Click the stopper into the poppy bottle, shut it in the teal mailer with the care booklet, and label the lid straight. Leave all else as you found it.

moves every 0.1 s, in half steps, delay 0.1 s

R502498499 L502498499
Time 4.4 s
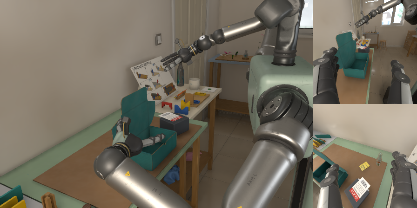C521 R510583610413549497498503600126t500425645i523574647m500574647r477574647e641523585 L482603462531506595594513468126t500576645i523426647m500426647r477426647e525613353

R502494499 L502496499
R502488499e498490501 L502488499e498490501
R503476498e498478501 L503476498e498478501
R503466498e497468502 L503466498e500466500
R503458498e497462502 L502460499e498460501
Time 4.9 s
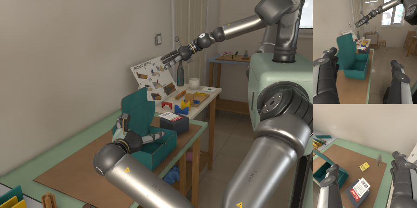C521 R510579610413549497498503600126t500425645i523574647m500574647r477574647e641520584 L483599462531506595594513468126t500576645i523426647m500426647r477426647e525610353

R502450499e498458501 L502452499e497458502
R502448499e499456498 L502448499e497456502
R502454499e498458501 L502454499e498458501
R502458499e497460502 L503460498e498460501
R502458499e497462502 L503460498e498460501
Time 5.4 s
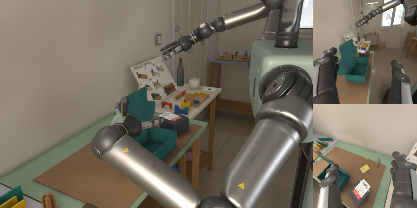C521 R510566610413549497498503600126t500425645i523574647m500574647r477574647e642509584 L482587462531506595594513468126t500576645i523426647m500426647r477426647e524599353

R503456498e498460501 L502456499e498460501
R503458498e498460501 L502458499e498458501
R503458498e497460502 L502458499e498460501
R502460499e497462502 L502460499e498460501
R502460499e497462502 L502462499e498462501
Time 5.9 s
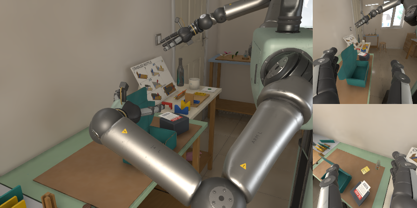C521 R510555610413549497498503600126t500425645i523574647m500574647r477574647e642498584 L482576462531506595594513468126t500576645i523426647m500426647r477426647e524588353

R500462497e498464504 L503464498e500462503
R500460497e498460504 L503460498e500460503
R503456498e497458502 L503456498e498458501
R504456499e498458501 L502456499e498456501
R503456498e498458501 L502456499e498456501
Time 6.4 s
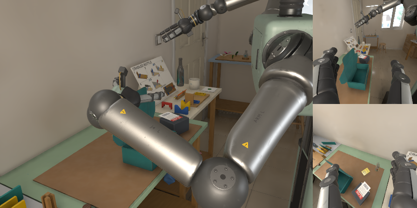C521 R510544610413549497498503600126t500425645i523574647m500574647r477574647e642487584 L483565462531506595594513468126t500576645i523426647m500426647r477426647e525577353

R502456499e497460502 L502458499e498458501
R502456499e497460502 L502458496e498458501
R502458499e497460502 L502458496e498460501
R502460496e497460502 L502460499e498460501
R503466498e496462505 L503466500e500462503
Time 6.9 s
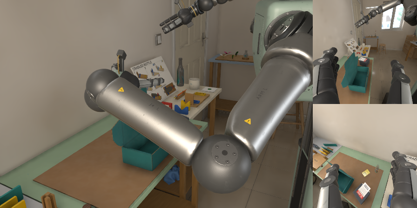C521 R510533610413549497498503600126t500425645i523574647m500574647r477574647e642475584 L482554462531506595594513468126t500576645i523426647m500426647r477426647e525566353

R503478498e495472506 L503478498e501470502
R502488499 Le500484500
hold
hold
hold
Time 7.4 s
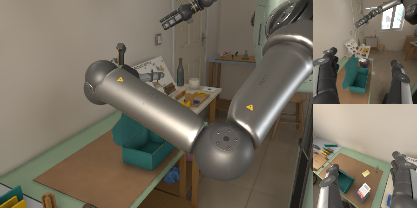C521 R510529610413549497498503600126t500425645i523574647m500574647r477574647e641469585 L482550462531506595594513468126t500576645i523426647m500426647r477426647e525559353

hold
hold
B505499493
B516496477
B528493459
B537490447
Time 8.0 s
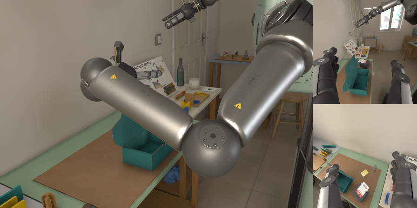C521 R515528616413549501503502600126t500425645i523574647m500574647r477574647e642469585 L480549469535506593592513464126t500576645i523426647m500426647r477426647e519559357

B542488440
B543488439
B538489445
B530491456
B518495473
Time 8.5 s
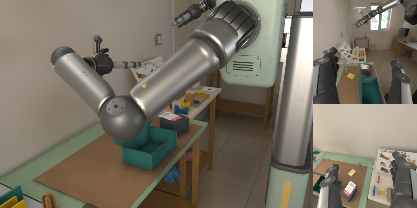C521 R529530647415550519524503597126t500425645i523574647m500574647r477574647e649469587 L464551511555506583582512445126t500576645i523426647m500426647r477426647e480559390

hold
L504496488
hold
hold
hold
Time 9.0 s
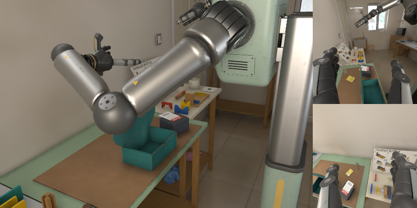C521 R534528648416549522527502596126t500425645i523574647m500574647r477574647e652469586 L464550514557506582581513442126t500576645i523426647m500426647r477426647e473559398

hold
hold
hold
hold
hold
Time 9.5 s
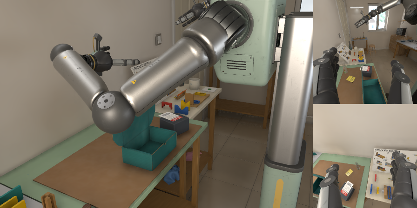C521 R533529650416549522527503596126t500425645i523574647m500574647r477574647e651469587 L464550516557506582581513442126t500576645i523426647m500426647r477426647e473559399

E504501
E523506
E552512
E576518
E582520
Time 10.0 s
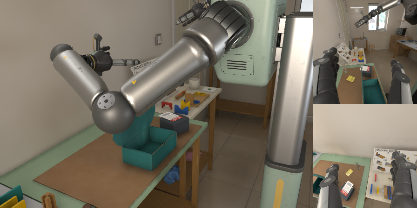C521 R533529650416549522527503596126t500425645i523574647m500574647r477574647e651469587 L463550516557506582581513442126t500576645i523426647m500426647r477426647e473559399

E565516
hold
hold
hold
hold
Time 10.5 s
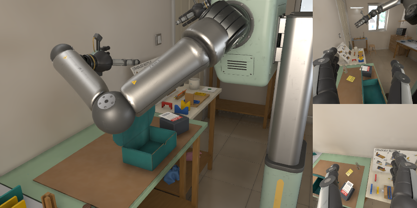C521 R533529649416549522527503596126t500425645i523574647m500574647r477574647e651469587 L464550515557506582581513442126t500576645i523426647m500426647r477426647e473559398

hold
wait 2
R495512496482510505500t500503500i500497500m500497500r500497500
R488528495460520511500t500507500i500493500m500493500r500493500
R481544495443530514500t500510500i500490500m500490500r500490500
R476552495431536516500t500511500i500490500m500490500r500490500
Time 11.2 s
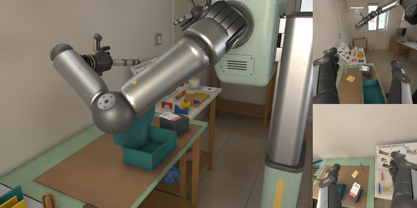C521 R531534649415549521536523590122t500429645i523569647m500569647r477569647e651472589 L464550515557506582581513442126t500576645i523426647m500426647r477426647e473559398

R474556491424540520500t500509500i500490500m500490500r500490500
R476556490424542520500t500507500i500489500m500489500r500489500
R475558489423540518500t500506499i500489499m500489499r500489499
R475558489421540519500t500506499i500489499m500489499r500489499
R473556490423540518500t500507500i500489500m500489500r500489500
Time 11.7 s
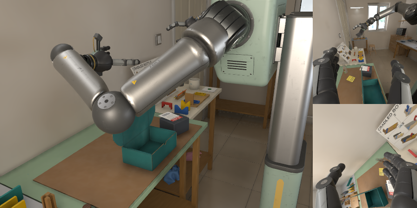C521 R523550647414548517551579534093t500441645i523552647m500552647r477552647e650487600 L464550515557506582581513442126t500576645i523426647m500426647r477426647e473559398

R473558490422540517500t500508499i500495500m500495500r500495500
R476558490422540517500t500509499i500495500m500495500r500495500
R476558490419540516500t500510500
R476558490419538516500t500501500i500497500m500497500r500497500
R476558490421538515500t500510500i500492500m500492500r500492500
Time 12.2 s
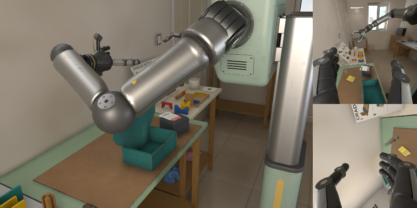C521 R516566645412546514534581452074t500452645i523544646m500544646r477544646e646501608 L464550515557506582581513442126t500576645i523426647m500426647r477426647e473559398

R474558491420538513500t500501500i500500501m500500501r500500501
R474558491420538513500t500503500i500501500m500501500r500501500
R476560490420538513500
R476558490420538513500
R476558490419536511500
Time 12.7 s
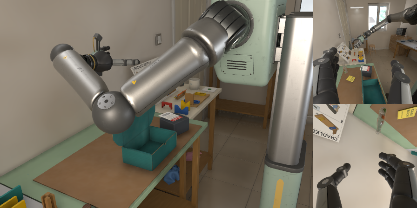C521 R509583644411544511500524403070t500455645i523542647m500542647r477542647e639515614 L464550515557506582581513442126t500576645i523426647m500426647r477426647e473559398

R476558490419536511500
R476560490418536510500
R476558490418536510500
R476558490418536510500
R476560490417536508500
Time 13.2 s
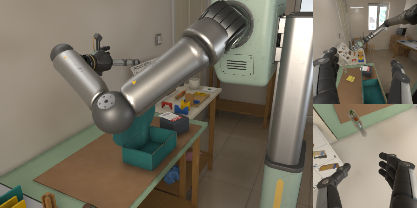C521 R501600642409542508470449420070t500455645i523543646m500543646r477543646e631529617 L464550515557506582581513442126t500576645i523426647m500426647r477426647e473559398

R474556491417534508500
R476558490417534508500
R476558490417534508500
R476558490416534506500
R475558493418534505500e464558488
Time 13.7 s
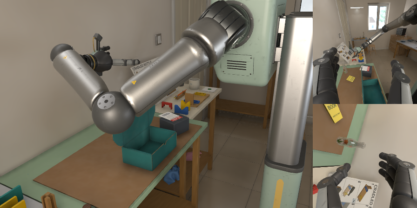C521 R494616640408539504460409492070t500455645i523543646m500543646r477543646e623545616 L464550515557506582581513442126t500576645i523426647m500426647r477426647e473559398

R474558491418534505500e462558485
R474558491416532506500
R476558490415532504500
R476560490416532502500
R476558490417532503500
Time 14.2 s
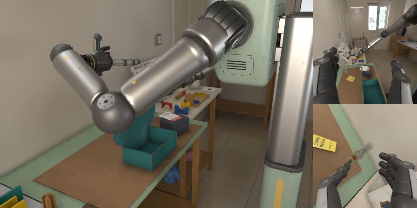C521 R487633638407537501474433570070t500455645i523543646m500543646r477543646e614562611 L464550515557506582581513442126t500576645i523426647m500426647r477426647e473560398

R476558490417530503500
R477552492424528504500
R483540494439522502500
R490528494459516500500
R495512498479510500500
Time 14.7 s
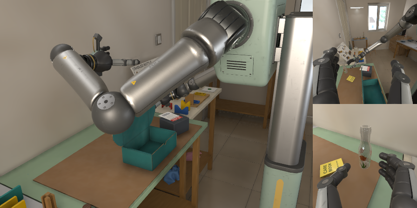C521 R481647636406534499496494600070t500455645i523543646m500543646r477543646e603576601 L463550515557506582581513442126t500576645i523426647m500426647r477426647e473560398

R499504498493504499500
R502498499498500501500
hold
hold
hold
hold
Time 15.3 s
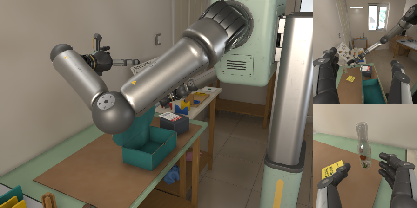C521 R480648636406534499499500600070t500455645i523543646m500543646r477543646e601578600 L463550515557506582581513442126t500576645i523426647m500426647r477426647e473560398

R502496499
R503494498
R503496498
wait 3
R484498500t500503500i500496500m500496500r500496500
R468498500502500499500t500505500i500495500m500495500r500495500
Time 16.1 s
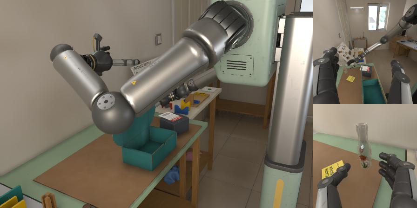C521 R480648636406534499499500600070t500455645i523543646m500543646r477543646e601578600 L464550515557506582581513442126t500576645i523426647m500426647r477426647e473560398

R460500498
R461506499t500503500i500499500m500499500r500499500
R462508498t500509499i500496500m500496500r500496500
R468508500t500501500i500499500m500499500r500499500
R469508499
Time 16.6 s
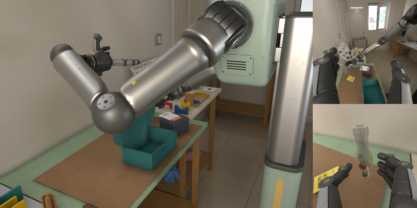C521 R470650636406534499499500600061t500460645i523538646m500538646r477538646e590579598 L463550515557506582581513442126t500576645i523426647m500426647r477426647e473560398

R474506499t500498500i500501500m500501500r500501500
R485504497
hold
hold
hold
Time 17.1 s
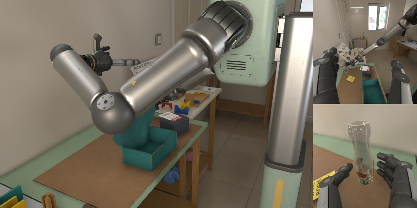C521 R464652636406535499499500600059t500460645i523538646m500538646r477538646e581579596 L463550515557506582581513442126t500576645i523426647m500426647r477426647e473560398

hold
Rt500502500i500498500m500498500r500498500
Rt500505500i500495500m500495500r500495500
Rt500509500i500491500m500491500r500491500
Rt500511500i500489500m500489500r500489500
Rt500511500i500489500m500489500r500489500
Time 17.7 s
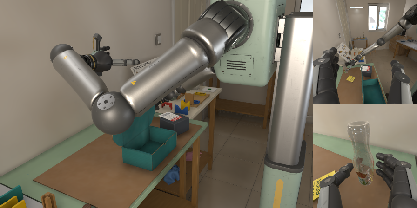C521 R464652636406535499499500600052t500464645i523534647m500534647r477534647e581579596 L463550515557506582581513442126t500576645i523426647m500426647r477426647e473560398

Rt500507498i500496499m500496499r500496499
Rt500517495i500494498m500493498r500492498
Rt500527490i500490497m500488496r500487496
Rt500528489i500489497m500486496r500485496
Rt500529489i500486496m500483495r500482495
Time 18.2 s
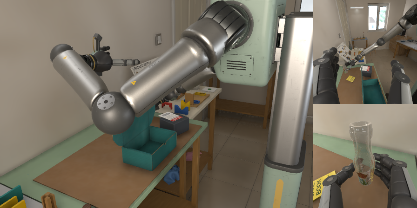C521 R464652636406535499499500600039t500471644i523525646m500528646r477529647e581579596 L463550515557506582581513442126t500576645i523426647m500426647r477426647e473560398

Rm500482495
Rr500481495
hold
R502494499t500525491i500489497m500484496r500483495 L502500499t500498500i500502500m500502500r500502500
R503474498t500519494i500492498m500487497r500486497 L500508491498500501500t500495500i500505500m500505500r500505500
R508450498e541486523 L496518481496500505500t500492500i500508500m500508500r500508500
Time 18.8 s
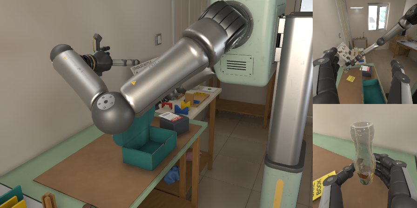C521 R464651636406535499499500600038t500472644i523525646m500528646r477528646e581579596 L463550515557506582581513442126t500575645i523427647m500427647r477427647e473560398

R531436494t500522493i500490498m500486497r500485496e571480531 L494528473492500507500t500490500i500510500m500510500r500510500
R559430487500498500500t500525491i500489497m500484496r500483495 L492536465491500508500t500490500i500511500m500511500r500511500
R578432483500496500500t500528490i500487497m500482496r500481495 L490542462491502508500t500491500i500511500m500511500r500511500
R584434482499496503500m500482495 L488546459489502509500t500493500i500511500m500511500r500511500
R583438480499496503500 L485548458489502509500t500494500i500511500m500511500r500511500
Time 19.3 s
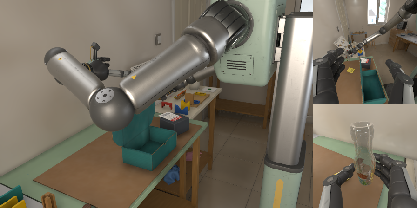C521 R478634634406535498498499600038t500472644i523524646m500528647r477528647e604573604 L460560507557516580580513441101t500561646i523443647m500443647r477443647e473555394

R584438478m500483495r500482495e590440520 L485548458489500509500t500494500i500511500m500511500r500511500
R579436469500496500500 L486548460487500510500t500493500i500511500m500511500r500511500
R572436457500494500500 L486550460487502510500t500492499i500511500m500511500r500511500e495466487
R563438441501494502500 L485550458489502509500t500491499i500512500m500512500r500512500e493466488
R552438429499494503500t500527490i500488497 L485548458489500509500t500490500i500512500m500512500r500512500e495478491
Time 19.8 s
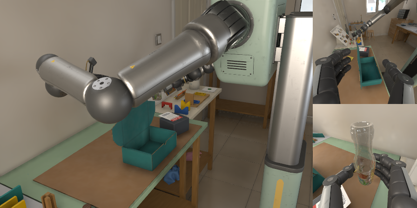C521 R499617625407535495495499600038t500472644i523524646m500528647r477528647e630556609 L456575496556530577578513439076t500553645i523459647m500459647r477459647e473548389

R537442419498494501500 L488548459486500508500t500490500i500505500m500505500r500505500e496478493
R525446410 L485550458487500510500t500490500i500505500m500505500r500505500e494476494
R514452407500496500500 L486550460489502509500t500490500e495482498
R508458404500494500500 L488550459489502509500t500490500e495482498
R500464399501494502500 L488550459487500510500t500497499i500503499m500503499r500503499e495486498
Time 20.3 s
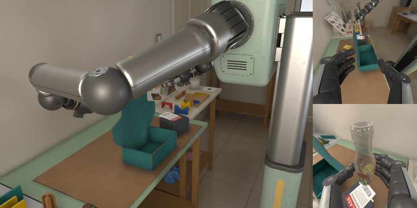C521 R507603602407535491490500600038t500472644i523524646m500528647r477528647e638536612 L451589485554542573576512437054t500540645i523468647m500468647r477468647e472542386

R496470399501496502500 L487548461487500510500t500489498i500507499m500507499r500507499e497492502
R491476395500496500500 L489548460489502509500t500498500i500500499m500500499r500500499e496496505
R485482396500494500500 L488548459489502509500t500497500i500500501m500500501r500500501e493488504
R479490397 L486550460486500508500i500497501m500497501r500497501e493490504
R474496397500496500500 L487550461487500510500
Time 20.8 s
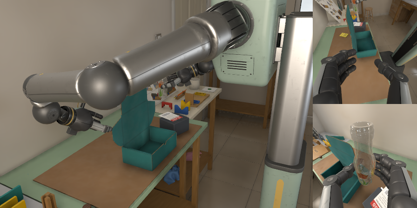C521 R504597574407535488486499599038t500472644i523524646m500528647r477528647e638544610 L447603474550554567575511435045t500533645i523470647m500470647r477470647e471539386

R471502399500494500500 L489550460489502509500i500499500m500499500r500499500
R469504400 L487548461489502509500
R467508401498496501500 L487548461487500510500
R466512400498494501500e455596433 L489550460486500508500
R466518404e452586428 L489550460488502507500
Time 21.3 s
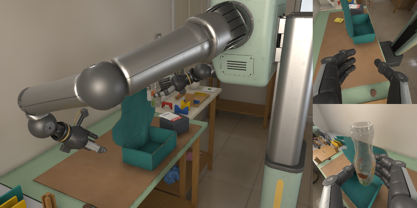C521 R494599546408535484483500599038t500472644i523524646m500528647r477528647e631573596 L443618464546565560574510433046t500533645i523469647m500469647r477469647e471539387

R465526405500496500500e453580421 L487548461489502509500
R464532408500496500500t500526491e454570418 L488548463487500510500
R465536410500496500500e454560418 L490550462487500510500
R464542412500496500500e456552422 L490550462487502510500
R463548415e453542425 L487550461487502510500
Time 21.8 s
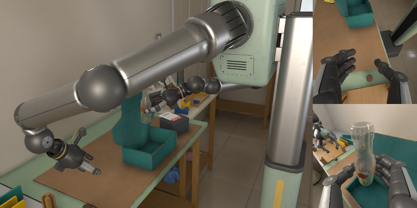C521 R484608520408535481479500598038t500472644i523524646m500528647r477528647e619594574 L439633453541575552573508432046t500533645i523469647m500469647r477469647e470541389

R463550422500496500500 L486546464489500509500
R462552425 L489546465489500509500
R462556425498496501500 L491542468489502509500
R464556424 L493534472491502508500
R464558424500496500500 L495524480493500504500
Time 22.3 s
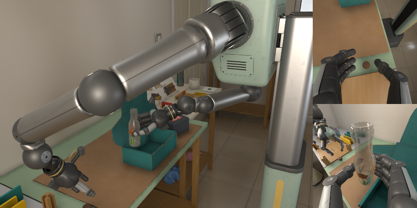C521 R472623498409534478476500597038t500472644i523524646m500527647r477528647e606603555 L435646443536583543571506430046t500533645i523469647m500469647r477469647e469544391

R464556424e444508442 L498516488495500503500
R463556427500496500500e442504443 L501508493
R466558432e447502443
R478562453e458500455
R491560475e471498473
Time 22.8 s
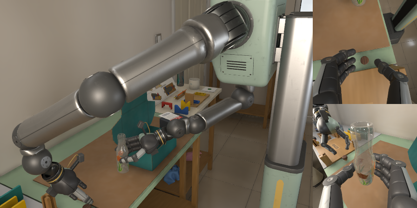C521 R461639478409534475473500596038t500472644i523524646m500527647r477528647e592605538 L434650440534585541571505430046t500533645i523469647m500469647r477469647e469546393

R501554493
R503540501
R504526502
R503514501
R503508501
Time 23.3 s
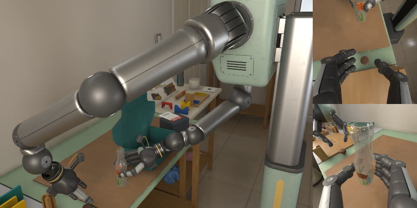C521 R461652477409534475474500596038t500472644i523524646m500527647r477528647e588604534 L434649440534585541571505430046t500533645i523469647m500469647r477469647e469546392

R501504502
hold
hold
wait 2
L504496502
hold
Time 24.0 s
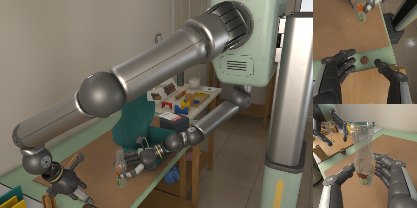C521 R460652476409534475473500596038t500472644i523524646m500527646r477528646e588604533 L434649440534585541571505430046t500533645i523469647m500469647r477469647e469546393

hold
hold
L502514503t500497501i500503500m500503500r500503500
L503532505t500498500i500502500m500502500r500502500
L504540507t500491498i500506499m500506499r500506499
L502538503t500498500i500502500m500502500r500502500
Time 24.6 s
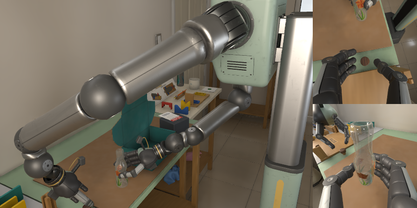C521 R460652476409534475473500596038t500472644i523524646m500527646r477528646e588604533 L434654441534585541571505430042t500531645i523471647m500471647r477471647e469548395

L502534503t500495499i500503499m500503499r500503499
L503532501t500501501i500499500m500499500r500499500
L503518501
hold
Lt500501500
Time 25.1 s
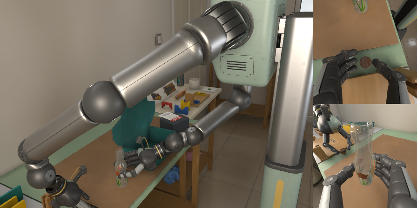C521 R460652476409534475473500596038t500472644i523524646m500527646r477528646e588604533 L434662441534584541571505430038t500528645i523473646m500473646r477473646e468553402

hold
Lt500498500i500501500m500501500r500501500
Lt500495500i500505500m500505500r500505500
Lt500491500i500508500m500508500r500508500
Lt500495500i500506500m500506500r500506500
Lt500495500i500505500m500505500r500505500
Lt500498500i500501500m500501500r500501500
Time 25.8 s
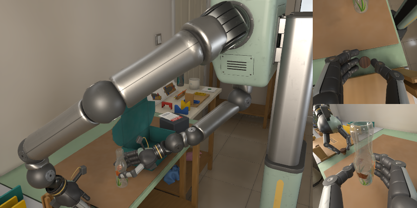C521 R460652476409534475473500596038t500472644i523524646m500527646r477528646e588604533 L434662441534585541571505430027t500523645i523479646m500478646r477479646e468553402

Lt500490497i500504499m500505499r500504499
Lt500485495i500506498m500508498r500506498
Lt500490496i500504499m500506498r500504499
Lt500492497i500504499m500510497r500504499
Lt500494498m500512497
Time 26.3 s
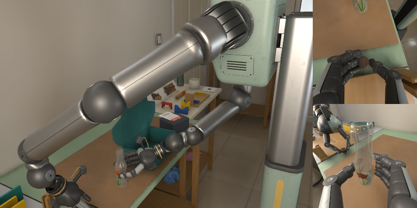C521 R460652476409534475473500596038t500472644i523524646m500527646r477528646e588604533 L434662441534585541571505430023t500517644i523484645m500477647r477484645e468553402

Lt500495499i500501500r500501500
Lt500496499
L503494501m500511497
L504474500i500499500m500510497r500499500
L505450502
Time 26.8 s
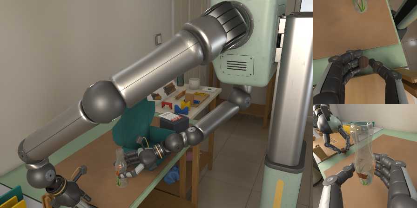C521 R460652476409534475473500596038t500472644i523524646m500527646r477528646e588604533 L434662441534585541571505430023t500518644i523486645m500478647r477485645e468553401

L508428507t500496499
L512414514
L516404521e510450453
L519400526t500494498r500501500e511452459
L524400530i500501500e513458465
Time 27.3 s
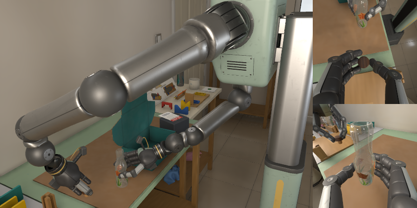C521 R460652476409534475473500596038t500472644i523524646m500527646r477528646e588604533 L436642444534585541571506430023t500519645i523485645m500478647r477485645e471543388

L527404535t500493497m500510497e509462472
L534412547t500492497r500501500
L541426557i500501500m500511497r500501500
L548458569
L551488574
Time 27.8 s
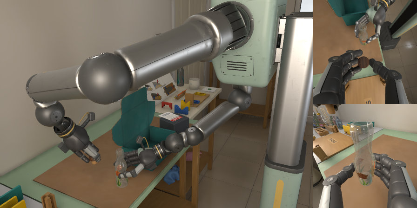C521 R460652476409534475473500596038t500472644i523524646m500527646r477528646e588605533 L444618455534585540571505430023t500518644i523486645m500478647r477486645e474533380

Rt500525491i500489497 L544506562
L531508542
L520506523
L510502510
hold
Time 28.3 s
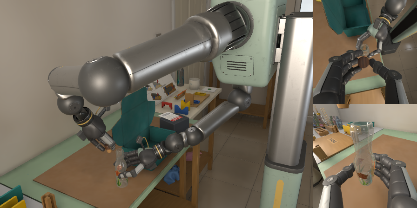C521 R460652476409534475473500596038t500471644i523524646m500527646r477528646e588605533 L453618469534585540571505430023t500518644i523486645m500478647r477486645e472536383

hold
Lt500493498
hold
L504498502t500494498
L515500514
L526502526
L532504532
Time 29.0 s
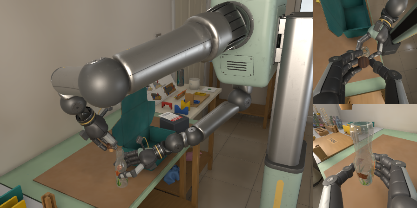C521 R460652476409534475473500596038t500471644i523524646m500527646r477528646e588605533 L455618471534585541571505430023t500519644i523486645m500478647r477486645e472536383

L532504532
L523510524
L514514513
L507510505
hold
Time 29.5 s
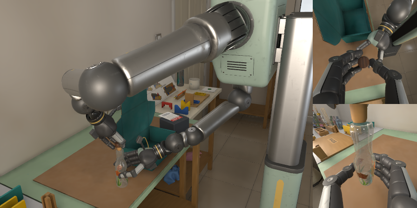C521 R460652476409534475473500596038t500471644i523524646m500527646r477528646e588605533 L461621477534585541571505430023t500519644i523486645m500478647r477486645e471539385

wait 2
L503500501
L503504501
L503504501
L503504501
L503504501
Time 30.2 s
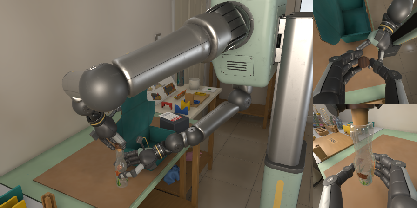C521 R460652476409534475473500596038t500471644i523524646m500527646r477528646e588605533 L461622477534585541571505430023t500519644i523486645m500478647r477486645e471540386

L503506501
L503508501
L503508501
L503508501
L503508501
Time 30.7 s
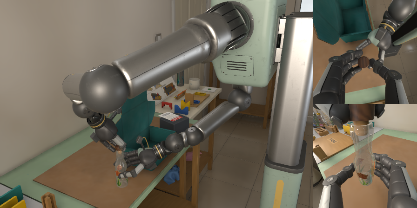C521 R460652476409534475473500596038t500471644i523524646m500527646r477528646e588605533 L461625477534585541571505430023t500519644i523486645m500478647r477486645e471541386

hold
R503498501 L503496501
hold
hold
hold
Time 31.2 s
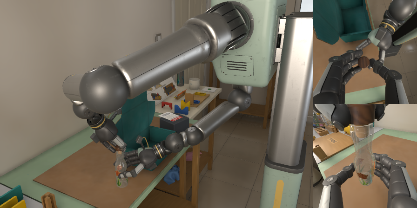C521 R460652476410535475474500596038t500471644i523524646m500527646r477528646e588605533 L461625477534585541571505430023t500519644i523486645m500478647r477486645e471541386

Rt500525492m500482494r500482494
hold
Lt500497499m500506498
Lt500499500m500501500
Lt500501500i500499500m500499500r500499500
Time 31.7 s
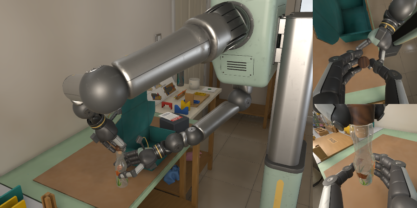C521 R460652476409535475474500596038t500471644i523524646m500527646r477527646e588605533 L461625477534585541571505430023t500519645i523486645m500478647r477486645e471541386

Lm500499500
Lt500501500i500498500m500499500r500498500
Lt500501500i500498500m500499500r500498500
Lt500505499i500494500m500495499r500494500
Lt500508500i500491501m500495500r500491501
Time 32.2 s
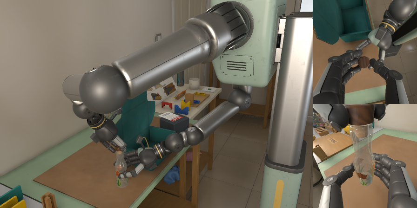C521 R460652476410535475473500596038t500471645i523524646m500527646r477527646e588605533 L461625477534585541571505430027t500521645i523485645m500476647r477484645e471541386

Lt500507500m500497500
Lt500504500i500494501m500501500r500494501
hold
Li500498501m500501500
L501488502
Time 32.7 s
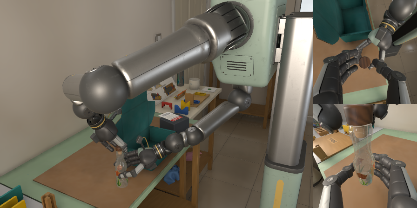C521 R460652476409535475473500596038t500471645i523523646m500526646r477527646e588605533 L461625477534585541571505430036t500528645i523475646m500474647r477475646e471541386

L498470504
Rt500527491i500491498m500484495 L490466510
L477478524
L474496526
L481506520
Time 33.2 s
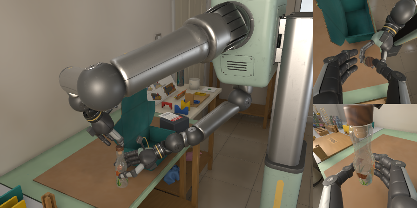C521 R460652476409535475474500596038t500471645i523523646m500527646r477527646e588605533 L457620480534585541571505430036t500528645i523474647m500474647r477475646e470540388

L493510508
L501510502
L504514500
L503520501t500499501
L503520501
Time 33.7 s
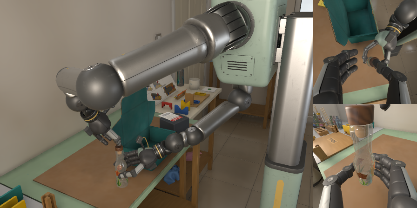C521 R460652476409535475474500596038t500471645i523524646m500527646r477527646e587605533 L455621482535584541571505430037t500528644i523474647m500474647r477475646e468541392

hold
hold
L506506499t500500502
L510496494
L520494486
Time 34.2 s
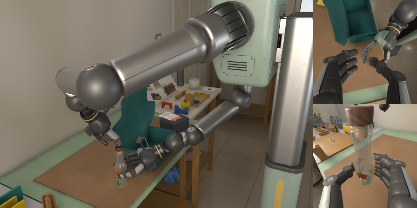C521 R460652476410535475473500596038t500471645i523524646m500527646r477527646e587605533 L455621482535585540571504430036t500528645i523474647m500474647r477475646e468541392

L531496478
Rt500526491r500484495 L531504478
L522514483
L512522493t500500499
L504522500
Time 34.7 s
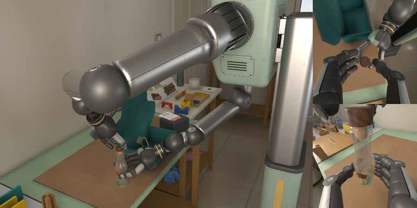C521 R461652476409535475473500596038t500471645i523524646m500527646r477527646e588605533 L461623477534585541571505430036t500528646i523474647m500474647r477475646e471540386

L503514501
hold
hold
hold
hold
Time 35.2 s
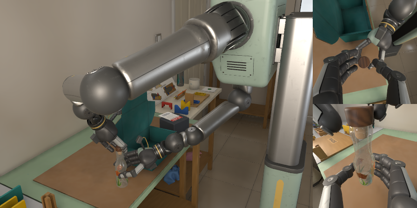C521 R460652476409535475474500596038t500471645i523524646m500527646r477527646e588605533 L461625477534585541571505430036t500528645i523474647m500474647r477475646e472542386

Lt500498500i500502500m500502500r500501500
Lt500495500i500505500m500506500r500504500
Li500505500r500508500
Lt500495500i500505500m500506500r500504500
Lt500495500i500505500m500506500r500504500
Lt500495500i500505500m500500499r500504500
Lt500499500i500501500m500502499r500499500
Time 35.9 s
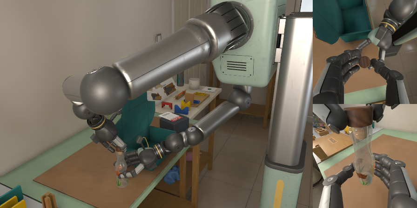C521 R460652476409535475473500596038t500471645i523524646m500527646r477528646e588605533 L461625477534585541571505430025t500522645i523480647m500479647r477480646e472542386

Lt500491497i500504499m500507498r500503499
Lt500483492i500508496m500513496r500507497
Lt500480491i500509496m500515496r500510497
Lt500483493r500507498
Lm500517495r500506499
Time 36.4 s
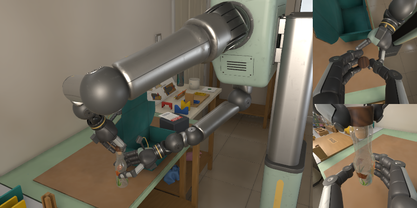C521 R460652476409535475474500596038t500471645i523524646m500527646r477527646e588605533 L461625477534585541571505430022t500518644i523489644m500478647r477486645e472542386

L503496501t500485494i500501500r500506498
L503494501t500491497i500498502m500515496r500503499
Lt500492497i500497502m500514496
L503494501
Lt500490496i500499500
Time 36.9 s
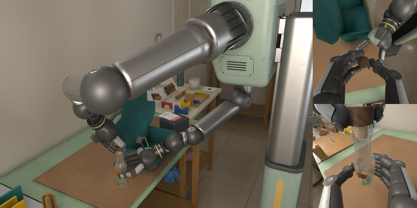C521 R460652476409535475474500596038t500471645i523524646m500527646r477527646e588605533 L461625477534585541571505430022t500518644i523489645m500478647r477486645e472541386

Lt500489496i500501500m500515496r500503499
hold
Lt500491497i500501500m500511497
L501494502t500497499i500499500m500504499r500501500
L503490501t500500499m500499500r500499500
L503472501t500501500i500498500
L499454498500498500500i500498500m500499500r500498500
L484448484503488501500t500502500i500497500m500499499r500497500
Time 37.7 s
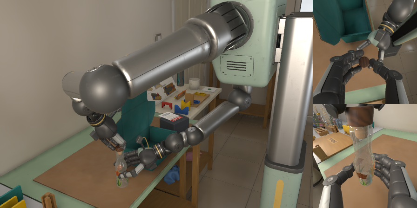C521 R460652476410535475474500596038t500471645i523524646m500527646r477527646e588605533 L461621477534585541571506430024t500519644i523488645m500477648r477485645e472540385

R503494501 L470452467506478499500t500506500i500490501m500496499r500493501
R502480499 L458458455511470499500t500509500i500486501m500493499r500489501
R502458499 L454466450512468498500t500511500i500485501m500491499r500487501
R503438498 L450468448512468498500i500489502m500494500
R506428499 L451470450511468496500i500494501m500498500
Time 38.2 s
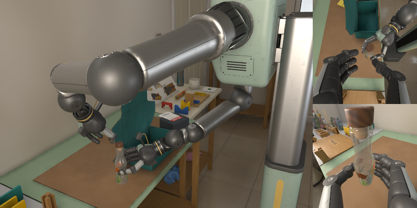C521 R460646476410535475473500596038t500471645i523524646m500527646r477527646e589605534 L450610467524580554586509449040t500528644i523474646m500470646r477474646e479532374

R508424498i500490497r500484496e508500509 L452470451513468495500
R510426497e505500509 L452470451513468495500i500499500
R510438497 L451470450514468497500i500499500
R509456495 L451470450515468494500
R505478497 L451470450517470493500
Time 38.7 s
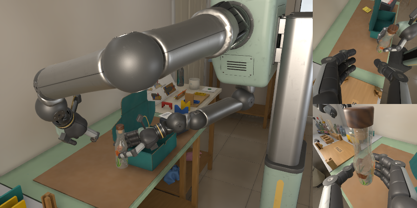C521 R462629475410535475473500596038t500471645i523523646m500527646r477528646e592605536 L435602453509572569597509478045t500532644i523470647m500469647r477470646e489523364

R503492501 L452470451517470493500
L453472453517472493500
L457474457517474493500
L466478464515480494500
L479484475510486497500
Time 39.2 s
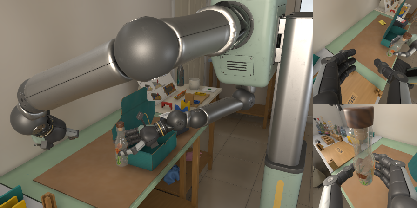C521 R462627475410535475474500596038t500471645i523523646m500527646r477528646e592605536 L421594441495560580600502505045t500532644i523470647m500469647r477470646e495517360

L491490489504492500500
L499494498
L503498501500500500500
hold
L504498502
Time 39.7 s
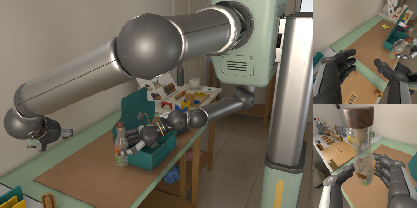C521 R462627475410535475474500596038t500471645i523523646m500527646r477528646e592605536 L419593438492557581600500510045t500532644i523470647m500469647r477470646e496516360

hold
B496500500
B486500500
B471499500
B458499500
B447499500
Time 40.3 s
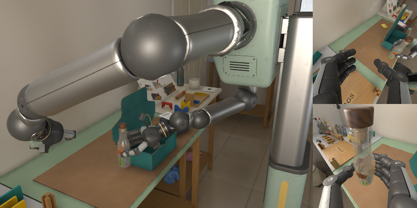C521 R466628473410535475474500596038t500471645i523523646m500527646r477528646e598605533 L423594436492558581600500510045t500532644i523470647m500469647r477470646e501515357

B443499500
B442499500
B447499500
B457500500
B470500500
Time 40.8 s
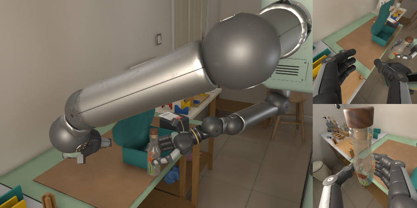C521 R495627458409534475474500596038t500471645i523523646m500527646r477528646e624605519 L451592421492557582600501510045t500532644i523470647m500469647r477470646e527516342

B485500500
hold
hold
hold
hold
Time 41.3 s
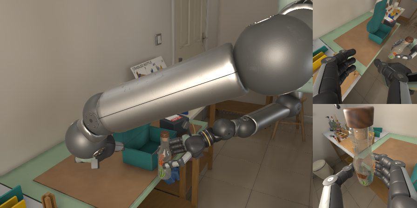C521 R501627454409535475474500596038t500471645i523523646m500527646r477528646e631605515 L458593417492557581600500510045t500532644i523470647m500469647r477470646e534516338

hold
hold
hold
hold
hold
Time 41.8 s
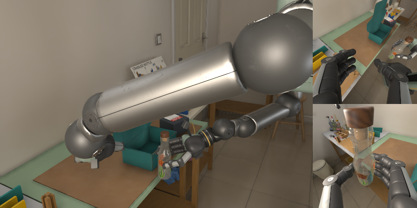C521 R501627454409535475473500596038t500471645i523523646m500527646r477528646e631605515 L458593417492557581600501510045t500532644i523470647m500469647r477470646e535516338

R503498505502500499500
R509492525507500496500
R512488549514500492500
R515486574523502487500
R516484592530502483500e500498548
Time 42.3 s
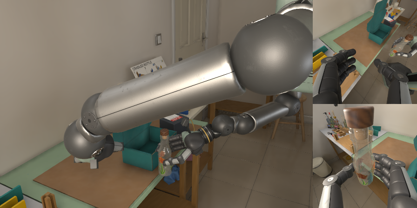C521 R502626459411539477473495596038t500471645i523523646m500527646r477528646e632605518 L458593417492557581600500510045t500532644i523470647m500470647r477470646e535516338

R515482600531502482500e494494554
R514484598531502482500e489492550
R513488592530500481500e483492547
R511490588532498480500
R507492581529498479500
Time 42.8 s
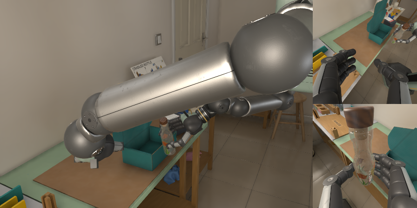C521 R506623485419558492472473592038t500471645i523523646m500527646r477528646e631604532 L458593417492557581600500510045t500532644i523470647m500470647r477470646e534516338

R503494579528498477500
R499496576528498477500
R498500570528496477500
R496502566527496475500
R495506560525496475500
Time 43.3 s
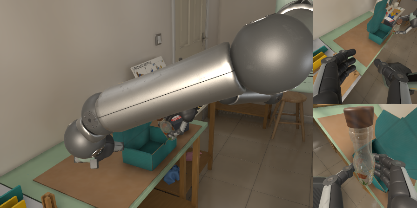C521 R506623506433574508462456581038t500471645i523523646m500527646r477528646e623600541 L458593417492557581600500510045t500532644i523470647m500470647r477470646e535516338

R492508555525494475500
R490510552525494475500
R486512549524494473500
R484514546521494472500
R482516540521492472500
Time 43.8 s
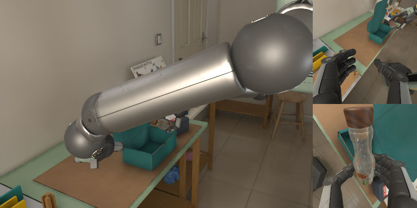C521 R504626522452584524446450568038t500471645i523523646m500527646r477528646e612597544 L458593417492558581600500510045t500532644i523470647m500470647r477470646e535516338

R479520535520492470500
R477522529520492470500
R476524527517492470500
R475524525515492471500
R477522520515492473500
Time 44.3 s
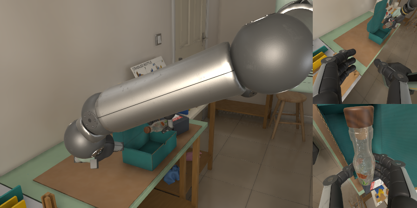C521 R497633531475589538428457554038t500471645i523523646m500527646r477528646e597591541 L458593417492558581600500510045t500532644i523470647m500470647r477470646e535516338

R481518515511494480500
R490512510508496486500
R497504506505498493500
hold
R503498501
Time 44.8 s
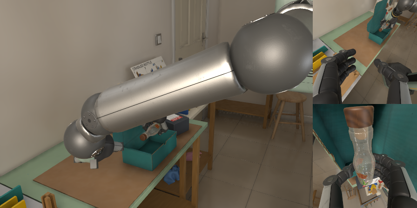C521 R493638535489588546418466546038t500471645i523523646m500527646r477528646e586586536 L458593417492558581600500510045t500532644i523470647m500470647r477470646e535515338

R503498501500500500500
hold
hold
R498520504
R491544508
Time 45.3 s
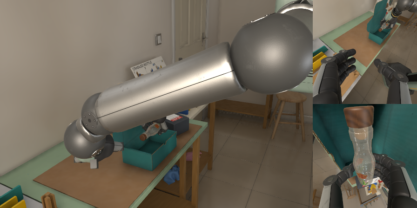C521 R492638536489588546418466546038t500471645i523523646m500527646r477528646e586586536 L458593417492557581600500510045t500532644i523470647m500470647r477470646e535516338

R487558510
R484556509
R484556512
R484552512
R485546511
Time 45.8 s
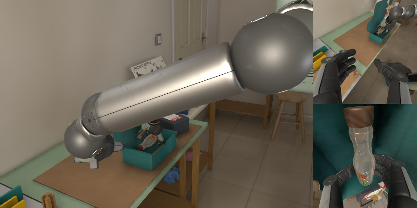C521 R488654539489588546418466546038t500471645i523523646m500527646r477528646e581583531 L458593417492558581600500510045t500532644i523470647m500470647r477470646e535516338

R488538507498500501500
R493520504
Rt500527490i500489497m500486497r500485497
hold
hold
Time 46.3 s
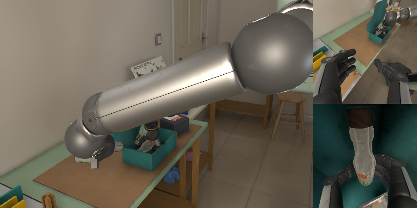C521 R485661540490588545418466547038t500472644i523524646m500528646r477528646e576579526 L458593417492557581600501510045t500532644i523470647m500470647r477470646e535515338

Rt500520493i500491497m500488497r500487497 Lt500502500i500498500m500498500r500497500
Rt500507499i500497499m500496499r500496499 Lt500506500i500494500m500494500r500494500
Rt500499500i500499500m500499500r500500499 Lt500509500i500491500m500491500r500491500
Ri500500499m500501500r500501500 Lt500511500i500489500m500489500r500489500
Rt500498501i500500499 Lt500512500i500488500m500488500r500488500
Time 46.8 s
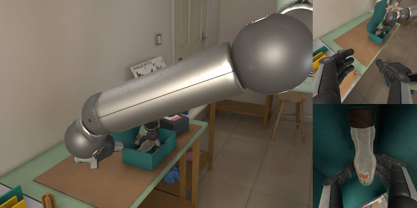C521 R485661540490589545418467547040t500472644i523526647m500529647r477530647e576579526 L458593417492557581600500510056t500537644i523464647m500464647r477464646e535516338

R505502502t500498501i500500499 Lt500513500i500488500m500488500r500488500
Rt500495501i500502500m500502500r500502500 Lt500513500i500488500m500488500r500488500
R505500502t500491501i500507500m500505499r500504499 Lt500513500i500489500m500489500r500488500
R508486498t500489501i500509500m500505499r500505499 Lr500492500
R510470490t500488501i500510500m500505499r500503499
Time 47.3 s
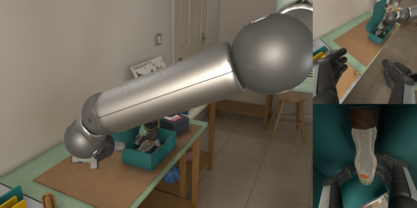C521 R485660539489589545418466547045t500470644i523529646m500532647r477534646e576579526 L458593417492557581600500510090t500554645i523447647m500446647r477446647e535516338

R510448478t500494501m500502500r500500501
R513432465t500500501i500502500m500499500 L505494502
R516422463500502504500t500502500i500498500 L506474503
R523422471499504510500r500499500 L505452504
R536432498496508521500t500502500 L504438502
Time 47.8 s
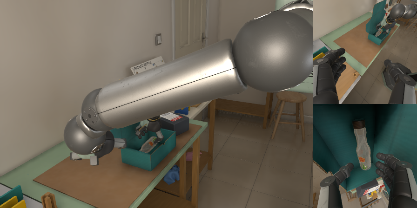C521 R487644532487588545420464547054t500463645i523536646m500534646r477535647e581583530 L458589417492557581600501510096t500558645i523444647m500444647r477444646e535515338

R549440521493512536500 L503430501
R563448538490514547500 L503432501
R571452547485516555500 L504444500
R573456551481516559500 L504464500
R573460551478516558500
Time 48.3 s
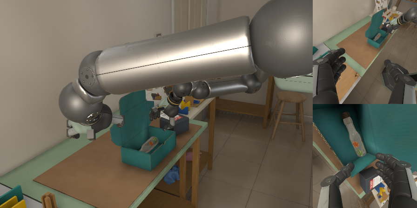C521 R502629539457581539445442561052t500464645i523534646m500534646r477534647e604591551 L458573417492558581600501510096t500558645i523444647m500444647r477444646e539510336

R571466552474514556500e642494564
R569472553473512557500e655492538
R570476555470510556500e661484521
R573480555467508555500e658464523 L503498501
R573486555464504555500e639442534
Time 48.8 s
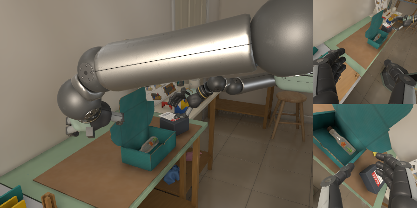C521 R520620552424559528485442580052t500465645i523534646m500534646r477534647e645589565 L458573417492558581600501509096t500558645i523444647m500444647r477444646e539510336

R571492556462500554500
R570498555458498551500
R569502553456494548500
R566506552458492547500
R566510552458490544500
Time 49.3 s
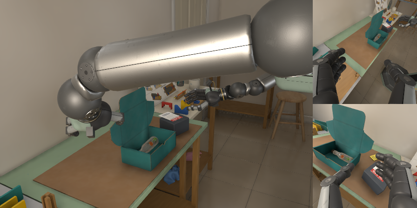C521 R538618566404524510503475597052t500465645i523534646m500534646r477534647e675572574 L458573417492558581600501509096t500558645i523444647m500444647r477444646e539510336

R557510544465490536500
R541508532474492526500
R524504518485496518500
R511502507
hold
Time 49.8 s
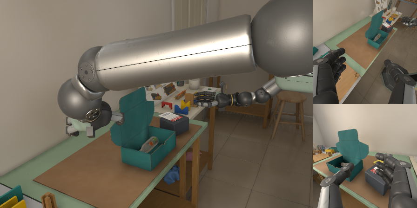C521 R549620574400500500500500600052t500465645i523534646m500534646r477534647e681569571 L458573417492558581600501509096t500558645i523444647m500444647r477444646e539510336

R502498499500500500500
hold
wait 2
R503500501 L503498498
hold
R503500501
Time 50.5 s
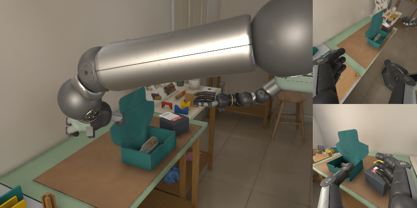C521 R549620574400500500500500600052t500465645i523534646m500534646r477534647e681570571 L458573417492558581600501509096t500558645i523444647m500444647r477444646e539510336

hold
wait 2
B505495497
B513487491
B521479486
B528472481
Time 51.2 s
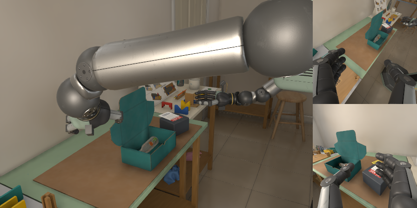C521 R550619579400500501501499600052t500465645i523534646m500534646r477534647e681570574 L456573423493557582600501508096t500558645i523444647m500444647r477444646e537510341

B535464476
B539459473
B542456471
B545454469
B545453468
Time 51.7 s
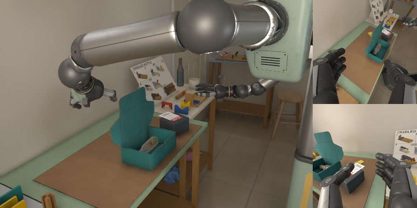C521 R556620616401500511511500599052t500465645i523534646m500534646r477534647e685570594 L447573470501558582600501498096t500558645i523444647m500444647r477444646e520510376

B543455469
B541458471
B537462475
L505496493 B532467478
B526474482
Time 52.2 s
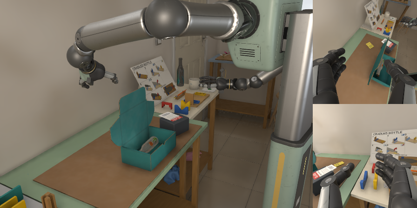C521 R566620654402500522522500598052t500465645i523534646m500534646r477534647e693570619 L443573521510558581599500487096t500558645i523444647m500444647r477444646e505510420

B518482487
B509490493
hold
hold
hold
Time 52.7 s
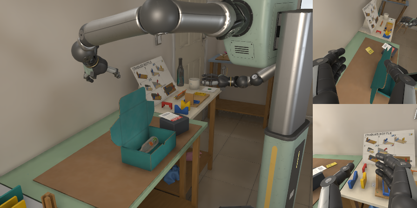C521 R571620665403500525525500597052t500465645i523534646m500534646r477534647e697569628 L443572536513558581599501484096t500558645i523444647m500444647r477444646e501510437

hold
hold
hold
hold
hold
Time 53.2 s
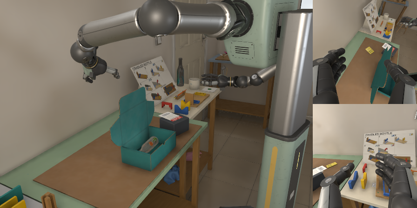C521 R570620665403500525525500597052t500465645i523534646m500534646r477534647e697570628 L442573536513558581599500484096t500558645i523444647m500444647r477444646e500510437

hold
hold
L507516518494504506500
L514536540489508514500
L519554557483512520500
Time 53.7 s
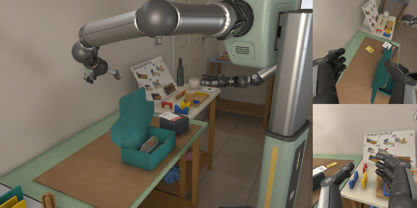C521 R571620664403500525525500597052t500465645i523534646m500534646r477534647e697570628 L443575538513560579598503482096t500558645i523444647m500444647r477444646e499511437

L522566565480516522500
L527572571476518524500
L527572571476518524500
L530572571476518524500
L532574570476518521500
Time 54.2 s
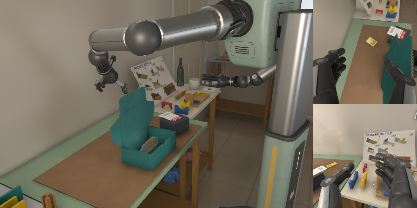C521 R570620665403500525525500597052t500465645i523534646m500534646r477534647e697570628 L449595556509577563592518465096t500558645i523444647m500444647r477444646e489524449

L532576570474520519500
L529576570474520519500e463554597
L529576570473520518500
L529576570473522515500
L530576568472522514500
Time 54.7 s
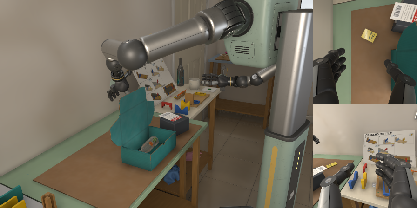C521 R571620665403500525525500597052t500465645i523534646m500534646r477534647e697570628 L457617575504591542579522443096t500558645i523444647m500444647r477444646e479540473

L530574568473522512500
L529574570472522511500
L527574568473522510500
L527572568473522510500
L526568561474522508500
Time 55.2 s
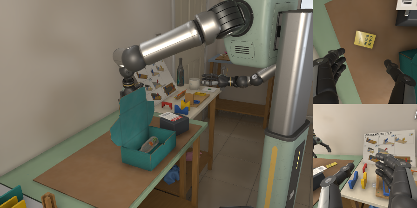C521 R571620665403500525525500597052t500465645i523534646m500534646r477534647e697570628 L464638594502599516563512423096t500558645i523444647m500444647r477444646e478551508

L519550548480516505500
L514534531487510504500
L507516513494506503500
L503506503
L501500499499500501500
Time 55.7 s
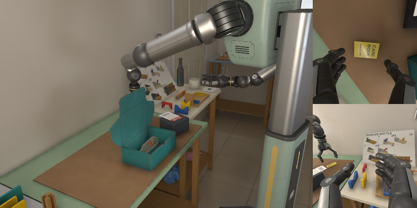C521 R571620665403500525525500597052t500465645i523534646m500534646r477534647e697569628 L468649604499600502553502415096t500558645i523444647m500444647r477444646e486553534

hold
L501500499500500500500
hold
L501502499
L506518497
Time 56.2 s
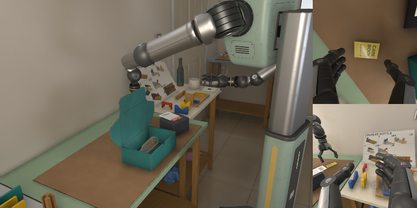C521 R571620665403500525525500597052t500465645i523534646m500534646r477534647e697569628 L468649604499600502553502415096t500558645i523444647m500444647r477444646e487553536

L509540497
L507552499
L504550499
L501538499
L500526497
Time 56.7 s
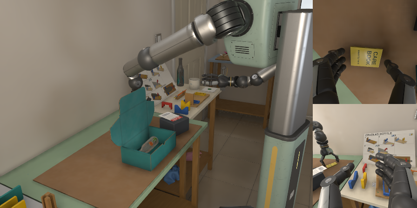C521 R571620665403500525525500597052t500465645i523534646m500534646r477534647e697569628 L470661604499600501553502415096t500558645i523444647m500444647r477444646e491558539

L500518497
L501514496
L501508496
Li500499500
Li500499500
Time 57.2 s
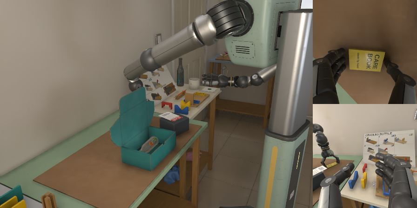C521 R571620665403500525525500597052t500465645i523534646m500534646r477534647e697569628 L470664605499600502553502415096t500558645i523444647m500444647r477444646e493559541

Lm500499500
Lt500496501i500501500m500501500r500502500
Lt500492501i500505500m500505500r500506500
L501506496t500489501i500509500m500508500r500509500
Lt500487500i500512500m500512500r500511500
Li500513500m500512500r500511500
Lt500489500i500513500m500512500r500505500
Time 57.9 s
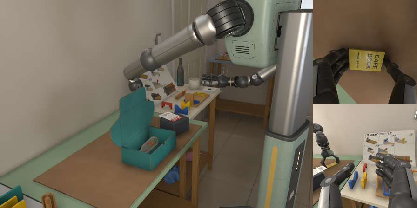C521 R571620665403500525525500597052t500465645i523534646m500534646r477534647e697570628 L470664604499600502553502415090t500556645i523449646m500448646r477452646e493559541

Lt500501500i500501500m500500501r500501500
Lt500498501m500499500r500503500
Lt500494501i500500501m500499500r500504500
hold
Lt500491500i500505500m500504500r500507500
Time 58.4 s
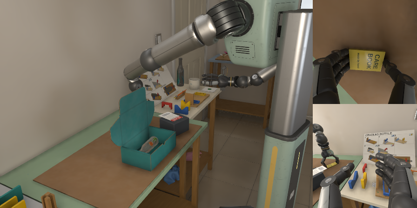C521 R571620665403500525525500597052t500465645i523534646m500534646r477534647e697570628 L470664605499600502553502415083t500554645i523453646m500453646r477454646e493559541

Li500506500
Lr500508500
L500500497500500500500
L501500496
hold
L503498494
L503494494
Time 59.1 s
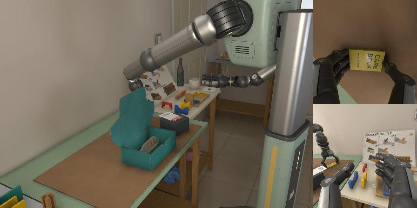C521 R571620665403500525525500597052t500465645i523534646m500534646r477534647e697570628 L470664605499600502553502415081t500553644i523454646m500454646r477455647e492559540

L501486496
L500476497
L501458499500502500500
L507442499501504501500
L521432499506512503500
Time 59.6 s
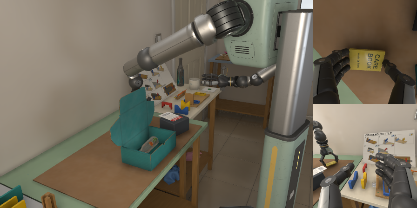C521 R571620665403500525525500597052t500465645i523534646m500534646r477534647e697569628 L470657605499600502552503415081t500553644i523455646m500454646r477455647e490558538

L537432500510522507500
L545436501511530509500
L549442502513532510500
L551448503513532510500
L552456502511532509500
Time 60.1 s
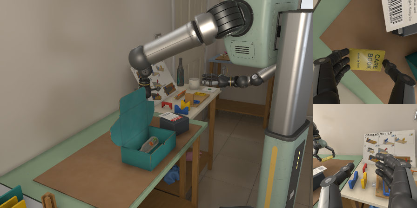C521 R571620665403500525525500597052t500465645i523534646m500534646r477534647e697569628 L480640606492599514530515406081t500553644i523455646m500454646r477455647e483554525

L551464503511532509500
L551472503511534509500e492492483
L552480502508534509500
L552484502507532510500
L554490503506534509500
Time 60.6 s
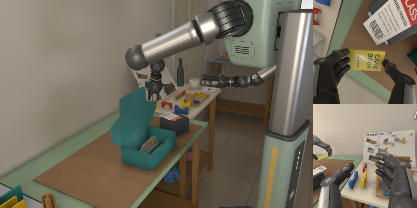C521 R571620665403500525525500597052t500465645i523534646m500534646r477534647e697570628 L494631607489596526498526403081t500553644i523455646m500454646r477455647e480552519

L554494503504534507500
L555498505503534509500
L557500504501534510500
L557502504500536508500
L554500503499534507500
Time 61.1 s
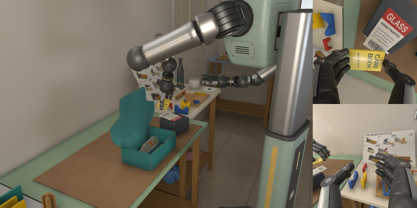C521 R571620665403500525525500597052t500465645i523534646m500534646r477534647e697570628 L510631609490594532465527410081t500553644i523455646m500454646r477455647e481554520

L554498503496534507500
L555496505496534507500e511490543
L554494506494534506500e507480544
L549492505493532507500e506472550
L537494503494524506500e507474544
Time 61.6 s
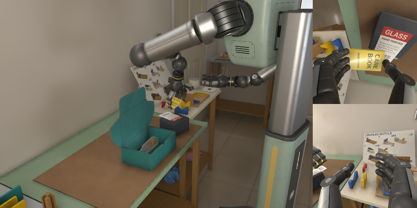C521 R571620665403500525525500597052t500465645i523534646m500534646r477534647e697569628 L525630610494595531436520426081t500553644i523455646m500454646r477455647e483552529

L527496502497516503500e504480530
L513498499499508501500
hold
hold
L500498497500500500500
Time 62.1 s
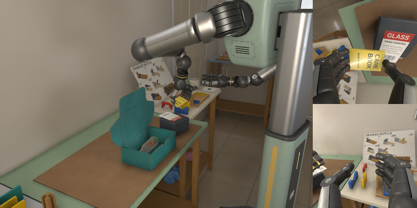C521 R571620665403500525525500597052t500465645i523534646m500534646r477534647e697570628 L530630611494595529428516433081t500553644i523455646m500454646r477455647e484548536

hold
B496505504
B490515510
B482526517
B476535523
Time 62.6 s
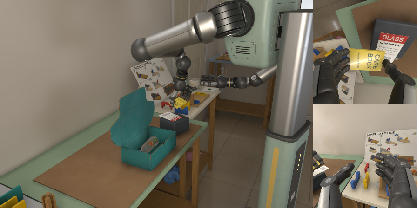C521 R568621661403500523523500597052t500465645i523534646m500534646r477534647e695570626 L528630606494596528429516431081t500553644i523455646m500454646r477455647e484548531

B470542529
B467547533
B464550535
B463551535
B464549535
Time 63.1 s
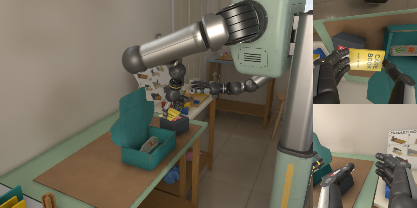C521 R548620623401500511511500599052t500465645i523534646m500534646r477534647e680569606 L515630564491596528438516423081t500553644i523455646m500454646r477455647e481548489

B467546533
B471541529
B475535524
B482526518
B489516512
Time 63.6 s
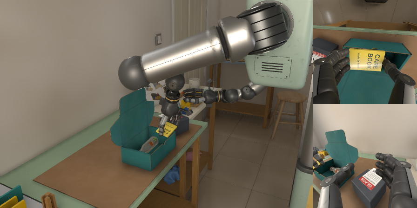C521 R535620587400500501501499600052t500465645i523534646m500534646r477534647e668570584 L509630524488595527447517417081t500553644i523455646m500454646r477455647e483548445

hold
hold
hold
hold
hold
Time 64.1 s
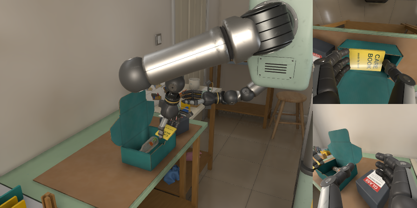C521 R534620585400500499499500600052t500465645i523534646m500534646r477534647e665570581 L508630522487596526448516416081t500553644i523455646m500454646r477455647e484548437

hold
hold
hold
hold
hold
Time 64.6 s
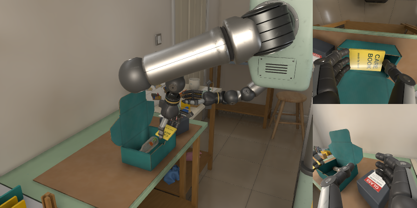C521 R534620583400500499499500600052t500465645i523534646m500534646r477534647e666570580 L508630521487596527448516416081t500553644i523455646m500454646r477455647e484548437

L490502506496500497500
L476508514490500494500e501480534
L463516521483500491500e501468550
L458522523480500488500e508476560
L459524521479498487500e514482561
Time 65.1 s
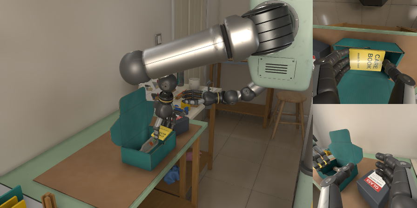C521 R534620583400500499499500600052t500465645i523534646m500534646r477534647e666570580 L502633524492598517449511415081t500553644i523455646m500454646r477455647e484544443

L462520519480498488500e517478564
L470514512484500493500e518482556
L482508508491500496500
L492506502495500496500
L496502497
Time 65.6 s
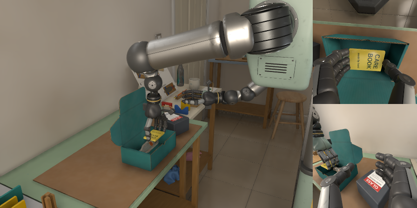C521 R534620584400500499499500600052t500465645i523534646m500534646r477534647e666569580 L495638529501600503450503414081t500553644i523455646m500454646r477455647e488540458

hold
hold
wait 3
L500500496
L499500494
hold
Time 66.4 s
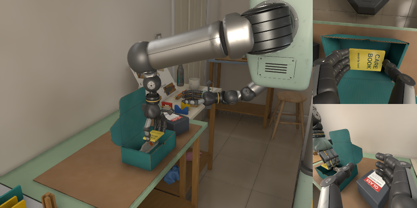C521 R534620584400500499499500600052t500465645i523534646m500534646r477534647e666569580 L494638529501600502450503414081t500553644i523455646m500454646r477455647e489540459

hold
hold
L502520499498498501500
L503542498
L503552498
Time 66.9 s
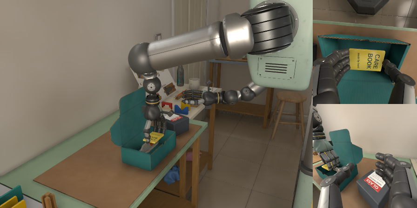C521 R534620584400500499499500600052t500465645i523534646m500534646r477534647e666569580 L494642529501600501450502413081t500553644i523455646m500454646r477455647e489541459

L499550498
L500552496
L500550496
L501542497
L501536497t500491501i500505500m500505500
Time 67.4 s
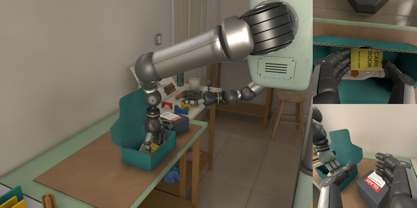C521 R534620584400500499499500600052t500465645i523534646m500534646r477534647e666569580 L494656528501600501451502413076t500549644i523457646m500456646r477459647e493549462

L501526497t500494500i500504500m500505500r500504500
L501516497t500501500i500501500m500501500r500501500
L502506499t500499500i500502500m500503500
Lt500496500
L501498497t500497500m500502500r500500501
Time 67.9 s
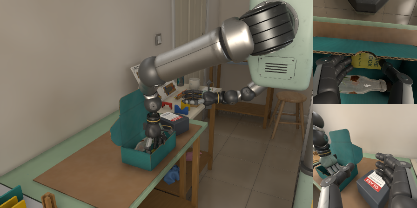C521 R534620584400500499499500600052t500465645i523534646m500534646r477534647e666569580 L494661529501600502451502413067t500544645i523461646m500460646r477463646e496553463

Lt500493500i500503500m500502500r500503500
Lt500493500m500503500r500504500
Lm500502500
hold
Rt500501500r500499500
R498500492501498497500 L502482499
R493502483503494494500t500506499i500497500m500498500r500497499 L502456499
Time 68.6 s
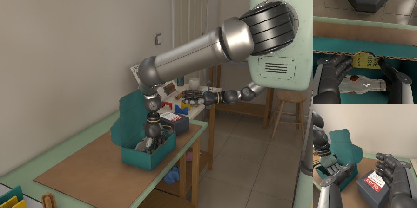C521 R534620583400500499499500600052t500465645i523534646m500534646r477534647e665570580 L494661528501600501451502413062t500542645i523463646m500463646r477463647e496553463

R488504475506492490500t500502500i500498501r500498500 L499432498
R486508467507488484500t500503499i500499500 L500416496
R483510461508486482500t500509498i500495499m500495499r500495499 L495410491502496499500
R479510459508484482500t500500501i500498500m500498500r500499500 L488408482503492496500e468448467
R478510457508484482500t500498501i500499500 L470418462505486493500e461440446
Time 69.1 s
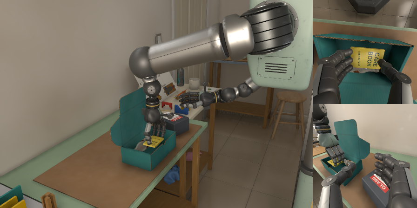C521 R530623576401513489489495599042t500471644i523531646m500531646r477530646e663567584 L493641528501600503452503412062t500542645i523462646m500462647r477462647e490544458

R478510457510484481500t500496501 L453430441510478490500e458452416
R480510456510482481500 L444440428513474486500e463470393
R479510454508482482500 L440444426515472485500e472478389
R480510456508482482500 L441444428515472485500
R481510458508482482500 L441442428515470485500
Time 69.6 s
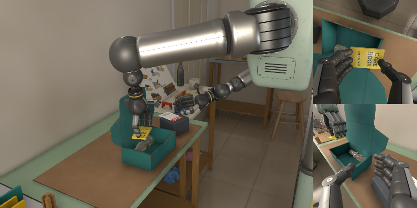C521 R523627564408531476472491596045t500468645i523531646m500531646r477531647e657566589 L479623512510598514473517405062t500542645i523462646m500462647r477462647e479533434

R481510458506482483500 L440440430515466482500
R480510456506482483500 L437438432515462478500
R480510456508482482500 L435438438517458472500
R480510456508482482500 L437440448516456468500
R478510457506480483500 L442442462516456463500
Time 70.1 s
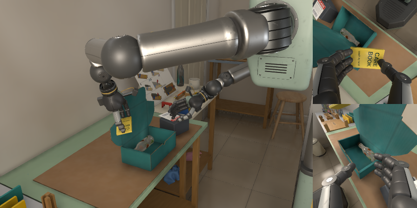C521 R518630552420548464455490589045t500468645i523531646m500531646r477531647e648569591 L462606495522592534512532406062t500542645i523462646m500462647r477462647e480529407

R479510459505480484500 L452448476515456462500
R479510459505480484500 L463458495514456460500e498496497
R481510458507480484500 L474466515512458456500e496496514
R479510459507480484500 L485474534511460455500e492508527
R479512459505480484500 L496482550509464454500
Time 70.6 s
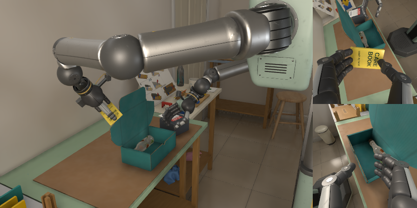C521 R512634540436561454438493578045t500468645i523531646m500531646r477531647e632573591 L451594493536574557561528426062t500542645i523462646m500462647r477462647e481528401

R481510462505482484500 L505492566509466454500
R483508466504484486500 L512498578509468454500
R489504472504488491500 L516500569507474459500
R495502482503492494500 L514498549505482472500
R499500489 L511498528503490485500
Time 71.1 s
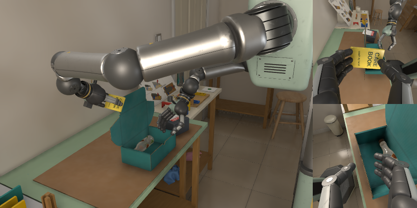C521 R507637531450570448427499568045t500468645i523531646m500531646r477531647e616576590 L452592511544553573585501447062t500542645i523462646m500462647r477462647e480537412

R501500493499496498500 L507498512502496495500
R501500497
hold
hold
R502498499
L504498500
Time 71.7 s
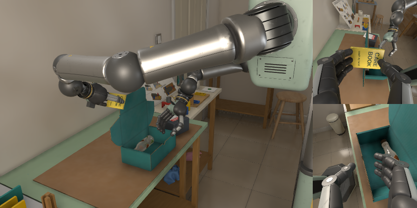C521 R507637530453570447425500567045t500468645i523531646m500531646r477531647e613576589 L453592514544550574587498450062t500542645i523462646m500462647r477462647e480539414

hold
L504498500
L505498502
L505498502
L505498502
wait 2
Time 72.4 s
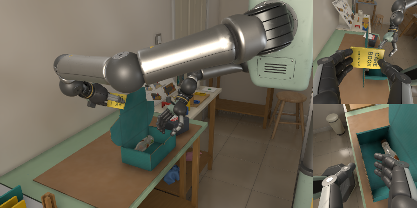C521 R507637530453570447425500567045t500468645i523531646m500531646r477531647e613576589 L453592515544550574587498450062t500542645i523462646m500462647r477462647e481540414

R509496509 L501496486499504507500
R517494518 L500494472499510514500
R521492521e513484515 L500490459497514523500
R522492520 L500488452495518528500
R522492522 L498488448494520531500
R523492524 L500490452494520531500
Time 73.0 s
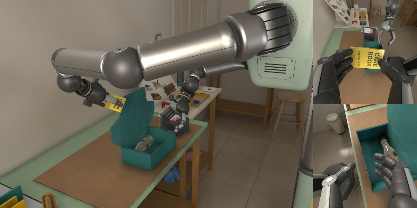C521 R511636534453571447425500567045t500468645i523531646m500531646r477531647e616574592 L452591507543559569581510442062t500542645i523462646m500462647r477462647e480535409

R523492524 L503494457496520530500
R523492521 L508498461496522530500
R522492522 L514502467493524529500
R522492522 L519506476492524527500
R522492522 L522510483492524527500
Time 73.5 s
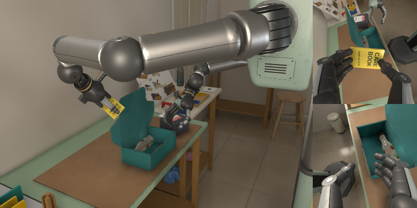C521 R516634541453571447425500567045t500468645i523531646m500531646r477531647e623570595 L453591495536573558562528426062t500542645i523462646m500462647r477462647e481528401

R523494524 L527514487491524525500
R522494522 L528516493491524525500
R521492521 L531522501491526525500e499490507
R520492519 L534528508492528523500e497490515
R516494516 L537530513491528521500e492498527
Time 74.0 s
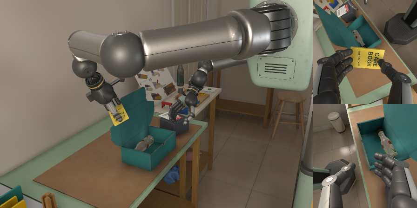C521 R522633547453570447425500567045t500468645i523531646m500531646r477531647e628566598 L459596492528585544535534413062t500542645i523462646m500462647r477462647e481526399

R511498508 L541534520489528522500e494504533
L542538527489528522500
R502500499 L545544532488528520500
L545544539488528520500
L549550546487530518500
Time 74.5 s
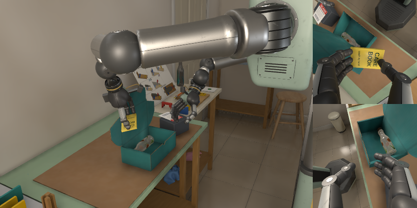C521 R524632549453570447425500567045t500468645i523531646m500531646r477531647e630564598 L470606498520593530503529404062t500542645i523462646m500462647r477462647e479526408

L550552552486530517500
L551556558486530517500
L551558563486530517500e510514611
L553560566487530514500e519516620
L552560569487530514500
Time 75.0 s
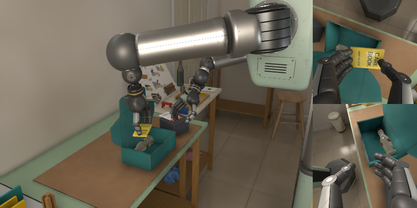C521 R524632549453570447425500566045t500468645i523531646m500531646r477531647e630564598 L483622513510599513472515405062t500542645i523462646m500462647r477462647e479531433

L549562562489526513500
L540562551490520510500
L523558528495514507500
L509554509497506504500
L501552497
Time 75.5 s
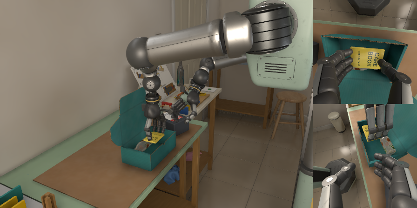C521 R524632550453570447425500567045t500468645i523531646m500531646r477531647e630564598 L495640529502600501451502413062t500542645i523462646m500462647r477462647e488538460

L503552496
L501550497
L501550497
L501542497
L501530497
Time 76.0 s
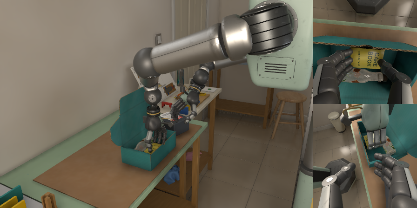C521 R524632549453570447425500566045t500468645i523531646m500531646r477531647e630564598 L495654529502600501451501413062t500542645i523462646m500462647r477462647e493547463

L501520497
L501514497
L501508497
L503504496
hold
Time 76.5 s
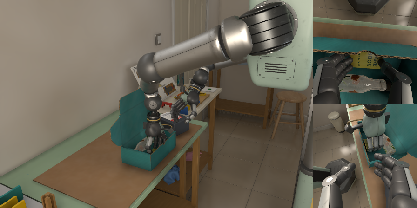C521 R524632549453570447425500567045t500468645i523531646m500531646r477531647e630564598 L495661529501600501451502413062t500542645i523462646m500462647r477462647e495550464

hold
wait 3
R500498496 L498498497
L497498495
hold
hold
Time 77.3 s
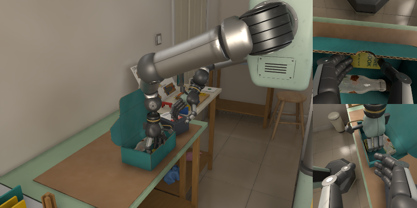C521 R524632549453570447425500566045t500468645i523531646m500531646r477531647e630564598 L494661528501600501451502413062t500542645i523462646m500462647r477462647e495550464

hold
L502500499m500501500r500504500
Lt500499500i500497500m500497500r500499500
Lt500506500i500492500m500491500r500492500
Lt500509500i500489500m500489500r500489500
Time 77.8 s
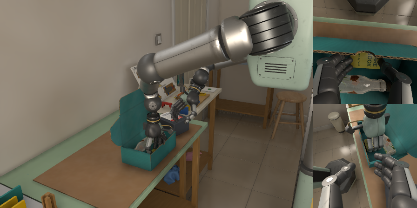C521 R524632549453570447425500566045t500468645i523531646m500531646r477531647e630564598 L494661529501600501451502413063t500542645i523461646m500461647r477462647e495550464

L500486496e496486500
L501468497
L501446497
L502430499
L503422496
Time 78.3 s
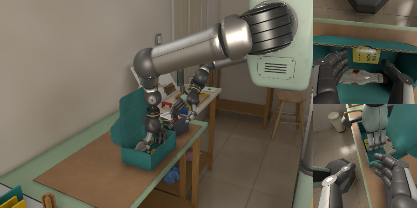C521 R524632549453570447425500566045t500468645i523531646m500531646r477531647e630564598 L494653528501600501451502413081t500550645i523452647m500452647r477452647e493546463

L503422496
L501434497
L501452497
L501474497
hold
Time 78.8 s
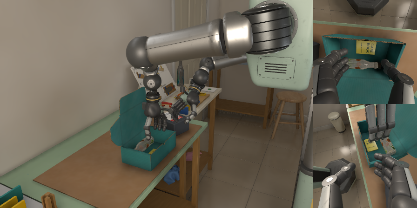C521 R524632549453570447425500566045t500468645i523531646m500531646r477531647e630564598 L494636528501600501451502413081t500550645i523451646m500451647r477452647e488537459

hold
hold
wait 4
R492500491 L488486482505494497500t500495500i500504500m500504500r500503500
R485504481502502499500 L472472463508486493500t500492500i500507500m500507500r500506500
R475506472 L454458446511480491500t500489500i500510500m500510500r500510500e465476417
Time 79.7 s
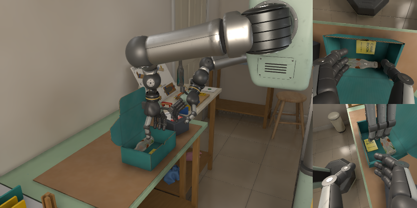C521 R523632549453570447425500567045t500468645i523531646m500531646r477531647e629565598 L494635527502600502452503412081t500550645i523452646m500452647r477452647e487536457

R472506466 L445450435512476489500t500490500i500511500m500511500r500511500
R468506463 L442442429514474488500i500512500m500512500r500512500
R466508460 L442442429515472487500t500493500i500505500m500505500r500505500
R467508457 L441442432515470485500t500496500i500505500m500505500r500505500
R469508458 L441442432514470483500t500495500i500503500m500503500r500503500
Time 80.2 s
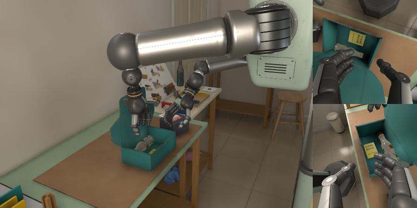C521 R515635540453571448426500567045t500468645i523531646m500531646r477531647e621571594 L479621511510598516474518405054t500538645i523466647m500466647r477466647e478530429

R473506465 L439442436514466481500t500498500i500501500m500502500r500502500
R477504472 L439440440516462475500t500491498i500505499m500505499r500505499
R483504478 L440440446517458470500t500499500i500501500m500501500r500501500
R488504484 L443442456515456466500t500494499i500503500m500503500r500504500
R494502490 L449448471515456462500t500501500i500499500m500499500r500499500e507494475
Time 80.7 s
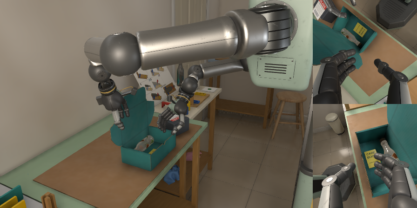C521 R508637531453571448426500567045t500468645i523531646m500531646r477531647e613576590 L461605495522591535512533406044t500531645i523470646m500470646r477470646e480527404

L458454487514458460500t500501500i500499500m500499500e503498494
R503498501 L471464505512460459500e500506509
Re496496505 L481472524511460457500
L492480543510462456500
L501488555509464454500
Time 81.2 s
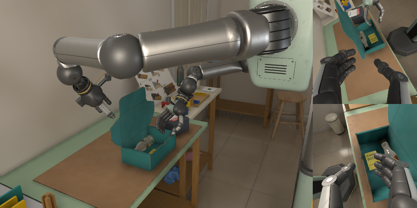C521 R507637530453571448426500567045t500468645i523531646m500531646r477531647e612576589 L451594493536574557559529425045t500532645i523469646m500469646r477469647e480528402

L509496569509468454500
L514498575508472457500
L515500563506478465500
L513500543505484476500
L508500523502492487500
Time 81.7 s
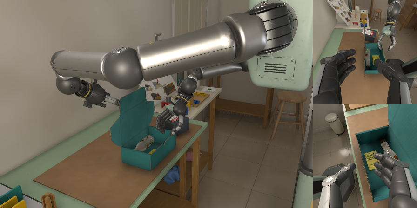C521 R506637530453571448426500567045t500468645i523531646m500531646r477531647e612576589 L452592511544553572584502446045t500532645i523469646m500469646r477469647e480537413

L507500508502496495500
hold
hold
hold
hold
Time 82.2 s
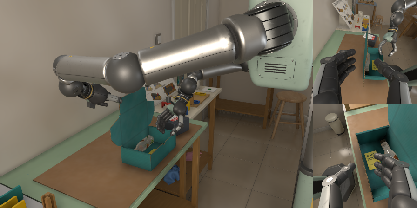C521 R507637530453571448426500567045t500468645i523531646m500531646r477531647e612576589 L453592514544549575587498450045t500532645i523469646m500469646r477469647e481540414

hold
R503498501 L504498500
hold
L504496500
R503500501
L504498500
R503502501t500502500i500499500m500499500r500498500 L505500502t500499500i500501500m500501500r500502500
R502516499t500505500i500495500m500496500r500495500 L514510517t500496500i500504500m500505500r500505500
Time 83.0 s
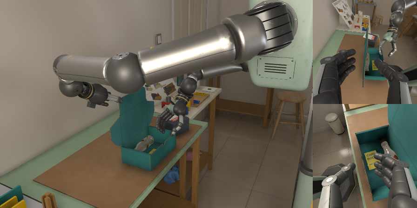C521 R507637530453571448426500567045t500468645i523531646m500531646r477531647e612576590 L453592514544549575587498450045t500532645i523469646m500469646r477469647e481540414

R502534499 L523520533
R503544498t500505500i500495500m500496500r500495500 L529526543498500501500t500496500i500504500m500505500r500505500
R504546500t500505500i500495500m500496500r500495500 L531524547t500496500i500504500m500505500r500505500
R503542501t500505500i500495500m500496500r500495500 L528524542t500496500i500504500m500504500r500505500
R502534499t500505500i500495500m500496500r500495500 L523520533t500496500i500504500m500504500r500505500
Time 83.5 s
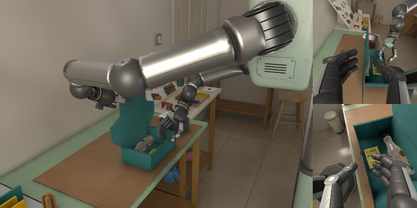C521 R507648530453571448426500567034t500474645i523524646m500526646r477524647e612579587 L459598524545550574586498450034t500528645i523474646m500476646r477476647e482544418

R502520499t500505500i500495500m500496500r500495500 L514512517t500496500i500504500m500504500r500505500
Rt500505500i500496500m500496500r500495500 L507502505t500496500i500504500m500504500r500505500
R502498499t500505500i500496500m500496501r500495500 Lt500496500i500504500m500504500r500505500
Rt500505500i500496500m500496500r500495500 Lt500496500i500504500m500504500r500505500
Rt500505500i500496500m500496500r500495500 Lt500496500i500504500m500504500r500505500
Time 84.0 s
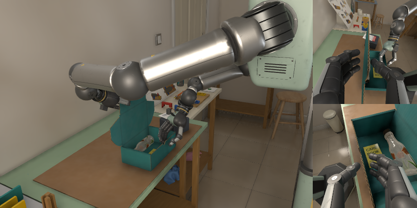C521 R507651530453571448426500567022t500480645i523518646m500520647r477517647e612580585 L461601528544550574587498450023t500522645i523480646m500481646r477483647e482547421

Rt500505500i500495500m500495500r500495500 L503498498502502503500t500496500i500504500m500504500r500505500
Rt500505500i500495500r500495500 L509500495507502512500t500496500i500504500m500504500r500505500
Rt500505500i500495500m500496500r500495500 L516502491514500524500t500496500i500504500m500504500r500505500
Rt500505500i500495500m500495500r500495500 L523504487521500537500t500496500i500504500m500504500r500505500
Rt500500499i500495500m500495500r500495500 L525504484526500547500t500496500i500504500m500504500r500505500
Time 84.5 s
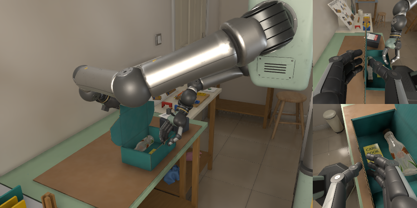C521 R507651531453571448426500567010t500486645i523511646m500514647r477510647e612580585 L463601527538550578586513450013t500517645i523485646m500487646r477489647e484550415

Rt500499500i500495500m500495500r500498500 L526508485530500550500t500496500i500504500m500504500r500505500e532528418
Ri500495500m500495500r500500499 L524512486530502550500t500496500i500499500m500505500r500504500
Rm500495500 L524518486531502551500t500496500i500499500m500505500r500503500
Rm500495500 L523520487531500551500t500501500m500505500
Rt500504498i500499499m500499499r500497499 L522524490531500551500t500498499i500505498m500501499r500502499
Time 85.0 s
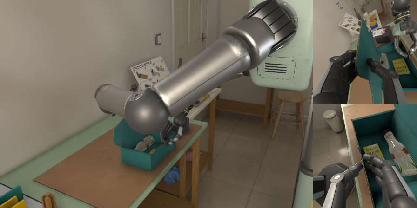C521 R507651530453571448426500567004t500486645i523505647m500507647r477509646e612580585 L469604523517539590567563461002t500513645i523483647m500493647r477495647e492557394

Rt500511495i500496498m500497498r500493498 L517530493529500552500t500491496i500512496m500504497r500505497
Rt500518491i500492496m500493496r500489496 L513534495529502552500t500483492i500516494m500506496r500508496
Rt500518491i500492496m500492496r500489495 L510536494530502554500t500483492i500519493m500508496r500508496
Rt500516492r500488495 L505542497529500552500t500487494i500520493m500510496
Rt500515493 L499546498529500552500i500521492m500512495
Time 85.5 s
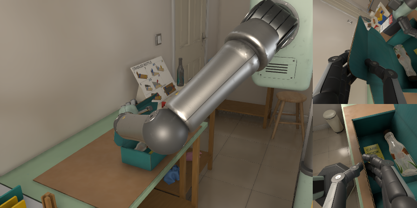C521 R507651530452571448426500567000t500490643i523502645m500506646r477508646e612580585 L472609522503515599527595485000t500507642i523481648m500491646r477501644e502566386

L496548500527500552500t500489495i500516495m500511496
L495552503527500552500t500490495i500514495e515542547
L491550505527500552500
L491546505522500543500
L498530501500500509500
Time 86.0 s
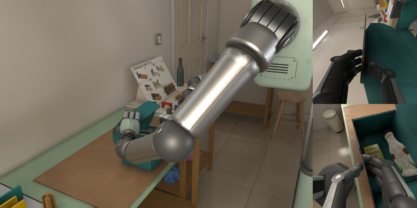C521 R507651530453571448426500567000t500490644i523502645m500506646r477508646e611580585 L470614523502486599478597514000t500502641i523487647m500486648r477489648e507577395

L507512496480500472500t500494496r500517493
L512500493469500453500
L514494492468500451500
L510494494473500460500i500508497
L507498496481500470500t500491495r500515494
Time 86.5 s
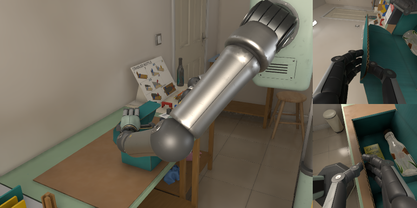C521 R507651530453571448426500567000t500490644i523502645m500506645r477508646e611580585 L471613522500502600503600498000t500504641i523489646m500488648r477490648e506574390

L505502497m500513495
L503506498494502494500i500508497r500513495
Lm500512496
hold
Rt500511495i500495498m500494498r500491496 Lt500493496i500507498m500509497r500509496
Rt500504498i500498499m500498499r500497499 L502506499t500497499i500502499m500503499r500503499
R502496499t500499500i500501500m500501500r500501500 Lt500501500i500499500m500500499r500499500
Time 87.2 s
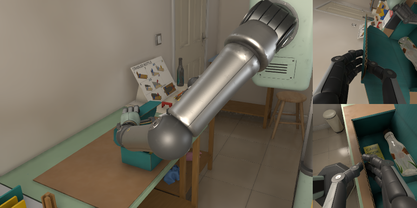C521 R507651530453571448426500567000t500489644i523502645m500506646r477508646e612580585 L472612522501507600513599493000t500504641i523489646m500488648r477491648e504571388

Lm500499500
R502494499t500499500i500501500m500501500r500501500 L502504499498500497500t500501500
R502478499i500501500m500501500r500501500 L503496496492500486500t500502500i500500499m500500499r500500499
R503458501t500497500i500503500m500503500r500503500 L502488495484500475500t500503500i500498499m500498499r500498499
R502446503t500492500i500510500m500509500r500507499 L499478489479500466500t500509502i500494500m500495499r500493499
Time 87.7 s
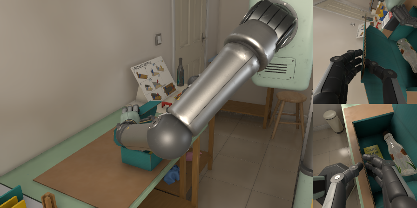C521 R507648530453571448426500567002t500487644i523504645m500507646r477511647e612580586 L472612521501511599520597489003t500506641i523486646m500485648r477489649e504570387

R501442511t500488500i500515501m500512500r500510500 L496472481478500460500t500514503i500489500m500492500r500488499e478460485
R503444535t500487501i500517501m500514501r500512500 L495468466480500465500t500518503i500488500m500491500r500488499
R505452562t500487501i500516501m500514501r500512501 L491466452485500474500t500518502i500488500m500490500r500488499
R509464582t500488500i500514500m500513500r500512500 L486468442487500477500t500516501i500489500m500490499r500489499
R510472591t500492500i500510500m500509500e511460533 L481474437485500477500i500494500
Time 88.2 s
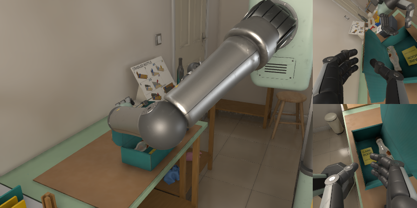C521 R508634540453571448426500567033t500473645i523523646m500524647r477524647e614573592 L470604512507527596547584473032t500524644i523472646m500475647r477475647e501559380

R509476594t500496500 L467490436482500469500i500498500
R508476596 L446508436478500460500i500501500m500498500
R509478594 L435526442473500456500
R507476595 L432534453471498452500
R502476593497498502500 L440538471470494450500
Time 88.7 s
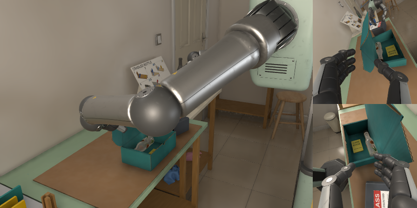C521 R510628566453571448426500567045t500467645i523531646m500530646r477531647e617563599 L457607496519542589572555458045t500532645i523469646m500469646r477469646e497551378

R491478590493496504500 L451538491469490453500
R468482570488492507500 L466540510469488458500
R446484546481488511500e395470497 L477538520470488459500
R443488530482488512500e389464491 L483530519475490468500
R457490522489492509500e405472482 L486518512482494480500
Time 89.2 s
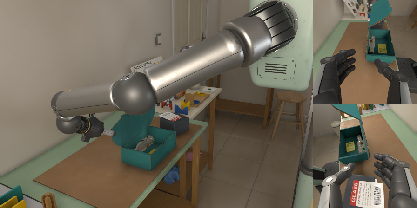C521 R501623585452561437421502561045t500467645i523531646m500530646r477531647e604556601 L446618496533554578590508457046t500532645i523469646m500469646r477469646e486549402

R479492507493496504500 L496510505490496490500
R494494501 L503502501495498496500
hold
R503498498501500502500 L504496500
hold
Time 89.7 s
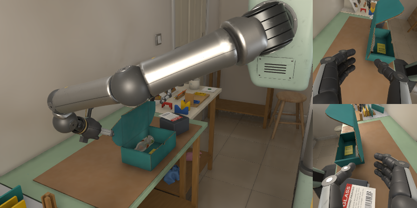C521 R496621588452556433419502559045t500467645i523531646m500530646r477531647e591552599 L444620497535556575591498459046t500532645i523469646m500469646r477469646e483548412

hold
hold
L503498498
R504496495
R506496494
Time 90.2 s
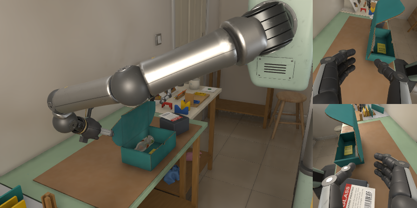C521 R496622588452556433419502559045t500467645i523531646m500530646r477531647e591552599 L444621497535556575591498459046t500532645i523469646m500469646r477469646e483548412

R504498495
hold
hold
hold
R496498481501500502500t500503500i500498500m500497500r500497500 L514498513502500503500t500498500i500503500m500503500r500503500
R492498465502500503500t500505500i500496500m500495500r500495500 L525498525503500505500t500496500i500505500m500505500r500505500
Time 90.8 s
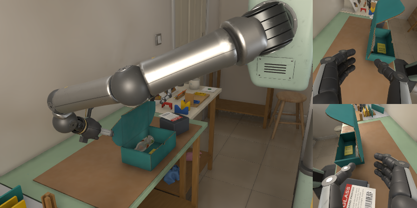C521 R496622587452556433419502559045t500467645i523531646m500530646r477531647e592553599 L444621498535556575591498459046t500532645i523469646m500469646r477469646e483548412

R491498459503500505500 L530498529503500505500e507512484
R488496458504500507500t500505500i500496500m500495500r500495500 L531498531503500505500t500496500i500505500m500505500r500505500
R488498463504500507500t500505500i500496500m500496500r500495500 L527500528503500505500t500496500i500505500m500505500r500505500
R491498471t500505500i500496500m500496500r500495500 L521500525505500504500t500496500m500505500r500505500
R496498484t500505500i500496500m500496500r500495500 L512498514t500496500i500505500m500505500r500505500
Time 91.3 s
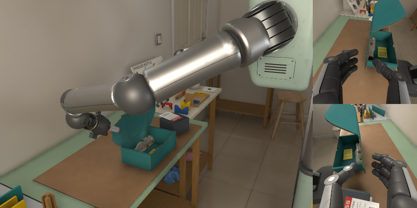C521 R492622577450556434419496559032t500474645i523525646m500524646r477524647e596558598 L451621506532556576591504459034t500527645i523476646m500476646r477476646e486551407

R501498493501502502500t500505500i500496500m500496500r500495500 L506496503501500502500t500496500i500504500m500505500r500505500
Rt500505500i500496500m500496500r500495500 L503498498t500496500i500504500m500505500r500505500
Rt500505500i500496500m500496500r500495500 Lt500496500i500504500m500505500r500505500
Rt500505500i500496500m500496500r500495500 Lt500496500i500504500m500505500r500505500
Rt500505500i500496500m500496500r500495500 L503498498500498500500t500496500i500504500m500505500r500505500
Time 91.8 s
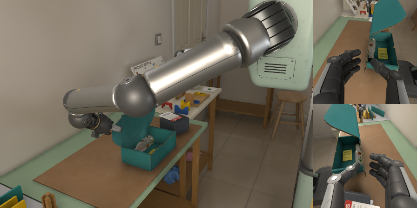C521 R492621576449556435420495559020t500480645i523520646m500518646r477517647e598559598 L452621507532556577591505459021t500522644i523482646m500483646r477483646e486552406

R506500494498508501500t500505500i500496500m500496500r500495500 L508500498500492500500t500496500i500505500m500505500r500505500
R509500491498516501500t500505500i500496500m500496500r500495500 L514500497500484500500t500496500m500505500r500505500
R515500487499526498500t500505500i500496500m500496500r500495500 L519500494502474499500t500496500i500505500m500505500r500505500
R517498486499534498500t500505500i500496500m500496500r500495500 L521498493501466497500t500496500i500505500m500505500r500505500
R519498485498536501500t500505500i500496500m500495500r500499500 L521498493501464497500t500496500i500505500m500505500r500501500
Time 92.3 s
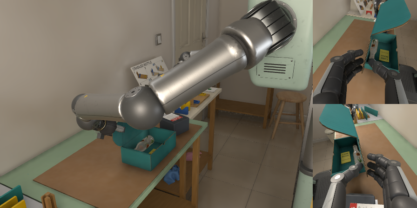C521 R493622574440556443429496571008t500487645i523514646m500513646r477511647e607563598 L454621506520555581596504473009t500517644i523488646m500490647r477489647e490557397

R515498485498536501500t500503500i500496500 L522498494502464499500t500496501i500505500m500505500r500499500
R511498482498536501500t500500499i500496500m500495500r500500499 L522500499502464499500t500496501i500505500m500504500
R508500482498536501500t500499500i500496500m500495500 L522500502500464500500t500496500i500505500
R507498480497536499500i500496500m500498500 L521500504500464500500t500497499i500501500m500502499r500505499
R508498477497536499500i500496500m500501500 L524500505502464499500t500491496i500503498m500507497r500510497
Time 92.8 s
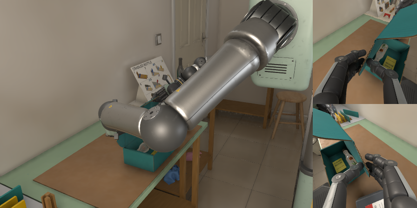C521 R496622571424555465457498590002t500488645i523509646m500508647r477514648e625570595 L459621506492555583600503507001t500512645i523495647m500493647r477486647e501563383

R505498476500536500500i500496500e526520481 L525500507502464499500t500485492i500506496m500511495r500515494e523516487
R502500476500536500500t500507497i500498499m500495498r500493498 L522500511502464499500t500484492i500507496m500511495r500515494
R500500475498536501500t500514493i500496497m500490496r500489496 L521500513502464499500t500484492i500506497m500513494r500515494
R499500473498536501500t500519490i500494496m500487494r500485494 L523500517500466500500
R497500474501536502500t500515492m500487494 L522500520500466500500i500506498
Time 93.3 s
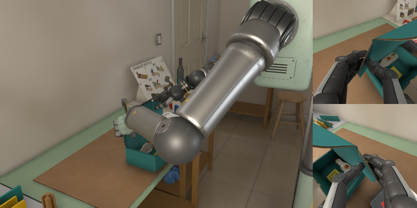C521 R497621566417555492490499600000t500492643i523504645m500509647r477515648e633576589 L463621507465555576591501541000t500510643i523497645m500494647r477490647e508568378

R494500473501534502500t500513494i500494497m500486494 L522500520501464502500t500486493i500508497r500511496
R491498471498536501500i500492496 L522500522501464502500i500509496r500508497
R488498470498536501500i500491496r500491496 L519502526501466502500
R482500469501534502500i500490496r500492498e456544447 L517502530501468502500i500511494r500505498e519550558
R481500470501530502500i500489495r500494498 L518502531501470502500
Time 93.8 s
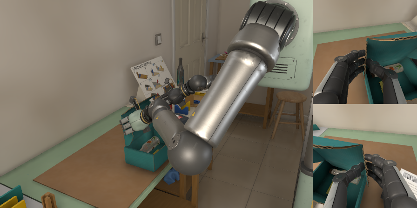C521 R496621562419555521525500597000t500492643i523507646m500508646r477509645e631588576 L466620511441554560572501570000t500510644i523494646m500495646r477495645e515580386

R474500466502520499500i500487494r500496499 L517502539500480500500i500514494r500503500
R469500465502508499500 L514502545498492501500
R474502471i500483492r500500501 L511502535i500517492r500500501
R485502477t500515491i500486495m500487495r500496498 L512502521498504501500t500483491i500514494m500512495r500504497
hold
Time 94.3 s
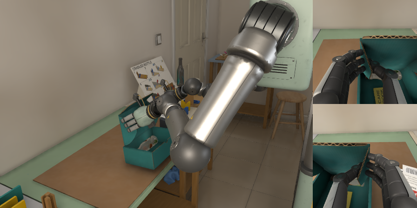C521 R491621558423554534541501591000t500492644i523515648m500510647r477506645e620594567 L467620517433555550560500580000t500510644i523488648m500493647r477497645e517587399

hold
hold
R508502470502496499500 L529504507498512501500
R524504461502498499500 L546506500498514501500
R528506459504496503500 L546510500501514506500e503496485
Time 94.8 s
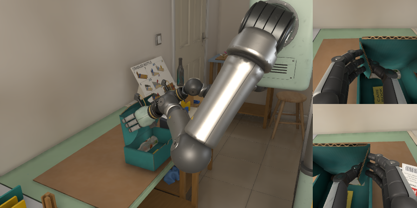C521 R493621557424554535542501591000t500493644i523515648m500511647r477506645e619595566 L469620515433554551560500580000t500510644i523487647m500492647r477497644e518587398

R523510464509494509500 L539512504505512513500e502498492
R517512470511494512500 L533514507506510515500e508504498
R512514473511494512500 L531514506506508515500e513508499
R512514473511494512500 L531516506507508517500e514510501
R512516473512492514500 L531516506507508517500
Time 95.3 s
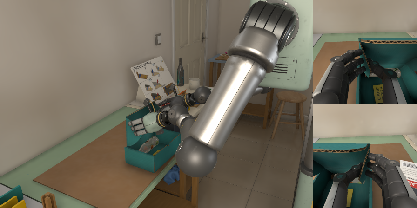C521 R500623553419543540544499590001t500493643i523516648m500511648r477506645e623596564 L475622512428542555561502579001t500509644i523486647m500491648r477497644e520588395

R512520473511492515500 L531518506507510517500
R513522474511494515500 L530520504507510517500
R516526475513494515500e508504489 L531524501507508517500
R517528477513494515500 L531526501508508518500
R519532480513494515500 L527528499506508519500
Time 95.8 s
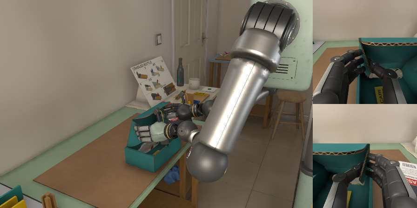C521 R505626550413524544544496590000t500493643i523515647m500511648r477506645e627597560 L479626509422523559561504579000t500509644i523486647m500491648r477497644e526591395

R520536482515494515500 L525532495506508519500
R522540486516496516500 L523536492507506521500
R522542490514496517500t500513493i500487496m500486494r500494497 L520536491507506521500i500515496r500504499
R518540492513496515500 L517534493506504519500
R515536494513498511500i500491497m500487495r500491496 L513528495504504516500
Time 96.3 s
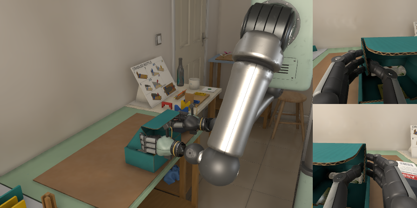C521 R511633548411502545544493589000t500493643i523510646m500509647r477508645e630600554 L483633503421502561561508579000t500509644i523489646m500493648r477497644e534595396

R509524495507498505500 L509516500i500511497m500512495r500506497
hold
R501508497 Li500509498r500508496
L505500509498502501500
hold
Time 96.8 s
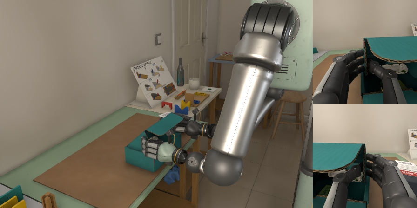C521 R513636548411496545545492589000t500493643i523510646m500509648r477507645e629601550 L484636502421497561560509579000t500509644i523491647m500493647r477496645e537597398

Rt500515492i500493498m500489495
Lt500488494i500507498m500509496r500506497
R499506498 L504500507t500496498i500502499m500503499r500502499
L506500506t500501500i500499500m500499500r500499500
hold
L507498505t500501500m500499500r500499500
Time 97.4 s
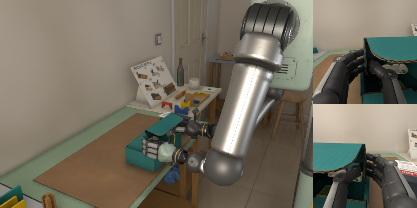C521 R513636548411496545545492589000t500493643i523510646m500509647r477507645e629601550 L485636502421497561560509579000t500510644i523490647m500492648r477495645e538597398

L518498492494506501500t500501500i500499500e491492484
L535498476491508500500t500503500i500498500m500498500r500497500e491488468
L547498465491508500500t500507500i500494499m500492499r500492500e499486457
L554498458491508500500t500511501i500491499m500487498r500487501e503484452
L555494455491510500500t500513501i500490499m500487499r500486501e499478450
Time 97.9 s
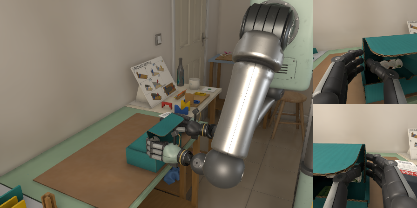C521 R513637548411496545545492589000t500493643i523510646m500509647r477507645e630601550 L491637498423500564564513576007t500513644i523486647m500489648r477491646e537595392

L553490456488514500500t500514501i500489500m500488500r500486501
L540474469484522500500t500511500i500492500m500491500r500490500
L524460482479534500500t500506500m500495500r500493500
L510448497478542501500
L501440506478544501500
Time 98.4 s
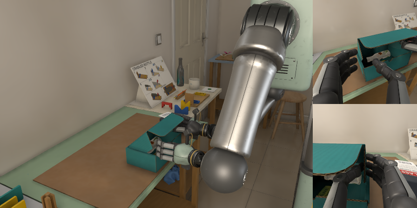C521 R513637548411496545545492589000t500493643i523510646m500509647r477507645e630601550 L503631489437510577577522561038t500529645i523473647m500473647r477474647e530583376

L499438510479546503500
L501440513477548504500
Ri500494498r500491495 L502446524477546508500
L503456537478544514500
L506468552479542521500
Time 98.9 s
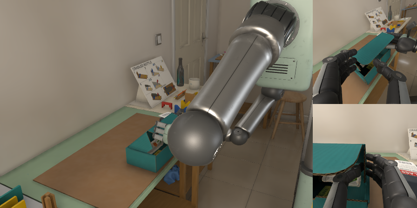C521 R513637548411496545545491589000t500493643i523510646m500509647r477507645e630601550 L505616493472527592592534518039t500529645i523472647m500472647r477472647e513557363

L507476565481540527500e455484534
L510484575483536530500
L512490578485534534500
L513494577486534536500
L512494574486532533500
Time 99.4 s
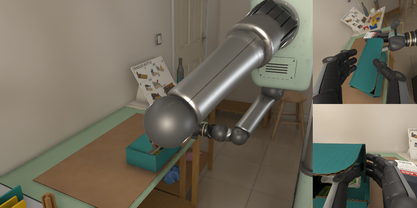C521 R513637548411496545545491589000t500493643i523510646m500509647r477507645e630601550 L508610511496539592579557479039t500529645i523472647m500472647r477472647e502554373

L509494557489524525500
L508496539493516516500
L506498519496508509500
L502498508497504504500
hold
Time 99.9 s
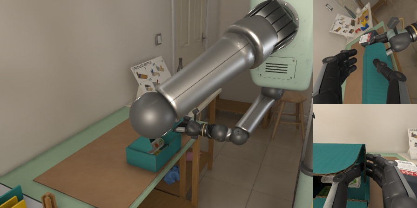C521 R513637548411496545545492589000t500493643i523510646m500509647r477507645e630601550 L510610524505547588560569459039t500529645i523472647m500472647r477472647e495557387

hold
Ri500495499r500490495
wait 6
R500504496t500508497i500497500m500494498r500495498 L495516503503496501500e499504507
Rt500499500i500499500m500499500r500499500 L488534507503494501500e503514510
Ri500501500m500501500r500501500 L486538508502494499500
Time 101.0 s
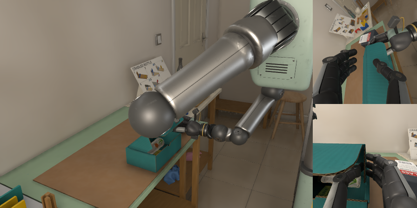C521 R513637548411496545545491589000t500493643i523510647m500509648r477507645e630601550 L509611524505547588560569460039t500529645i523472647m500472647r477472647e495557388

R503502494501496497500 L490532506502494499500
R520502487503492494500t500500499i500501499m500501499r500501499 L495522503
R538502478504486491500t500499499i500501499m500501499r500501499e529486536 L498510501
R552500473504482491500t500495500i500505499m500505499r500505500e537480546 Lt500501500
R556498478504480491500t500488501i500508499m500511499r500510501 L502502499
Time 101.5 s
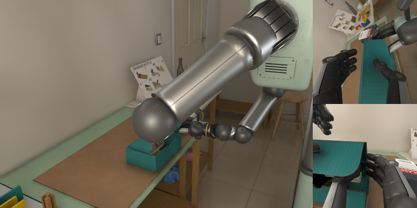C521 R517638546408500540539488591003t500491643i523513647m500511648r477509645e634599554 L507618526502546589562569463039t500529645i523472647m500472647r477472647e496561390

R552496503506472483500t500486502i500510500m500512500r500513502 L500504500
R544494530508462477500t500485501i500511500m500512499r500514501 L500508500
R537492553509458475500t500486501i500511500m500511500r500514501 L499508503t500502500
R528492562509456472500t500486500i500511500m500511499r500514500 L499508503
R513496559510454469500t500487500i500512500m500511500r500513500 L499506503t500503500
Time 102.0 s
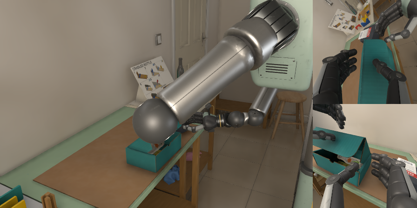C521 R530637548402515513509479597033t500475645i523525646m500525646r477525646e646582579 L506620526501546589562569463038t500528645i523472647m500472647r477472647e496561390

R495500553510454469500t500487500i500512500m500512500r500513500 L500508500
R474504544508454470500t500487500i500512500m500512500r500513500 L500508500
R455508539508454470500t500487500i500512500m500512500r500513500 L500506500t500503501
R444510536510454469500t500487500i500512500m500512500r500512500e436458538 L497506499
R442512532510454469500t500489500i500510500m500510500r500509500 L497508499
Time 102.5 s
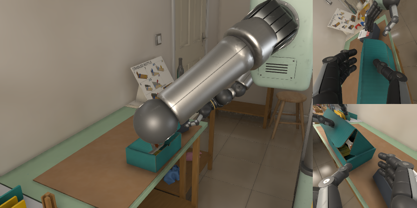C521 R527638561413542475462474589067t500457645i523542647m500542646r477544646e643558600 L506621526501546589562569463040t500529644i523472647m500472647r477472647e496562390

R441512533510454469500r500505500 L498508501
R441512531509454467500r500501500 L500508500
R440510529509454467500 L500506500
R443512525510456469500 L498506501t500501501
R448520513509460472500 L498508501
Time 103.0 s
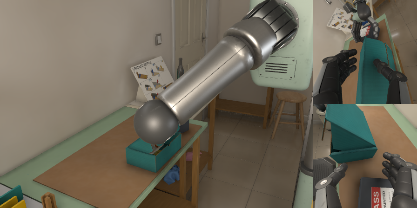C521 R511643569445566449423484562087t500447645i523552647m500552647r477552647e616554604 L506623527502546589562569463041t500531645i523472647m500472647r477472647e497563391

R453526499507466475500 L500508500
R462534482505474481500 L499506498
R472538470506480485500 L499504498t500500501
R483536466506486490500 L500506500t500499500
R492528470503490494500 L500508500
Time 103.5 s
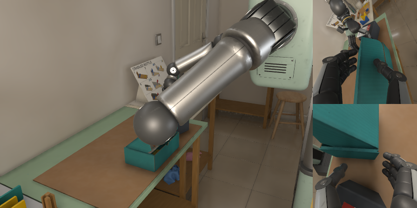C521 R500651568476578441407499536087t500447645i523552647m500552646r477552647e579553592 L505625527502546589562569463041t500531646i523472647m500472647r477472647e497564392

R506518478 L497516502t500500499
R514506483502498499500 L494524506
R514500492 L492528507
L493530504t500501500
Ri500497500 L496530500
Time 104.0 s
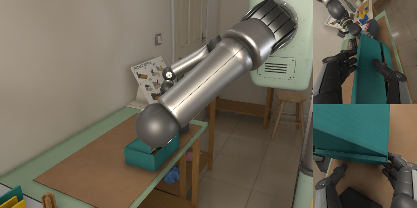C521 R500656563482579442405501531088t500447645i523555646m500553646r477552647e575554588 L504630528502546589562569463039t500529645i523472647m500472647r477472647e498566393

Ri500496500 L499532498e502512515
Ri500495500 L503530496
Ri500494501m500498500 L505528497r500501500
L505518497
Ri500493501 Lt500499500i500501500m500501500r500502500
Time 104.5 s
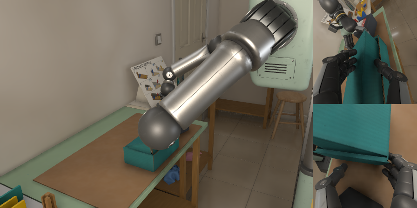C521 R500656563482579442405501532089t500447645i523555646m500553646r477552647e575555589 L504638528502546589562569463042t500532645i523472647m500472647r477469647e499569395

Lt500496499i500502499m500503499r500504499
Ri500492501m500498501 Lt500493499i500504499m500504499r500506499
hold
R498498501i500492501 L498500501497498495500
R493498504i500491501m500498500 L498496501493498488500t500495499r500506499
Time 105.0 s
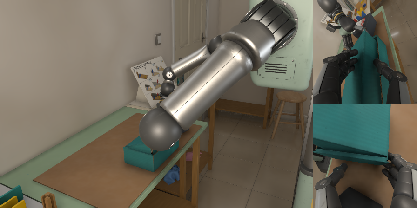C521 R500656563481579442405501532088t500447645i523554647m500552647r477552647e575555589 L504639527501546589562569463037t500530645i523476646m500475646r477468647e499569395

R494490510m500499500 L497494499489500485500t500496499m500501500r500505499
R499482519i500494500m500501500 L497494499488500484500t500498499i500499500m500499500
R506478522i500497500 L499494498490498483500t500499500r500504500
R513474523i500501500e510480517 L502492499490500483500
R516472521i500505500e513478520 L503492498490500483500t500498500r500506499
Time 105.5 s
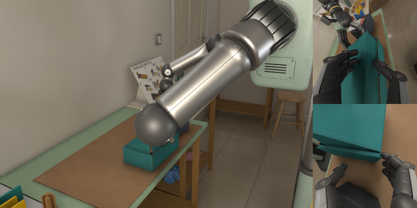C521 R499652567482579442405501531088t500446645i523546647m500552647r477552647e574553589 L504637527508553585571557458037t500530645i523475646m500475646r477466647e497567396

R515472519i500505499 L503492498490500483500t500497499r500506499
R515472519i500504499 L503494496490500483500
R514472522 L503496496490500483500t500501501i500497501m500498501r500506500
R512476516 L503498496489500485500t500502501r500507500
R508486509i500501500 L503500496492500491500r500509500
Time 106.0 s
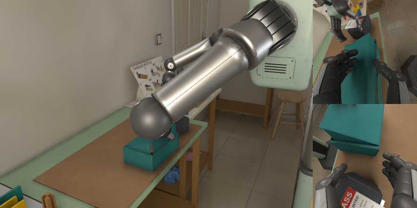C521 R503645573482579442405501531088t500446645i523551646m500552647r477552647e579547595 L504636527517558580578541454037t500528644i523474646m500474646r477466647e494564398

Lm500499500r500510499
L503500498r500511498
L502498499500500500500r500511498
Lr500511498
Lr500511498
hold
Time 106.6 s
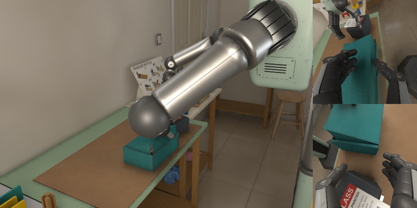C521 R503644574482579442405501531088t500447645i523552646m500552647r477552647e580546595 L504636527518560578579538453039t500529645i523473647m500472647r477470647e494563400

hold
R504494500 L504500495499500498500r500509498
R508490502499502503500 L506502494497500495500
R509490504 L506502494497500495500r500507498
R509492504 L505500497497500495500r500506498
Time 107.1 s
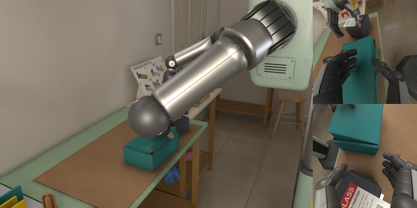C521 R504643575480579442405500532088t500447645i523552646m500552647r477552647e581546596 L504636526519560578580536452039t500529645i523473647m500472647r477474647e493563400

R505492502500502500500 L503500498494500490500r500505498
L500502500491500484500
L500506500491500484500r500503499
L500510500492500486500r500502499
L502518499494500490500r500501500
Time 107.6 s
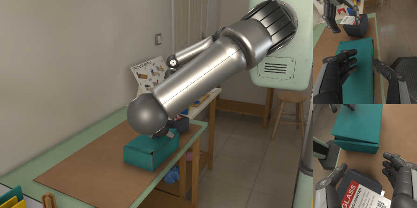C521 R505642575480579442406500533088t500447645i523552646m500552647r477552647e583546598 L504637526526562574583524450039t500529645i523473647m500472647r477476645e492562402

L502526499
L501528497r500499500
L501522497r500499501
L503516496r500497501
L503516496r500497502
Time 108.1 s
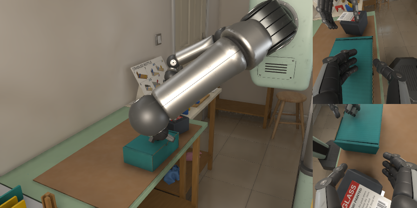C521 R505642575480579442406500533088t500447645i523552646m500552647r477552647e583546598 L504641527527562573584522450039t500529645i523472647m500472647r477476644e493564405

L501516497r500496503
Lr500496503
R500500500 Lr500495504
Lr500494504
R504494500500502500500t500496500i500504500m500504499r500503500 L501502497t500504500i500497500m500497500r500490504
R509486504499508503500t500493500i500507500m500507499r500507500 L501478497r500489504
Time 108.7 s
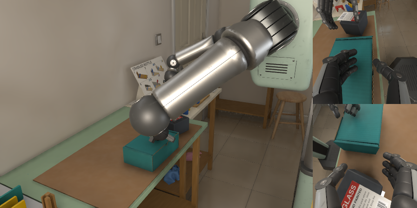C521 R505642575480579442406500533088t500447645i523552646m500552647r477552647e582546597 L504641527527562573584523450039t500529645i523472647m500472647r477475645e493565405

R517476509497514504500t500490500i500510500m500510500r500510500 L492452502503506501500t500503500i500497500r500489503e485474497
R526466510498518505500t500489500i500511500m500511500r500512500 L485428506512518509500r500498500e478462501
R531460510498522505500t500488500i500511500m500511500r500511500 L479426507518530515500r500503498
R533458509497524506500t500489500i500511500m500509500r500512500 L473432506522538520500
R532458507494524506500t500491500m500507500r500509500 L469440506526538522500
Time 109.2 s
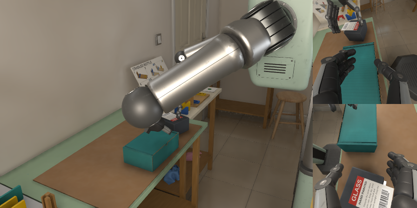C521 R509636578469577445411497546113t500435645i523565647m500565647r477565647e599544605 L501629527532560573575531442045t500532645i523469647m500470647r477467648e489558403

R530458508494526506500t500494500i500505500m500506500 L465444508528538521500
R530458508495526507500t500496500 L465444508531538522500
R532458507495524507500 L467442507531536522500
R533456506492524507500 L467442507532536524500
R532456505491524508500 L468442509533534523500
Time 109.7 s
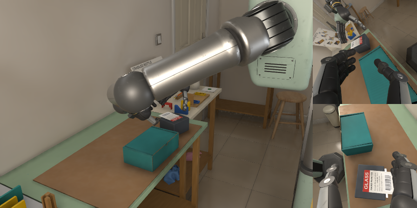C521 R517624581452573451425495566126t500425645i523574646m500574646r477574647e622541609 L493613529547548574543561433045t500532645i523469647m500470647r477469647e485549407

R532460505491524509500 L470444508533532523500
R532460505491524509500 L467442507535532522500
R531458506491522508500 L467444507537530521500
R531458506491522508500 L467444507538528522500
R530460504491522508500 L469444506540528521500
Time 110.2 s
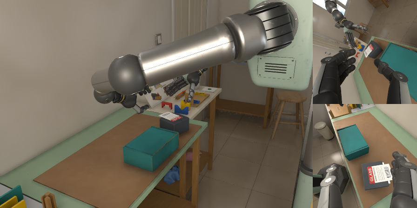C521 R526613583437565457442496581126t500424645i523574647m500574647r477574647e641535608 L484597532561536571508586450045t500532645i523469647m500470647r477469647e481541416

R529464502491518508500 L469444506539526520500
R523470503492514507500 L473452506532520516500
R517478502496512505500 L482464505526516513500
R511486499497508504500 L489478501517510509500
hold
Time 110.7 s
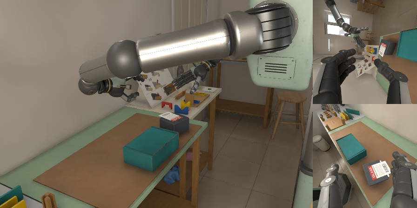C521 R532604585427558464456500590126t500424645i523574647m500574647r477574647e654527606 L477584534571525566484597481045t500532645i523469647m500469647r477469647e479534426

R501498497
hold
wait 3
R499498498 L502498495
hold
hold
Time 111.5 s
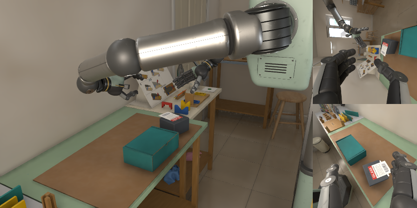C521 R532603585426557465457500590126t500424645i523574647m500574647r477574647e654526606 L476583534571524566482597483045t500532645i523469647m500469647r477469647e479533426

hold
R502502499 L503502496
R502514499e497516502 L503512496e500512504
R503530496e495532503 L501528497e501528506
R501542497e494542501 L501542497e500540509
R499542498e494542501 L501544497e500542509
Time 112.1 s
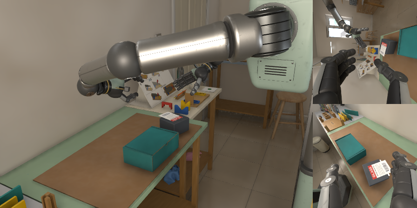C521 R532607585426557465457500590126t500424645i523574647m500574647r477574647e654530606 L476587534571524566482597483045t500532645i523469647m500469647r477469647e479536426

R501538497e497540502 L501538497e501540506
R501534497e497540502 L501534497e500538504
R503536496e497542502 L503536496e501540506
R501534497e497542502 L503536496e501540506
R501536497e497542502 L501536497e501540506
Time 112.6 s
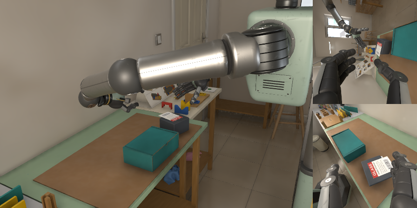C521 R532619585426557465457500590126t500424645i523574647m500574647r477574647e653540606 L476598534571524566482597483045t500532645i523469647m500469647r477469647e479547427

R501536497e497542502 L501536497e499538507
R501534497e497540502 L501534497e501536506
R501526497e498536501 L503526498e499532503
R501512497e500526500 L503514496e498524501
L501502497e499510503
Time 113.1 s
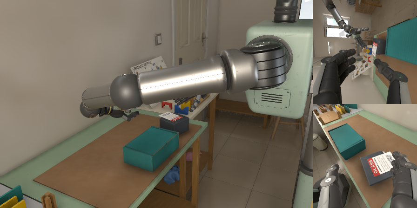C521 R532628585426557465457500590126t500424645i523574647m500574647r477574647e654550606 L476608534571524566482597483045t500532645i523469647m500469647r477469647e479557426

hold
hold
hold
hold
B504497495
B514489484
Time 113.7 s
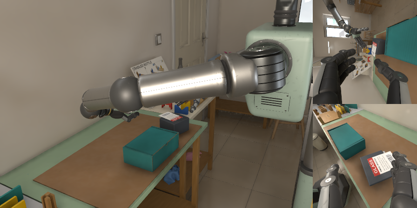C521 R532629585426557465457500590126t500424645i523574647m500574647r477574647e654552606 L476608534571524566482597483045t500532645i523469647m500469647r477469647e479558426

B526478470
B535470459
B541464451
B542463448
B540465451
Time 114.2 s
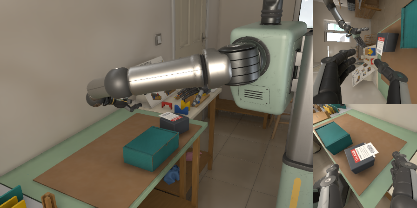C521 R540629611422557474468500595126t500424645i523574647m500574647r477574647e664552617 L479609568579524557481597486045t500532645i523469647m500469647r477469647e469558461

B534470458
B525479470
B513489483
hold
hold
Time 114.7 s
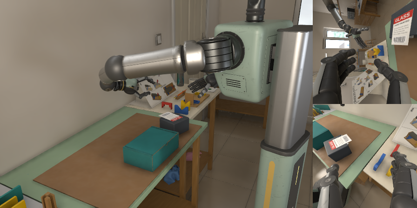C521 R555629640419557485481500598126t500424645i523574647m500574647r477574647e678551628 L488609606586525545479597488045t500532645i523469647m500469647r477469647e463558499

hold
hold
hold
hold
hold
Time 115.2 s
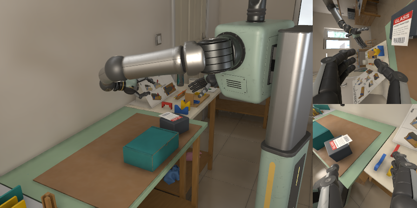C521 R555629639419557485481500598126t500424645i523574647m500574647r477574647e678552628 L488608604586524546479597488045t500532645i523469647m500469647r477469647e463558499

hold
hold
hold
L500520497
L500546497
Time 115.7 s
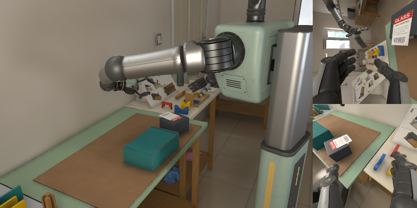C521 R555629639419557485481500598126t500424645i523574647m500574647r477574647e678552628 L488608604586524546479597488045t500532645i523469647m500469647r477469647e463558499

L500568497
L501580499501500501500
L503590497
L503592497
L504590499500502500500
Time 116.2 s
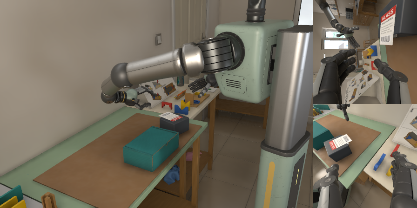C521 R555629639419557485481500598126t500424645i523574647m500574647r477574647e678552628 L488627605586524546478597489045t500532645i523469647m500469647r477469647e468568506

L504578499
L504560499
L503540497
L501520496
L501508496
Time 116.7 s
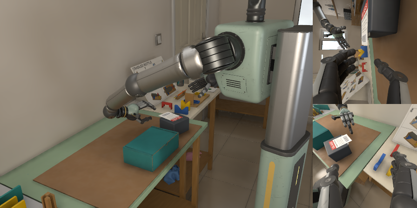C521 R555629639419557485481500598126t500424645i523574647m500574647r477574647e678552628 L489647605586524545479597489045t500532645i523469647m500469647r477469647e479580517

L500502497
hold
hold
hold
hold
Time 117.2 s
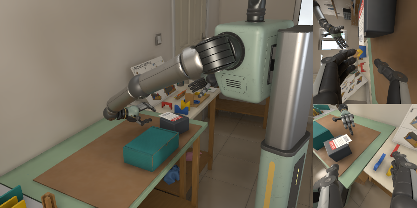C521 R555629639419557485481500598126t500424645i523574647m500574647r477574647e678552628 L488649605586524545479597489045t500532645i523469647m500469647r477469647e481582519

L501496496
L501494496
hold
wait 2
L517498492t500497500i500504500m500504500r500504500
L536496488t500493500i500507500m500507500r500507500
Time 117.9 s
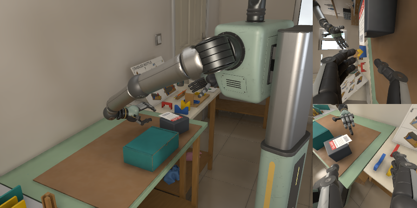C521 R555629639419557485481500598126t500424645i523574647m500574647r477574647e678552628 L488648605586524545479597489045t500532645i523469647m500469647r477469647e480581518

L543496484t500490500i500510500m500510500r500510500
L543494484t500495500i500505500m500505500r500505500
L540496484t500495500i500506500m500505500r500505500
L536496488i500502499m500502499r500502499
L521496490t500491497i500505498m500505498r500505498
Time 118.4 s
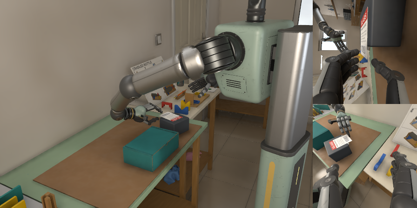C521 R555629639419557485481500598126t500424645i523574647m500574647r477574647e678552628 L499647602586524545478597489029t500525645i523478647m500478647r477477647e473579508

Lt500498500i500502500m500502500r500503500
L500498497t500496499i500502500m500502500r500502500
Lt500491497i500505499m500504499r500504499
Lt500501500i500499500m500499500r500499500
Lt500502502i500499501m500499501r500499501
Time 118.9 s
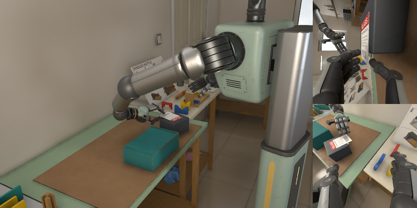C521 R555629639419557485481500598126t500424645i523574647m500574647r477574647e678552628 L501647601586524545478597489019t500518644i523482646m500482646r477482646e472579506

L500500497t500505502
hold
L501500499
hold
hold
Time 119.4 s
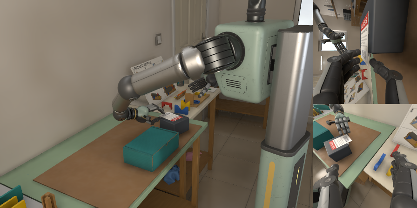C521 R555629639419557485481500598126t500424645i523574647m500574647r477574647e678552628 L501648601586524545478597489022t500521645i523481647m500481647r477480647e472579506

hold
L504498496t500497500i500504500m500504500r500504500
L506498494t500496500i500506500m500506500r500506500
L504498496t500496500
Lt500496501i500506500m500506500r500506500
Lt500496501i500506500m500506500r500506500
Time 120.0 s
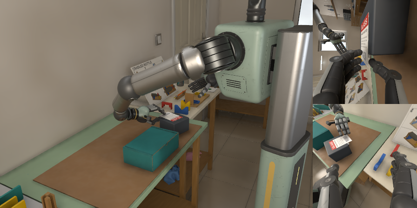C521 R555629639419557485481500598126t500424645i523574647m500574647r477574647e678552628 L502648601586524545478597489015t500518645i523486647m500485647r477485647e472579505

Lt500495500i500506500m500506500r500506500
Lt500494500i500506500m500506500r500506500
Lt500494500i500506500m500506500r500506500
Lt500494500
L500496497t500494499
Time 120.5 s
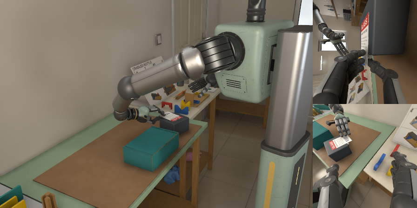C521 R555629639419557485481500598126t500424645i523574647m500574647r477574647e678552628 L502648601586524545478597489001t500512645i523493647m500493647r477493647e472579506

L497486500t500490495i500506497m500506497r500505497
L494474506t500481489i500512494m500513494r500510495
L491464508t500474483i500516491m500518490r500514492
L489460508i500513493
L491454506t500477486i500509496m500522489r500507497
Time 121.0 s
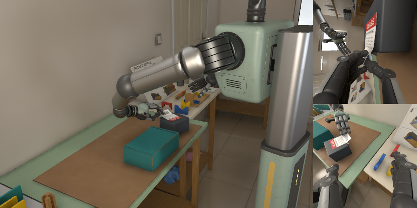C521 R555629639419557485481500598126t500424645i523574647m500574647r477574647e678552628 L501643602586524545478597489000t500505643i523500645m500493648r477503643e471577505

L493442504t500479487i500507497m500524488
L496436504r500500501
L496438501i500508496m500525487
L496446501
L496456501
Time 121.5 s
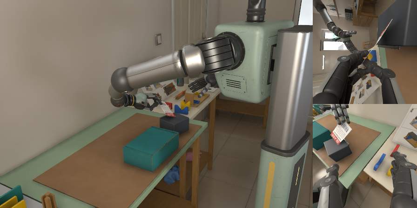C521 R555629639419557485481500598126t500424645i523574647m500574647r477574647e678552628 L499628604586524545478597489000t500504642i523501645m500492648r477510640e467569502

L500476500
hold
hold
hold
Lt500480488m500526486r500501499 B500498503
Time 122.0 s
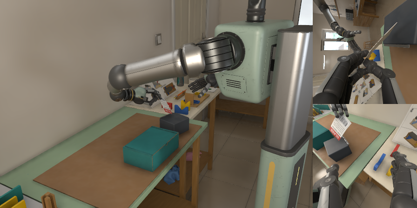C521 R555629639419557485481500598126t500424645i523574647m500574647r477574647e678552628 L499623605586524545478597489000t500504642i523501645m500492648r477509640e465567501

B500494513
B500489528
L501498499 B501483542
Li500507497 B501477553
B502473562
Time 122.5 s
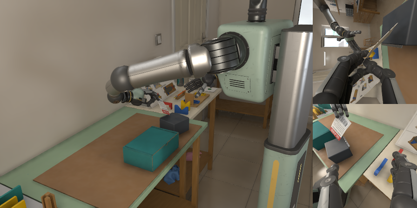C521 R547629638421557479474500597126t500424645i523574647m500574647r477574647e671552637 L494623600582524552479597487000t500504643i523501645m500492648r477510639e469567494

Lm500527485 B502471569
B502471571
B502471570
B502472568
B502475561
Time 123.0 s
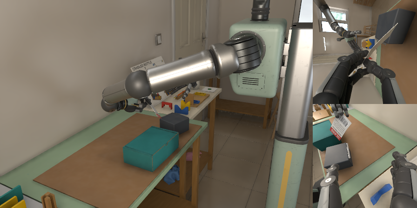C521 R524629634429557459450500587126t500424645i523574647m500574647r477574647e644552664 L483623583566524571483597482000t500504643i523501645m500492648r477510639e485567474

B501478553
Lt500481489m500528484 B501483541
B500489526
B500495512
hold
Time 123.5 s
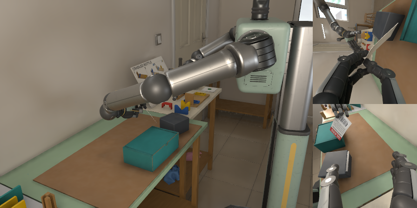C521 R509629627437557447435500576126t500424645i523574647m500574647r477574647e621552678 L477623570553524581487597480000t500504643i523501645m500492648r477510639e499567462

hold
hold
hold
hold
R502498491506496500500 L508492490500492502500i500506497m500529483
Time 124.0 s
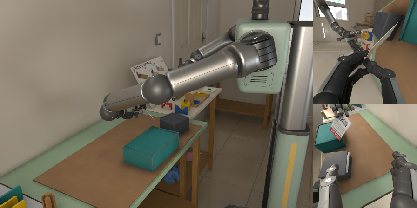C521 R508629627438557447435500576126t500424645i523574647m500574647r477574647e621552678 L477623569552524582487597480000t500504643i523501645m500492648r477510639e500567462

R502498483513490503500 L513484478501482504500
R503498472517486504500 L516478467501474506500
R504498468521484503500 L519474462500470508500
R502498467526480504500 L521474460500468508500
R501500465530478505500 L521476462501466506500
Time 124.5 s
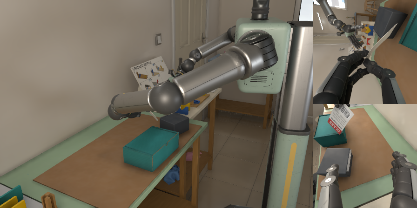C521 R509629622441562449428489569126t500424645i523574647m500574647r477574647e619553679 L479618563536526590486596477000t500504643i523501645m500492648r477510639e506569443

R501502463530476505500 L521480462501466506500
R502500460530476503500 L521484460502466508500
R502500460529476501500 L521490460502466508500i500505498m500529482
R502500460529474501500 L523494459502466508500
R502502460527472501500 L523498461502466508500
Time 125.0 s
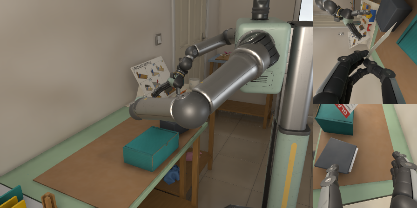C521 R509630612450574455416471546126t500424645i523574647m500574647r477574647e610557678 L484614553503527596488596474000t500504643i523501645m500492647r477510639e522569421

R502502458527472501500 L521502462502466508500
R502502458527472501500 L521506462502466508500t500482490m500530482
R502502460525472500500 L521508462502466508500
R502502460525470500500 L521512462502466508500
R502502460524470498500 L523516461502466508500
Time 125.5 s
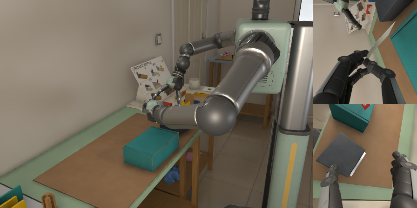C521 R510631601460584463409462514126t500424645i523574647m500574647r477574647e595562676 L488614542470525592490595471000t500504643i523500645m500493647r477510639e536568409

R502502458524470498500e422504477 L524520463504466507500
R502502458522468498500e420500471 L522522464504466509500e520528499
R502502458522468497500 L522524464502466510500
R502504460521468495500 L518526465500466508500
R502504460519468495500e419478459 L513530472496474509500m500530481
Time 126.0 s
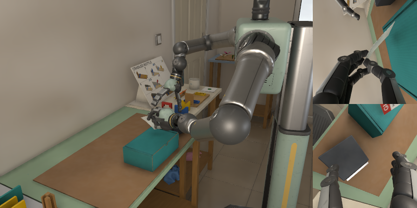C521 R510632590471591472409464478126t500424645i523574647m500574647r477574647e575563669 L493620531441519578493595471000t500504643i523500645m500493647r477510639e543574407

R502502458519468495500e419460459 L507534478492484510500
R502502460519466495500e423452456 L500530484490492511500
R504502460517466494500e425446449 L497526488488498509500
R502502460515466492500e430442445 L498522492487500507500
R502502460515466492500e432444437 L499518494489500507500
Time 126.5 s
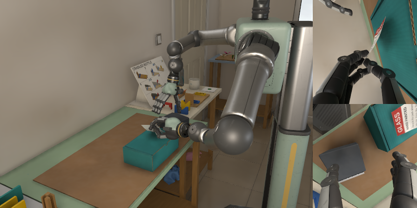C521 R510634579483597482420475445126t500424645i523574647m500574647r477574647e554553657 L493629525429519568490592463000t500504643i523500646m500493647r477510639e546582409

R502502460515466492500e438450433 L499512494491500506500
R503502462515468492500e446458433 L499508494491500506500m500531480
R502502468513472493500e456462441 L499506496491500506500
R504502474509478494500e468476446 L499510496491500504500
R503500481507484496500 L499508496491500506500
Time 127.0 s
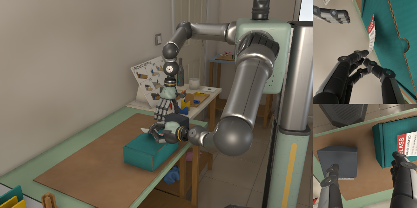C521 R511635569494600492440490421126t500424645i523574647m500574647r477574647e538540640 L492633523428521566484588455000t500504643i523500646m500493647r477510639e546583410

R505500486505488497500 L499506496491500506500
L499504496491500504500
R502500500500498500500 L500506498493500504500
L500504500495500503500
L502500500t500483491m500531479
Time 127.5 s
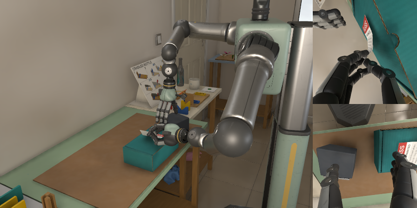C521 R511635566497600496447495415126t500424645i523574647m500574647r477574647e535538634 L491635522427523564480583448000t500504643i523500646m500493647r477510639e546584410

hold
hold
hold
hold
hold
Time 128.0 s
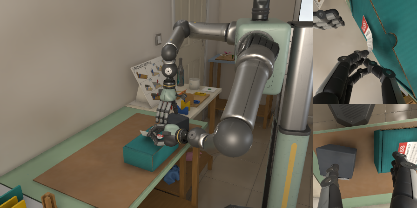C521 R511635566497600496447495415126t500424645i523574647m500574647r477574647e534538634 L491635522427523564480583447000t500505643i523500646m500493647r477510639e546584410

R503498503 L501498504
hold
L503498503
hold
hold
L504498501t500487493i500504498m500522487
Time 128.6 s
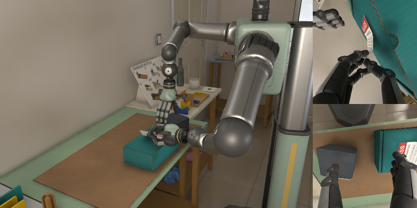C521 R511635566497600496447495415126t500424645i523574647m500574647r477574647e535538634 L491635522427523564480583447000t500505643i523500646m500493647r477510639e546584410

L507496502500498500500t500495498i500501499m500509496
L507496502500496500500t500501500i500499500m500499500
L507496502r500499500
L507496502500498500500t500501500i500499500r500498500
L509498502498496500500t500501500i500499500m500500499
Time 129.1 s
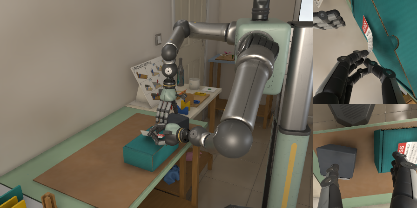C521 R511635566497600496447495415126t500424645i523574647m500574647r477574647e535538634 L492635522425523563481583447000t500506643i523499646m500491648r477510639e546585410

L509498502t500503500i500497500m500498499r500496501
L507496502500496502500t500509500i500491500m500494499r500488503
L507496502t500513501i500489500m500493499r500482505
L507496502500498500500t500514501i500490501m500496500r500483505
L507496502500496500500t500512501m500499500r500487504
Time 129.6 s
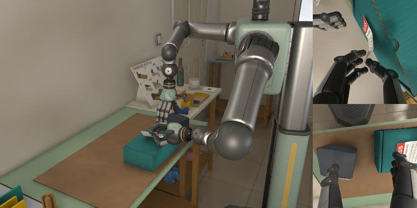C521 R511635566497600496447495415126t500424645i523574647m500574647r477574647e535538634 L493635522423523560482582446008t500512644i523492646m500486646r477500642e547587411

L507496504
L507498502r500496502
hold
Lt500500501r500498501
Lt500498501
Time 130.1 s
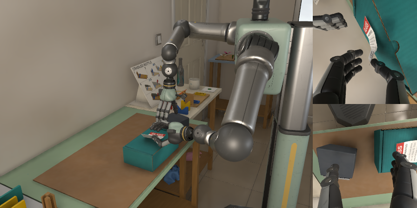C521 R511635566497600496447495415126t500424645i523574647m500574647r477574647e535538634 L494634523422523559483582446021t500524645i523486647m500485646r477487646e548589412

Lt500497500
Lt500496500
Lt500496500
Lt500496500
Lt500496500
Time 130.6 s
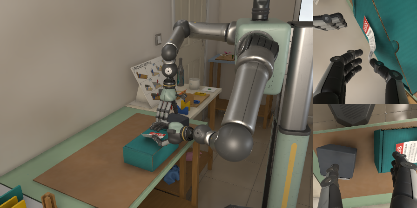C521 R511635566497600496447495415126t500424645i523574647m500574647r477574647e535538634 L494634522422523559483582446018t500521645i523486647m500485646r477486647e548589412

hold
hold
hold
L500498500500502500500
L497498497500506500500
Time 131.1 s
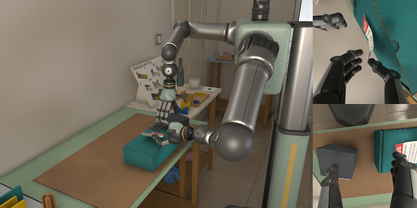C521 R511635566497600496447495415126t500424645i523574647m500574647r477574647e535538634 L494634522422523559483582446014t500517645i523486647m500485646r477486647e548589412

L495498495500506500500
L497498497500506500500
L498498499500508500500t500500499
L497498497500508500500
L497498497500508500500t500501499
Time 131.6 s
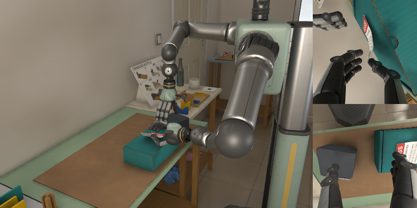C521 R511635566497600496447495415126t500424645i523574647m500574647r477574647e535538634 L493634522426523563480583447014t500517645i523486647m500485646r477486647e547584409

L497500497500506500500t500501500
L495498497500506500500
L496498499500508500500
Lt500501500
L502498500
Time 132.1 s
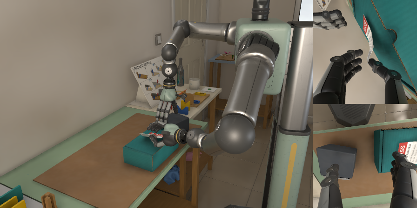C521 R511635566497600496447495415126t500424645i523574647m500574647r477574647e535538634 L492634521430523568476583449014t500517644i523486647m500485646r477486647e546580407

Lt500501501
hold
R500500500
R490502486505500497500e482486461 L500498502498502500500
R480506470511500493500e468472430
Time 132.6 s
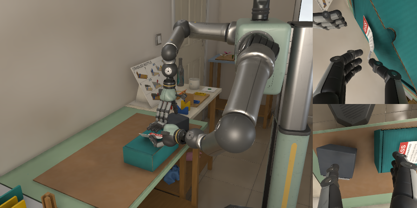C521 R511635566497600496447495415126t500424645i523574647m500574647r477574647e535538634 L491634521431523569476583449016t500518645i523486647m500485646r477486647e546579407

R474508461513500493500e465472412 L498500500500504500500
R474510463511500493500e473478416 L498500500
R483516473507500496500e482492438 L500498500500502500500
R493520487504500499500 Lt500499499
R497522497
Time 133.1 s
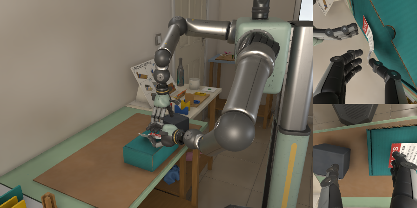C521 R505639557504600505447506415126t500424645i523574647m500574647r477574647e527533614 L491634520433523570475582449016t500518645i523486647m500485646r477486647e546577407

R500522498
R502520500
R502516500
R502518501
R502524501 L500500502
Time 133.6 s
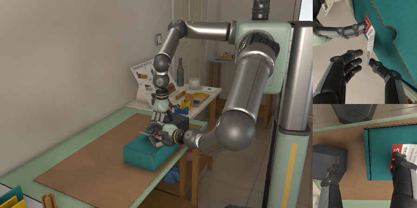C521 R504643556502600505447506415126t500424645i523574647m500574647r477574647e526536612 L491634521433523570475582449015t500517645i523486647m500485646r477486647e546577407

Rr500499500
R502520501
Rm500499500 Lt500500501
Rr500498501 Lt500501501
hold
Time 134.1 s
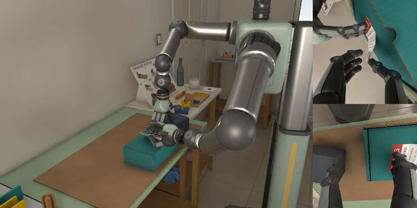C521 R504644556500600502447502415126t500424645i523574647m500574646r477575646e527537615 L491634521433523570475582449015t500517645i523486647m500485646r477486647e546578407

hold
Rr500498501
Ri500501500m500499501 L498498499
hold
Rr500497502
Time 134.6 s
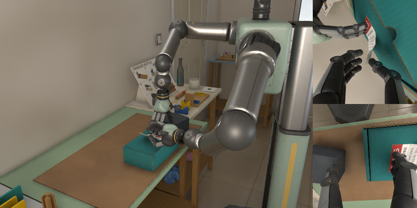C521 R504644556500600502447501415126t500424645i523574647m500574646r477575646e527537615 L491634521433523570475582449015t500518645i523486647m500485646r477486647e546577407

hold
hold
L497500497
L496500493t500500499
L494498491t500499499
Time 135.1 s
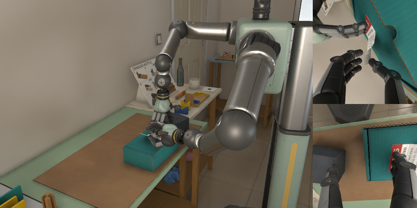C521 R504644556499600502447501415126t500424645i523574647m500574647r477575647e527537615 L491634521433523571475582449015t500518645i523486647m500485646r477486647e546577407

L493498489
L493498489
Rm500497501r500494502 L493496489
Ri500498501 L493494489
Rm500496502r500493503 L495494487
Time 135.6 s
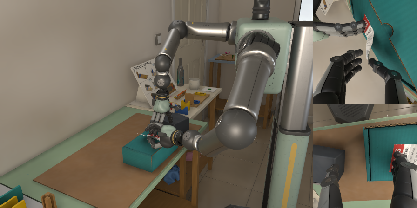C521 R503645556500600502447501415126t500424645i523576646m500576646r477577646e527537614 L489635519433523571475583449016t500519645i523486647m500485646r477486647e546576406

Ri500496501m500495502r500491503 L495496489t500498499
Rm500494503r500490504 L496498491
Ri500495502m500493503 L496500493t500499500
Ri500495502r500489504 L497500495t500499500
Rm500492502 L497498497
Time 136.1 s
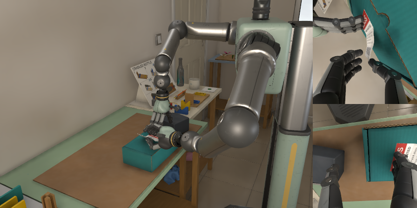C521 R503645555500600502447502415126t500424645i523576645m500577646r477577645e527537614 L488634516433523570475582449014t500517644i523486647m500485646r477486647e547574405

Ri500494503m500492503r500488505 L500498500
Rm500492503r500488505
Ri500494502m500492503r500487505
R507516511510500491500i500494502m500491503
Rr500486505
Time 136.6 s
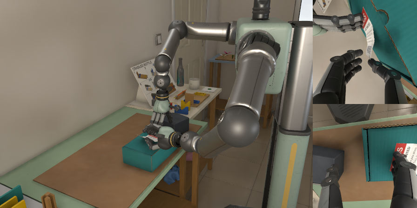C521 R503645555500600502447501415126t500424645i523575646m500576646r477577646e527537614 L487634515433523570475582449014t500517644i523486647m500485646r477486647e547573404

Ri500494502m500491503 L503500503
Rr500486505
Rr500485505
hold
Rm500491504
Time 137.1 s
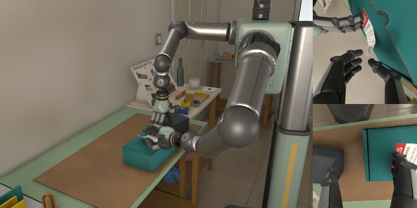C521 R503644555500600502447501415126t500424645i523574646m500575646r477576646e527537614 L487634515433523570475582449014t500517644i523486647m500485646r477486647e547574404

Rr500484505
R507516513510500491500
R507516513510496491500
R505516513510494491500m500491503
R505516513510494491500r500484505
R505518513510494491500
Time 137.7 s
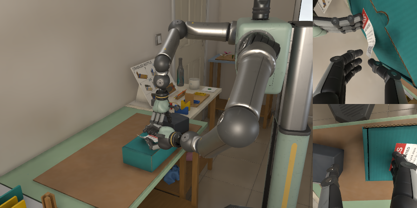C521 R503644555500600502450501414126t500425645i523573647m500574647r477575646e527537614 L487634515433523570475582449014t500517644i523486647m500485646r477486647e547574404

R506518515510494491500i500497502
R506518515510494491500
R503518514510494491500
R503518514510494491500i500497501
R503518514512494491500
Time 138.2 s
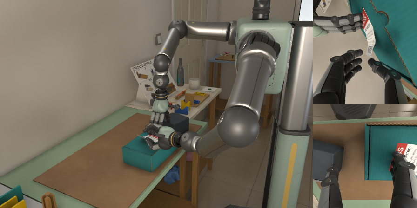C521 R502644556499600501455501411126t500425645i523574647m500574647r477574647e527536614 L487634515433523570475582449014t500517644i523486647m500485646r477486647e547574404

R505518513512494491500
R505518511
Rm500492502
Ri500497500
Ri500498500
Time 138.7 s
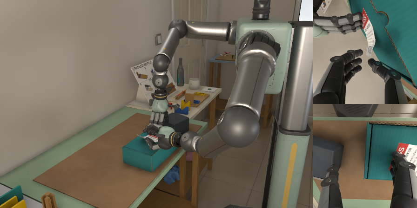C521 R501644556499600502458501409126t500425645i523573647m500573647r477574647e527536614 L487634515433523570475582449014t500517644i523486647m500485646r477486647e547574404

Rm500493502 L494494491t500504500i500495500m500496500r500496500
Rm500494502 L482484471t500507500i500492500m500493500r500492500
L477480467500500492500t500510500i500489500m500489500r500489500
Ri500500501 L482484478499500480500t500512500i500488500m500488500r500488500
Ri500501500 L490488492497500472500t500513500i500488500m500488500r500488500
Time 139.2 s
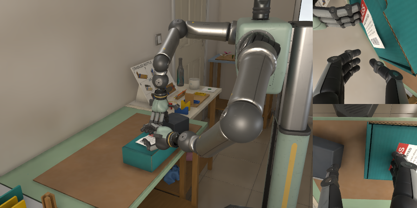C521 R501644556499600502459501409126t500425645i523572647m500573647r477574647e527536614 L484632511433524571477583449025t500522644i523480647m500479646r477479647e548568402

Rm500495502 L496492501498500469500t500513500i500488500m500488500r500488500
L499494502498500469500t500513500i500488500m500488500r500488500
L499494504496502468500t500513500i500488500m500488500r500488500
Ri500501500 L497492505496502468500t500513500i500487500m500488500r500488500
Rm500495503r500486505 L497492505498500469500t500513500i500487500m500488500r500488500
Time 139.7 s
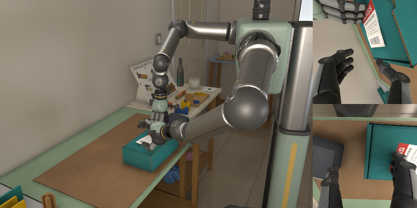C521 R501644557499600502459501409126t500425645i523573647m500573647r477574647e527536614 L483630510444543570500585447059t500539645i523462647m500462647r477462647e549559399

Ri500502500 L497494503496500470500t500513500i500488500m500488500r500488500
Ri500502499m500496502 L497494505496500468500t500513500i500488500m500488500r500488500
L497494505496498468500t500510500i500491500m500491500r500490500
L497496505494498468500m500494500
Rr500485504 L498494507494498468500
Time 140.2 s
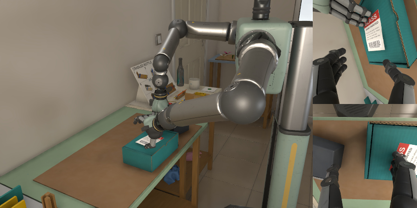C521 R501644557500600502459502409126t500425645i523574647m500574647r477575647e527536614 L482629511459560569525580445094t500556645i523445647m500445647r477445647e546555400

L498494507495496470500
L498494507493496471500e464500520
L498494507490496469500
R508518508 L496494507490494469500
L498494509490494469500
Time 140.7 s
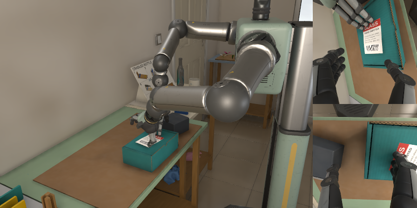C521 R501644557500600502459501409126t500425645i523574646m500573647r477574646e527536614 L482628512476574563547566442099t500559645i523442647m500442647r477442647e538556404

Rm500496501r500485505 L498494509491494471500
L498494509489494472500
L499494511489494472500
L499494513487494472500
L499494513487492472500
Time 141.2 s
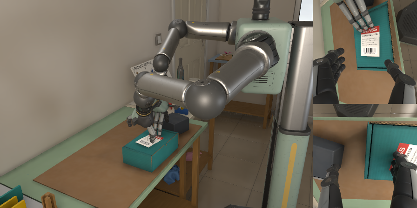C521 R501644557500600502459502409126t500425645i523574646m500574647r477574646e527536614 L481627514494583555566545440099t500559645i523442647m500442647r477442647e527557412

Rr500484505 L499494513485492475500
L498496515485492475500
L499496519485492475500e452494555
L500496523483492475500e449478560
Ri500499500 L499496527484492477500e452472562
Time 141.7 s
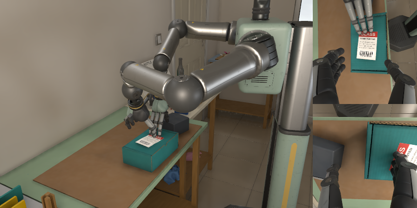C521 R501644557500600502458502409126t500425645i523575646m500574646r477574646e527536614 L481626517512589544579518441099t500559645i523442647m500442647r477442647e514557425

L501506529487494481500e459478558
L507520527491496488500e475490541
Rm500496502r500483506 L510528522495498495500e486494526
L510526514e493500514
L509524510e498502507
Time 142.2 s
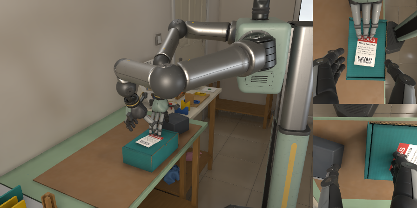C521 R501644557499600502459502409126t500425645i523574646m500574646r477574646e527536614 L483630524524591535583500444099t500559645i523442647m500442647r477442647e505552437

Ri500500501 L511524512
L509522512
L509522512
L509524510
Ri500499500r500483505 L509524510
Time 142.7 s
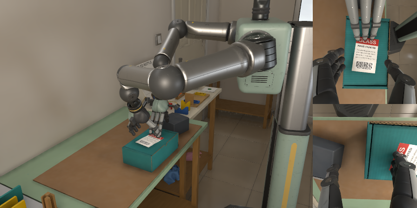C521 R501644557499600502459502409126t500425645i523574647m500574647r477574647e527536614 L485636526524591535583500444099t500559645i523442647m500442647r477442647e505554439

L508518508
Rm500497501
L501500504
hold
hold
hold
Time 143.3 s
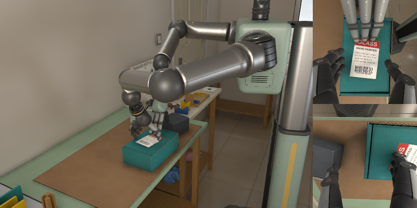C521 R501644557499600502459502409126t500425645i523574647m500573647r477574647e527536614 L486640528523591535583500444099t500559645i523442647m500442647r477442647e505557440

hold
L500498500
Rr500483504
Rm500498501
hold
Rr500484505
hold
L499500496
L498500492
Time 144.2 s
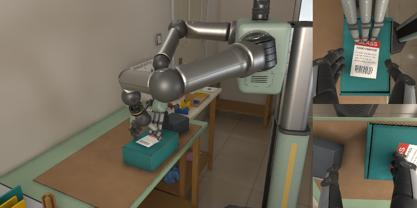C521 R501644557500600502459502409126t500425645i523574647m500574647r477574646e527536614 L486640528523591535583500444099t500559645i523442647m500442647r477442647e505556440

Rm500498501 L498500490
L496500491
L496500491
Rr500483506 L498500490
L498500490
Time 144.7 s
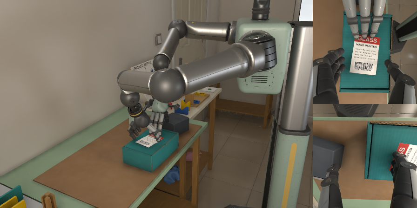C521 R501644557500600502459502409126t500425645i523574647m500574647r477574646e527536614 L485640525523591535583500444099t500559645i523442647m500442647r477442647e505556439

Rr500482506 L498502492
Rm500497500 L499502496
L500502500
L500504502
L500504502
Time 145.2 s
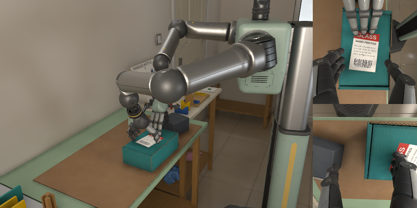C521 R501644557499600502458502409126t500425645i523574647m500574646r477574647e527536614 L484640523523591535583500444099t500559645i523442647m500442647r477442647e506556438

R500500502500500500500r500482505 L500498502
Rm500499501
Rm500501501r500488503
Rm500502500r500494501 Lr500500499
Rr500496501 L504500499
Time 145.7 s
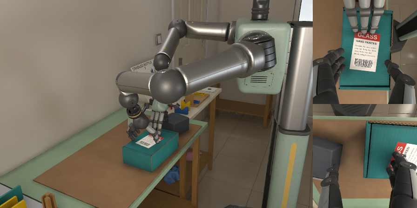C521 R501644556498600500459499409126t500425645i523574647m500573647r477564650e527536616 L484641523523591535583500444099t500559645i523442647m500442647r477442647e506556438

Rr500498501
Rr500500501
R505504503r500501500 L504502501
Rr500502499 L508506500
Rr500503499 L510508498r500500501
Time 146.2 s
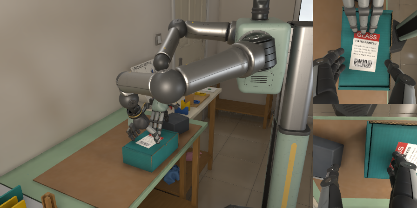C521 R501644557498600501458500409126t500425645i523574647m500574647r477567650e527536615 L484641523523591535583500444099t500559645i523442647m500442647r477442646e506557437

Rr500504499 L510508498
Rr500505498 L509506496
Rr500505498 Lr500504502
Rr500505498 L505504497
Rr500505498 L507504496r500506502
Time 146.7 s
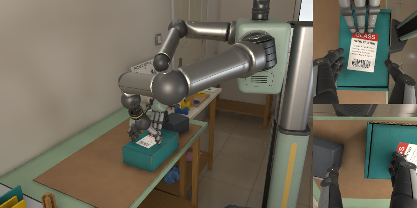C521 R501644557499600501458501409126t500425645i523574647m500574647r477570648e527536615 L485641523522591536583502444099t500559645i523442647m500442647r477438646e507557436

Rr500504498 L509504496r500507501
L511504495r500508501
Rr500503499 L513504495r500509501
L513504495499500496500r500509501
Ri500501500r500501500 L511504495r500509501
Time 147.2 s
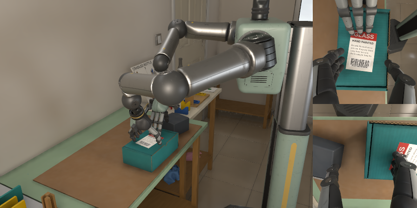C521 R501644557499600502458501409126t500425645i523574647m500574647r477575646e527536614 L486641522522591536583502444099t500559645i523442647m500442647r477439646e508557435

Rr500499501 L511504495r500509501
Rr500498501 L511504495
Rr500497501 L513504495r500509502
L513504495
Rr500497501 L511502495
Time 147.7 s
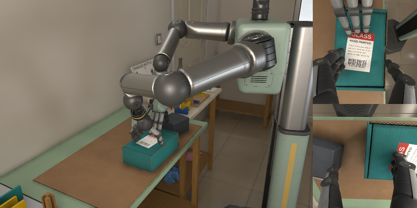C521 R501644557499600502458501409126t500424645i523574647m500574647r477576646e527536614 L488641521522591536583502444100t500560645i523442647m500442647r477441646e509557433

L509504496
Ri500500499
Rr500497501
Ri500499499 Lr500510501
hold
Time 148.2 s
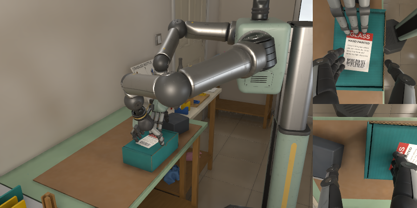C521 R501644557499600502459501409126t500424645i523574646m500574647r477574646e527536614 L489641520522591536583502444100t500560645i523442647m500442647r477441647e509557432

R502504501i500500501
R502506501 L507504496
R502508501 L509504496r500510501
R502506501 Lr500511501
L510504498
R502504501 L511504495r500513502
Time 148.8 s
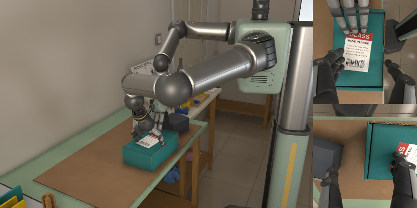C521 R501645557499600501459500409126t500424645i523574647m500574646r477574646e527536615 L489641520522591536583502444100t500560645i523442647m500442647r477440646e509557432

Rr500497502 L511504495
L511504495r500514502
Ri500500499 L511504495r500515502
R500504502 L511504495r500516502
Rr500496501 L512504497r500517502
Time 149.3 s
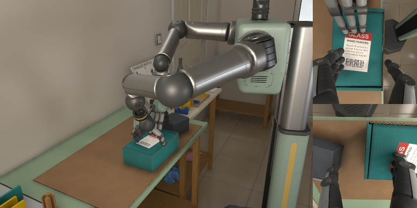C521 R501645557499600501459500409126t500424645i523574647m500574646r477575647e527536615 L490641520522591536583502444100t500559645i523442647m500442647r477438646e510557431

L510504498
Lr500518502
Ri500501500 Lr500519502
Lr500520502
L502492493
L497476486r500521501
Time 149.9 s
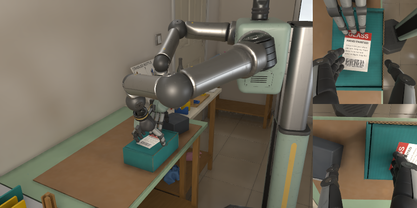C521 R501645556499600500459500409126t500424645i523574646m500574646r477574646e527536615 L490641519522591536583502444099t500559645i523442647m500442647r477440646e510557431

L483460473500498498500
Rr500496502 L469450458502496500500r500493500
R500504500505502497500 L458454439505490503500r500486500
R496500493509504496500m500499501 L449464428509484504500r500485499
R495500487511506493500i500499501r500495502 L445468421512480505500
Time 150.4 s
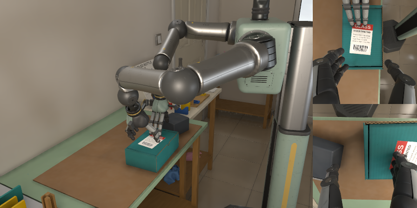C521 R501644556499600502459501409126t500424645i523575646m500574646r477574647e527536614 L482631508520590539586503449100t500560645i523442647m500442647r477448648e514552425

R492500484511508493500 L442470418512478505500
R491504480507508494500 L443470422510480506500
R489508474505508495500r500499500 L443470424510480508500e529484468
R489510472503508497500r500502500 L444470426510480508500
R488510470503506497500r500503499 L449472428510482506500
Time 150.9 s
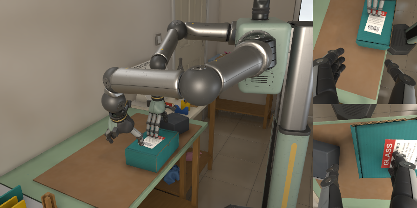C521 R498643550502600505453505412126t500424645i523574647m500574647r477569648e525537606 L465622486506586551594513467100t500559645i523442647m500442647r477442647e524549413

R486510469503504495500m500500499r500504499 L459478442507484504500
R483512467503504495500r500507497 L468484456505488505500
R484512471m500501499r500507497 L484490477
R484510471r500507498
R484510471505502497500r500507498 L500498502500500500500
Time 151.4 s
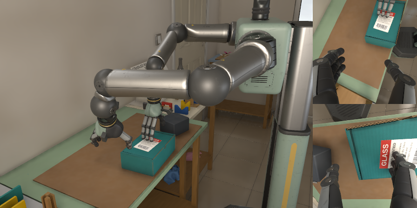C521 R493643542501600504449504414126t500425645i523574647m500574646r477571647e524539599 L456618474498583556596518478100t500559645i523442647m500442647r477442647e529547409

R486508470
R492498477503502495500r500505498
R497484486
R508464506500500500500i500500499
R523446525495500503500r500498501e504460547
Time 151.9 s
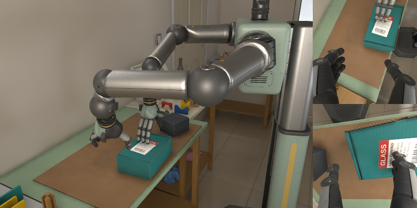C521 R490642537503600505448505415126t500425645i523574647m500574646r477578645e524540590 L456618474498583556596518478100t500559645i523442647m500442647r477442647e529547409

R536446553487504507500r500496501
R546456575482506509500i500501500 L505496505
R548466591478508510500
R549474597476510512500
R553478596476510512500e576504654
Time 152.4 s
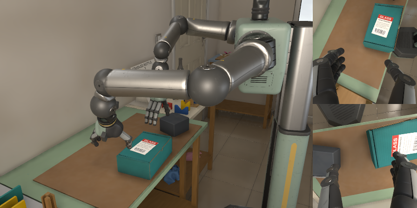C521 R500630554494599490444488418126t500424645i523574646m500574646r477574646e529532621 L456618474498583556596518478100t500559645i523442647m500442647r477442647e529547409

R556478597476510510500e599502652
R553478596476510510500e614510638
R552482592476510510500e629520626
R542484574482508509500
R531488556487506505500
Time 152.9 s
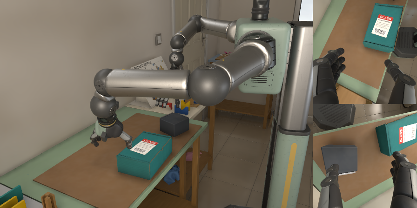C521 R514624579481593469439464429126t500424645i523574647m500574646r477574646e558534661 L456618474498583556596518478100t500559645i523442647m500442647r477442647e529547409

R516494531493504504500
hold
hold
R500498500
hold
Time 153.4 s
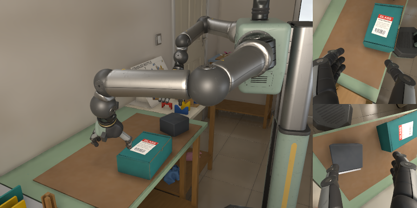C521 R516623584478591465439460432126t500424645i523574647m500574646r477574646e571537669 L456618474498583556596518478100t500559645i523442647m500442647r477442647e529548409

hold
L504496501
L505496503
hold
hold
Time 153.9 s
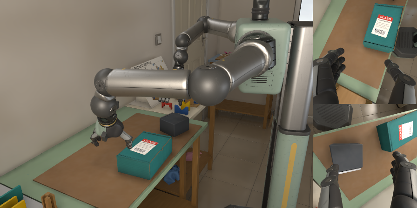C521 R516623584478591466439460432126t500424645i523574647m500574646r477574646e571536669 L457618474498583556596518478100t500559645i523442647m500442647r477442647e529547409

L505502505497512505500
L509508512495524512500t500504500i500496500m500497500r500497500
L511512518492536518500t500507500i500493500m500493500r500493500
L512514522489544523500t500509500i500490499m500490499r500490500
L514518521487548524500t500508501i500489500m500490500r500489500
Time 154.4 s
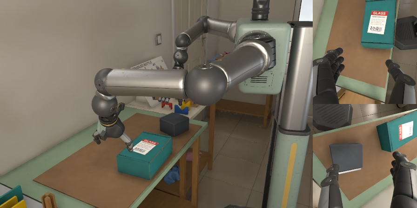C521 R516623584478591466439460432126t500424645i523574647m500574646r477574646e571536669 L458620477500585553587526458108t500564645i523438647m500438647r477438647e527548410

L516520521489548523500t500511500m500492500r500490500e483494515
L515520519491550521500i500494500m500493500
L515520519491550521500i500497500
L515524519490550519500
L515524517490552519500
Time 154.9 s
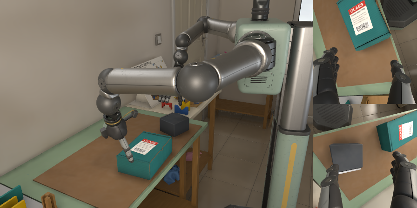C521 R516623584478591466439460432126t500424645i523574647m500574646r477574646e571537669 L462627482504590543551535422126t500576645i523426647m500426646r477426647e523547414

L515524517490552519500
L515524517492552517500
L515522517493552514500
L515522517493552514500
L515524517493554512500e472496530
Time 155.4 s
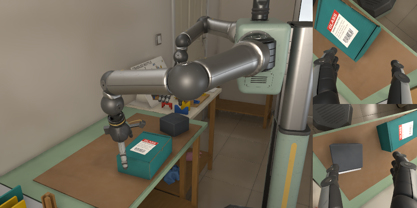C521 R516623585478591466439460432126t500424645i523574647m500574646r477574646e571537669 L465634486508594533501533406126t500576645i523426647m500426646r477426647e518548419

L515524519493552512500e471494530
L513528517494544510500
L514536515496536507500
L511540510497520505500
L506538507
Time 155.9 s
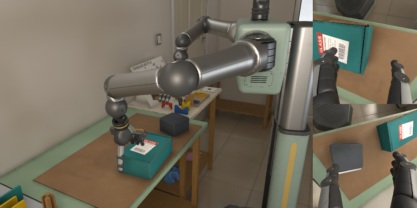C521 R516623585478591466439460432126t500424645i523574647m500574646r477574646e571537669 L468643491511597524460526412126t500576645i523426647m500426646r477426647e512548426

L505532505
L502522501
L503516503500500500500
L504512507
L508510516500502500500
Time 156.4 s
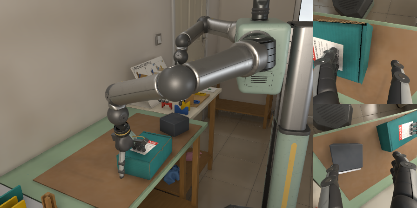C521 R516623584478591466439460432126t500424645i523574647m500574646r477574646e571537669 L469649492511596524459527413126t500576645i523426647m500425646r477425646e511551427

L511508528
L513506534496504501500m500501501r500502501
L513506534i500501500
L515506533494504501500m500502501r500503501
L514506531m500503501
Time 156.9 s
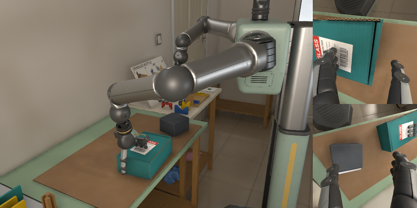C521 R516623585478591466439460432126t500424645i523574647m500574646r477574646e571537669 L471650499512596525457528414126t500576645i523425646m500424646r477424646e510552430

L514502530496502501500
L510494522496502501500r500503502
L505480511i500501500
L499462496m500502500
L491446473i500499500m500500499r500501500
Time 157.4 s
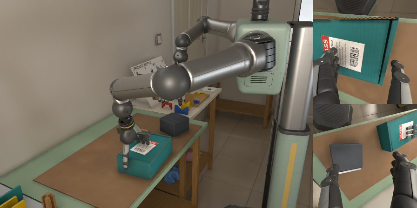C521 R516623585478591465439460432126t500424645i523574647m500574646r477574646e571537669 L472647504512596524455527415126t500576645i523427647m500427647r477427647e508552433

L482442455500498498500i500499500r500499499e506468484
L477444450505488495500m500498500e511472479
L476448453508478492500r500498499e514482476
L479456458512472489500e519488477
L481464466514470488500
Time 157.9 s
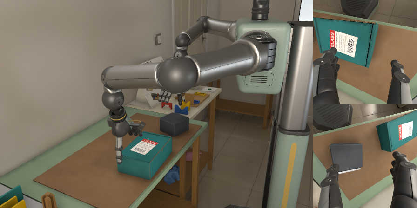C521 R516623585478591466439460432126t500424645i523574647m500574646r477574646e571536669 L466633492513595529466532411126t500576645i523426646m500426647r477426647e512545426

L482466471514470488500
L484466471515468486500
L484468469515468488500
L482468470514468488500
L484468471514470488500
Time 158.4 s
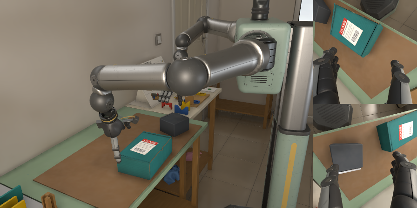C521 R516623585478591465439460432126t500424645i523574647m500574646r477574646e571536669 L461624484513588546498547412126t500576645i523426646m500426647r477426647e517545420

L485470473514472488500
L488476478510478491500
L494482485507484494500
L499490494
hold
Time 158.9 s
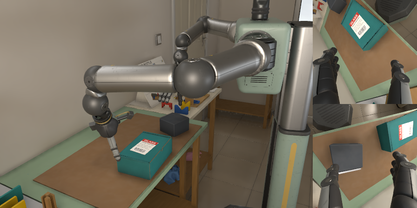C521 R516623584478591466439460432126t500424645i523574647m500574646r477574646e571536669 L457617478510582557520554418126t500576645i523426646m500426647r477426647e521545416

L502498501500500500500
hold
L502500501
L508506506495506503500
L511514512489514507500
L515520517486522510500
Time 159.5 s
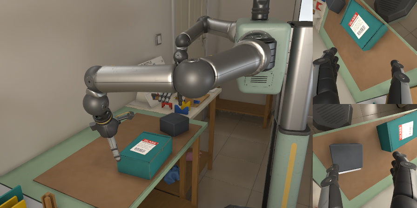C521 R516623584478591466439460432126t500424645i523574647m500574646r477574646e571536669 L458618478510583554517552416126t500576645i523426646m500426647r477426647e521545416

L518526520482526511500
L520530522481526513500
L522530523481528513500
L522530521480528511500
L520530522481528513500
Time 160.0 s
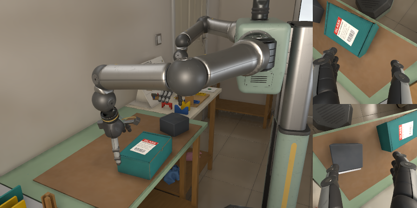C521 R516623584478591466439460432126t500424645i523574647m500574646r477574646e571536669 L462627483512592537490538408126t500576645i523426646m500426647r477426647e517545420

L520532524481528513500
L522532521480528511500e476498529
L522532521480526511500e477494531
L520536522483524513500e480502528
L515544519490516509500
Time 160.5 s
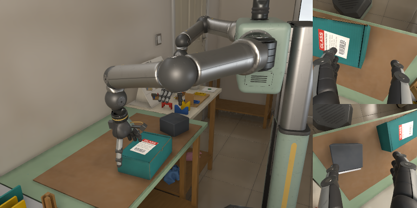C521 R516623585478591466439460432126t500424645i523574647m500574646r477574646e571536669 L467636489508598516463518409126t500576645i523426646m500426647r477426647e512545426

L511548512495506503500
L506542507
L503532503
L504524501
L504520501
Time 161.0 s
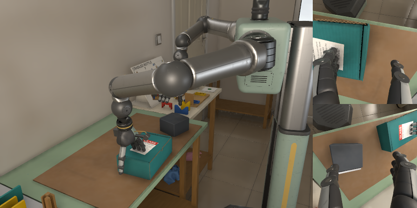C521 R516623585478591466439460432126t500424645i523574647m500574646r477574646e571536669 L469647492506599513458514410126t500576645i523426646m500425647r477425646e510549430

L504518501m500501500
L504516501r500502501
Li500502501
Lm500503501
L507512504r500503502
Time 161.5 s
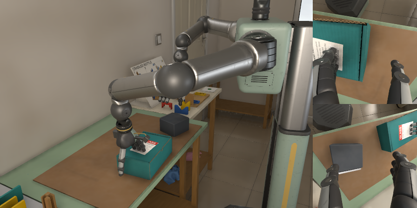C521 R516623584478591466439460432126t500424645i523574647m500574646r477574646e571536669 L469648491506598516458517411126t500576645i523425646m500424646r477424646e510550429

L510512514i500503501r500504502
L514512523m500503502
L516514531
L519514532m500502501
L519514532
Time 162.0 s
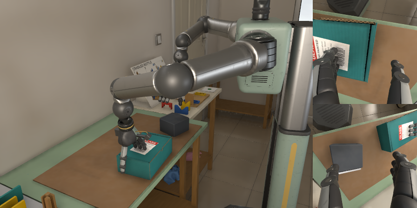C521 R516623584478591466439460432126t500424645i523574647m500574646r477574646e571536669 L470648496506598517458518411126t500576645i523427647m500426647r477426646e509550430

L518514530
L517510527r500503502
L516504523i500500501
L512492515
L505476503m500502501r500503501
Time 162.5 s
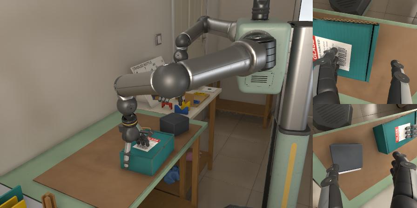C521 R516623584478591466439460432126t500424645i523574647m500574646r477574646e571536669 L473647503506599516459517411126t500576645i523426647m500427647r477426647e508551433

L497458486
L488446470498500500500i500500499m500499500r500500499e503464489
L482442455501496498500r500498499e512452481
L477444450505490497500r500497499e516462473
L477454456513482493500e522484472
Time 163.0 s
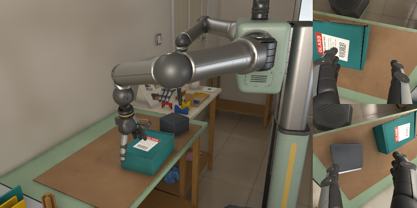C521 R516623585478591465439460432126t500424645i523574647m500574646r477574646e571536669 L470635495507599515460516410126t500576645i523427647m500427647r477428647e509544430

L479466466515476488500e516494473
L482472471517474487500
L481472474518474489500
L483474473520474489500
L483474473520472489500
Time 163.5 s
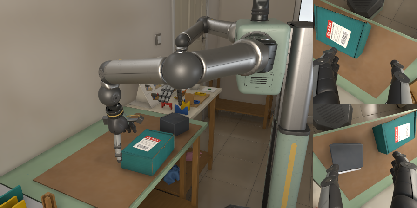C521 R516623585478591465439460432126t500424645i523574647m500574646r477574646e571537669 L464626487511594532484533407126t500576645i523426646m500426647r477426647e515541423

L483474475517472487500
L483474475517474487500
L483474475518474489500
L486478477518476489500
L489482482515482492500
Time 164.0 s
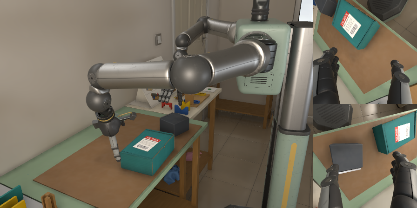C521 R516623585478591465439460432126t500424645i523574647m500574646r477574646e571537669 L459619480511585551512549414126t500576645i523426646m500426647r477426647e520543417

L495486487509488496500
L499492494503492497500
hold
hold
hold
hold
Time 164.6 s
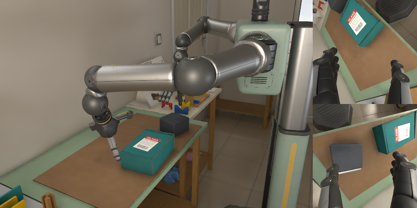C521 R516623584478591466439460432126t500424645i523574647m500574646r477574646e571537669 L457617478510582556521554418126t500576645i523426646m500426647r477426647e521543415

hold
hold
L502500501
hold
hold
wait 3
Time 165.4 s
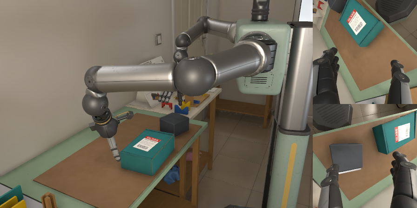C521 R516623584478591466439460432126t500424645i523574647m500574646r477574646e571537669 L457618478510582556521554418126t500576645i523426646m500426647r477426647e521544416

hold
hold
hold
hold
hold
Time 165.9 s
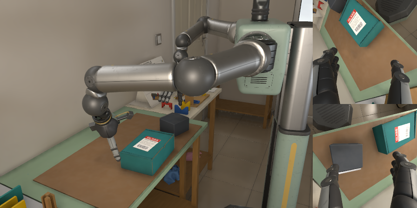C521 R516623584478591466439460432126t500424645i523574647m500574646r477574646e571537669 L457618478510582556521554418126t500576645i523426646m500426647r477426647e521544416

done
